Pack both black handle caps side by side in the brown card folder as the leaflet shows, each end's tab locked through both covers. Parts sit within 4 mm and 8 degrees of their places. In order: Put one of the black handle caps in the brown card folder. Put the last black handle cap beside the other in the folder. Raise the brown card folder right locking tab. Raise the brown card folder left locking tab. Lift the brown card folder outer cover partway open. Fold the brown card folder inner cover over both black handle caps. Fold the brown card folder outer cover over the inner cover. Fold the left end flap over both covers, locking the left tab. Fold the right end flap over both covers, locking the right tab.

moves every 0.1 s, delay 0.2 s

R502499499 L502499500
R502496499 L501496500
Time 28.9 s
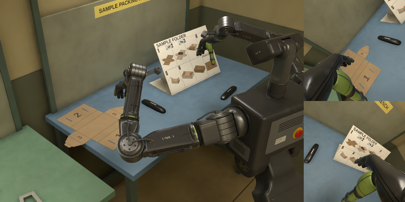C533 R563684638500600501452499588096t515488623i521606624m504606625r487607622l472604602e647664625 L475704569499600500548500412096t515512623i521394624m504394625r487393622l472396602e481695484

R501490500e499491500 L501489499e500491501
R501481500e499482500 L502481499e500482500
R502475499e499477500 L502475500e500478501
R502474499e499477499 L502473500e500478503
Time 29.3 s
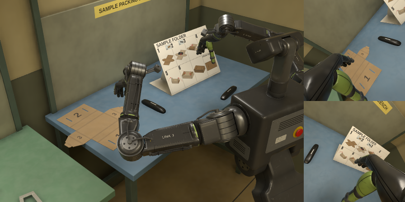C533 R563681638500600500452499588096t515488623i521606624m504606625r487607622l472604602e647662625 L475701569500600499548500412096t515512623i521394624m504394625r487393622l472396602e481694484

R501475500e499478499 L501475499e500479502
R501480500e499481500 L501479499e500481500
R502483499e500483501 L501482499e500481499
R502488499e501487501 L502488500e501484497
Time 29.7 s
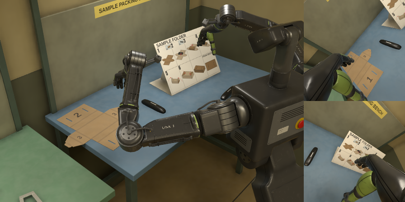C533 R563670638500600500452500588096t515488623i521606624m504606625r487607622l472604602e647652625 L475690569500600499548500412096t515512623i521394624m504394625r487393622l472396602e481684485

hold
hold
hold
L501497499
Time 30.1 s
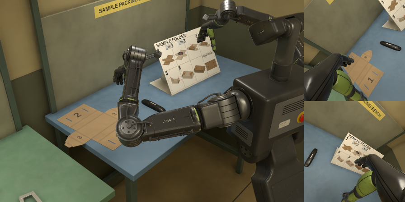C533 R563667638500600500452500588096t515488623i521606624m504606625r487607622l472604602e647646625 L475687569500600499548500412096t515512623i521394624m504394625r487393622l472396602e481677483

hold
hold
R501500498499500501500
R499501496497500503500
R497503493494499504500e502500500
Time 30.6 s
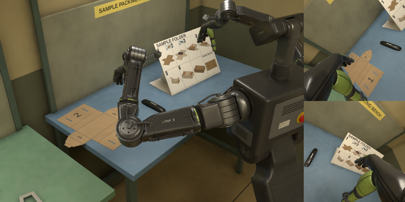C533 R563667638500600500452499588096t515488623i521606624m504606625r487607622l472604602e647646625 L475686569500600499548500412096t515512623i521394624m504394625r487393622l472396602e481677483

R496504490491499505500e503500500
R494504488489500507500e504503501
R492504485486500510500e505505502
R491503481482500511500e506505502
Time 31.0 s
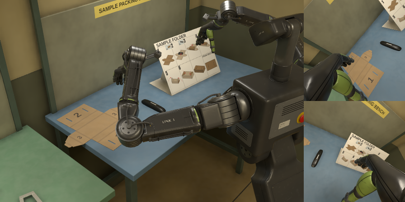C533 R561668635495600492451504587096t515488623i521606624m504606625r487607622l472604602e648647626 L475686569500600499548500412096t515512623i521394624m504394625r487393622l472396602e481678484

R490501478479501512500e507507502
R489498477476502513500e508508502
R489493475473503515500e509505501
R489488475470505515500e511505501
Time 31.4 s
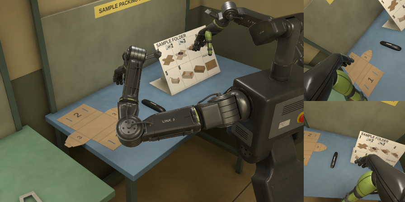C533 R556670626479592467450519584096t515488623i521606624m504606625r487607622l472604602e651649626 L475686569500600499548500412096t515512623i521394624m504394625r487393622l472396602e481677483

R490482476467506516500e509509502
R490475479464508516500e510510502
R492469485461510516500e512509501
R494463492457512515500e512510501
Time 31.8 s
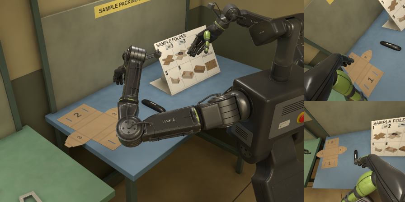C533 R550664614458562434447543573096t515488623i521606624m504606625r487607622l472604602e655652627 L475686569500600500548500412096t515512623i521394624m504394625r487393622l472396602e481677483

R496458501454513515500e514508500
R499455513452514515500e514508500
R503456525450515513500e513511500
R506458537448516512500e515510499
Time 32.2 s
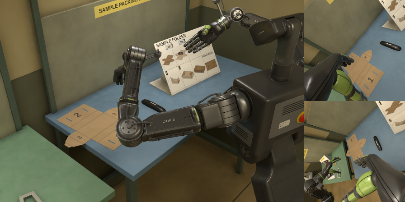C533 R545646610438502422444570545096t515488623i521606624m504606625r487607622l472604602e661655627 L475686569500600500548500412096t515512623i521394624m504394625r487393622l472396602e481677483

R509465545445516511500e513510499
R510472549442514511500e508513500
R509481551439512510500e505514500
R510494553437510509500e503513500 Le500502502
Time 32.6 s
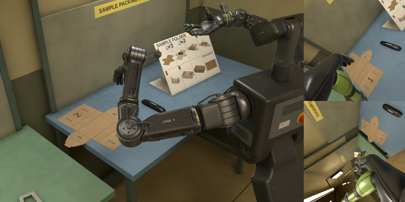C533 R546626626429440462436577499096t515488623i521606624m504606625r487607622l472604602e668659627 L475686569500600499548500412096t515512623i521394624m504394625r487393622l472396602e481678483

R511508554437509508500
R512520551438509507500
R513533546438509506500
R513543539440508505500
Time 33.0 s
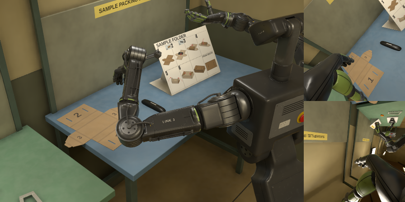C533 R550622652438432539424541450096t515488623i521606624m504606625r487607622l472604602e670664627 L475686569500600499548500412096t515512623i521394624m504394625r487393622l472396602e481677483

R513551530442508504500e503512499
R515557523444509503500
R521565520445512502500
R532573521446516500500e510517496
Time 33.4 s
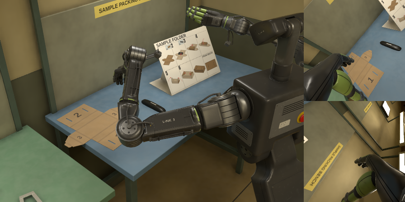C533 R555642672449489585416484448096t515488623i521606624m504606625r487607622l472604602e672669626 L475686569500600499548500412096t515512623i521394624m504394625r487393622l472396602e481678483

R541579519449518498500e512518495
R545576512453519496500e513517494
R545569502457518496500e512515494
R542560494462517496500e512512494
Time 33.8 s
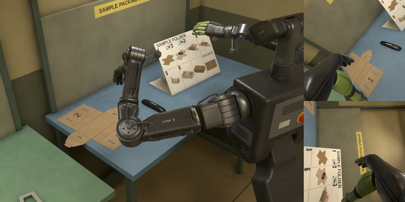C533 R568677682467559574410457494096t515488623i521606624m504606625r487607622l472604602e676676625 L475686569500600500548500412096t515512623i521394624m504394625r487393622l472396602e481678484

R538552489466515495500e510512494
R534544486470513495500e509511494
R531536486475511495500e508507495
R528528488480509495500e508506495
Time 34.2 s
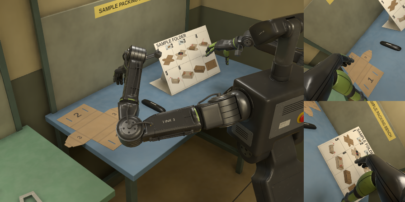C533 R587707679486593533412473539096t515488623i521606624m504606625r487607622l472604602e682682622 L476686569500600499548500412096t515512623i521394624m504394625r487393622l472396602e481678484

R524522490485507496500
R520516493489506497500
R513509495493504498500
R506503497496501498500 L501499499
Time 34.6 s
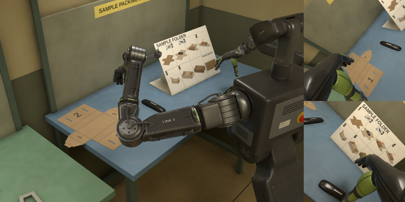C533 R599721673495600503418494557096t515488623i521606624m504606625r487607622l472604602e686685619 L475686569500600499548500412096t515512623i521394624m504394625r487393622l472396602e481678484

R502501499499500499500
hold
R501499499
hold
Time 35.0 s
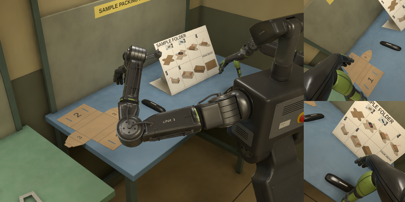C533 R603724672497600496420500560096t515488623i521606624m504606625r487607622l472604602e687685619 L476686569500600499548500412096t515512623i521394624m504394625r487393622l472396602e481678484

R501506499t500510501i500490501m500489500r500489500l500492504
R501521499t500512501i500488501m500488500r500488500l500491505
R501532498t500512501i500486501m500488500r500488500
R501533498t500512500i500489500m500488500r500488500l501493503
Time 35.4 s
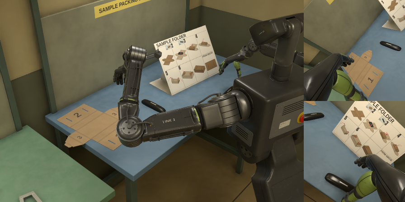C533 R603726672497600496420500560093t515493624i521600626m504601625r488601622l472601604e687686619 L476686569500600499548500412096t515512623i521394624m504394625r487393622l472396602e481678484

R501530499t500513500i500488500m500488500r500488500l501491503
R501527499t500503500i500500499m500499500r500494500l501493502
R501520498t500513500i500494500m500497500r500495500l500492501
R501508499t500501500i500499500r500497500
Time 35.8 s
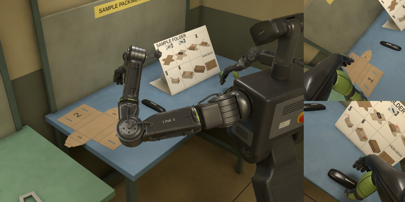C533 R603741672497600496420500560062t515508624i521584626m504586625r488586622l473590609e687691617 L476686569500600499548500412096t515512623i521394624m504394625r487393622l472396602e481678484

Rt501515499i500490500m500493499
Rt500499500i500498500m500497500
R501499499t500507499i500496500m500498500
R501500500t499494500i500502500m500499500
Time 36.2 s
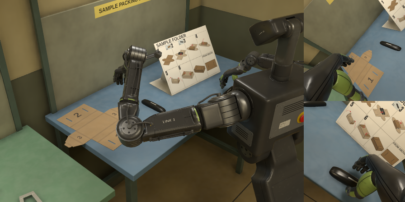C533 R603745671497600496420500560050t516517624i521580625m504583625r488582622l473584609e687693616 L476686569500600499548500412096t515512623i521394624m504394625r487393622l472396602e481678484

R501502500i500502500m500499500
R501504501
R502504501500501500500
R502504501
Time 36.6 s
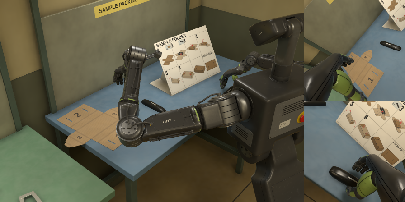C533 R603746672497600496420500560053t515513624i521581625m504582625r488582622l473584609e687693616 L476686569500600499548500412096t515512623i521394624m504394625r487393622l472396602e481678484

R501505501
R501505500
R501504500
R502504501
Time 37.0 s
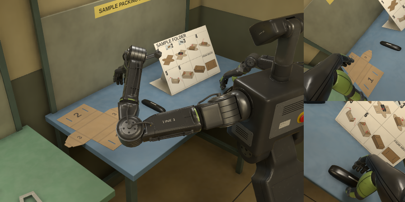C533 R604748673497600496420500560054t515512624i521581625m504582625r488582622l473584609e686694616 L476686569500600499548500412096t515512623i521394624m504394625r487393622l472396602e481678484

R501505500
R501504500
R501503499
R501502499
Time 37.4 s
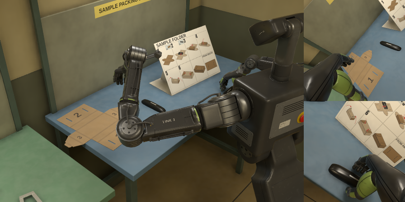C533 R604751673497600496420500560054t515512624i521581625m504582625r488582622l473584609e686695616 L476686569500600499548500412096t515512623i521394624m504394625r487393622l472396602e481678484

R501502499
R501502500
R501502499
R501499500
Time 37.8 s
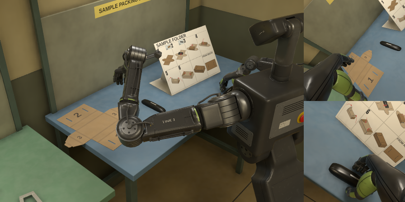C533 R604752673497600496420500560054t515512624i521581625m504581625r488582622l473584609e686696616 L476686569500600499548500412096t515512623i521394624m504394625r487393622l472396602e481678484

R501499499
hold
Rm500501501
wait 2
Rt500501500i500499500m500499500r500499500l500499500
Rt500512500i500488500m500488500r500488500l500488500
hold
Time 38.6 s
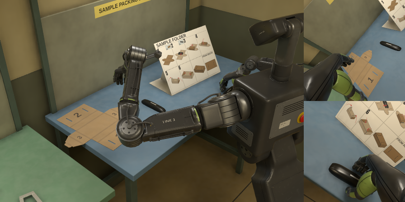C533 R604752673497600496420500560054t515512624i521581625m504582625r488582622l473584609e685696616 L476686569500600499548500412096t515512623i521394624m504394625r487393622l472396602e481678484

Rt500512500i500488500m500488500r500488500l500489500
Rt500510500
Rt500503500i500494500m500495500r500495500l500495500
Rt501501499i500498499m500499499r500494500l500495500
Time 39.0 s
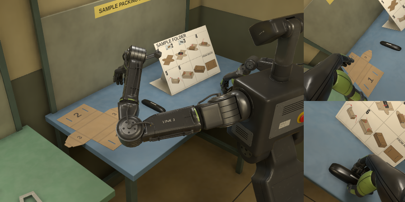C533 R604752673497600496420500560032t515523624i521570626m504570625r488571622l472572609e685696616 L475686569500600499548500412096t515512623i521394624m504394625r487393622l472396602e481678484

Rt501506498i500495499m500498499r500498499
Rt501514496i500494498m500498499r500498499
Rt501515496m500497499r500498499
Rt500515496i500493498m500496499r500499500l500498500
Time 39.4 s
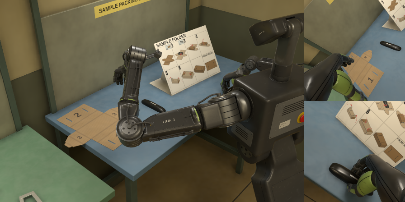C533 R604752673497600496420500560030t515523624i521567625m504568625r487566622l472566609e685696616 L476686569500600499548500412096t515512623i521394624m504394625r487393622l472396602e481678484

Rt500514497
Rt500513497i499492498
Rr500498499
hold
hold
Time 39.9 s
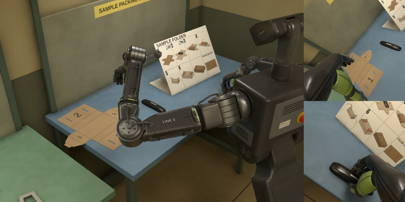C533 R604752673497600496420500560028t515525624i521567625m504568625r487567622l472564609e685696616 L476686569500600499548500412096t515512623i521394624m504394625r487393622l472396602e481678484

hold
hold
R502499499
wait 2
R501498499
R501493499
R500487500500501500500t499513497r501499500
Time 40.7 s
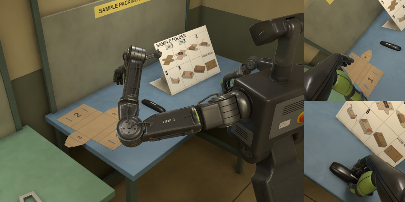C533 R604752673497600496420500560028t515525624i520567625m504568625r487567621l472564609e686696616 L476686569500600499548500412096t515512623i521394624m504394625r487393622l472396602e481678484

R497480500500504500500
R493476499500507500500
R489481498500511500500
R486489498500514500500
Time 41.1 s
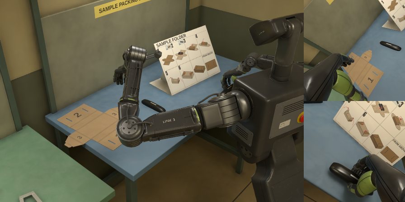C533 R603746673497600496423500564028t515525624i520567625m504568625r488568622l472564609e686694616 L476686569500600499548500412096t515512623i521394624m504394625r487393622l472396602e481678484

R485493498500516500500
R484492498501516499500
R484492498501516499500
R485492498501516500500
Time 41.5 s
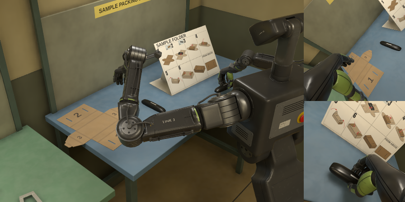C533 R597741672496600496438500579028t514525624i520567625m504568625r488568622l472564609e682694618 L475686569500600499548500412096t515512623i521394624m504394625r487393622l472396602e481678484

R485492498500516500500
R485492498500515500500
R485492498501515500500
R486492498501515499500
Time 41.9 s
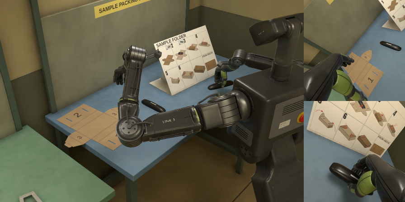C533 R590738672495600497459501591028t514525624i520567625m504568625r488568622l472564609e674696620 L475686569500600499548500412096t515512623i521394624m504394625r487393622l472396602e481678484

R492495498500509499500
hold
hold
hold
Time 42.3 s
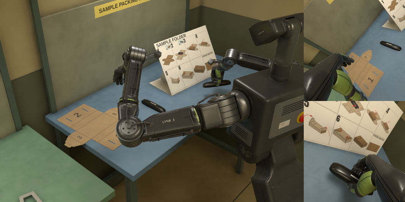C533 R585736671495600498475501597028t514525624i520567625m504568625r488568622l472564609e666697621 L475687569500600499548500412096t515512623i521394624m504394625r487393622l472396602e481678484

hold
hold
B501501506
B503503516
B506505527
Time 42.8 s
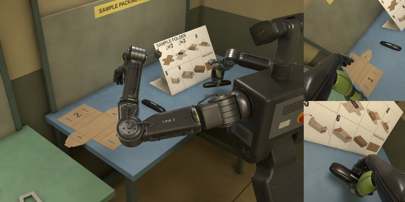C533 R585736671495600498475501597028t514525624i520567625m504568625r488568622l472564609e666697621 L475686569500600499548500412096t515512623i521394624m504394625r487393622l472396602e481678483

B508507537
Ri501493498m501495498 B509509547
B511511556
B512512564
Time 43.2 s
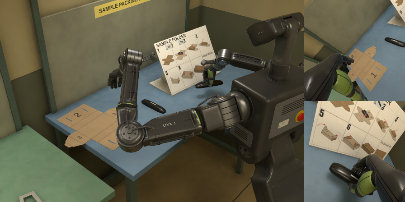C533 R570736670495600498467501594028t514525624i520567625m504568625r488568622l472564609e655697626 L469686560499600499555500416096t515512623i521394624m504394625r487393622l472396602e481678475

B513514569
B514515573
B515515576
B515515578
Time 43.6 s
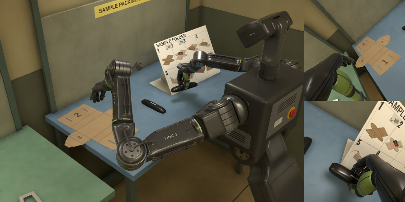C533 R534736661496600497450501587028t514525624i522567625m505568625r488568622l472564609e626697634 L456686534500600499570500428096t515512623i521394624m504394625r487393622l472396602e484678452

B514515578
B514515575
B514514571
B513513565
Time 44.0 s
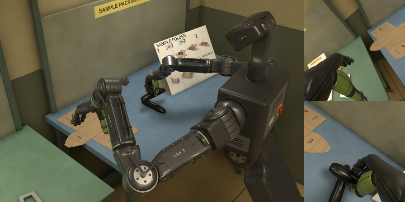C533 R493736640497600496431501572028t514525624i522567625m505568625r488568622l472564609e588697636 L446687498500600499584500446096t515512623i521394624m504394625r487393622l472396602e493678426

B511511559
R502499501500500501500 B509510551
B508508541
B506506531
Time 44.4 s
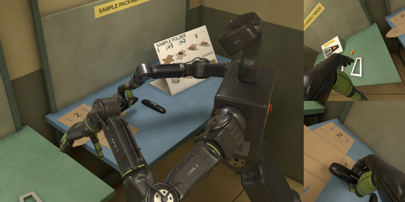C533 R462736615498600496418501557028t514525624i522567625m505568625r488568622l472564609e556696630 L445687467500600500594500465096t515512623i521394624m504394625r487393622l472396602e505678406

B504504520
R501499501t501513497i499494499r499498499 B502502509
hold
hold
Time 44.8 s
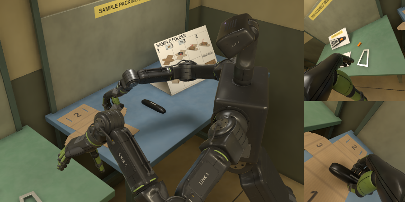C533 R449736601498600496412500548028t514525624i522567625m505568625r488568622l472564609e541697625 L447686451500600500597500474096t515512623i521394624m504394625r487393622l472396602e513678396

hold
hold
Ri500493498r501500500
hold
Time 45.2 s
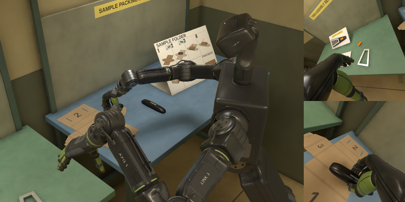C533 R448736601498600495412500548028t515525624i521567625m505568625r487567621l472564609e541697625 L447686451500600499597500474096t515512623i521394624m504394625r487393622l472396602e513678396

hold
hold
R480503499500502500500
R458508498500504500500
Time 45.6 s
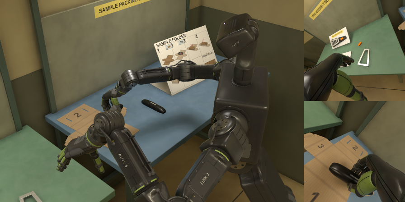C533 R448736600498600495412500548028t515524624i521567625m505568625r488568621l472564609e540697625 L447686451500600499597500475096t515512623i521394624m504394625r487393622l472396602e513678396

R450510495500504500500
R453512496501505501500
R469517498501504501500
R485521499501503501500
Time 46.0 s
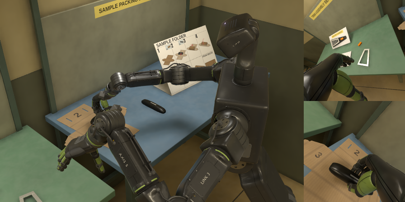C533 R434740599498600495415501552028t515525624i521567625m505568625r488568621l472564609e529696614 L447686451500600499597500475096t515512623i521394624m504394625r487393622l472396602e513678396

R496515501
hold
hold
R501499501500500501500
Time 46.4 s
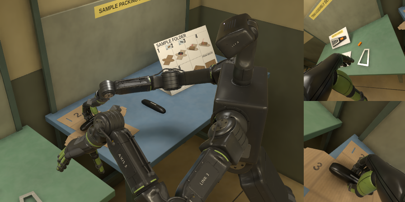C533 R424748598498600496417501556028t515524624i521567625m505568625r488568621l472564609e522697604 L447686451500600499597500474096t515512623i521394624m504394625r487393622l472396602e513678396

hold
hold
R502499502500501500500
R502501504
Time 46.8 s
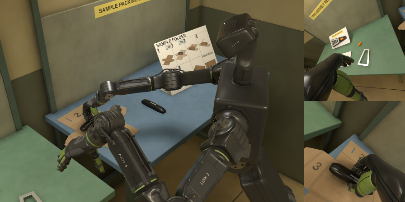C533 R424748599497600496417500556028t515524624i521567625m505568625r488568621l472564609e522697604 L447686451500600499597500475096t515512623i521394624m504394625r487393622l472396602e513678396

R502502505500501500500
R503502505500502500500
R503502505
R502502504500501500500
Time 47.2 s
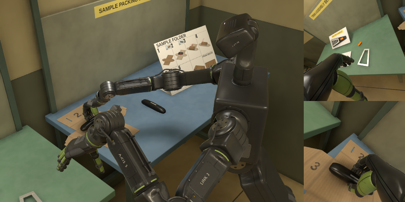C533 R424749600497600496418500557028t515524624i521567625m505568625r488568621l472564609e522697604 L447686451500600499597500475096t515512623i521394624m504394625r487393622l472396602e513678396

R502502503
R502502501
R502501501500501500500
R502501501
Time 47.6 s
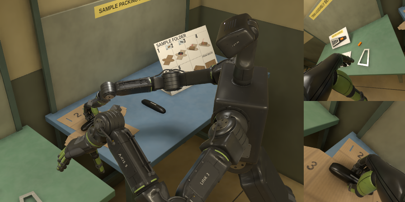C533 R425750601497600496419500558028t515524624i521567625m505568625r488568621l472564609e522698604 L447686451500600499597500474096t515512623i521394624m504394625r487393622l472396602e513678396

R501501501
R501502501
R502501500
R502501500
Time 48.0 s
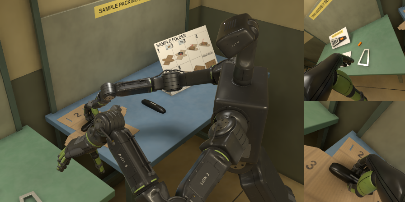C533 R425752602498600496419500559028t515524624i521567625m505568625r488568621l472564609e522698603 L447686451500600499597500475096t515512623i521394624m504394625r487393622l472396602e513678396

hold
R501499501
hold
hold
R502499500
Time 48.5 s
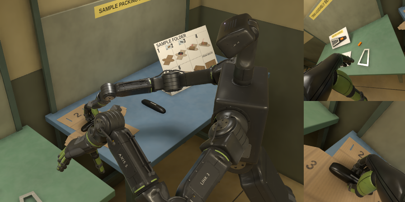C533 R425752601498600496419500559028t515525624i521567625m505568625r488568621l472564609e522698603 L447686451500600499597500475096t515512623i521394624m504394625r487393622l472396602e513678396

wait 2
Rt501511498i500494499m499496499
Rt500505499i500498499m500498499
Rt500499500i500501500m500501500r500501500l500501500
Rt500497500i500503500m501503500r500503500l500503500
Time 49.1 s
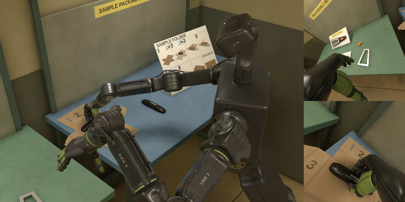C533 R425752601498600496419500559028t515524624i521567625m504568625r488568621l472564609e522698603 L447686451500600499597500475096t515512623i521394624m504394625r487393622l472396602e513678396

Rt500495500i500504500m500505500r500505500l500505500
Rt500494500i500507500m500506500r500507500l500511500
Rt500496500l500511500
hold
hold
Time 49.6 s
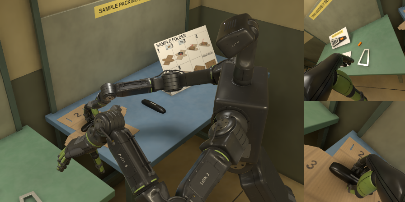C533 R425752601498600496419500559037t515520624i521572625m504573625r488573621l472569609e522698603 L447686451500600499597500475096t515512623i521394624m504394625r487393622l472396602e513678396

hold
hold
R501496501
R501493501
R502487501
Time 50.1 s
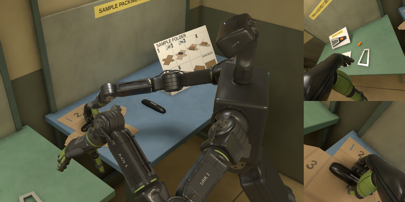C533 R425752601498600496419500559043t515518624i521576625m504575625r488576621l472577609e522698603 L447686451500600499597500475096t515512623i521394624m504394625r487393622l472396602e513678396

R502483500
R501486500
hold
hold
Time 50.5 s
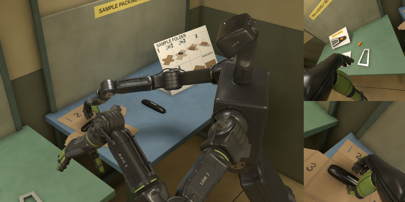C533 R425746601497600496419500559043t515518624i521576625m504575625r488576621l472577609e523697605 L447686451500600499597500475096t515512623i521394624m504394625r487393622l472396602e513678396

hold
R509487504500496500500t500496500i500504500m500505500r500504500l500505500
R518477508499491500500t500494500i500506500m500507500r500506500l500506500
R528482514499487500500l500506500
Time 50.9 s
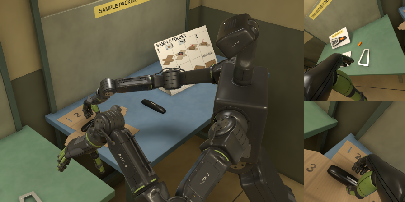C533 R425745601498600496419500558043t515518624i521576625m504575625r488576621l472578609e522696605 L447687451500600499597500475096t515512623i521394624m504394625r487393622l472396602e513678396

R535493517499483500500
R537498519499481500500
R537499518499481500500
R537499518499481499500e537495529
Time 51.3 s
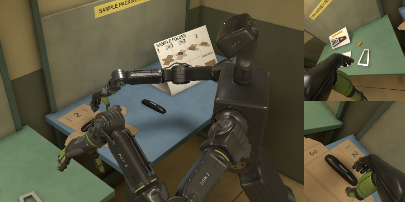C533 R437739607498600496408500540055t515512624i521581625m504582625r488581621l472584609e533697618 L447686451500600499597500474096t515512623i521394624m504394625r487393622l472396602e513678396

R537499518499481499500e536493526
R537499518499481500500e536492523
R537499518499481500500
R537498518499481500500
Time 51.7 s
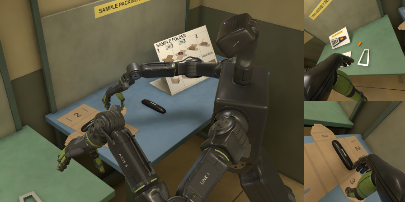C533 R453739615499600495401500512055t515512624i521582625m504582625r488582621l472584609e550696631 L447686451500600499597500475096t515512623i521394624m504394625r487393622l472396602e513678396

R537498518499481500500
R536498518499481500500
R536498518499481500500
R537498517499481499500
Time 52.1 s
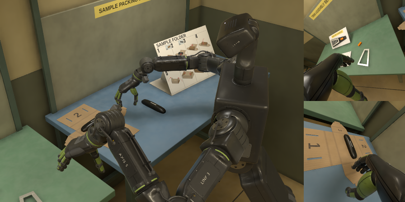C533 R469739623500600496401499483055t515512624i521582625m504582625r488582621l472584609e566691639 L447686451500600499597500475096t515512623i521394624m504394625r487393622l472396602e513678396

R537498517499481499500
R536498517499481500500
R536498518499482500500
R535499517499482500500
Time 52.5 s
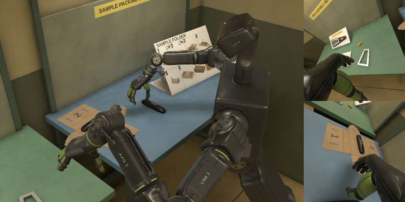C533 R484738631502600496410500456055t515512624i521582625m504582625r488582621l472584609e578687643 L447686451500600499597500475096t515512623i521394624m504394625r487393622l472396602e513678396

R532502515499482500500
R521513510499484500500
R510522505500488500500
R504517500500493500500
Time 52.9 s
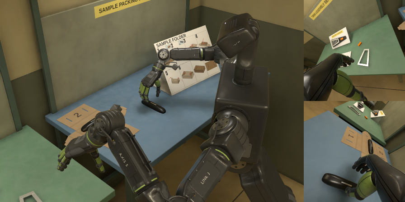C533 R499739638503600496425499434055t515512624i521582625m504582625r488582621l472584609e586683644 L447686451500600499597500475096t515512623i521394624m504394625r487393622l472396602e513678396

hold
hold
R501499500
hold
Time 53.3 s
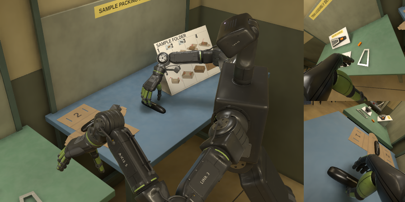C533 R500746639503600496431499427055t515512624i521582625m504582625r488582621l472584609e584686644 L447686451500600499597500474096t515512623i521394624m504394625r487393622l472396602e513678396

hold
R500501500
R500503501
R501505501
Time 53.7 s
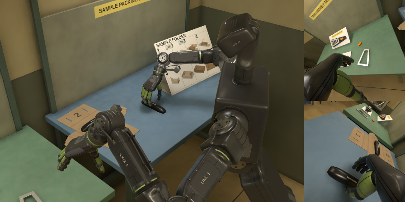C533 R500746639503600496431499428055t515512624i521582625m504582625r488582621l472584609e584686644 L447686451500600499597500475096t515512623i521394624m504394625r487393622l472396602e513678396

R501505501
R501504500500499500500
R501504500
R501505500
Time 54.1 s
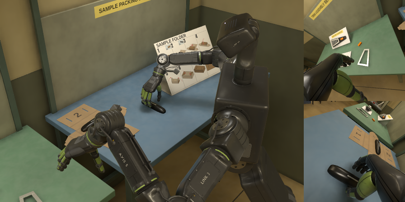C533 R500748639503600496431499427055t515512624i521582625m504582625r488582621l472584609e584687643 L447686451500600499597500475096t515512623i521394624m504394625r487393622l472396602e513678396

R500505501
R500504500
R501504499
R501503500
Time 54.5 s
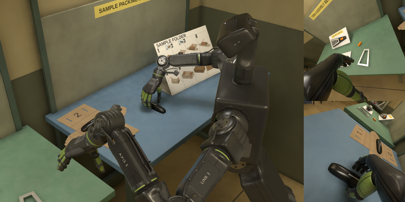C533 R500751640503600496432500427055t515512624i521582625m504582625r488582621l472584609e583688643 L447686451500600499597500475096t515512623i521394624m504394625r487393622l472396602e513678396

R501502500
R501502500
R501502499
R501502499
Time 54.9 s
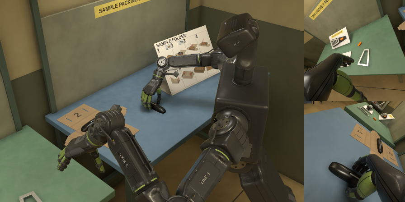C533 R500752640503600496432500427055t515512624i521582625m504582625r488582621l472584609e583689643 L447686451500600499597500475096t515512623i521394624m504394625r487393622l472396602e513678396

R501503500m499500501
R501499500
hold
hold
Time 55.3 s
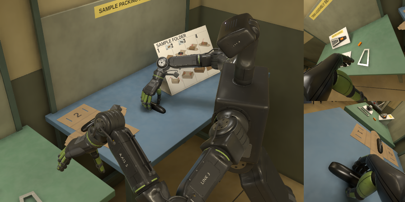C533 R499753640503600496432499427055t515512624i521582625m504581624r488582621l472584609e582690643 L447686451500600499597500475096t515512623i521394624m504394625r487393622l472396602e513678396

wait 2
Rm500501501
Rt500510500i500490500m500491500r500491500l501491500
Rt500513500i500488500m500488500r500488500l501489500
Ri500488500m500488500r500488500l500490500
Rt500510500i500489500m500488500r500489500l500490500
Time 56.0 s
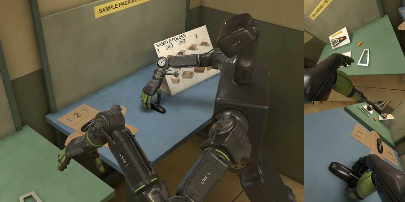C533 R499752640503600496432499427052t515513624i521580625m504581626r488580621l472583610e582689643 L447686451500600499597500475096t515512623i521394624m504394625r487393622l472396602e513678396

Rt500508500i500495500m500495500r500495500l500496500
Rt500499500i499499500m501500500r500495500l500494500
Rt501505498i499498499m500501499r500499500l500496500
Rt501510497i499495498m500499499
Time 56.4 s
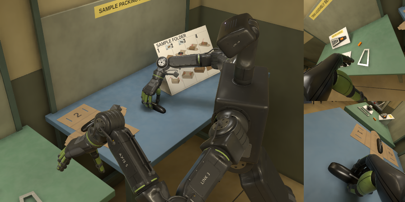C533 R499752640503600496432499427029t515523625i522568626m504568626r488567622l473569610e582689643 L447686451500600499597500475096t515512623i521394624m504394625r487393622l472396602e513678396

Rt501514497i500493498m500497499r500499499
Rr500498499
Rt501514497i500492498m500496499l500499500
Rr500499500
hold
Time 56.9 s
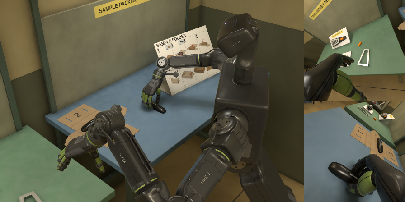C533 R500753640503600496432500427028t515524624i521568625m504568625r488567621l472565610e583689643 L447686451500600499597500475096t515512623i521394624m504394625r487393622l472396602e513678396

hold
R501495499
R500488499
R494479496500504500500
R487475490500508500500
R480481485501513500500
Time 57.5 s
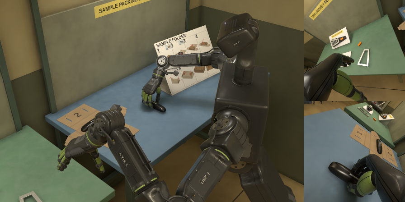C533 R499750639504600496431500427028t515524624i521568625m504568625r488567622l472565610e583689643 L447686451500600499597500475096t515512623i521394624m504394625r487393622l472396602e513678396

R473491481501517500500
R471497478500519500500
R470497478500519500500
R471497479501519500500
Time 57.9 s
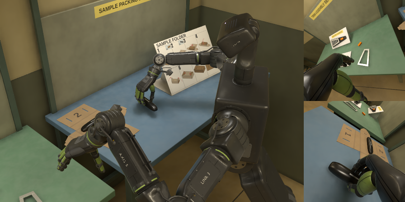C533 R489743633503600496417500444028t515524624i521568625m504568625r488567622l472565610e581688643 L447686451500600499597500475096t515512623i521394624m504394625r487393622l472396602e513678396

R471497479501519500500t500513497r500498499
R471497479501519500500
R471497479501519500500
R470496479501519501500
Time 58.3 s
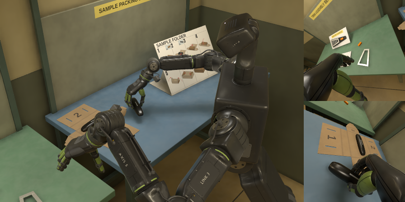C533 R476742623502600495405500469028t515524624i521568625m504568625r488567621l472565610e574691641 L447686451500600499597500475096t515512623i521394624m504394625r487393622l472396602e513678396

R471497479501519501500
R471497479500519500500
R471497479500519500500
R471497479501519501500
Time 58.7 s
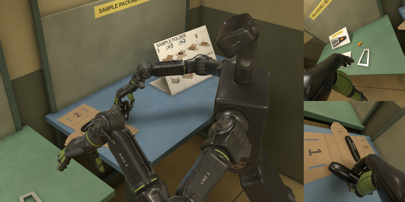C533 R462741614500600495400500497028t515524624i521568625m504568625r488567621l472565610e562695637 L447686451500600499597500475096t515512623i521394624m504394625r487393622l472396602e513678396

R471496479501519501500
R471496479501519500500
R471496479501518500500e463501472
R471496480501518501500e463498470
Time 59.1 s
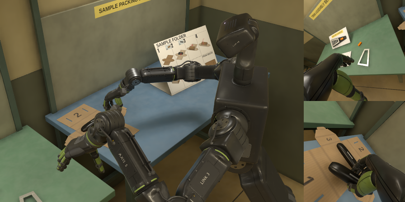C533 R449740604499600495403500526028t515524624i521568625m504568625r488567621l472565610e548699628 L447686451500600499597500475096t515512623i521394624m504394625r487393622l472396602e513678396

R473499481501518501500
R482510486501516500500
R491518493501513500500t499513497
R497514498500508501500
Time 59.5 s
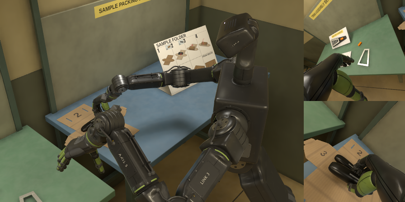C533 R436741595497600496414500551028t515524624i521568625m504568625r488567621l472565610e532700615 L447686451500600499597500475096t515512623i521394624m504394625r487393622l472396602e513677396

hold
R502499501
hold
hold
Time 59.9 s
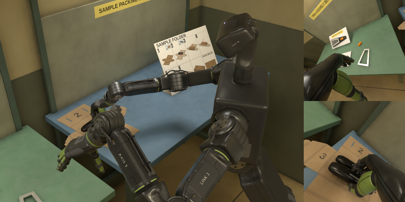C533 R435746594497600496419500559028t514524624i521567625m504568625r487567621l472565610e529702609 L447686451500600499597500475096t515512623i521394624m504394625r487393622l472396602e513677396

hold
R502500500
R503501499
R504503499
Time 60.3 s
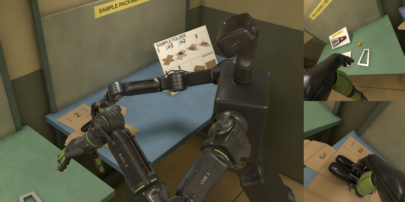C533 R435746594497600496419500559028t514524624i521567625m504568625r487567621l472565610e529702610 L447686451500600499597500475096t515512623i521394624m504394625r487393622l472396602e513677396

R504503499
R504503499
R504503499
R504504498
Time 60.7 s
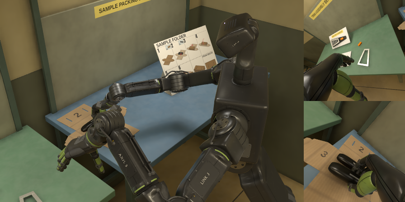C533 R436747594497600496419500559028t514524624i521567625m504568625r487567621l472565610e530703610 L447686451500600499597500475096t515512623i521394624m504394625r487393622l472396602e513677396

R504504498
R503504499
R503503500
R502503500
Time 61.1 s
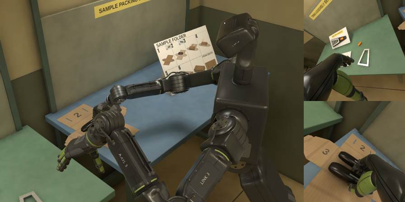C533 R437750593497600496419500559028t514524624i521567625m504568625r487567621l472565610e530704610 L447686451500600499597500475096t515512623i521394624m504394625r487393622l472396602e513677396

hold
R501501501
R501501501
R502502500
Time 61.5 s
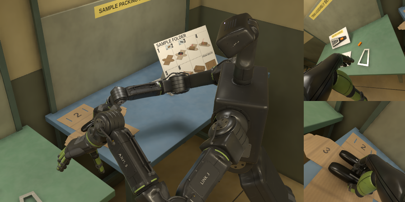C533 R437751593497600496419500559028t514524624i521567625m504568625r487567621l472565610e531705609 L447686451500600499597500475096t515512623i521394624m504394625r487393622l472396602e513677396

R502502500
R501502500
R501499501
hold
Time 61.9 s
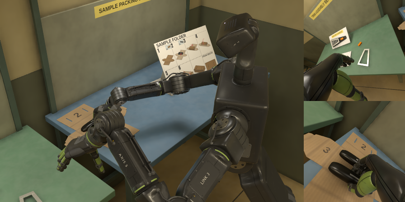C533 R437752593496600496419499559028t514524624i521567625m504568625r487567621l472565610e531705609 L447686451500600499597500475096t515512623i521394624m504394625r487393622l472396602e513677396

R501499501
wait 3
R502499501
R502499501500501500500
R502499501
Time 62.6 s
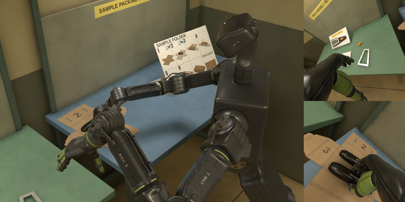C533 R437752593497600496419500559028t514524624i521567625m504568625r487567621l472565610e531705609 L447686451500600499597500475096t515512623i521394624m504394625r487393622l472396602e513677396

Rt500510498i500495499m500498500r500499500
R502499500t500503500i500498500m500499500
R503499500t500499500i500501500m500501500r500501500l500501500
Rt500497500i500503500m500503500r500503500l500504500
R502499501500500501500t500497500i500503500r500504500
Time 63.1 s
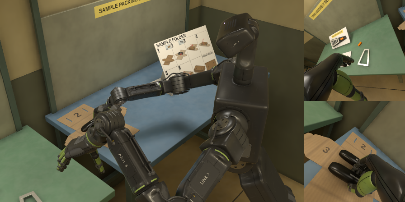C533 R437752593497600496420500560029t514524624i521568625m504568625r487567621l472565610e531705609 L447686451500600499597500475096t515512623i521394624m504394625r487393622l472396602e513677396

R503497500504500506500r500503500
R504496500509500512500t500499500i500502500m500502500r500503500l500507500
R504495500511500514500t501500500l500508500
R503496500511500514500r500502500l500506500
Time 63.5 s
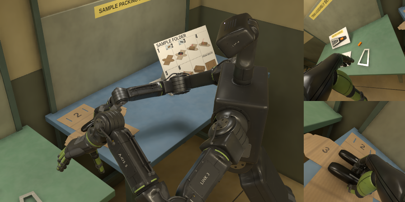C533 R438751593493600499420495560035t514521624i521571625m504571625r487571621l472568610e532706610 L447686451500600499597500475096t515512623i521394624m504394625r487393622l472396602e513677396

R501496500510499513500i500501500
R500498501508499511500
R498498502505500507500
R497499504
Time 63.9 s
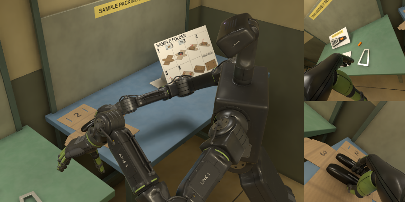C533 R438749593473595515423469557037t515521624i521572625m504573625r487573622l472575610e537710612 L447686451500600499597500475096t515512623i521394624m504394625r487393622l472396602e513677396

R496499504
R497499504
hold
R500499502
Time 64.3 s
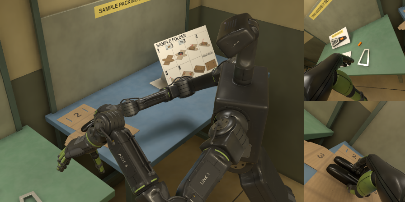C533 R436749594467593519425462555037t515521624i521573625m504573625r487573622l472575610e538711611 L447686451500600499597500475096t515512623i521394624m504394625r487393622l472396602e513677396

hold
R501498501
R502497500498500499500
R503494499497500496500
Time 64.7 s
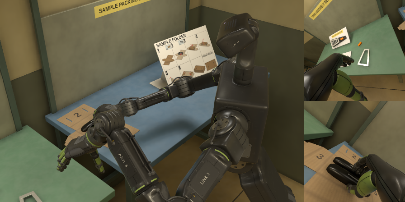C533 R435749595467593519425462555037t515521624i521573625m504573625r487573622l472575610e537711611 L447686451500600499597500474096t515512623i521394624m504394625r487393622l472396602e513677396

R502487501494500492500
R499481502491500489500e488482503
R499486502494500492500
R500494501498500497500
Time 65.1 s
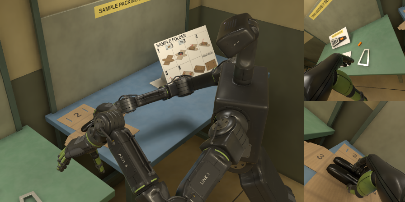C533 R436747594473595514423470557037t515521624i521573625m504573625r487573622l472575610e536709612 L447686451500600499597500475096t515512623i521394624m504394625r487393622l472396602e513677396

hold
hold
R498489498500498499500
R494480495499495498500
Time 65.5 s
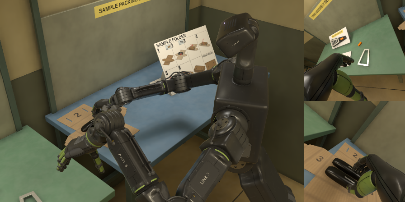C533 R436743595480598509421479558037t515521624i521573625m504573625r487573622l472575610e534705612 L447686451500600499597500475096t515512623i521394624m504394625r487393622l472396602e513677396

R488483491499492497500
R484491488499489495500
R482495487499488495500
R483495488499489496500
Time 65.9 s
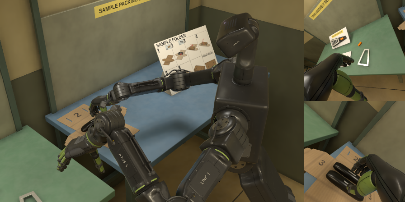C533 R433738592483598507417482553037t515521624i521573625m504573625r487573622l472575610e531702611 L447686451500600499597500475096t515512623i521394624m504394625r487393622l472396602e513677396

R491497493499493498500
hold
R502499501500500500500
hold
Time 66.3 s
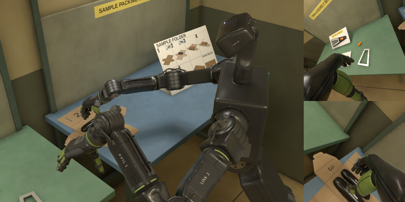C533 R426737587488599503409488540037t515521624i521573625m504573625r487573622l472575610e525698607 L447687451500600499597500475096t515512623i521394624m504394625r487393622l472396602e513677396

B500500499
B500501492
B500503479
B500506463
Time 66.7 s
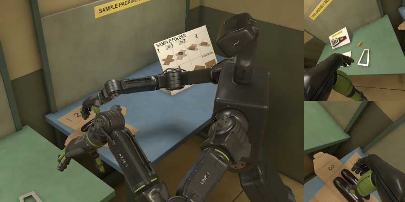C533 R426737587489599503409488540037t515521624i521573625m504573625r487573622l472575610e525698607 L447686451500600499597500474096t515512623i521394624m504394625r487393622l472396602e513677396

B500508450
B500510440
B501511433
B501511429
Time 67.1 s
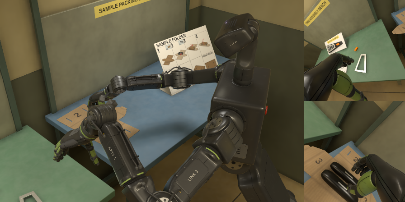C533 R434737600489599505413488549037t515521624i521573625m504573625r487573622l472575610e534698610 L441686463500600499594500465096t515512623i521394624m504394625r487393622l472396602e501677401

R501499501 B500511429
B500510434
B501509441
B501508451
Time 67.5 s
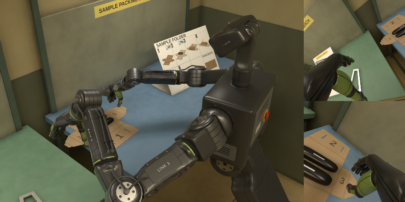C533 R454737625490599507426488566037t515521624i521573625m504573625r487573622l472575610e554698613 L432687489500600499584500446096t515512623i521394624m504394625r487393622l472396602e478677416

B500506464
B500503480
hold
hold
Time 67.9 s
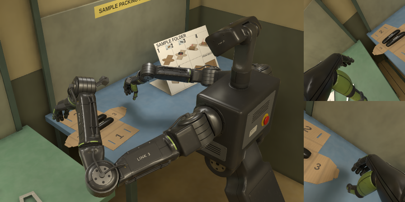C533 R472737640491599508437488576037t515521624i521573625m504573625r487573622l472575610e569698613 L429687509500600499575500434096t515512623i521394624m504394625r487393622l472396602e463677430

hold
hold
hold
hold
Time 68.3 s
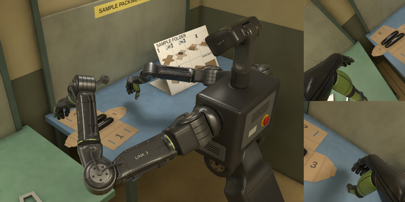C533 R473737641491599508437488577037t515521624i521573625m504573625r487573622l472575610e570698613 L429686510500600499574500433096t515512623i521394624m504394625r487393622l472396602e463677431

Li499500500m500513500r500505501
R502499500 Li496500500m500539491r500528499l501515506
Li495500500m501557468r501560478l505546502
Li495500500m502548453r502560452l507564478
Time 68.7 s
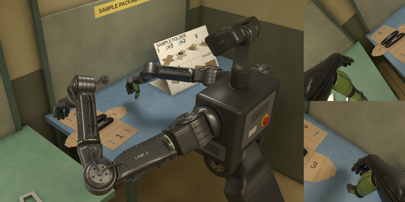C533 R473737641491599508437488577037t515521624i521573625m504573625r487573622l472575610e570698612 L429686510500600499574500433096t515512623i521394624m504401625r487396622l472396602e463677431

Lm502525459r504536447l506549454
Ll503521458
Lm501501492l500500478
Lm500500498l500499493
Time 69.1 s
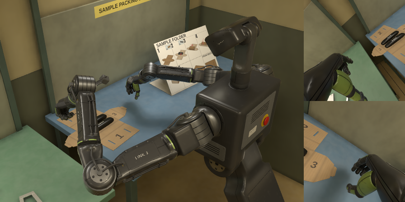C533 R473737641491599508437488577037t515521624i521573625m504573625r487573622l472575610e570698613 L429686510500600499574500433071t515512623i515395624m506456578r490460573l478463574e463677431

Lr500500499l500499497
Ll501500497
hold
Rt500497501i499505501m500496498r500499500
Rt500487502i498516502m501483487r501489495l501496499
Rt500476501i496525501m502473469r502471476l505475489
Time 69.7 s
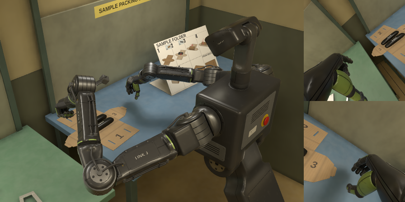C533 R473737641491599508437488577037t515521624i521573625m504573625r487573622l472575610e570698612 L429686510500600499574500433072t515512623i515395624m506457574r490460566l479461560e463677431

Rt500474499i495524498m502476460r502468455l507464470
Rt500479497i496517496m502487466r503481456l505470456
Ri498508497r501494471l503487464
Rm500499492l500499479
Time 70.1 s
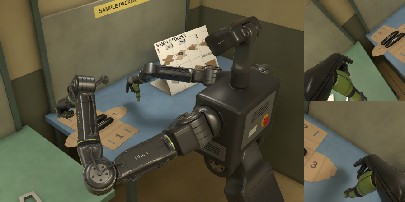C533 R473737641491599508437488577058t515499626i517597627m505546596r489545598l476551599e570698612 L429686510500600499574500433072t515512623i515395624m506457574r490460566l479461560e463677431

Rm500500495r500500498
Rm500501496r500500498l500501497
Rr500500498l501500498
hold
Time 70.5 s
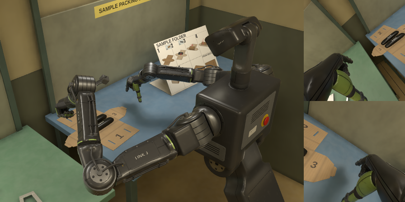C533 R473737641491599508437488577069t515488623i515601625m506543577r490539570l478538561e570698612 L429686510500600499574500433072t515512623i515395624m506457574r490460566l479461560e463677431

Rr500500498l500500499
Rt500504501i499499500r500501498 Lt500498501i500504501
R499500500500499500500t501515501i500489500 L500507512t500488502i500517499
R497502499499498500500t501515500 L497519529500499500500i500517498
R495503499499497499500t500513497i500493499 L496526540t500487501i500514493
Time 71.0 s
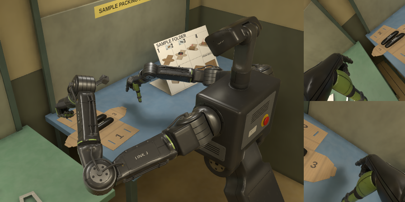C533 R473737641491599508437488577066t515490624i515599626m506544574r490540567l478539559e570698613 L429687510500600499574500433070t515512623i515397624m506457574r490460566l479461560e463677431

R494504500499497499500t500509492i500492489 L496527542500499501500i501512484
R495504500499497499500t500512484i500489482 L496527541i500506491
R496503499500497499500t501510494i500493496r500500499 L496527539500499501500t500499497i500503492
R495502498500497499500t499499499i500502499 L496527539501498501500t500495493i500501496
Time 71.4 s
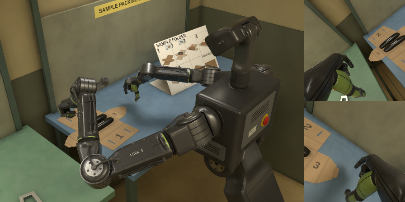C533 R470739640493600506434490574041t516508619i515584621m506544574r490540566l478539559e568698611 L426699527500600499575500434043t515496626i516420614m506457574r490460566l479461560e459685444

R495502498499497500500t500501495i501499495 L496527540t500490486
R495503499499498500500t499501497i500497496 L496527540t501487489i500503500r500500499
R495503499499498499500t499499498i499501498 L495527540500499501500t500501499i500500499
R495503499499497499500t499499501i499500500 L495527540t500500497
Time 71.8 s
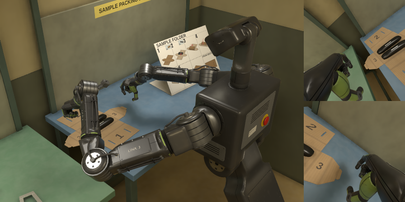C533 R467741640494600505430492571033t516514612i516580612m506544574r490540566l478539559e565697610 L423711545500600500576500435034t516488616i516422608m506457574r490460566l479461560e457692459

R495503499500497499500t500503500i501496498m500500499r500500499l501500499 L496527540501498501500t499499498i500502499
R495503499500497499500t501502497i501498497m500500501r500500501l501500500 L496526540t500488495i501509498m500500497r500500498l500500498
R495503499499497500500t500503499i500498500m500500499r500500499 L495526539501499502500t500498494i500499500m500499500r500500501l500500501
R495503499499497500500t501499498i500502499m500500501r500500501l500500501 L495526539501499502500t500502497m500500501r500500501l500500501
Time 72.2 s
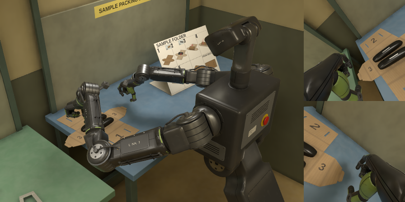C533 R464743639496600504427494569031t515515611i516578611m506544574r490540565l479539559e562696608 L421724563500600500577500437031t516486612i516423607m506457574r490460566l479461559e459697475

R495504499499497499500t500501500i500499499m500500499r500500499l500501500 L496527538501499501500t500504497i499494501m500500502
R497510499499496499500t500504500i501495498m500500497r500500497l500500498 L497528528501499501500
R499519499499495499500t500499500i500501500m500500501r500500501l500500501 L498529515501499501500
R501517499499496499500t500501500i500499500m499500500r500500501l501500500 L499521505
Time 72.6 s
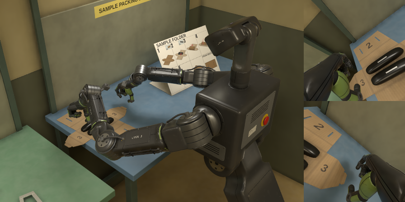C533 R462745639497600502424496565029t516516609i516578609m506544574r490540565l479539559e558695606 L418736580499600501578501438030t516485608i516422607m506456575r490460566l479461560e463699491

R501506498t501498497i500503498m500500502l500500501 L500508500
hold
Rt500498498i500502499
L501499499
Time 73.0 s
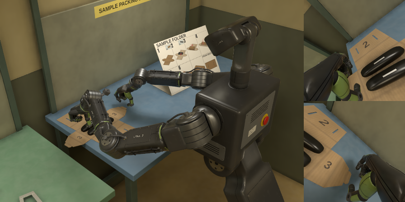C533 R461751639498600501421498561028t516517608i516577608m506544574r490540566l479539559e556696603 L417744582498600501579502438030t516484607i516422607m506456575r490460566l479461560e466701496

hold
hold
L502498499
R502498499
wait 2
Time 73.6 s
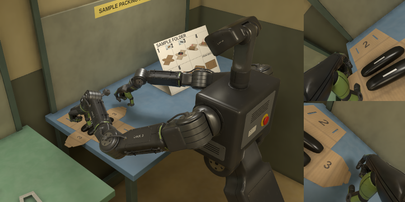C533 R461751639498600501421498561031t516515607i516578608m506544574r490540566l479539559e556696603 L418744582498600501579502438030t516484607i516422607m506456575r490460566l479461560e466701495

R500504496
R499510494500499500500
R499511494
R500509497501499500500
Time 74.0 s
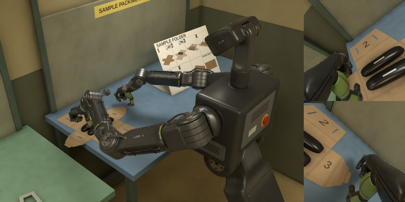C533 R461752639498600501421498561031t516515607i516578608m506544574r490540566l479539559e556697603 L418743582498600501579502438030t516484607i516422607m506456575r490460566l479461560e466701495

R501504498
R502500499500500500500
hold
hold
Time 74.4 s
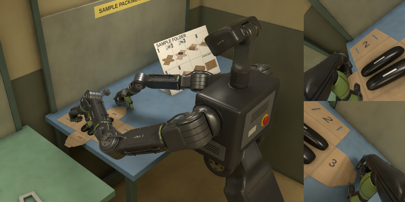C533 R461756637498600502420498560031t516515607i516578608m506544574r490540566l479539559e555698601 L418744582498600501579502438030t516484607i516422607m506456575r490460566l479461560e466701495

hold
hold
R501498499
hold
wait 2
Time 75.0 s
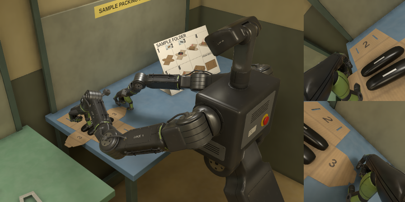C533 R460756637498600501420498560031t516515607i516578608m506544574r490540566l479539559e554698601 L418743582498600501579502438030t516484607i516422607m506456575r490460566l479461560e466701495

hold
R502499499
R502500499
R502501499
hold
R501500498
R501501498
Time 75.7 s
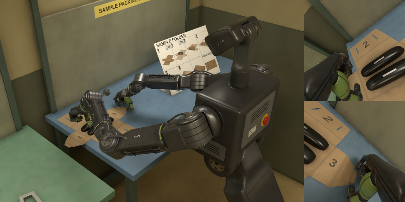C533 R460757637498600501420498560031t516515607i516578608m506544574r490540566l479539559e554698600 L418743582498600501579502438030t516484607i516422607m506456575r490460566l479461560e466701495

R501501498
Rt502512499i501488500
hold
Ri501488500
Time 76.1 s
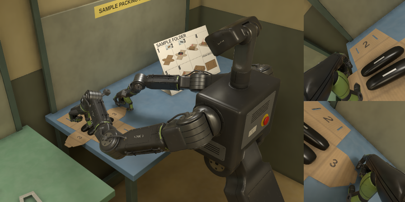C533 R460757637498600501420498560030t515516607i516578608m506544574r490540566l479539559e554698600 L418743582498600501579502438030t516484607i516422607m506456575r490460566l479461560e466701495

Rt500502500i500499500
Rt500499499i501497499m500500499
Rt500502498i501495497m500500497r500500497l501500498
Rt500504498i501493497
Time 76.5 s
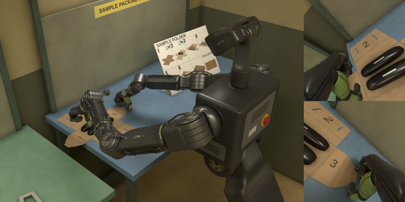C533 R460757637498600501420498560021t516521607i517571608m506544574r490540566l479539559e554698600 L418743582498600501579502438030t516484607i516422607m506456575r490460566l479461560e466701495

Ri501494498m500500497r500500497l501501497
Rt500506498i501492498m500500497r500500497l501500497
Rm500500497r500500497
Rm500500497r500500497l500500498
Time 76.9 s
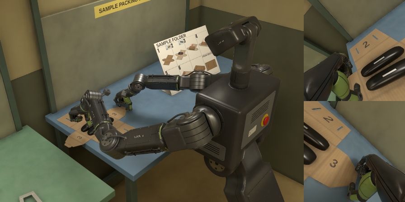C533 R460757637498600501420498560021t517521607i517571608m506544571r490540563l479539557e554698600 L418743582498600501579502438030t516484607i516422607m506456575r490460566l479461560e466701495

Rm500500497r500500497l500500498
hold
Rm500500497r500501497l500501498
hold
hold
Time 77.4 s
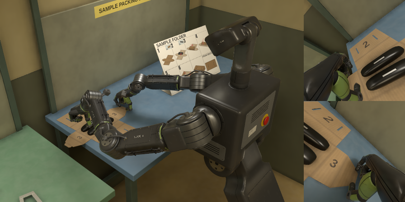C533 R460757637498600501420498560021t517521607i517571608m506544566r491540558l479540553e554698600 L418743582498600501579502438030t516484607i516422607m506456575r490460566l479461560e466701495

Rt501508497i502490496m500501498r499501499l500501499
R503498499t500509497i502489496
R504498501r499501499l500501499
R506498505r500502499
R510498510
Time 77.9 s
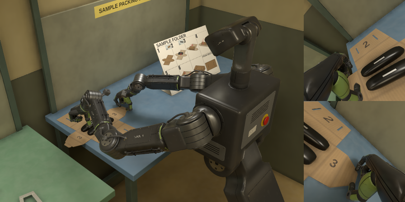C533 R460757637498600501420498560022t517521607i517571608m506545563r490541557l478541552e554698600 L418744582498600501579502438030t516484607i516422607m506456575r490460566l479461560e466701495

R514499514
R517499518 L501502499
R518499520 L501507498500499500500
R519499522 L501511497
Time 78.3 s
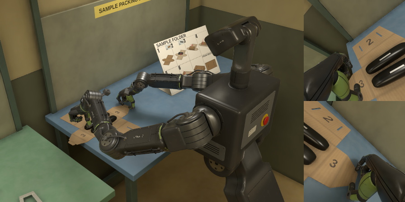C533 R464757642498600501420498560022t517521607i517570608m506545563r490543556l478542551e556698602 L418744582498600501579502438030t516484607i516422607m506456575r490460566l479461560e466701495

R519499522 L501513496
R517499519 L501513496
R514499516 L500511497e501501500
R511499511 L500507498
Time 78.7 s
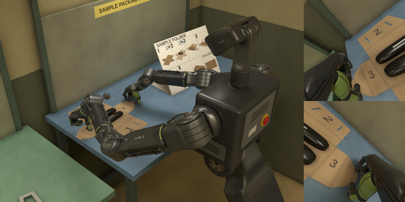C533 R472757652498600502420498560022t517521607i517570608m506545563r490543556l478542551e562699607 L417749581498600501579502439030t516484607i516422607m506456575r490460566l479461560e467703495

R508499507 L500503498500499500500
L501501498
hold
R502499499
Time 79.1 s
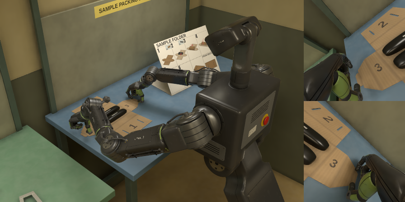C533 R475757657498600502420498560022t517521607i517570608m506545563r490543556l478542551e564698608 L417752580499600501580502440030t516484607i516422607m506456575r490460566l479461560e467704494

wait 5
L502498500
hold
hold
L501498499
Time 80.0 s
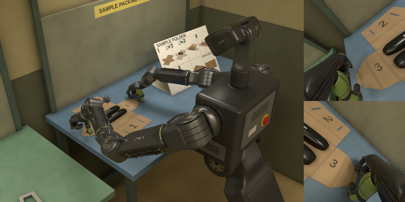C533 R475757657498600502420498560022t517521607i517571608m506545563r490543556l478542551e564698609 L417752580499600501580502440030t516484607i516422607m506456575r490460566l479461560e467704494

L501502498
L502508496
L503512495
L503512496
L501508498
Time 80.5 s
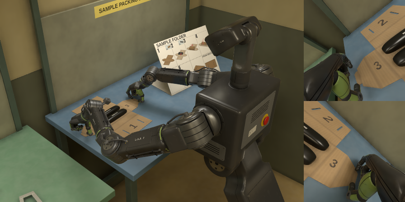C533 R475757657498600502420498560022t517521607i517571608m506545563r490543556l478542551e564698609 L418755580499600501580502440030t516484607i516422607m506456575r490460566l479461560e468705494

hold
hold
L502499499
hold
hold
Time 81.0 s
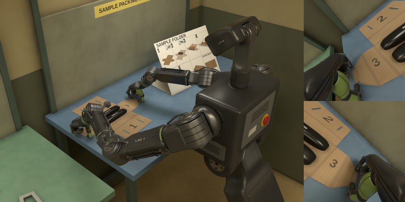C533 R475757657498600502420498560022t517521607i517570608m506545563r490543556l478542551e564698609 L418758579499600501580502440030t516484607i516422607m506456575r490460566l479461560e468706493

hold
L501499500
L501500500
L501501500
hold
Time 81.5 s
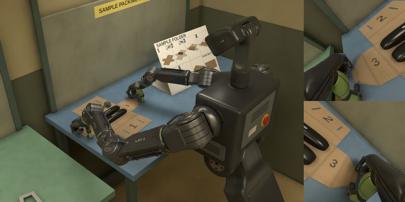C533 R475757657498600502420498560022t517521607i517571608m506545563r490543556l478542551e564698609 L418758579499600501580502440030t516484607i516422607m506456575r490460566l479461560e468706493

hold
L502501500
hold
L502500500t502489499i502512500
hold
Lt502489499i501512500
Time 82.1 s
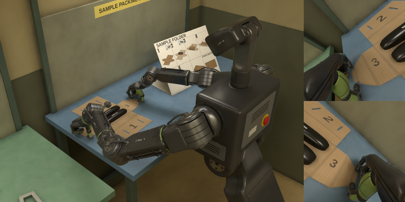C533 R475757657498600502420498560022t517521607i517570608m506545563r490543556l478542551e564698608 L418758579499600501580502440030t515484607i516422607m506456575r490460566l479461560e469706493

Lt500500499i500500499m500500499r500500499l500500499
Lt500498498i500502498m500500497r500500498l500500498
L501501500t501495498i501504497r500500497l501500497
L501500500m500500497r500500497
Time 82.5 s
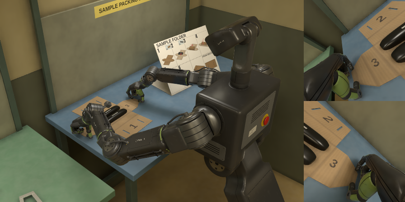C533 R475757657498600502420498560022t517521607i517570608m506545563r490543556l478542551e564698608 L418758579498600501580502440020t516478607i517429609m506456575r490460566l479461560e469706493

Lt501493499i501507498m500500497r500500497l501499497
Lm500500497r500500497
Lm500500497r500500497l500500498
Lm500500497r500500497l500500498
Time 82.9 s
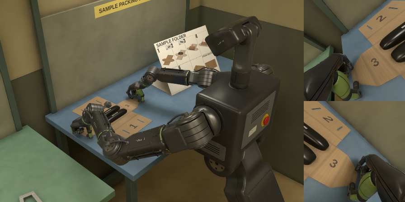C533 R475757657498600502420498560022t517521607i517571608m506545563r490543556l478542551e564698609 L418759579499600501580502440021t516478606i517428607m506456571r490460563l479461557e469707494

L501501499
Lm500500497r500499497l500499498
hold
Lm500500497l500499498
Lm500499498r499499498
hold
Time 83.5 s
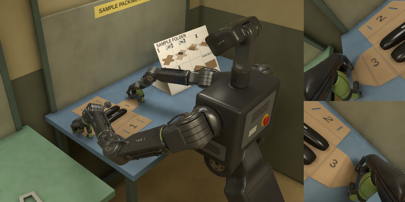C533 R475757657498600502420498560022t517521607i517571608m506545563r490543556l478542551e564698608 L418759579499600501580502440021t516478606i517429608m506456565r490459558l479459553e469706494

R501498499t500513495i502486494 L501499499t501490497i502510496r499498499
R502497498t500514495i502485494 L501496499500500501500t501486496i502514495
R504496497t501515495i503484494 L503495498t501485495i502514494
R508497494 L507496495i502515494m500500499
R512498490 L510497491
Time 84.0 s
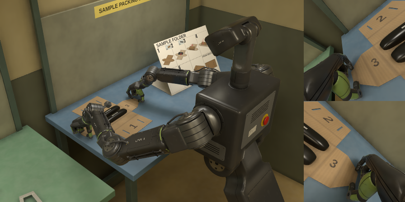C533 R475757656498600502420498560022t517521607i517571608m506545563r490543556l478542551e564699609 L418758579498600501580502440021t516478607i517429608m506455563r490457556l478459551e469706493

R514499486499501500500 L511498489500501500500
R516499485 L513498488
R518499484e522506507 L515499487500501500500
R519499482500501500500e523505507 L517499485
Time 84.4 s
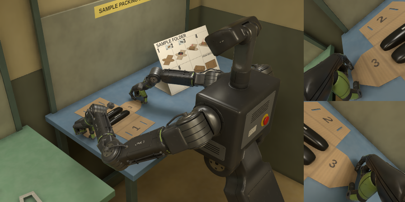C533 R480756652498600501421498561022t517521608i518570608m506545563r490543556l478542551e572702611 L422757576498600501579502439021t516478607i517429608m506455563r490457556l478459551e468708488

R521499480 L518499483500501500500
R523500479 L520499482
R524499478499501499500 L521499482500501500500
R525499477 L521500481500502500500
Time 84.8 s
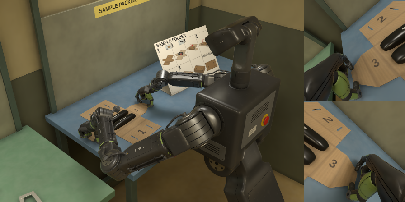C533 R489756645498600502422497562021t518521608i518570609m506545563r490543556l478542551e584705614 L430757569497600501578503438021t516478607i517429608m506455563r490457556l478459551e468711480

R525500477 L522500480
R525500477500501500500 L522500479500501499500
R526499476 L522500479500501499500e501501478
R526499476499501499500 L522499480500502500500e501499479
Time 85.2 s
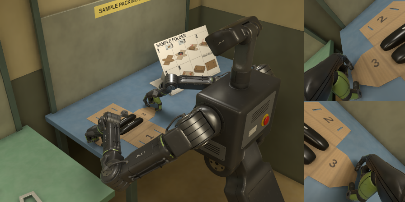C533 R500756635498600501423497564021t518521608i518570609m506545563r490543556l478542551e595708615 L439757561497600501577503436021t516478607i517429608m506455563r490457556l478459551e469714470

R525499477499501499500 L522499480e502500480
R523499478 L521500481
R523500480500501499500 L520500482500501499500
R521499481 L518499484
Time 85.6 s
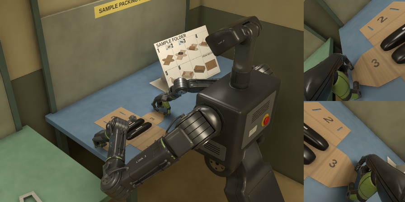C533 R510756625498600501424497565021t518521608i518570609m506545563r490543556l478542551e606710615 L449757552498600502576503435021t516478607i517429608m506455563r490457556l478459551e470714459

R520499482500501500500 L516499484500501500500
R518499484 L515500486
R516499486 L514500487499501500500
R513499488 L512499489
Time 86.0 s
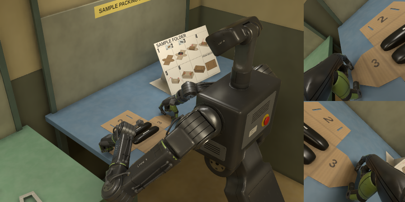C533 R519756617498600502425497566021t518521608i518570609m506545563r490543556l478542551e614711614 L456757545498600502575503434021t516478607i517429608m506455563r490457556l478459551e472715452

R511500490499500499500e507497501 L509499491
R508498493500501498500 L506497494499500501500
R503493496503500497500 L504494498497501503500
R499488498506499495500 L503488501494500505500
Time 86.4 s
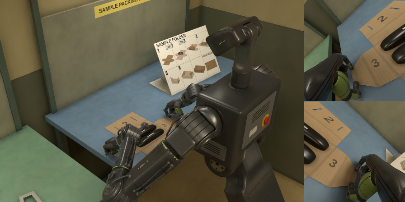C533 R525756612499600501426498567021t518521608i518570609m506545563r490543556l478542551e619710613 L461757541498600501574502433021t516478607i517429608m506455563r490457556l478459551e473715448

R497482497508499492500 L504482504492500507500
R495478494510500490500 L506478506490500509500
R493476491511499490500 L509475508489500510500
R490476489512499490500 L511476510488500510500
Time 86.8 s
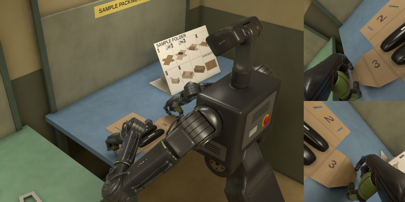C533 R524750612508599511426498567021t518521608i518570609m506545563r490543556l478542551e614710614 L462752541489599491574502433021t516478607i517429608m506455563r490457556l478459551e472715453

R489479487511499490500 L512479512489501510500
R490484488509499491500 L512483512491501509500
R492488490507500493500 L510488510493500506500
R498497496502500498500 L504497503497500501500
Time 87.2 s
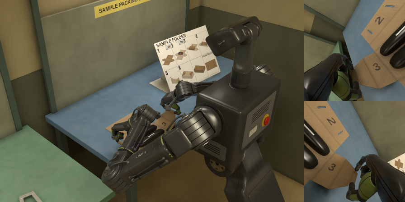C533 R521741608522594527425498566021t517521608i518570609m506545563r490543556l478542551e597710614 L465742545474593476574503432021t516478607i517429608m506455563r490457556l478459551e470715469

R506507505495500504500 L496508494504500496500e497499483
R511516510490500509500 L491517488510500491500
R512521511488500511500e545499505 L490521487513501488500
R510522509487500512500t500508497i501492497 L491523489513501488500
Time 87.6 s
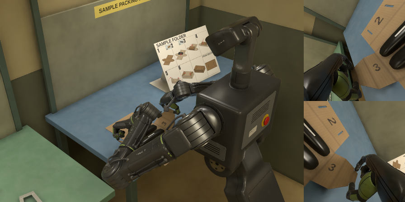C533 R521742608522594526426499567021t517521608i518570609m506545563r490543556l478542551e594711614 L465743544475594476574502433021t515478607i517429608m506455563r490457556l478459551e470715472

R508521506488500511500t501500500i500499500 L493523491512500489500
R505514503492500508500t500498500i500502500 L496520493511500490500
R502505501t498495500i500504500 L498516496509500492500
R501493500499500501500t498491502i499511500m500499503r500499502l500499501 L498512497506500495500
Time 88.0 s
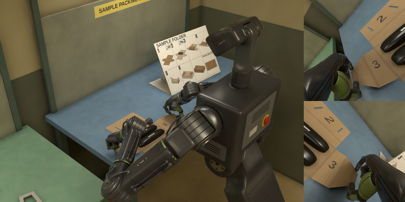C533 R525751612506599509426498567022t517521608i518570609m506545563r490543556l478542551e612710614 L462753541492599494574502433021t516478607i517429608m506455563r490457556l478459551e471715454

R500479500t498493502i498508500m500500506r500497503l500499504 L499508498
R493473501499500499500t501503499i499500499m500500506r500498506l500499503 L500504499501500501500
R482478501498499497500m500500506r500499504l501499505 L501501499501500502500
R469485501496499496500t501506497m500499505r500500503l500500503 L501500499502500502500
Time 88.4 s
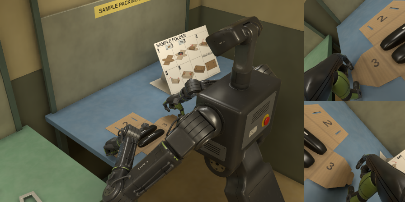C533 R524746612504600507426498567034t515513609i516579609m506544567r490541558l478541553e614709615 L461758540498600501574502433021t516478607i517429608m506455563r490457556l478459551e473714447

R458491501494498495500m500499504r500500502l500500503 L500499499503500503500
R452495502494498495500m500500503r500500502l500500502 L500498499503500504500
R451496502494498495500r500500502e448492495 L501498499504500504500
R452496501493498495500r500500502 L501497499504500504500
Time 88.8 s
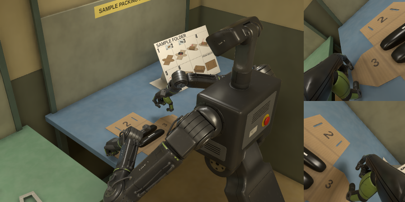C533 R509741612511599500424508565025t516519606i517575608m506543573r490541562l478540557e598708616 L461758540495600505574507433021t516478606i517429608m506455563r490457556l478459551e474715446

R452495502493498496500r500500502l501500501 L501497499504500505500
R452495502494498496500r500500502 L502497499504500505500
R452495503494498496500 L502497499504500505500
R455496503495499496500l500499501 L501497499504500504500
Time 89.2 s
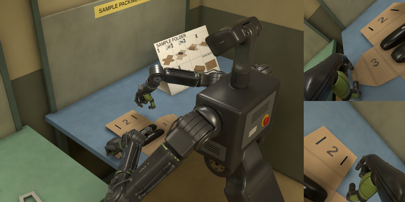C533 R488740613519598489424521561025t516519606i517575608m506544574r490540565l479540559e575704612 L461757540489599510573515433020t516477606i516428609m506455563r490457556l478459551e475715443

R461498503496499497500 L501497499503500503500t502486497i503516492l500499499
R467499502496499498500 L501497500502500503500
R478507502497500499500 L501498500502500502500
R489517501499500499500 L502499500
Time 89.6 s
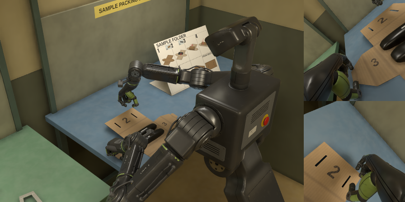C533 R469739613526595482424532556025t516519606i517575608m506544574r490540566l479539560e553694602 L461756540484598514572522434020t516477606i516428609m506455563r490457556l478458551e477716441

R497515502500500500500e491495490
R500506502e498497497
R502500502e500499500
hold
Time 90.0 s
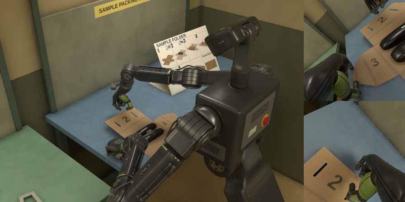C533 R464744613528594479424535555025t516519606i517575608m506544574r490540566l479539560e544689594 L461756540483597516572523434020t516477606i516428609m506455563r490457556l478458551e477716440

hold
hold
hold
R502500501
hold
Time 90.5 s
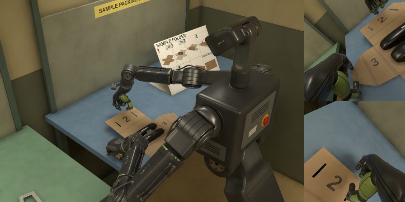C533 R464745613528594479424535555025t516519606i517575608m506544574r490540566l479539560e544689594 L461756540483597516572523434020t516477606i516428609m506455563r490457556l478458551e477716440

hold
R502498499
hold
R503502500
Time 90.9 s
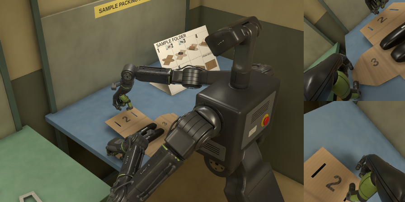C533 R464745614528594479424535555025t516519606i517575608m506544574r490540566l479539560e544689594 L461756540483597516572523434020t516477606i516428609m506455563r490457556l478458551e477716440

R503510498500501500500
R504515497e501503500 Li503516491
R506513495500501500500
R509507494
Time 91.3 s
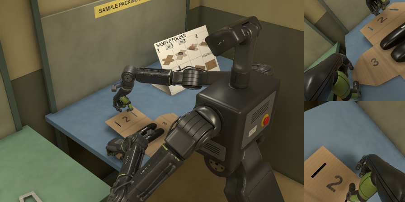C533 R464748613528594479425535556025t516519606i517575608m506544574r490540566l479539560e544690594 L461756540483597516572523434020t516477606i516428609m506455563r490457556l478458551e477716440

R510503491
R510500493 L501499500500499500500
R506499496 L501501501497499498500
L500502501495500495500e493496509
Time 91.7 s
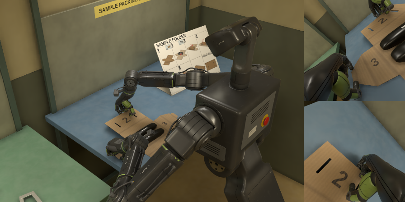C533 R467751610527594479425534557025t516519606i517575608m506544574r490540566l479539560e548693597 L461756540483597515572523434020t516477606i516428609m506455563r490457556l478458551e477716441

R501499499 L500502501495500494500
Ri500499499 L500502500494500494500
L501503500494500493500
L502503500494500494500t501491498i502510496
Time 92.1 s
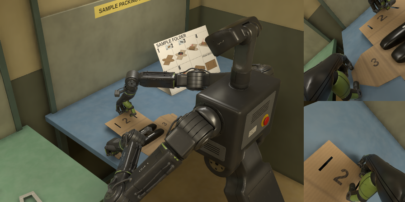C533 R468751610528594479425535557025t516519606i516575608m506544574r490540566l479539560e550694598 L461757540491599508574512434021t516478607i517429608m506455563r490457556l478458551e475715443

L502502500t500498500i500502500
Rm499499500 L502502500499500499500t500502500i500498500
Lt499504500i499496500
Lt498506501i499493500m500500502r500501501l500501501
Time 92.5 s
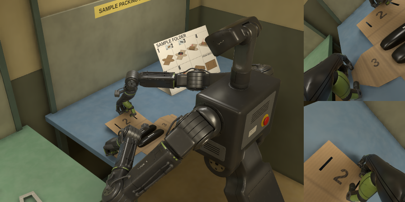C533 R468751609528594479425535557025t516519606i516574608m506544574r490540566l479539560e550694598 L461758540498600502574503433021t516478607i517429608m506455563r490457556l478458551e473714447

Lt498507501i499493500m500501506r500500503l501503503
Ri500499500 Lr500502506l501503506
Lt499505501i500499500m500500506r500501504l501501504
Rm501501501 L502500499t501505500i500501500m500500506r501503504l500500502
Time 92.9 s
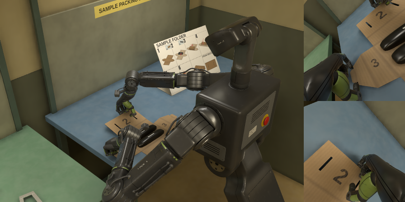C533 R468751609528594479425535556024t516519606i516574608m505543574r490540566l479539560e549694598 L461758541498600502574503433028t514482607i516422608m506456566r490458558l478460553e473714447

L502497498t502505500m500500505r500502503l500500502
L502491499r500501504
L502483500t501499499m500500502
L502477500500501500500t500503506i499494508l501500502
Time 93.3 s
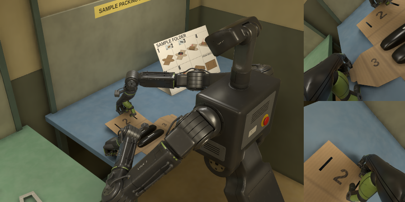C533 R468751609528594479425535556024t516519606i516574608m506544575r490540566l479539560e549694598 L461757540498600501574502433032t515487608i516422608m506456573r490461563l478461557e473714447

Ri500499499 L502475501500502500500
L503479502500505500500t499503506
Rm500500499 L505487504500510500500l500500501
L506495505499515500500t499501502
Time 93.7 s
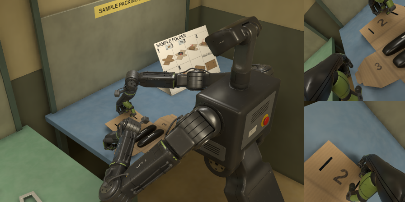C533 R468751609528594479425535556024t516519606i516574608m506544575r490540566l479539560e550694598 L461748541498600502573503431038t516489613i515416615m506456574r490460566l479461559e471712447

L506498507500517500500t500501501
L506499507500517500500
L506499506500517500500
L507499507500517500500
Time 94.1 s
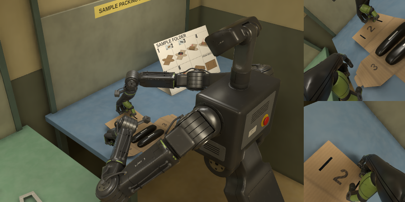C533 R468751609528594479425535557024t516519606i516574607m506544574r490540566l479539560e550694598 L463746543499600501556502417039t515490615i515416616m506456574r490460566l478461559e469709447

L507499507500517500500
Rm499499500 L507499507499517500500
L506499506499517500500e494492505
L507499507500517499500e494492505
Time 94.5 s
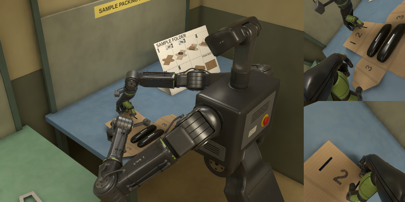C533 R468751609528594479425535556024t516519606i516574607m506544574r490540566l479539560e550694598 L466746546499600501532501405039t515491615i515416616m506456574r490460566l478461559e467706447

L506500506500516499500
L506503505500514500500
L505508504500510500500
L503513503500506500500
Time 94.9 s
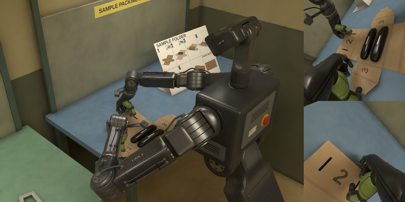C533 R468751610528594479425535557024t516519606i516574607m505543574r490540566l479539560e550694598 L468747549500600500508500400039t515491615i515416616m506456574r490460566l478461559e465703449

Rm501501501 L502519501
Ri500500501 L502518500
L502509499
hold
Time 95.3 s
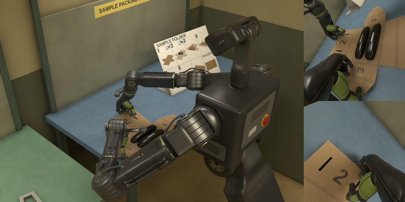C533 R468751609528594479425535556024t516519606i516574607m506543574r490540566l479539560e550694598 L469754550500600500500500400039t515491615i515416616m506456574r490460566l478461559e465705451

hold
Ri500500499m500500499 L501499500
L501501500
L501504500
L501505500t500500501
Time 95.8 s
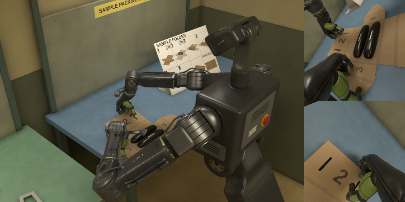C533 R468751609528594479425535556024t516519606i516574608m506544575r490540566l479539560e550694598 L469755549500600500500500400039t515490615i515416616m506456574r490460566l478461559e466706450

L501506500
L501507499
L501507499i500499501
hold
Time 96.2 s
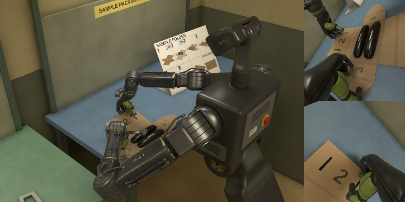C533 R468751609528594479425535557025t516519606i516574608m506544574r490540566l479539560e549694598 L469755550499600500500500400039t515491615i515416616m506456574r490460566l478461559e466706451

hold
R503496500501500501500t501504500
R506492499
R507489499501500501500 Lt500500502
R505487498501500502500t500502500 Li500498501
R504485498t500502500
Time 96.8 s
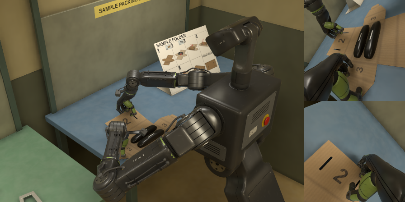C533 R469750609527594480425533557022t517522606i516575608m506544574r490540566l479539560e551694599 L469755550499600500500500400039t515491615i515417616m506456574r490460566l478461559e466706451

R504484497501500501500t500502500
R505484496501500501500t500502500 Lt500499501
R506484495501500502500t500502500
R506484495
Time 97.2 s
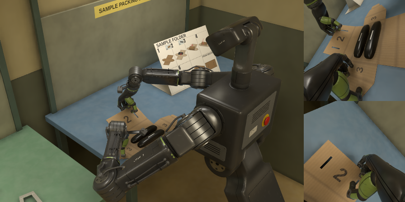C533 R470744608525595482424531557020t517524606i516575608m506544574r490540566l479539560e554694603 L469755550499600500500500400039t515491615i515417616m506456574r490460566l478461559e466706451

R507485495501500501500t500500501 Li499497500
R507486493501500501500t500499499i500497499l500500499
R508487493501500501500t500504498i501492498m500500497r500500497l501500497
R509488493501500501500t501509496i502488496
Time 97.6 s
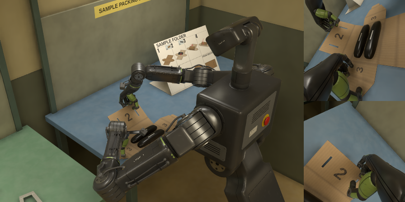C533 R473737606522596483423528558018t517526606i516575608m506544574r490540566l479539560e557694605 L469755550499600500500500400039t515491615i515417616m506456574r490460566l478461559e466706451

R510488492501500501500t501509497i502489496m500500497r500500497
R510489491500500501500t501509498i502490497m500500497r500500497l501500497
R511490489500500501500m500500497r500500497
R512490488501500501500t501505499i501494498m500500497
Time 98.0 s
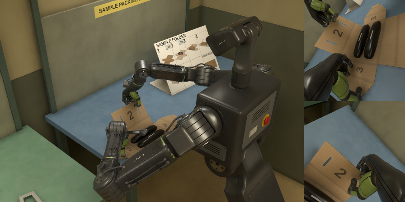C533 R476732603520597485423525559007t518533603i518566605m507544571r490540563l479539557e560694608 L469755550499600500500500400039t515491615i515416616m506456574r490460566l478461559e466706451

R513491488502500502500t501505499i501494499m500500497r500500497l500500498
R513493487505499507500t501505499i501494499m500500497l500500498e515504508
R514496487509499512500t500505499i500494499m500500497r500501497
R514498486510500513500t500505499i500494499l500501498 Lt501499502i500498501
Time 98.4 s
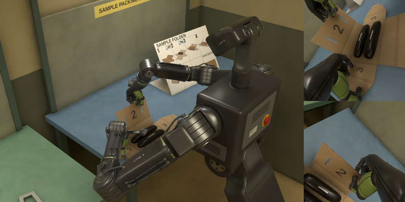C533 R481728598518598487423522559000t519540602i519559604m507544567r490540560l479539554e563695610 L469755550499600500500500400039t515491615i515416616m506456574r490460566l478461559e466706451

R514500486510500513500t500506498i501493498m500501498
R514503486510500514500i501492498r499501499
R514506487510500514500t501507497r499501499l500501499
R513509489511499513500i502491497 L501508499
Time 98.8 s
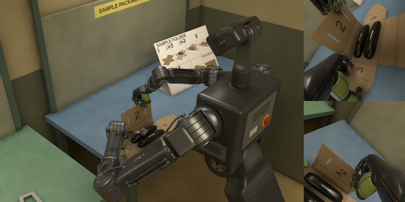C533 R486726593498600502420498560000t518542603i519557605m507544564r491541557l479540552e572699613 L469755550499600500500500400039t515491615i515416616m506456574r490460566l478461559e466706451

R511512490511500513500i502491496r500501499
R510515491510500513500r500502499l500501500 Lt501500501
R509515491509499512500t500506497i500493496r500501499e515514497
R503505496t500502499i500497499r500499500
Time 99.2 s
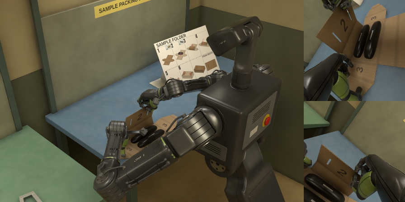C533 R491727589476596518424471558000t519542603i520557606m507545563r490542556l478541551e579705613 L469755550499600500500500400039t515490616i515416617m506456574r490460566l478461559e466706451

R496494503501500500500t500499500i500501500l500499500
R493487507499500497500t500497500i500503500 Lt501499501
R493483506498500497500t500495500i500506500 L501507499
R497481503t499482502i498518500m500499505r500499502l500500503
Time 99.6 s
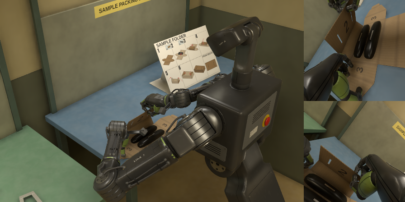C533 R492728587467591525428458555000t519542604i519557606m507545563r490542556l478541551e583708613 L469755550499600500500500400040t515491615i515416617m506456574r490460566l478461559e466706451

R503480498t497477506i496527505m500498507r500499506l501499503
R510484488501497502500i495526504m500498508r500499505l501499507e499494503 Li499498500
R516490480502494503500t498490502i498509502m500500506l501499505
R519500472503490504500t499494501i500497500m500501504r500500502
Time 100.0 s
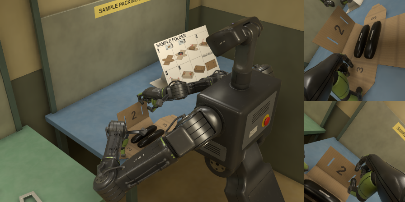C533 R490721588469592523426461556017t518527606i518574608m507544567r490541558l478540553e579704614 L469755550499600500500500400040t515491615i515416617m506456574r490460566l478461559e466706451

R519509467502486505500t499496500m500501503r500500502l500500502
R519513465502484506500r500500502 Lt500499500
R519514465502483506500r500500502e521509500
R519516466501484506500t500499500r500500502e521508500 Li500499500
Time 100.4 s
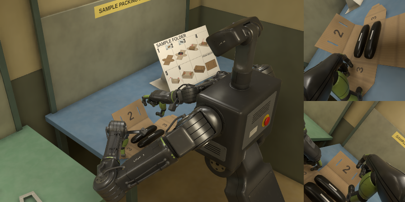C533 R497720576460589521422455543033t516515609i516581610m507544573r490540563l478539558e584706614 L469755550499600500500500400040t515491615i515415616m506456574r490460566l478461559e466706451

R520518468501485505500r500500502l501500501e522510498
R521520471501486504500e524510497 L501507499
R522522472500487504500e526510497
R523524474500488504500e527509496
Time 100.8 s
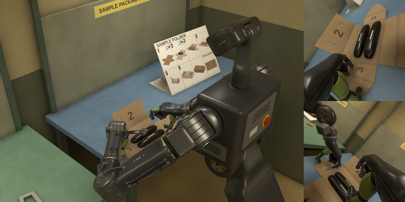C533 R505727561448585513418447522034t515513609i516580610m507544574r490540565l478539559e593711613 L469755550499600500500500400040t515490615i515415616m506456574r490460566l478461559e466706451

R524525475500488503500e527508495
R524526476500488503500e526507495 Li501501501
R522525478499490503500e522506495
R514515486499494501500
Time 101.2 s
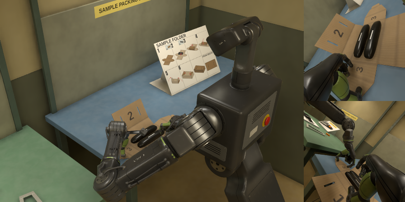C533 R515737549442581504419442506034t515513609i516580610m507544574r490540566l479539560e604715611 L469755550499600500500500400040t515490615i515415616m506456574r490460566l478461559e466706451

R505505496500497500500
R500500500 L501508499i501501500
hold
R499500500 Lt500499501
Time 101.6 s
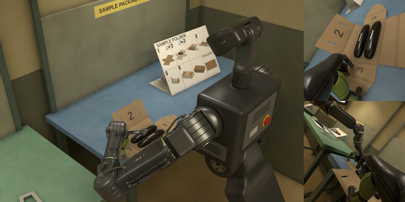C533 R521744542440580498420440497034t515513609i516580610m507544574r490540566l479539560e610716610 L469755550499600500500500400040t515491615i515415616m506456574r490460566l478461559e466706451

R498508498500502500500
R497516495 Li500502500
R497520496
R498520499500501500500
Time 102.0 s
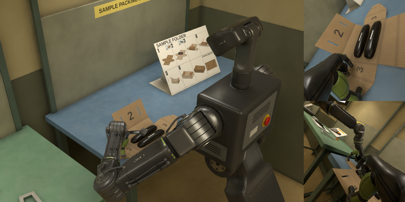C533 R521746542440580498420440498034t515513609i516580610m507544574r490540566l479539560e610717609 L469755550499600500500500400040t515491615i515415616m506456574r490460566l478461559e466706451

R498516503
R495510506
R492504509e495495505
R490499511t501505497i500495497e494493507 Li501502501
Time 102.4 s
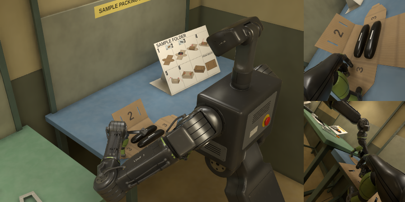C533 R520754541440580499420440499034t515513609i516580610m507544574r490540566l479539560e611721606 L469755550499600500500500400040t515491615i515415616m506456574r490460566l478461559e466706451

R495492511500501499500e498493507
R502486509500503499500t501505498e502494506
R503486506500504499500t499498501i500496500
R502490503500504498500i501495500
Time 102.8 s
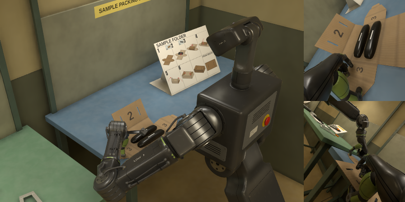C533 R517754545441580499420441500029t516517607i516577608m507544574r490540566l479539560e609718608 L469755550499600500500500400040t515491615i515416616m506456574r490460566l478461559e466706451

R501491501500503498500i501495500
R500490501500503498500i501495500
R500489501500503498500i500495500
R500488502500503498500i500495500 Li500502500
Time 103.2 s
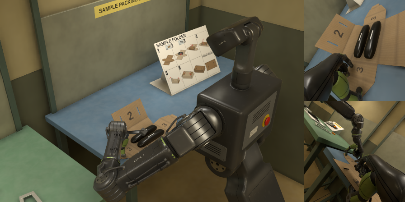C533 R518749547442582503418442504028t516515608i517572608m507544574r490540566l479539560e609718609 L469755550499600500500500400040t515491615i515416616m506456574r490460566l478461559e466706451

R500487503500504498500i500495500
R500487503500504498500i501495500
R498487504500504498500i501495500
R497487505500503498500i501495500e489497502
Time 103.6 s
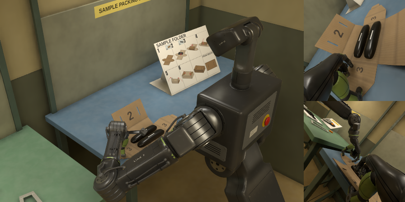C533 R518744548445583505417445509025t516514608i517566608m507544574r490540566l479539560e607718608 L469755550499600500500500400040t515491615i515416616m506456574r490460566l478461559e466706451

R497487505500503498500i501495500e489496503 Lt500498501
R497487505500504498500i500495500
R496487506500504498500i500495500
R496488507500503498500t499500500i500495500
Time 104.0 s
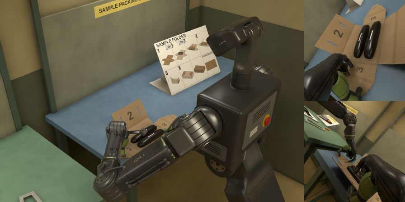C533 R517739550448585508416447513023t516514609i519560608m507544574r490540566l479539560e603718609 L469755550499600500500500400039t515491615i515416616m506456574r490460566l478461559e466706451

R494488508500503498500i501495500
R493488508499503498500i500499499
R493489509499504498500t500505500i501497497m500500499r500500499l500500499 Lt499498501
R493490510500504498500t500511499i501494495m500500497r500500497l500500497
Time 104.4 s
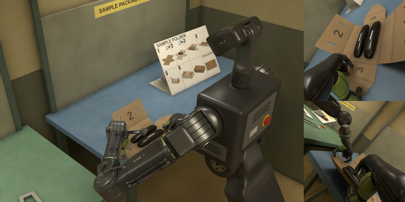C533 R515734553451586510416450518020t516514609i519554608m507544574r490540566l479539560e599717609 L469755550499600500500500400039t515491615i515416616m506456574r490460566l478461559e466706451

R491490510500503498500t501514498i502491494
R489491510500503498500m500500497r500500497e487492504 Li501501500
R493494506500502499500t502512494i502490496m500500497r500500497l501500498
Rt502512494i502492498m500500497l501501498 Lt500497501
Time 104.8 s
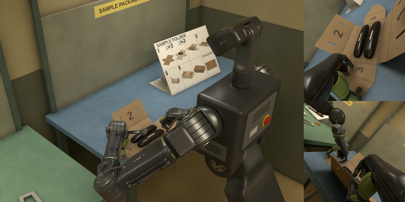C533 R512729557454588512415452523008t516523608i520548604m507544572r490540563l479539558e595715610 L469755550499600500500500400039t515491615i515416616m506456574r490460566l478461559e466706451

R500499501t501509495i501492498m500500497r500500497l501501498
R499500501t499508494i502490494m500500497r500500497l500500498 Li501501501
Rt498507494i502489492m500500497l500500498
R497501501500501499500i502490492m500500497r500501497l500500498
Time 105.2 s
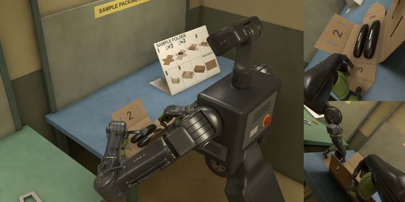C533 R510728559455588513415453525000t519530608i520546605m507544568r490540560l479540555e593714611 L469755550499600500500500400039t515491615i515416616m506456574r490460566l478461559e466706451

R492499506498504493500t498506494m500500497l500501498
R487498512496506487500
R484498515495507485500t497505495m500501498r499501499l500501499
R483498515494508484500 Li500500501
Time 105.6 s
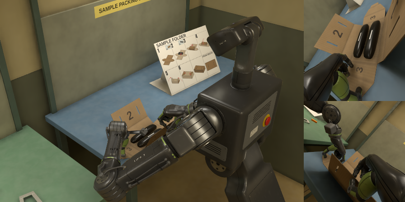C533 R510727560459590512414457528000t519531608i520546605m507544564r490541557l479540553e590713611 L469755550499600500500500400039t514491615i515416616m506456574r490460566l478461559e466706451

R484499513494508484500e473489498 Li500499500
R486500512494508484500r500502499l500501499
R488501511493508485500 Lt501497501
R489503510493508485500
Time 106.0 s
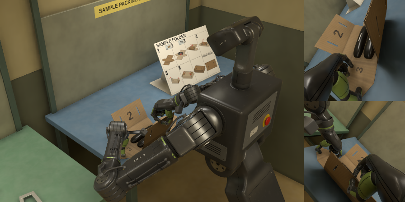C533 R504726566482598507411481541000t519531607i520546605m507545563r490541556l478541552e579709610 L469755550499600500500500400039t514491615i515417616m506456574r490460566l478461559e466706451

R490505509493508485500
R491507508492508485500t496504496e484490498
R492510508491508485500e487482504
R492512509491508486500e489480505
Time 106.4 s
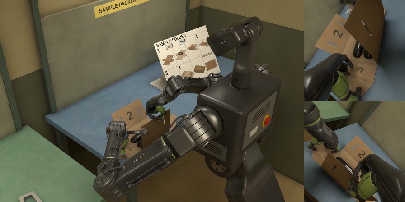C533 R500726570504600496415506553000t519531607i521545604m507545563r490543556l478542551e571706608 L469755550499600500500500400039t515490615i515416616m506456574r490460566l478461559e466706451

R490515512490507487500e491483504
R488518514490506487500e491487501
R487519515491506488500e490493497 Li499500501
R487520515492505490500t497504497i502490492 Lt501498501
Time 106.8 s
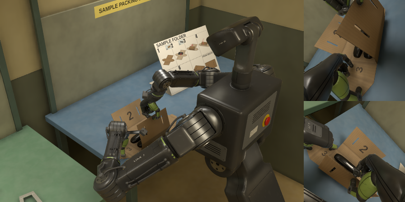C533 R497729574523595480425531559000t518531606i521545604m507545563r490543556l478542551e565698610 L469755550499600500500500400039t515490615i515416616m506456574r490460566l478461559e466706451

R489523513493503492500
R491524511495502494500
R492515512497501497500 L501507498
R492505512t498503498i503487489
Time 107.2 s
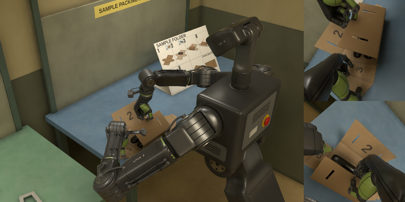C533 R491737579536587466436550559000t517531607i520547606m507545563r490543556l478542551e561696607 L469755550499600500500500400039t515490615i515416616m506456574r490460566l478461559e466706451

R495500509 Li500499500
R499501505
Lt502498501
L501507499
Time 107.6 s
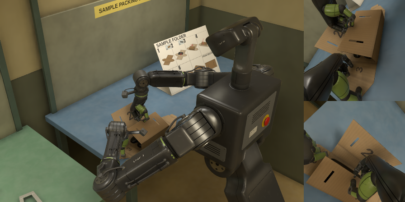C533 R487740582539584463439554557001t517530607i520548607m507545563r490543556l478542551e558696605 L469755550499600500500500400039t515490615i515416616m506456574r490460566l478461559e466706451

Ri503488489
R503505502t498502499i503489490
R504507501t498501499i502490491 Li499500501
R504506501t498500499i502490492
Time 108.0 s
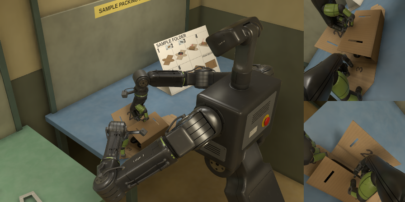C533 R487740582539584463438554557001t517530607i520548607m507545562r490543556l478542551e558696605 L469755550499600500500500400039t515490615i515416616m506456574r490460566l478461559e466706451

hold
Rt499501499i502491492
Ri502492493 Li499499500
Rt499501500
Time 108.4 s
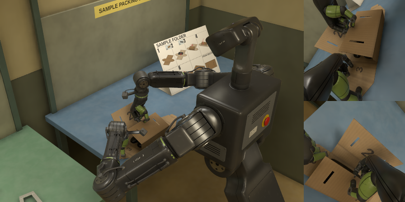C533 R487741582539584463438554557003t517528606i520547607m507545563r490543556l478542551e558696605 L469755550499600500500500400039t515490615i515416616m506456574r490460566l478461559e466706451

Rt499500500i502493495 L500504498
Ri501494495 L499500497
Rt499500500i501495496 L496495493
Rt499500500m500500501r500500501 L493489490t500501500
Rl501499501 L492482489501501500500t499502500i501501500
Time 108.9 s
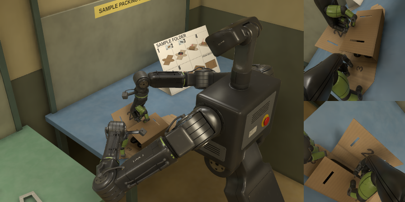C533 R487742582539584463438554558003t517527606i520547606m507545562r490543556l478542551e558696605 L468755549500600500500500400037t517488616i514415616m506456574r490460566l478461559e466706451

Rm500500502r500499501 L493480489502502500500
Ri501496497r500499501 L497485491504505499500t499502500
Rl500500501 L501492493507509497500
Rm500500501r500500501 L503497493509511497500
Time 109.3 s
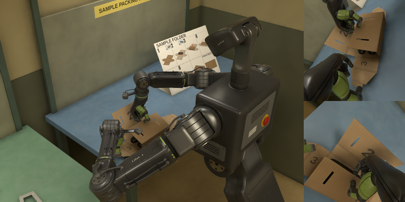C533 R488742582539584463438554558004t517527606i520547606m507545564r490543557l479541552e559697606 L464748544500600502498502400038t516490616i515416616m506456574r490460566l478461559e465701445

L504499493510512497500
L504499494511512497500
Rr500500501l501499501 L504499494511512496500
Rm499500501 L505499494510512496500
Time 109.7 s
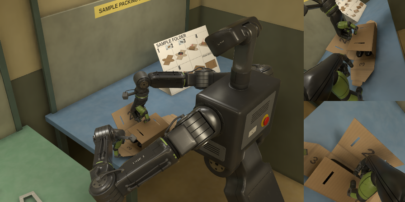C533 R488742583539584463438554558004t517527606i520547606m507545565r490542558l478541553e559697606 L466747542506599515481516403039t516490616i515416616m506456574r490460566l478461559e466698439

L505499495510512497500
L505500495510513497500
L504500495511513497500
L504499495511512497500
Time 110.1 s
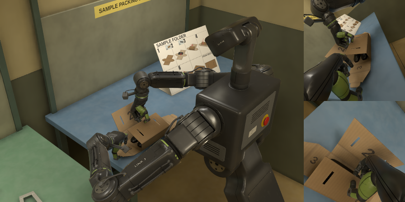C533 R488742583539584463438554558004t517527606i520547606m506545566r490542559l479540553e559697606 L467747540515595528465532412039t516490616i515416616m506456574r490460566l478461559e468700435

L505499495510511497500
L504499497506507498500
hold
hold
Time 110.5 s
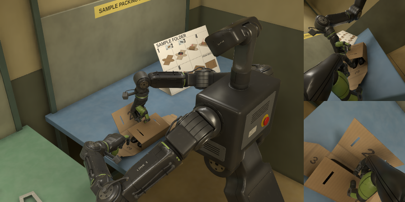C533 R488742583539584463438554558004t517527606i520547606m506545566r490542559l479540553e559697606 L469747538525588539453547425039t516491616i515416616m506456574r490460566l478461559e471705435

hold
hold
hold
L501500500
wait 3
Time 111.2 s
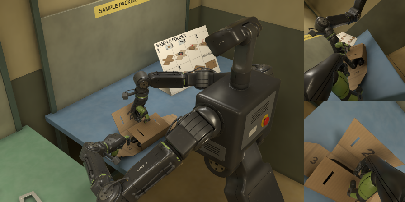C533 R488742583539584463438554558004t517527606i520547606m506545566r490542559l479540553e559697606 L469747538526588539453547425039t516490616i515416616m506456574r490460566l478461559e471705436

Lt504498501i500497500m500500501
Lt529484502i501487501m499501515r500501505l500500501
Lt550462493i504459494m498471545r499491534l500500516
Lt552442477i508453488m498419544r494450554l493478541
Lt528431463i508460483m499397516r493405534l482436537
Lt497439462i508481488m500420488r494403499l482422513
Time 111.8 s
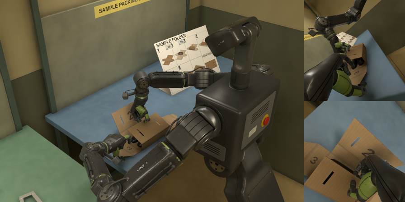C533 R488742583539584463438554558004t517527606i520547606m506545566r490542559l479540553e559697606 L469747538526588539453547425034t542478618i516400618m505456593r490462575l478462563e471706436

Lt484461476i505489490l486437487
Lt487484491i503496496m500493494l495476488
Lt493500505i502505505m500525514r500506504l499494495
Lt491511514i502519516m501580512r503554522l503522513
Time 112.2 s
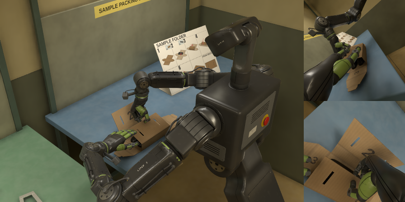C533 R488742583539584463438554558004t517527606i520547606m506545566r490542559l479540553e559697606 L469747538526588539453547425031t567403576i526360601m504353609r483360603l461387594e471706436

Lt482517517i502524519m501604473r506598498l512564508
Lt476518513i501525516m501579445r507593457l518579476
Lt480513506m500533448r502554441l513557455
Lt488507502i500509504r500512458l508520457
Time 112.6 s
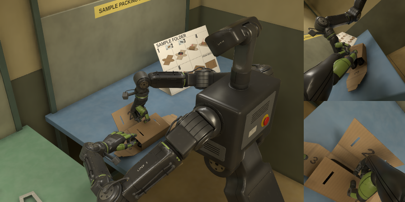C533 R488742583539584463438554558004t517527606i520547606m506545566r490542559l479540553e559697606 L469747538526588539453547425000t553408588i528374613m505428621r488409621l464405603e471706436

Lt496502500m500500493r501500488l503501483
Lt500502501m500499494r500499494l502500494
L505499504500501501500t500501501l501500497
L512499511t500501500
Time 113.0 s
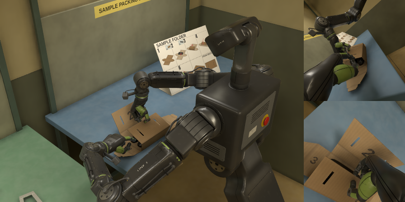C533 R488742583539584463438554558004t517527606i520547606m506545566r490542559l479540553e559697606 L469747538526588539453547425000t533421594i529390621m505461569r490463562l477463558e471706436

L516500514500501500500e498503509
L515501513500501500500
Ri500498498 L510503510
Ri500499500 L505506507
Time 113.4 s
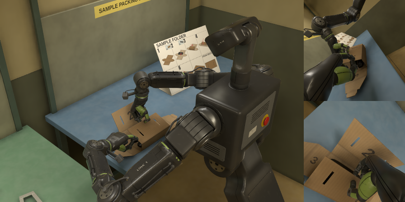C533 R488742583539584463438554558004t517527606i520547606m506545566r490542559l479540553e559697606 L473747542526588539452547426000t533422594i529390621m505460564r490462559l478463555e471707438

R501500500501498501500t500498500i500502501 L502505503
R500499502501496501500t499495501i499504501
R499498503502495503500t499490502i498516501m500500502r500499502l500500502 L501499500
R498498504504497506500t497487503i498519501m500501503r500499504l500499504 L501499500
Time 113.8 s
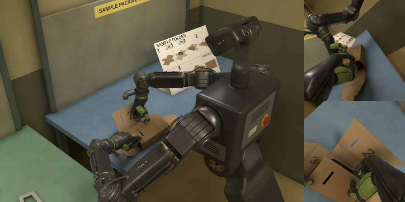C533 R488742583539585464438553557004t517527606i520548607m506545566r490542559l479540553e559697606 L475750545526588539451547426000t533422594i529390621m505460564r490462559l478463555e471708441

R498494504506499508500t497488502i498517500m500501504r500499505
R498487504508500510500t497491501m500499505r500499505l500499504
R498479503509501510500t501500499m500499504l500500502 L501500500
R499472502507501508500t503507498m500499504l500500502 L500501501i499502501
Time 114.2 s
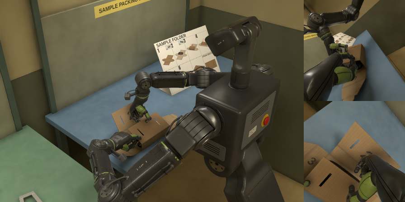C533 R486741584534589471431545557027t514513609i518566608m506545569r490541562l479539557e560696607 L475750545526588539451547426000t533422594i529389621m505460564r490462559l478463555e471709440

R499471504505500506500t503511498 L500502502
R496474507504500505500t502511499 L500502502i499503501
R492479512503500504500t501508499 L501503501
R488486518502501502500e494485502 L501503501i500504501
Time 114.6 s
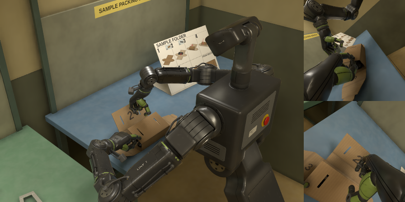C533 R485731586522596481427529562025t516517607i517569608m506544574r490540565l478539559e562693610 L475750545526588539451547427000t533422594i529388621m505460564r490462559l478463555e471709441

R485491523e493487500 L501503501i500505502
R483493525500501500500 L501502501
R483495526
R483495527500501501500 Li500505502
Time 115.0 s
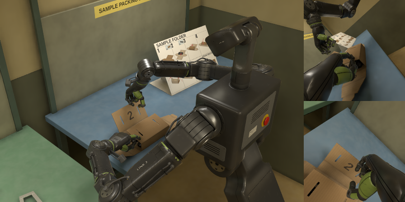C533 R479724594519597484427525564017t517524606i517569608m506544574r490540566l478539559e560687611 L474751545526588540451547427000t533422594i529388620m505460564r490462559l478463555e471710442

R485498523500502501500 Li500506502
R490503517
R494505510
hold
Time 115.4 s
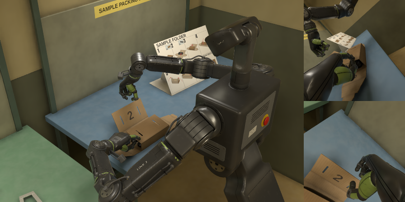C533 R471723605519597483428525565017t517525606i517569608m506544574r490540566l478539559e555684608 L474751546526588540452548427000t533422594i529389621m505460564r490462559l478463555e471710442

R501500501
Li500506502
hold
R503502499
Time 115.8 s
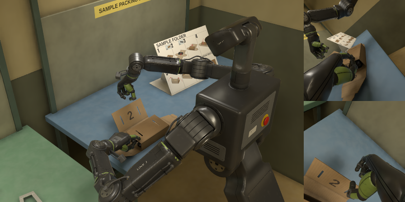C533 R469725608518597483428525565017t517525606i517569608m506544574r490540566l478539559e554684607 L474751546526588540452548427000t533422594i529390621m505460564r490462559l478463555e471710442

R505508498
R506512498
R506512497
R506511496t500502500i500495500
R506511495 Li500506503
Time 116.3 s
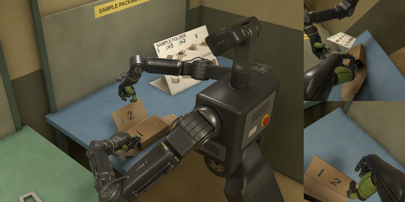C533 R470728607518597483428525565017t517525606i517569608m506544574r490540566l478539559e556686608 L474751546526588540452548427000t533422594i529390621m505460564r490462559l478463555e471710442

R506508496
R504503498t501503500i501495500
R502500500i501495500 Li500504502
Rt501503500i501495500
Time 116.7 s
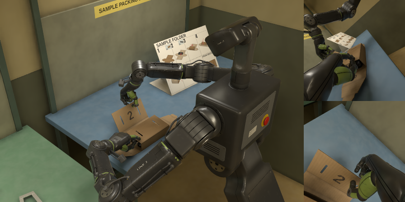C533 R472733605518597483428525565013t517527606i517565608m506544574r490540566l478539559e558689608 L474751546526588540452548427000t533422594i529390622m505460564r490462559l478463555e471710442

Rt500503500i501495500 Li500505502
Rt499503500i500495500 Li500505501
Rt499503500i500495500
Rt500504500i500495500 Li500504501
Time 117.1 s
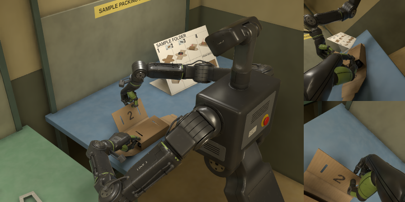C533 R472733605518597483428525565007t518530606i519560608m506544574r490540566l478539559e558689608 L474751546526588540452548427000t533422594i529390622m505460564r490462559l478463555e471710442

R506496496502500503500t500504500i500495500 Li500504501
R514493488506500507500t500504500i500495500e516503511 Li500505501
R520491483509501509500t500503500 L502501499
R522491481510500510500t500503500i500499499m500500501 Li500506501
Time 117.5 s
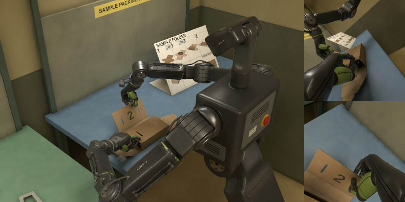C533 R473733604516597484428523565000t517534607i519554608m506544574r490540566l478539559e559690609 L474751546526588540452548427000t533422594i529390622m505460564r490462559l478463555e471710442

R522493480510500510500t500503500i500500499
R521496480510500510500t500504500
R521499481510500511500t500505500
R522502481510500511500t500501499i500498499 Li500505502
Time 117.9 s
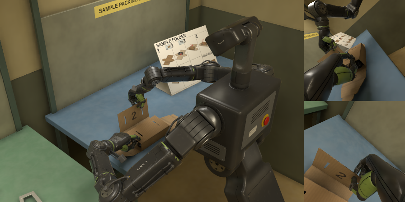C533 R481729597501600499426501568000t517538607i519553608m506544573r490540566l478539559e568692614 L474751546526588540452548427000t533422594i529391621m505460564r490462559l478463555e471710442

R523505480510500511500t501503497i501494497m500500499r500500499l501500499
R522507480510500511500t501505495i502491495m500500497r500500497l501500497
R521508481509500510500t501507496e508512498 Li499506503
R520511482508500509500m500500497r500500497e507512497 Li499507503
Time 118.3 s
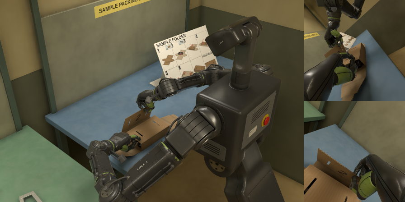C533 R489729589484598514428478566000t517539607i519554608m506544574r490540565l479539559e574698615 L474751545526588540452548427000t533422594i529390621m505460564r490462559l478463555e471710442

R519514483508500508500i501493496m500500497r500500497l501500498e506515494 L500500499
R519517483508500507500t500508495m500500497l501500498e504516492 L499499498i499506502
R515514487505499505500m500500497r500500497l500500498 L496498495
R507507493502499502500m500500497r500500497l500500498 L492496491i500505502
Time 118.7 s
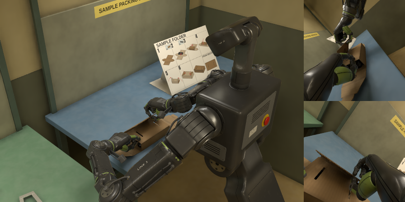C533 R497732582470591527433460562000t518537608i520553608m506544570r490540562l479539556e577703613 L474751545526588539452548427000t533422594i529391622m505460564r490462559l478463555e471710442

L488493486i500503501
R501501499500500500500t500510494i500493497m500500497r499501498l500501498 L484489482i500499500
L483484482498497502500i500496498
L487481485496494503500i500495498
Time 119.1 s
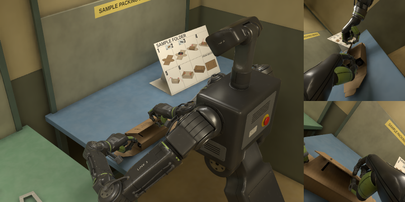C533 R500736579465588531435453560000t518536608i520554607m506544566r491540559l479539554e578707611 L471750542526588539451547426000t533422594i528395623m505460564r490462559l478463555e471708439

Rm500501498r500501499l500501499 L491478488493491504500
L493477491492489504500
L496481494494490503500
Ri500493498r500501499l500501499 L499491497497495502500
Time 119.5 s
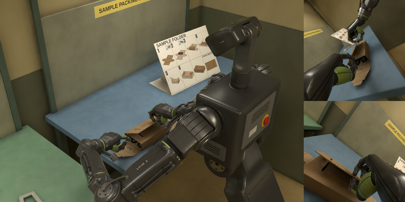C533 R500736579465588531435453560000t518536608i520554607m506544564r490541557l478541552e578707611 L464742535519592535456540420000t533422594i528391622m505460564r490462559l478463555e470700432

hold
hold
hold
Rt501511493r500501500 Lt500502503
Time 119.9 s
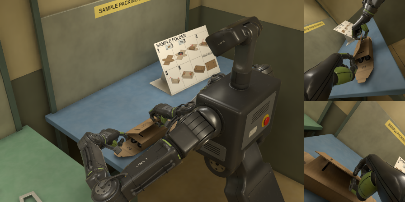C533 R500736578465588531435453560000t518536608i519554607m506545562r490542556l478542551e578707611 L462738533513594531462534414000t533422594i528390621m505460564r490462559l478463555e469694429

Lt499516516i496501501m501499502r500500501
Lt493547531i491502502m501499505r500500502l500500501
Lt488574528i489504502m501497508r500499505l501500501
Lt487569516m500498507l501499504
Lt488551500i495503501m500498505
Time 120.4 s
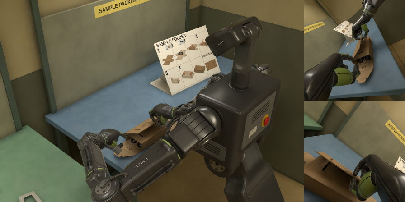C533 R500736578465588531435453560000t518536608i519554607m506545562r490543556l478542551e578707611 L462738533513594531462534414007t530447617i522391623m506459567r490462560l478463555e469694429

Lt492525495m500499503
Lm500499502r500499501
Lr500499501l500499501
R502501500500499499500t500506496i500497499 L502499503498498500500t499486501i499511502r500499502
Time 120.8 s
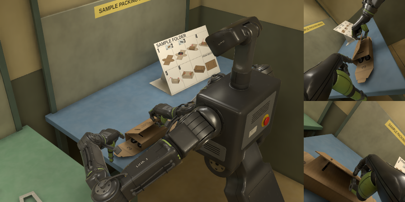C533 R500736578465588531435453560000t518536608i519554607m506545562r490543556l478542551e578707611 L462738533513594531462534414069t516509624i516394624m506457573r490461564l479462559e469694429

R503503499499498498500t500499500i500499500 L503502507496496501500t500482497r500499502
R504505498498497497500t500498500i500502500 L505504510494494502500t500483494i500512501
R505505497497496497500t500496500i499504500 L505503510494493502500t500491493i500511493
R505505496497495498500t500492498i499512500m500500502r500499502l500499501 L505503510494493502500t500497495i500510490
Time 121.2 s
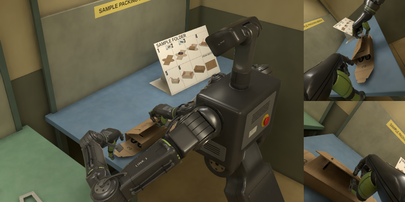C533 R501737578466589530433454559000t518534608i519554607m506545562r490543556l478542551e579707612 L463739535512595528465530411051t515497623i515405626m506456574r490460566l478461559e468694430

R505505496498494498500t498482498i497521500m500499507r500500504l501498505 L505504510494493502500t500496497i500503500e494499510
R505506497498494497500t499487499i497523499m500499508r500499504l500499503 L505504510494493502500t500493498i500503505m500500498r500500498l501500498
R505507497498495497500t499492501i498519499m500499508r500497504l501499506 L505504510494493501500t500500499i500501497m501500500r500499500l501500500
R505507497498495498500t500499499i499508499m500500502r500498504l500499504 L505504510493493501500t499502500i500500494m500500501r500500501
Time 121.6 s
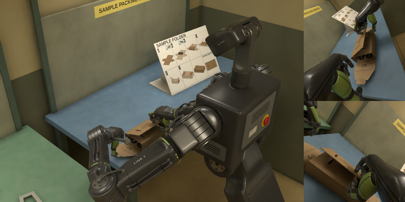C533 R502739576467591524427459555020t517522607i517570607m506544567r490542559l478540554e582706613 L464741539506598520475521405040t515490616i515413622m506456574r490460566l478461559e466694434

R505508498498494498500i500497501m500500503r500499505 L505504510493493502500t500504500m500500501r500500501l500500501
R505509499498494498500t500501499i501493501m500500504l500499502 L505504511494493502500i500499498
R506509499498495498500i501493501m500500505r500500502 L505505510494493502500
R506509498499495497500r500500501 L505505509494494502500i500502499
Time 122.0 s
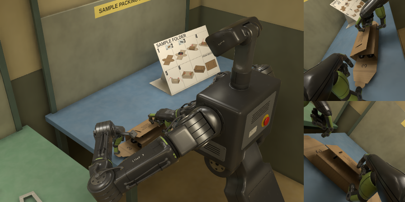C533 R504743575469593519421463549028t517519606i516580607m506544571r490540564l478539558e585706615 L465744543503599510485511402040t515490615i515414618m506456574r490460566l479461559e464696439

R505508499499494497500i500496500m500500501e506494505 L505505508495495501500
R503506500499496500500t500503500i500495500m500500499e506495504 L504505507496495501500
R501503500501498503500t500504500i500495500 L503506505497496501500
R500502500503499505500 L503507503
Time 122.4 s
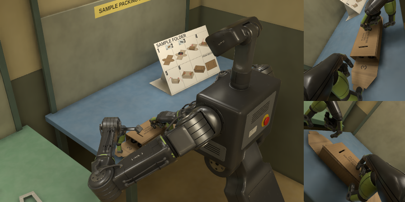C533 R506747574470594515416467543025t516519606i516575607m506544575r490540566l478539559e588704616 L467747546501600502494502400039t515491615i515416616m506456574r490460566l479461560e463699446

R500502500503500506500i500496501 L503508502
R500502500503500506500i500496501 L502508501
R500501500503500506500t500497500i500500501 L502509501
R499501500503500506500t500500499i500497499m500500499 L502509501
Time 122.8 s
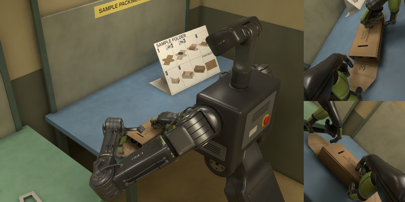C533 R505747574463591518419459541019t516523606i517571607m506544574r490540566l478539559e591705616 L468750548500600500496500400039t515491615i515416616m506456574r490460566l479461560e464702449

R499501501503500506500t501505498i501494498m500500497r500500497l501501498 L502508501
R499500500502500505500t501507498i501493498l501501497 L502506501
R500500500m500500497
Rt500504500i500497500m500500497r500500497l500500498
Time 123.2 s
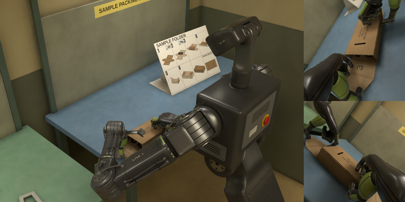C533 R504747575455587522423450539018t517523606i517568606m506544572r490540564l479539558e592708615 L468754548500600500496500400039t515491615i515416616m506456574r490460566l479461560e465703449

Rt500503500m500500497l500500498
Rt500502500m500500497r500501497
Rt500503499i500497500l500501498
Rm500500498
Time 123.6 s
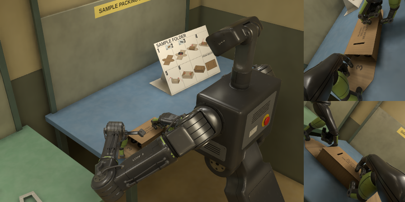C533 R504747575454586522423449538015t517525606i518567606m506544569r490540561l479540555e593708615 L468755548500600500496500400039t515491615i515416616m506456574r490460566l479461560e465704449

Rt500502499r499501499
Ri500497500 L500501500
Rt500500499i500498501 L501504500
Rt500499500i500499501m500500501r500500501l500500501 L501506499
Rm500500502r500500502 L501507499
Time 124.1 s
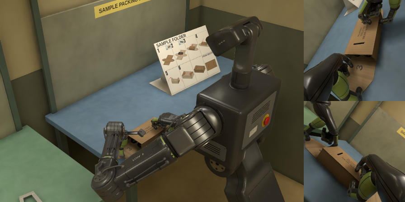C533 R504747575454586522423449538014t517526606i517567606m506544567r490542559l478541554e593708615 L468755549500600500496500400039t515491615i515416616m506456574r490460566l479461560e465704450

Ri500500501m500500503r500499503l501499502 L501508499499500500500
Rt500500501i500502501m500500506r500497504l501497504
R500500500m500500506r500498504 L500500500500500500500
Rl500499503
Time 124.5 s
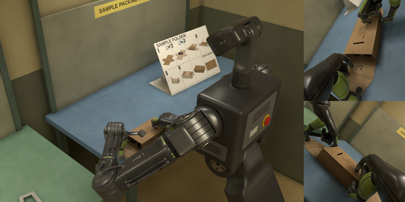C533 R504747575454586522423449538014t517526606i517567607m506544568r490541561l478540555e593708615 L468755549499600500496500400040t515491615i515416616m506456574r490460566l479461560e465704450

Ri499502502
R500499500r500501501
Rr500501501l500501501
Lt500499500
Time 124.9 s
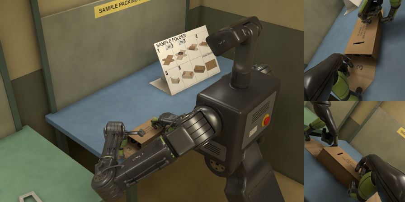C533 R504747575454586522423449538015t517526607i517568607m506544574r490539565l479538559e593708615 L468755549500600500496500400040t515491615i515416616m506456574r490460566l479461560e465704450

L501502499
L501503498500499500500
L501505498
Lt500500501
L501506499
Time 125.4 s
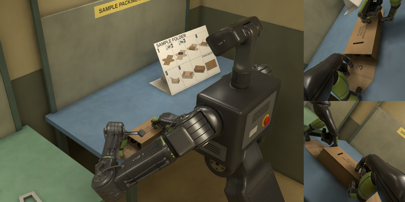C533 R504747575454586522423449538015t517526607i517569608m506544574r490540566l478539560e593708615 L468755549500600500497500400039t515490615i515416616m506456574r490460566l479461560e465704450

hold
Ri500499500
Li501500500
hold
R500501500 L501507498
R500502501
R500503501 Lt500500501
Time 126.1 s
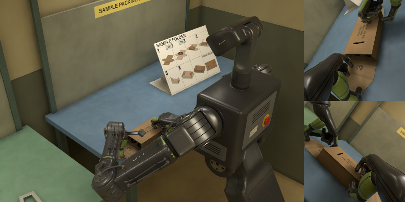C533 R504747575454586522423449539015t517526607i517568608m506544574r490540566l478539560e593708615 L468755549499600500497500400039t515490615i515416616m506456574r490460566l479461560e465704450

hold
hold
L501504498i500501501
R500504500 L499499496
L495493493
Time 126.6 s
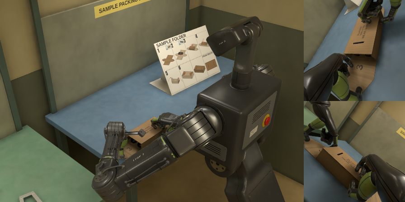C533 R504747575453586522423448538015t517526607i517568607m506544574r490540566l478539560e593708615 L468755549499600500497500400039t515490615i515415616m506456574r490460566l479461560e465704450

L492487490501501499500t500498496i500506492
L492487490503502499500t502488491i501511491
L493492492505504499500i501511492
L494497494507506499500t501490494i501510497
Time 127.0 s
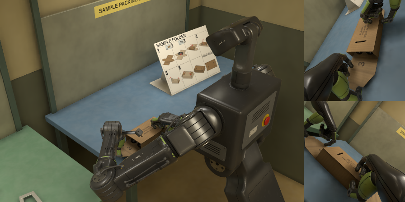C533 R504747575453586522424448539015t517526607i517569607m506544574r490540566l478539560e593708615 L465752546500600501496501400035t515489614i515420613m506456574r490460566l479461560e464702447

Ri500499502 L494499495509506498500t501495498
L495501495509507498500t500498499i500501500
L495502495509507499500t500497499i500501499m500500499r500500499l500500499
L496502495509507499500t500499500i500501500m499500500r499500500l501500500
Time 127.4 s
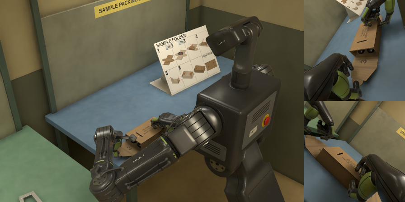C533 R504747575453585522424448539015t517526607i517569607m506544574r490540566l478539560e593708615 L463751543503599512488512401018t517477607i517431608m506456574r490460566l479461560e465699441

Ri500498502 L495501495508507498500t500501500m499500500r499500500l501500500
L495501496508507498500t500499499i500504499m500500499r500500499l500500499
L496501496508506499500t500499500i500501500m501500500r501500500l500500501
L498501497506504499500t500496499i500503499m501500499r501500499l500500499
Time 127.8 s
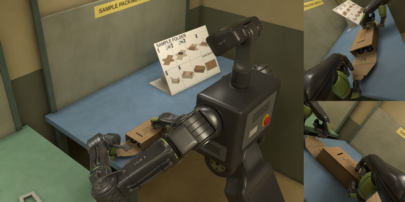C533 R504747575453585523424448539015t517526607i517568608m506544574r490540566l478539560e593708615 L460752542507597524478525406017t517476606i517432607m505457574r489460566l479461559e467699437

Ri500499501 Lt500500501i500500501m500500501r500500501l500500501
L501499501500500500500t501500501i500499501
hold
L501499500
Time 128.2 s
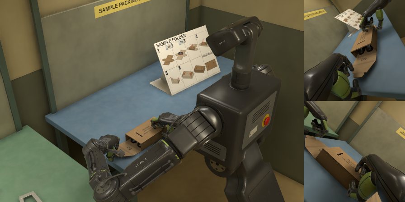C533 R504747575453585523424448539015t517526607i517568608m506544574r490540566l478539560e593708615 L459752541510595530474532409013t517474606i517434607m506457573r490460566l479461559e469701436

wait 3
R502503500 L500499499
hold
R501504500
hold
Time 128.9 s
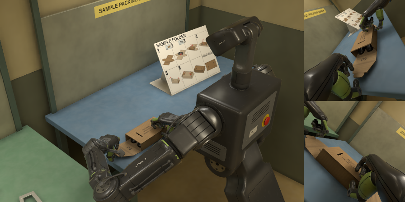C533 R504747575453586522424448538015t517526607i517568608m506544574r490540566l478539560e593708615 L459752541510595530474531409014t518474607i517432608m506457574r490460566l478461560e468701436

Ri500498501
L502503501
L504509503500500501500
L506510506499500502500
L509505510
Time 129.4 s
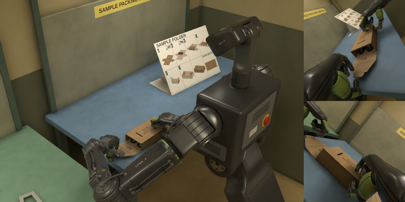C533 R504747575453585522424448538015t517526607i517568608m506544574r490540566l478539560e593708615 L459753541510595530474531409014t518474607i517432608m506457574r490460566l478461560e469701437

L509501509496500501500t500495500i501505500
L506502503491500503500
L503502500487500504500i500505500
L502502499484500504500t500500499i500501499
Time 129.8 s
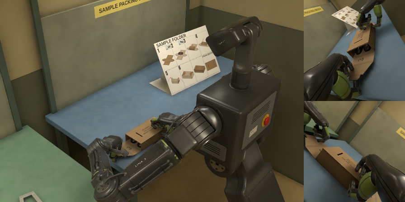C533 R504747575453585522424448539015t517526607i517568608m506544574r490540566l478539560e593708615 L462756544508596527474528408014t517474607i518433608m506457574r490460566l478461560e468703440

L501503499482500505500t500497497i500503498m500500498r500500498l501500498
L501503499482500506500t501495496i501505497m500500497r500500497
L501502499485500505500t501494497m500500497l501500497
L501501499489500503500t501494498i501505499m500500497r500500497l501500497
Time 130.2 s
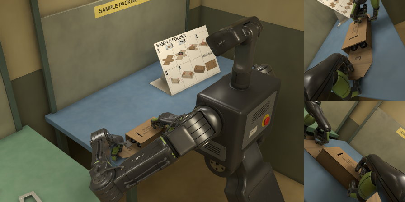C533 R504747575453585522424448539015t517526607i517568608m506544574r490540566l478539560e593708615 L462758543502600504472505404010t517472607i518436607m506457574r490460566l478461560e464701446

L501501499493500502500m500500497r500500497
Lm500500497r500500497l501500498
Lm500500497r500500497l500500498
Lt500496499i500504500m500500497l500500498
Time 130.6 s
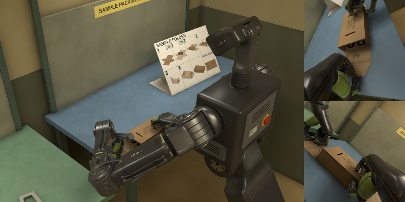C533 R504747575453585522424448538015t517526607i517568608m506544574r490540566l478539560e593708615 L462758543496599488473487405002t518466605i519441605m506457570r490460562l479461556e462700453

L501501499502500499500t500498500i500502501m500500499
L501500500506500498500t500503501i499496502m500500502r500500502l500500502
L501499502510500497500t499509502i498489502m500499504r500500506l500499504e503499487
L502498503513500497500t499511502i498486502m500500504r500499505l500500504
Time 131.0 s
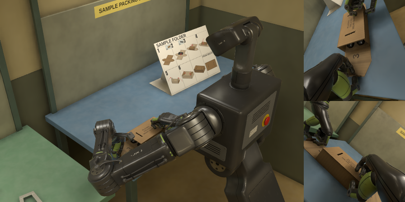C533 R504747575453585522424448538015t517526607i517568608m506544574r490540566l478539560e593708615 L462758543497599488473488405000t518464604i519443605m506457566r490460559l479461554e462700452

L500497503514498496500t500509501l500500504
L497495504515496496500t500508502m500500505r500500502l500500502
L493495506516493497500t500504500m500500504r500500502
L493496507515490497500t500501500l500500501
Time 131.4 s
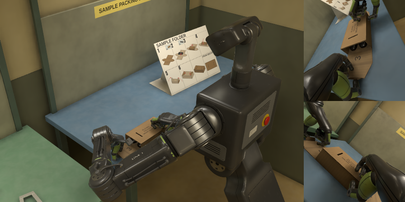C533 R504747575453585522424448538015t517526607i517568608m506544574r490540566l478539560e593708615 L462758544502600506474506404016t517475606i517430607m506457570r490460564l479461558e464701446

L495496510512489498500t500498499
L500496514508489499500
Ri500498500 L504493516505491500500
L506488514504494500500
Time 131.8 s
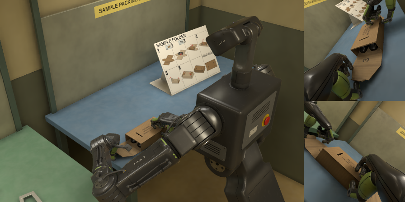C533 R504747575453585523424448538015t517526607i517568608m506544574r490540566l478539560e593708615 L459756548504596527487527405020t517478607i517429607m506457574r490460566l478461560e467703441

L507483512503497500500
L510479512502499500500
L512477513
L513478513
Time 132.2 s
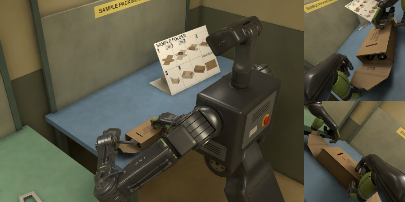C533 R504747575453585522424448539015t517526607i517568607m506544574r490540566l478539560e593708615 L461751555501594533497533406019t517477606i517429607m506457574r490460566l478461560e468705443

L514481514
L516485515
L507495506
Rt500500499 L491508489
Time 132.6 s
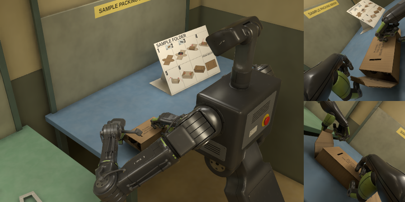C533 R504747575453585522424448539015t517526607i517568607m506544574r490540566l478539560e593708615 L466742561501594534497534406019t517477606i517429607m506457574r490460566l478461560e467706447

Ri500497501 L479516475502502500500
L474517469504505500500
L475514468504508500500t499504500i499496500
Rt500500501 L479511469505509499500
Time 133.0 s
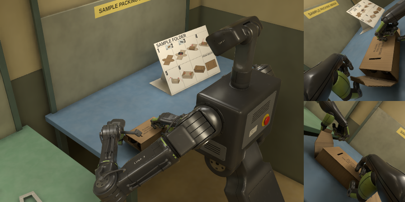C533 R504747575453585522424448538015t517526606i517568607m506544574r490540566l478539560e593708615 L464745558502594535496535406019t517477606i517429607m506457574r490460566l478461560e467704444

L487510473505511499500
L495508476505514499500t500502500
L501506479505516499500
L503506480505516499500
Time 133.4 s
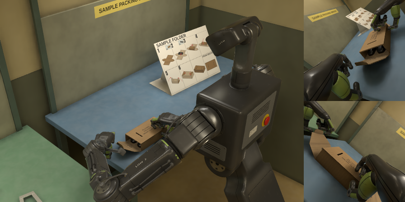C533 R504747575453585523424448539015t517526606i517568608m506544574r490540566l478539560e593708615 L455750544508591541484541410024t516480606i516425608m506457574r490460566l478461560e469702436

L508503490504513499500
L515497506
L519492517
L520488520500500500500
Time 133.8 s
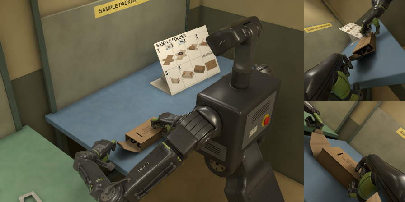C533 R504747575453585523424448539015t517526607i517568608m506544574r490540566l478539560e593708615 L456753537519588544466548419025t516481606i516425608m506457574r490460566l478461560e472706435

L519486519
L518486518e494496507
L520488519
Ri500498501 L520490520
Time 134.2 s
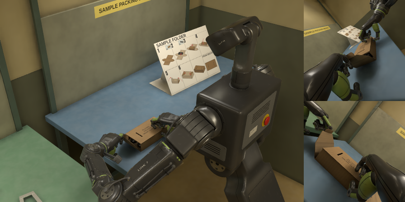C533 R504747575453585522424448539015t517526607i517568608m506544574r490540566l478539560e593708615 L464749545519588544465548420025t516481606i516425608m506457574r490460566l478461560e471707438

L520494519i500499500
Rt499500499 L519498518
L517500517
L516502515
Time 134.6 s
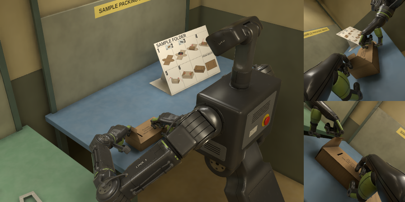C533 R504747575453585522424448538015t517526607i517568608m506544574r490540566l478539560e593708615 L472745553519588544465548420025t516481606i516425607m506457574r490460566l478461560e469707442

Rt501500500 L513504512499500501500t500499500i500500501
L509506510497501502500i500500501
L503505505i500501500
L498502499499500501500t500497499i500503499m500500498r500500498l501500499
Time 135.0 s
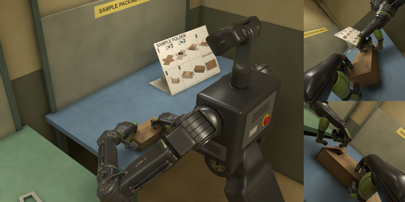C533 R504747575453585523424448538015t517526606i517568608m506544574r490540566l478539560e593708615 L478746559519588544465548420025t516481606i516425607m506457574r490460566l478461560e469709447

L494500494t501494499i501506499m500500497r500500497l501500497
L492499492t501493499i501507499m500500497
L494500494m500500497r500500497l501500497
L498500497t500495499i500505499m500500497r500500497l500500497
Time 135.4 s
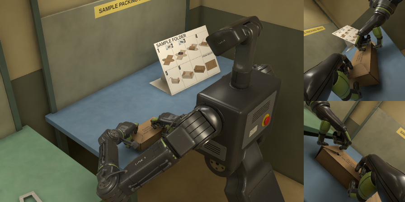C533 R504747575453585522424448538015t518526606i517568608m506544574r490540566l478539560e593708615 L478747560518589542464546419021t516478606i517428607m506457573r490460565l479461559e469709448

Lt500496499i500504499m500500497
Li500503500m500500497r500500497l500500498
Lm500500497r500500497l500499498
Lt500499500i500501501m500500497l500499498
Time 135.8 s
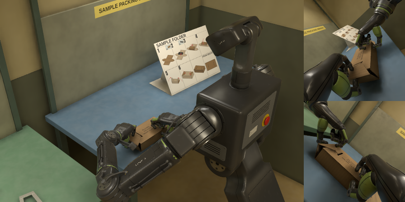C533 R504747575453585522424448538015t518526606i517568608m506544574r490540566l478539560e593708615 L476748558518589542464546419012t517472605i518434606m506456569r491460561l479461555e469709447

Lt501500501m500499498r499499499
L500501500m500499500r499498500
Li500500501m500500502r499499501l500500502
Ri500498500 L501501500m500501503r500500502
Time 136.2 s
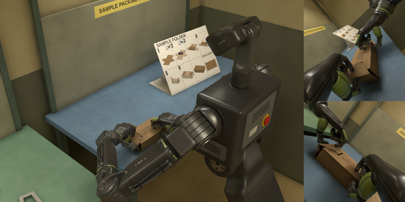C533 R504747575453585522424448538015t518526606i517568608m506544574r490540566l478539560e593708615 L476747558518589542464546419010t517471605i518435606m506456566r491460559l479460553e469709447

L501501500m500501504r500500503l500501503
L501502500t499504500i499496501r500500503
Lm500500503r500500503l501501502
L501499500t499504501i499495502m500500505r500501504l501501504
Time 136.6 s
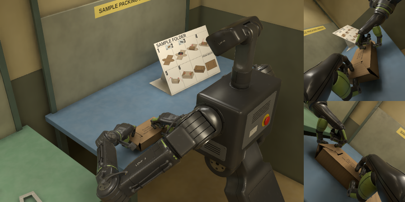C533 R504747575453585522424448538015t518526606i517568607m506544574r490540566l478539560e593708615 L476748558518589542464546419010t518471606i518435606m506457568r490459561l478460555e469709447

Li499496502
Li499497502r500500502l500500502
Ri500498501 Lr500500501
hold
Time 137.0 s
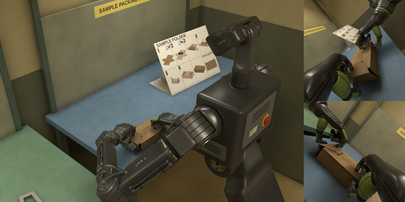C533 R504747575453585522424448538015t518526606i517568607m506544574r490540566l478539560e593708615 L476748558518589542464546419016t517475606i517431607m506457574r490460565l479461559e469709447

hold
L502499501
L502498502499499499500
Ri500497501 L503497503
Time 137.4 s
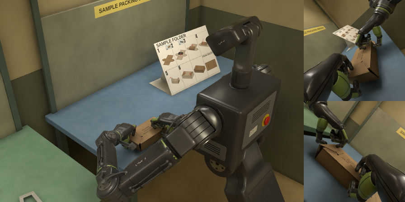C533 R504747575453585522424448538015t518526606i517568607m506544574r490540566l478539560e593708615 L476748558518589542464546419017t517476607i517430608m506457574r490460566l479461559e469709447

L503498502
L503499502
L503499502i500501500
hold
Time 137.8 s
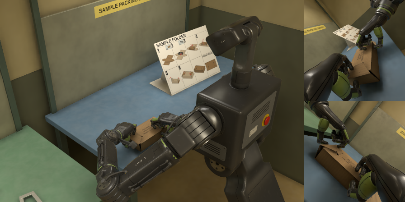C533 R504747575453585522424448538015t518526606i517568608m506544574r490540566l478539560e593708615 L477747559519589541465545418017t517476607i517430608m506457574r490460566l479461559e469709448

L502499501
L503499501
L503499502
L503499502
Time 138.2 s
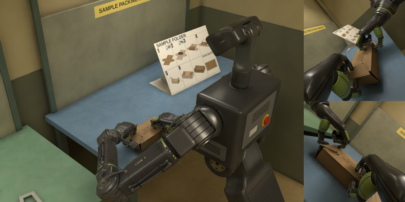C533 R504747575453585522424448538015t518526606i517568608m506544574r490540566l478539560e593708615 L477747559518589541465545418017t517476607i517431608m506457574r490460566l479461559e468709448

L503500502
Ri500498501 L503501502
L504502502i500499500
L503501502t501498499
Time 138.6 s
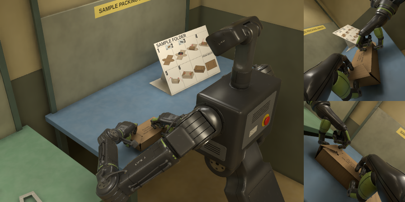C533 R504747575453585523424448538015t518526606i517568608m506544574r490540566l478539560e593708615 L478747560518589541465545418017t517477607i517431608m506457574r490460566l479461559e468709448

hold
L502501501
Li500501500
hold
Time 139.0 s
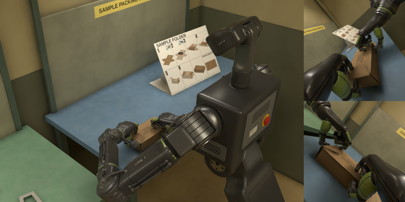C533 R504747575453585523424448538015t518526606i517568608m506544574r490540566l478539560e593708615 L478747561519589541465545418018t517476607i517430607m506457574r490460566l479461559e469709449

hold
L502502501i500501501
L502504501
L502505501t501497500i500502501
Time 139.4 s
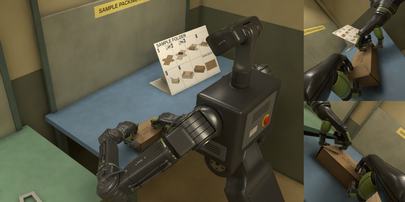C533 R504747575453585522424448538015t518526606i517568608m506544574r490540566l478539560e593708615 L478747561519589541465545418018t517476606i517430607m506457574r490460566l479461559e469709449

L503506502
hold
L502504501
Ri500499501 L502506501
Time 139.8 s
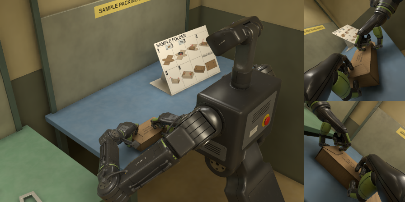C533 R504747575453585523424448538015t518526606i517568608m506544574r490540566l478539560e593708615 L479748561519589542465546418017t517476606i517430608m506457574r490460566l479461559e469710450

Lt502497500
L502506501499499500500i500502501
L502507501
hold
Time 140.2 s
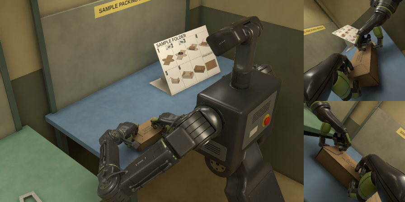C533 R504747575453585523424448538015t518526606i517568608m506544574r490540566l478539560e593708615 L479748561519589542465546418017t517476606i517430607m506457574r490460566l479461559e469710450

Lt502497501
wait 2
R502502499 Li500503502
R503499499
R504491501500498499500
R505484506500496499500
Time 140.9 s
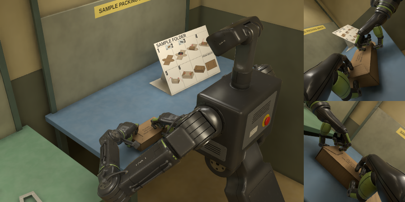C533 R504747575453586523424448539015t518526606i517568608m506544574r490540566l478539560e593708615 L479748561518589542465546418017t516476606i517430607m506457574r490460566l479461559e469710450

R509486517499491497500i500500499 L502508501t503496500
R513493526499486495500
R515496531499483495500e542457520 L502507501
R516497532498483495500e542457515
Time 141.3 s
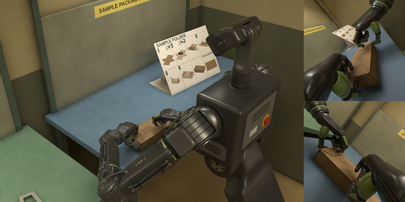C533 R506743578454587519420451533014t518526606i517567608m506544574r490540566l478539560e598702619 L479748561519589542465546418017t517476606i517430607m506457574r490460566l479461559e469710450

R516497533498483495500e539460509
R516497532499482495500
R515497531499482495500
R515497531498483495500 Li500504502
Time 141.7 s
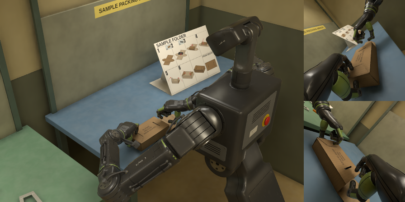C533 R513742591458591507410458511015t518526606i517567608m506544574r490540566l478539560e616685626 L479748561519589542465546418017t517476607i517430608m506457574r490460566l479461559e469710450

R514497531498483495500
R513497530499483495500 Lt503495500
R511502527499486496500
R509509521500489496500 Li500503501
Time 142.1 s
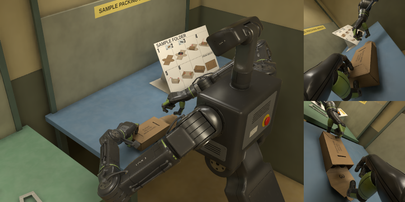C533 R520741604465594496407465487015t518526606i517567608m506544574r490540566l478539560e623668627 L479748561518589542465546418017t517476607i517430608m506457574r490460566l479461559e469710450

R507521511500493497500
R503526504 Lt503495499
R502518500500499499500
R501506499 Li500504501
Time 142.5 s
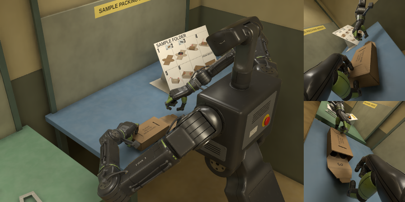C533 R524745613471595490409469471015t518526606i517567608m506544574r490540566l478539560e617660628 L479748561519589542465546418017t517476607i517430608m506457574r490460566l479461559e469710450

R500500499
hold
hold
hold
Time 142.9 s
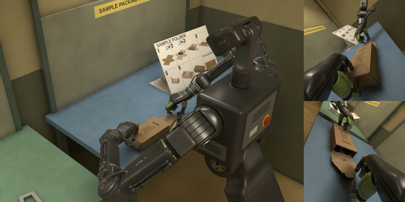C533 R524750613472595490409470470015t518526606i517567608m506544574r490540566l478539560e616663628 L479748561519589542465546418017t517476607i517430608m506457574r490460566l479461559e469710450

R500500500
R499500500
Lt503496499
Li500505500
R500499499 Lt502496499
hold
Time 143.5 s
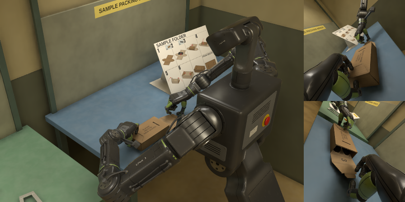C533 R524750613472595490409470470015t518526606i517567608m506544574r490540566l478539560e615663628 L479748562519589542465546418017t517476607i517430608m506457574r490460566l479461559e469710450

R500503499500499501500
R501509499500498501500
R499510497500498500500
R494506492
R492502491501500499500
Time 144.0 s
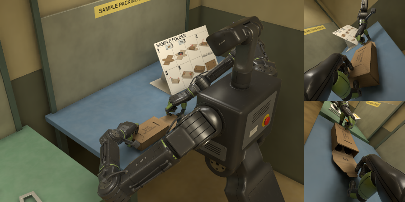C533 R524753612471595490410469469015t518526606i517567608m506544574r490540566l478539560e615665628 L479748562519589542465546418017t517476606i517430607m506457574r490460566l479461559e469710450

R496500494e500505499 Li500505501
R499499498500500500500e506508499 Lt503496499
Re507507499
Re506507499
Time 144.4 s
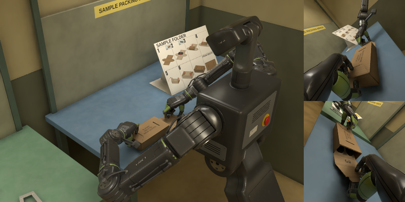C533 R521754610472596490410471468015t518526606i517567608m506544574r490540566l478539560e613667628 L479748562519589542465546418017t517476606i517430607m506457574r490460566l479461559e469710450

hold
R500499499e505506499
Re508510498
R500499499
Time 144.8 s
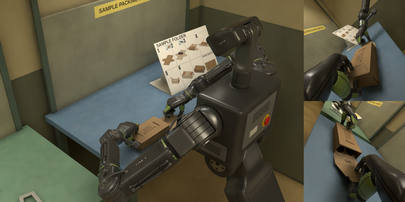C533 R521754610472596490410471468015t518526606i517567608m506544574r490540566l478539560e615670628 L479748562519589542465546418017t517476606i517430607m506457574r490460566l479461559e469710450

R500499500500500501500e506509498
R500499499e506510498
Re506509498
R500498499e507511497
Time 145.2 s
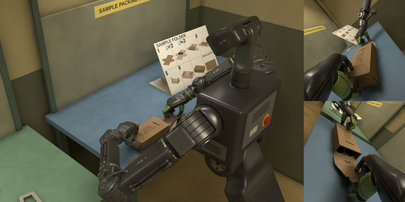C533 R521754610472596490410470468015t518526606i517567608m506544574r490540566l478539560e618674627 L479748562519589542465546418018t517476606i517430607m506457574r490460566l479461559e469710450

Re506511497
Re505511497 Lt502496499
R500499499e507513496
Re507515495
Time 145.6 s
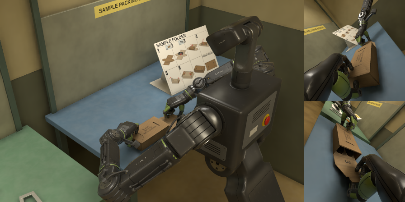C533 R521754610472596490410471468015t518526606i517567608m506544574r490540566l478539560e621678626 L479748562519589542465546418018t517476606i517430607m506457574r490460566l479461559e469710450

R500499499499499500500e507515495
Re506515495
R500499499e506516494
Re507516493
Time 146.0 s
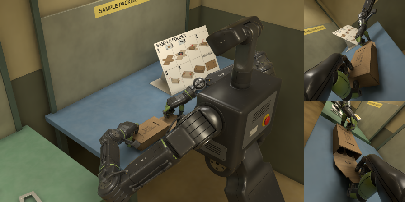C533 R521754610473596490410471468015t518526606i517567608m506544574r490540566l478539560e624684624 L479748562519589542465546418018t517476606i517430607m506457574r490460566l479461559e469710450

R500499498e506517492
Re505518492 Li500506501
R499500499500500501500e505519491
R499500499e504520490
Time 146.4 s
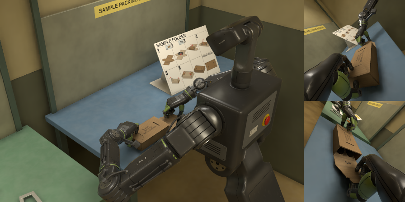C533 R521754610473596490410471468015t518526606i517567608m506544574r490540566l478539560e626691621 L479748562519589542465546418017t517476606i517430607m506457574r490460566l479461559e469710450

R500499499e503520489
Rt500505500i501495500e502519489
R500500499502499495500
R501502499504499489500
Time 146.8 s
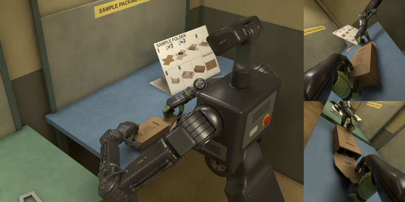C533 R521754610472595490410470468015t518526606i517567608m506544574r490540566l478539560e628700617 L479748562519589542465546418017t517476606i517430608m506457574r490460566l479461559e469710450

R501503499505500486500t500500499i500499499
R502504499506500484500t500502498i500497498m500500498r500500498l501500498
R502504499506499482500t501505497i501494497m500500497r500500497
R502503500506499482500t501506497l501500497
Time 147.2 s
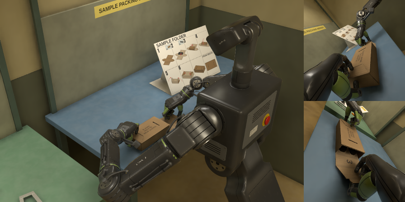C533 R522755610488599496407487467012t517528607i518565607m506544574r490540566l478539560e625701618 L479748562519589542465546418017t517476606i517430608m506457574r490460566l479461559e469710450

R501502500505500486500t501507497i501494499m500500497r500500497l501500497
R500501499504500491500i500496501m500500497r500500497
R500501499t501506498m500500497l501500498
Rt501506498i500497501m500500497r500500497l500500498
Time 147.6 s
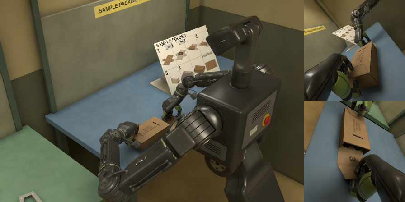C533 R523757610510599503406511467006t517531606i519559604m506544570r490540562l479539556e615700620 L479748562519589542465546418017t517476606i517430608m506457574r490460566l479461559e469710450

R501500500500500499500t501507497i500497501m500500497l500500498
R501500499500500500500
R499499499499500504500t500503498i499501501m499500500r500501500
R498498498497500508500t500496501i499509503m500500505r500501503l500500502
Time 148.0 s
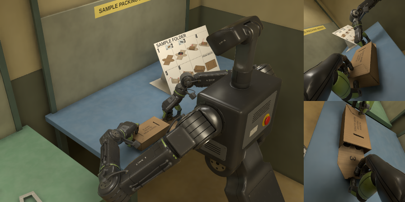C533 R524757611513599504407514467002t518533606i519556604m507544567r490540559l479539554e614700620 L479748562519589542465546418017t517476606i517430608m506457574r490460566l479461559e469710450

R497497498496500512500t500492501i498514503r500499504l500501504
R496496498495501514500t500490500i498514502m500500503
R496496501495503514500t500492500i499509501m500500504r500499503l500500503
R495495504495506515500t500494499i500503500r500500502l500499503
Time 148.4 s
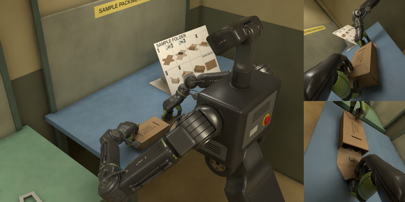C533 R522756610500600500406500466012t517528607i518566607m506543571r490540562l479539556e618700619 L479748562519589542465546418017t517476606i517430608m506457574r490460566l479461559e469710450

R493495506496509515500t500498500l500500502
R491496507497511514500t500501500i500499500r500501502l500500501
R488496502498510510500t500502500
R486496497499509506500
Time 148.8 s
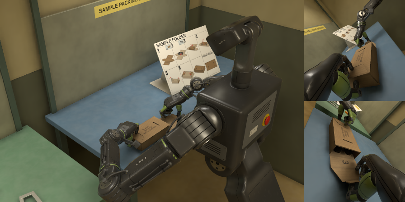C533 R519754612478597494405477477021t517521606i517571608m506543574r490539565l478539559e625701617 L479748562519589542465546418017t517476606i517430608m506457574r490460566l479461559e469710450

R485491494499508505500
R486486493500505504500e496512494
R488481492500502503500e494514493
R489479489t500501500e492513494
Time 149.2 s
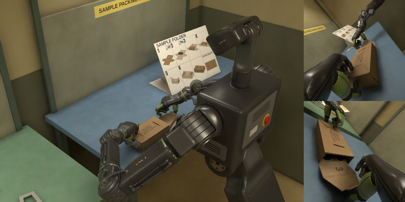C533 R512751611467594496406467490020t517522607i517571608m506543574r490540566l478539559e625705615 L479748562519589542465546418017t517476606i517430608m506457574r490460566l479461559e469710450

R488478487e488518491
R487479486e484525485
R486483484e480528481
R487487485e480526481
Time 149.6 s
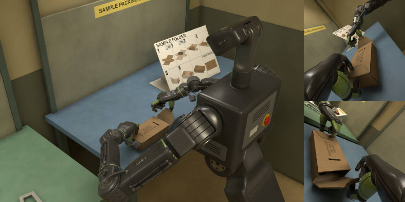C533 R507743606466594496407466491019t517523607i517570608m506543574r490540566l478539559e622711612 L479748562519589542465546418017t517476606i517430608m506457574r490460566l479461559e469710450

R500500500t500501499e495519483
R516513517500499501500e515508489 Li500506500
R527517527500497503500 Li500506500
R531516530500494504500t499496500i499505500 L500508499
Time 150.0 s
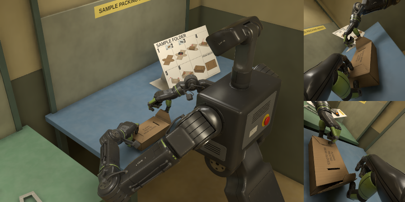C533 R505740604466594496407466491019t517523606i517570608m506543574r490540566l478539559e615722604 L479748562519589543465547419017t517476606i517430608m506457574r490460566l479461559e469710450

R530513527499492504500t499495501
R528511521499490505500
R525509513499488505500t500498500
R522508505498486505500
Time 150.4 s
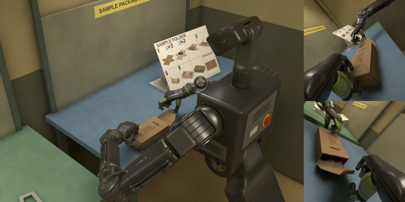C533 R518747616461592492410460482024t516520606i516575608m506543574r490540566l478539559e627718604 L479748562519589542465546418017t517476606i517430608m506457574r490460566l479461559e469710450

R521507501498485505500
R518506498499485505500
R505501490499490503500
R489495483 Li500506500
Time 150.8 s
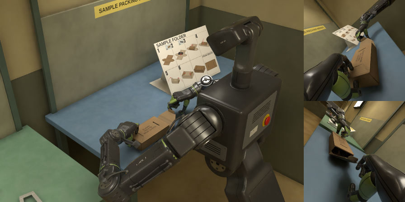C533 R528751617457588481419453465025t516519606i516575608m506543574r490540566l478539559e631718603 L479748562519589542465546418017t517476606i517430608m506457574r490460566l479461559e469710450

R482491480500499500500 L500507498
R482488480
R483486480 L500508498
R483486480
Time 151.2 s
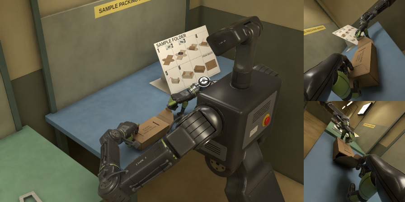C533 R524749610456587477423451460025t516519606i516575608m506543574r490540566l478539559e629719602 L479748562519589542465546418017t517476606i517430608m506457574r490460566l479461559e469710450

R482489480e488505500
R481492479e486506498 Lt501496499
R482496479e487506498
R484499481
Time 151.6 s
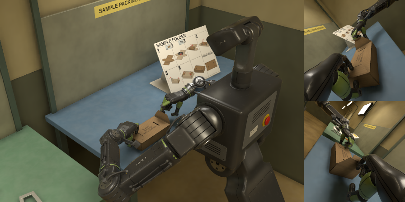C533 R516744602457587477423451460025t516519606i516575608m506543574r490540566l478539559e625720603 L479748562519589542465546418017t517476606i517430608m506457574r490460566l479461559e469710450

R486502483
R487503485i500500501
R490505489501499498500
R493506494502499497500t500503500i500497500
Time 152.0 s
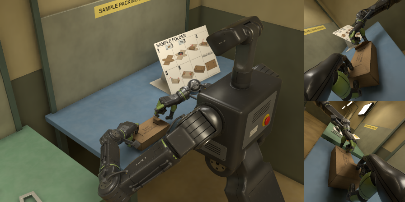C533 R509744594456587477423451460025t516519606i516575607m506543574r490540566l478539559e620722602 L479748562519589542465546418017t517476606i517430607m506457574r490460566l479461559e469710450

R498504500t500502500i500498499
R503501505501501499500t500504500i500496499m500500498r500500498l501500498
R506500507m500500497r500500497
R506500508500500500500t501504499i501496499m500500497l501500497 Li500507500
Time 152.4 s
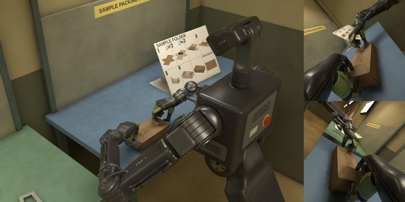C533 R507746593459589479422454459023t516520606i517573607m506543574r490540566l478539559e617723602 L479748562519589542465546418017t517476606i517430608m506457574r490460566l479461559e469710450

R504500505t501504499i501496499m500500497r500500497
R502499502t501505499i501495499m500500497r500500497l500500498
Rt500505499m500500497l500500498
Rt500505499i500496500m500500497r500500497l500500498
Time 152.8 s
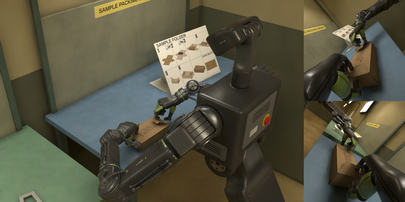C533 R509746595459589479421454459016t517525605i518568606m506544570r490540562l479539556e618722603 L479748562519589542465546418017t517476606i517430608m506457574r490460566l479461559e469710450

Rt500497501i499504502m500500506r500499503l500500502
Rt499491502i498510503m500500506
R498502498i498513503m500500506
R495504497500500499500i498511502r500500502l500500502
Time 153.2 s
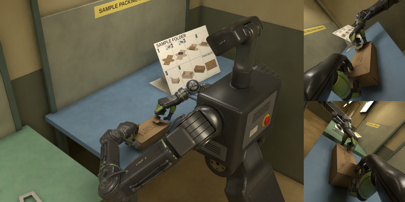C533 R509746595459589479421454459012t517528605i518566606m506543571r491539562l479539556e619722603 L479748562519589542465546418017t517476606i517430608m506457574r490460566l479461559e469710450

R494505496i499508501l500500502
R495504497t501502500i500499500r499501502l500500502
R499503500t501503499i501496499 Li501508500
R503501504t501505499i501492498m500500497r500501499l500500498
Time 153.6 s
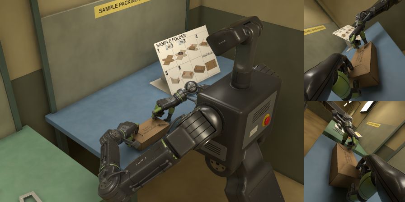C533 R507747594460589479421455459026t516520607i516579608m506543574r491539565l479539559e617723603 L479748562519589542465546418017t517476606i517430608m506457574r490460566l479461559e469710450

R506500507t500506498i501491497r500500497l501500497
R507500508i501493498m500500497r500500497
R505500506m500500497r500500497l501501498 Lt501495500
Rt500503500i500497500m500500497r500500497l501501498
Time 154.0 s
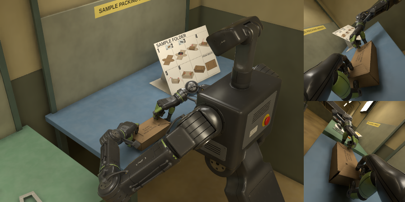C533 R508748596460589479421455459016t517526605i517571606m506543572r490540564l479539557e617723603 L479748562519589543466546418017t517476606i517430608m506457574r490460566l479461559e469710450

Rt500503500i500497500m500500497l500500498 Lt501495499
Rt501504499i501496500m500500497r500500497l500500498
Rt501504499i500496500m500500497l500500498 L500508499t501496499
Rt501502500i500498501m500500497r500501497l500501498
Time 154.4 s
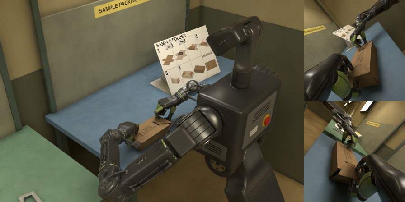C533 R509748597460589479421455459012t517529605i517568605m506543568r490540561l479540555e618722603 L479748562519589542466546418017t517476607i517430608m506457574r490460566l479461559e469710450

Rm500500497l500501498 Li501508499
Rt501500500i500500501m500501499r500501499l500501499
R499501500i500500501m500501501r500502501l500500501
R499502500m500500503r500501502l501499502
Rt500500501m500500504r500500503l501499503
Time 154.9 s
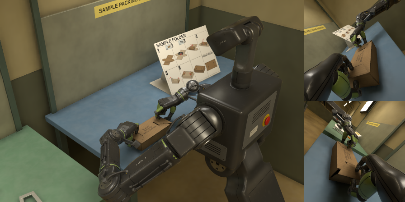C533 R509747597460589479421455459010t517530605i518566606m507544564r490540557l478541552e618722603 L479748562519589542466546418017t517476606i517430608m506457574r490460566l479461559e469710450

R500499500i500501502m500499504r500499503l501499503
Rm500500504r500499503l500499503 Lt501496499
Rt499496500i499502501
Rr500500502 Li501508499
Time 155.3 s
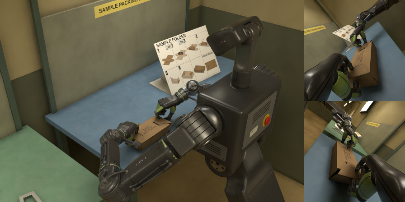C533 R509747597460589479421455459011t518529606i518566606m506544568r490541561l479540555e618722603 L479748562519589542466546418017t517476606i517430608m506457574r490460566l479461559e469710450

Rm500500501l500500501
hold
R499500499t500501500m500500503r500500503l500500503
R498500498500501500500i500500501r499500502l500500502
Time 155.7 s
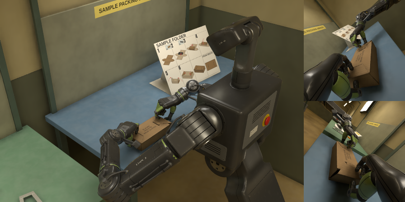C533 R509747597460589479421455459015t517526606i517568607m506544571r491541563l479539557e618722603 L479748562519589542466546418017t517476606i517430608m506457574r490460566l479461559e469710450

R497500497 Li501509499
R497500497r500500501
R498499497i499500502
R498499497
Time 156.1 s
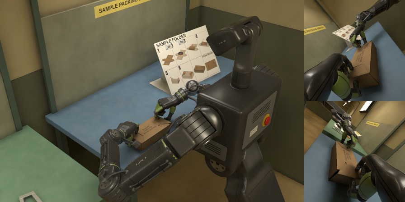C533 R508747597460589479421455460014t517526606i517567607m506544574r490540565l478539559e618722603 L479748562519589542466546418017t517476606i517430607m506457574r490460566l479461559e469710450

Ri500501502
R498500498t501500500
R498500497
R497500496
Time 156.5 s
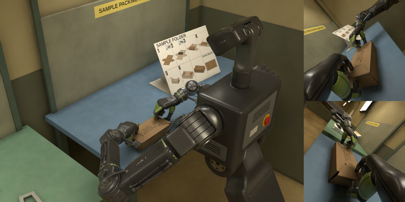C533 R508747596460589479421455460014t517526606i517567608m506544574r490540566l478539559e618722603 L479748562518589542465546418017t517476606i517430608m506457574r490460566l479461559e469710450

R497500496i499502501
R500499499
Ri499503501
hold
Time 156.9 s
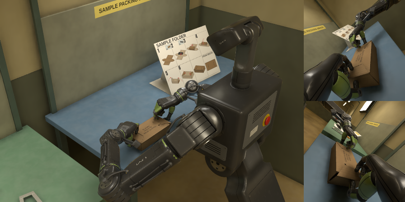C533 R508747596460589479421455460015t517525607i518567608m506544574r490540566l478539559e617722603 L479748562518589542465546418017t517476606i517431607m506457574r490460566l479461559e469710450

hold
hold
hold
Lt500496499
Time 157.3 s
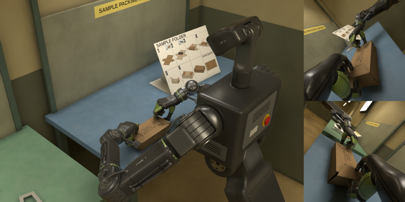C533 R508746596460589479421455460016t517526607i517569608m506544574r490540566l478539559e617722603 L479748562519589542466546418017t517476606i517430608m506457574r490460566l479461559e469710450

R501502500501500500500t501501499
R502502501i500500501
R502502501t500501499i500499500
R501501501t499500500i500499500
R501501501
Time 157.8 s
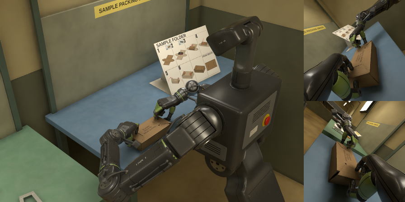C533 R508747596459589480421455459015t518526606i517569609m506544574r490540566l478539559e618722603 L479748562519589542466546418017t517476606i517430608m506457574r490460566l479461559e469710450

R501501501
Ri500498499
Ri500497499
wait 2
R499500500i500497499
R498499499
R498499499i500497500
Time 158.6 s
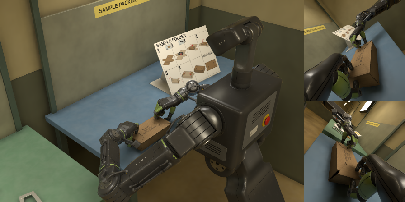C533 R508747597460589480421455459015t517526606i517569608m506544574r490540566l478539559e618722603 L479748562519589542466546418017t517476606i517430608m506457574r490460566l479461559e469710450

R499499499
R499499499 Lt500495499
R499498498
R499498498i500500501
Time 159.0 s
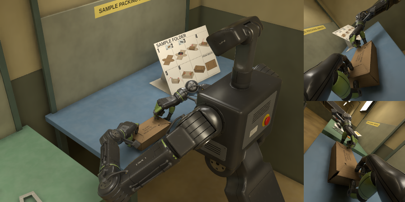C533 R508747596460589480421455459014t517526606i517566607m506544574r490540566l478539559e617722603 L479748562519589542466546418017t517476606i517430608m506457574r490460566l479461559e469710450

R498498498
R498498497t501501500
R498498497i500501500
Rt501502499
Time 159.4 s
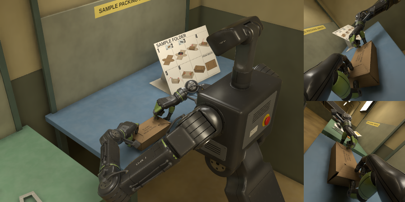C533 R507746596460589480421455459015t517525607i517566607m506544574r490540566l478539559e617722603 L479748562519589542466546418017t517476606i517430608m506457574r490460566l479461559e469710450

Ri500502500
R500500499t501502498i499502501
R501501500t501502498
R501501501t501502498
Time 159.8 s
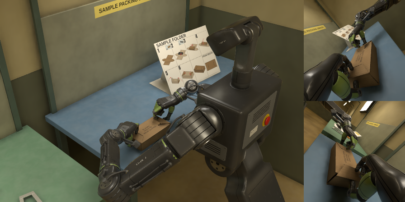C533 R507746596459589480421455459015t517525607i518567607m506544574r490540566l478539559e617722603 L479748562519589542466546418017t517476606i517430608m506457574r490460566l479461559e469710450

R501501501
R501501501i499501502
R501501501
hold
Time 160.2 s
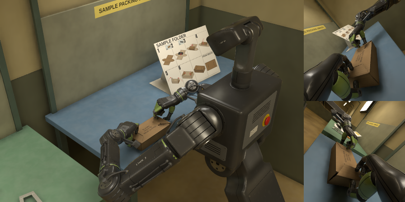C533 R508746596460589480421455459014t517527606i517568607m506544574r490540566l478539559e617722603 L479748562519589542466546418017t517476606i517430608m506457574r490460566l479461559e469710450

Ri500500501
R500500500t500500501
hold
hold
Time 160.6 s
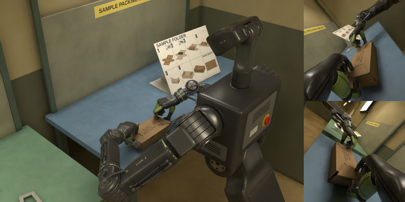C533 R508747596460589480421455459014t518527605i517568608m506544574r490540566l478539559e618722603 L479748562519589542466546418017t517476606i517430608m506457574r490460566l479461559e469710450

Rt500499501i499500500
Ri500500499
R500500500
hold
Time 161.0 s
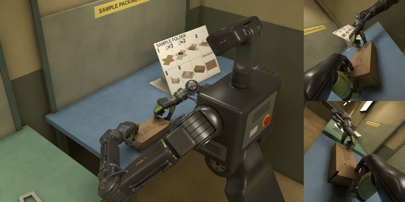C533 R508747597460589480421455459014t518527607i517568608m506544574r490540566l478539559e618722603 L479748562519589542466546418017t517476606i517430608m506457574r490460566l479461559e469710450

R501500501
hold
R502501501
R501501501
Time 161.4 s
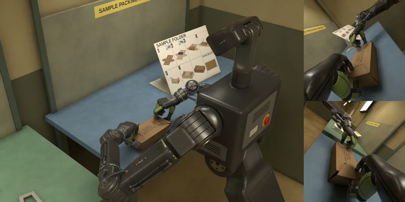C533 R508747597460589480421455459015t518526607i517568607m506544574r490540566l478539559e618722603 L479748562519589542466546418017t517476606i517430608m506457574r490460566l479461559e469710450

Ri500499500 Lt501495499
hold
hold
hold
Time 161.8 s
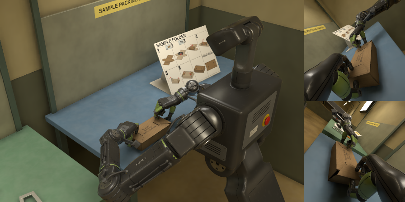C533 R508747597460589480421455459015t518526607i517568607m506544574r490540566l478539559e618722603 L479748562519589542466546418017t517476606i517430608m506457574r490460566l479461559e469710450

R499499499500501500500i500499501
R499499498
R499499497
R498499498
R498499498
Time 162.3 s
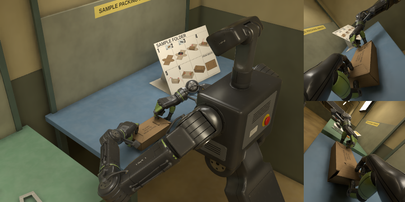C533 R508747597459589480420455460015t518526607i517567608m506544574r490540566l478539559e618722603 L479748562519589542466546418017t517476606i517430608m506457574r490460566l479461559e469710450

R499499498
R498499497t499501499
R498500497i500501500
R498501497
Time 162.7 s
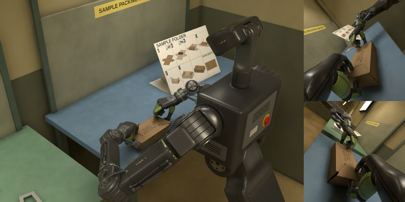C533 R508746596459589480420455460015t517525607i517567608m506544574r490540566l478539559e618722603 L479748562519589542466546418017t517476606i517430608m506457574r490460566l479461559e469710450

R497501496
R497502496t500502498
R498502498
hold
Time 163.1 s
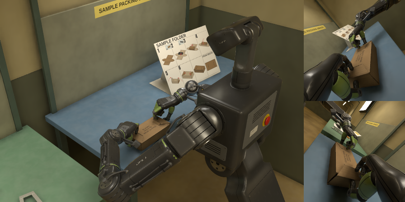C533 R507747595459589480420455460015t517526607i517568608m506544574r490540566l478539559e617722603 L479748562518589542466546418017t517476606i517430608m506457574r490460566l479461559e469710450

R500501499
hold
hold
Rt501500501
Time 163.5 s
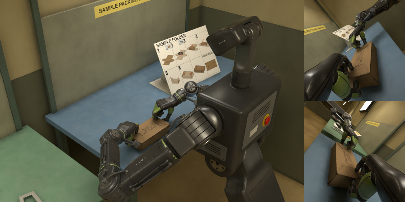C533 R506747595459589480420455460014t517527605i517568608m506544574r490540566l478539559e617723603 L479748562519589542466546418017t517476606i517430608m506457574r490460566l479461559e469710450

R500502499
R500503499
R500503499
R500504500t500500501i500499500
Ri500498500
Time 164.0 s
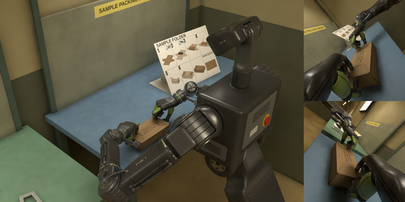C533 R506747595459589480420454460015t517526606i517569608m506544574r490540566l478539559e617723603 L479748562519589542466546418017t517476606i517430608m506457574r490460566l479461559e469710450

hold
R500504500
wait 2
R501502501t498489502i498510502 L500506497t498507504i499497503
R502499502t499491500i498507501 L498503496t500503501i500500501
R503494503t498486506i497520511 L497498495t498512509i498488512
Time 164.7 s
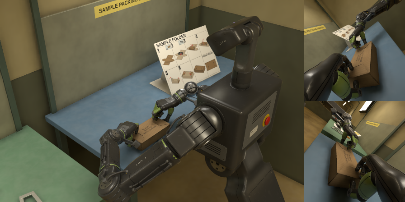C533 R506748595459589480421454460015t517526607i517569607m506544574r490540566l478539559e617723602 L479748562518589542466546418017t517476606i517430608m506457574r490460566l479461559e469710450

R504486504t500494505i499507504 L495491494t499507505i499497504
R507478507t499493508i499510510 L493481492t498509506i498486511
R510472510t500488512i500515510 L492472490t500512509i500479509
R513471512t498477510i501521509 L489471487t498524509i500472507
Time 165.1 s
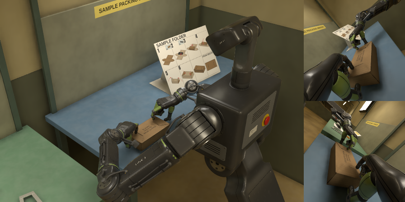C533 R507745596460589480420455460036t515513612i514585615m506544574r490540566l478539559e618722604 L478747560518589541465545418030t516485613i515422616m506457574r490460566l479461559e469709448

R514473514t501480506 L487472485t499522507i501481502
R515474515t501487500i501506499 L486473483t501515501
R514477515t501495499 L486476484t501504500
R509486509 L492486490t501501499
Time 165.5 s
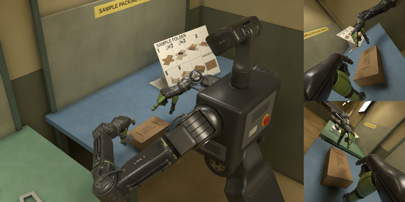C533 R512734602459589480420455460067t514492624i515604624m506544574r490540566l478539559e622716608 L473735555518589541465545418065t514507624i515396624m506457574r490460566l479461559e466703443

R503495503 L498495497t500501500
R501499500
hold
hold
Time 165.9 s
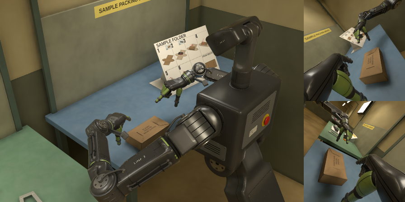C533 R516727606459589480420455460073t515487623i515606624m506544574r490540566l478539559e624712610 L469729551518589541465545418071t515511623i515394624m506457574r490460566l479461559e466699440

hold
hold
R502499499
hold
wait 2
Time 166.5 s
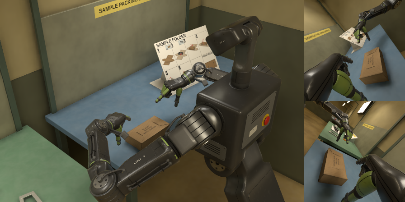C533 R516727606459589480420455460073t515487623i515606624m506544574r490540566l478539559e624712610 L469729551518589541465545418072t515512623i515394624m506457574r490460566l479461559e466699440

L501499499
hold
hold
hold
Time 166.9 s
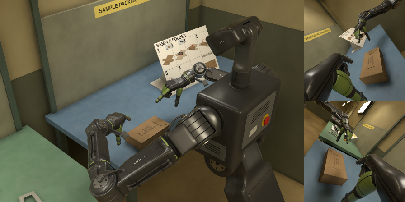C533 R516727606459589480420455460073t515487623i515606624m506544574r490540566l478539559e625712610 L469729551518589541465545418072t515512623i515394624m506457574r490460566l479461559e466699440

hold
hold
hold
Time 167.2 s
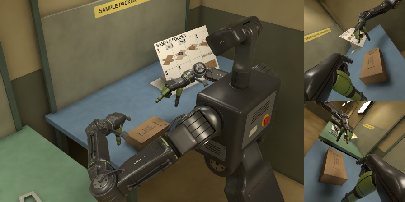C533 R516727606459589480420455460073t515487623i515606624m506544574r490540566l478539559e625712610 L469729551518589541465545418072t515512623i515394624m506457574r490460566l479461559e466699440

hold
hold
hold
hold
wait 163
done
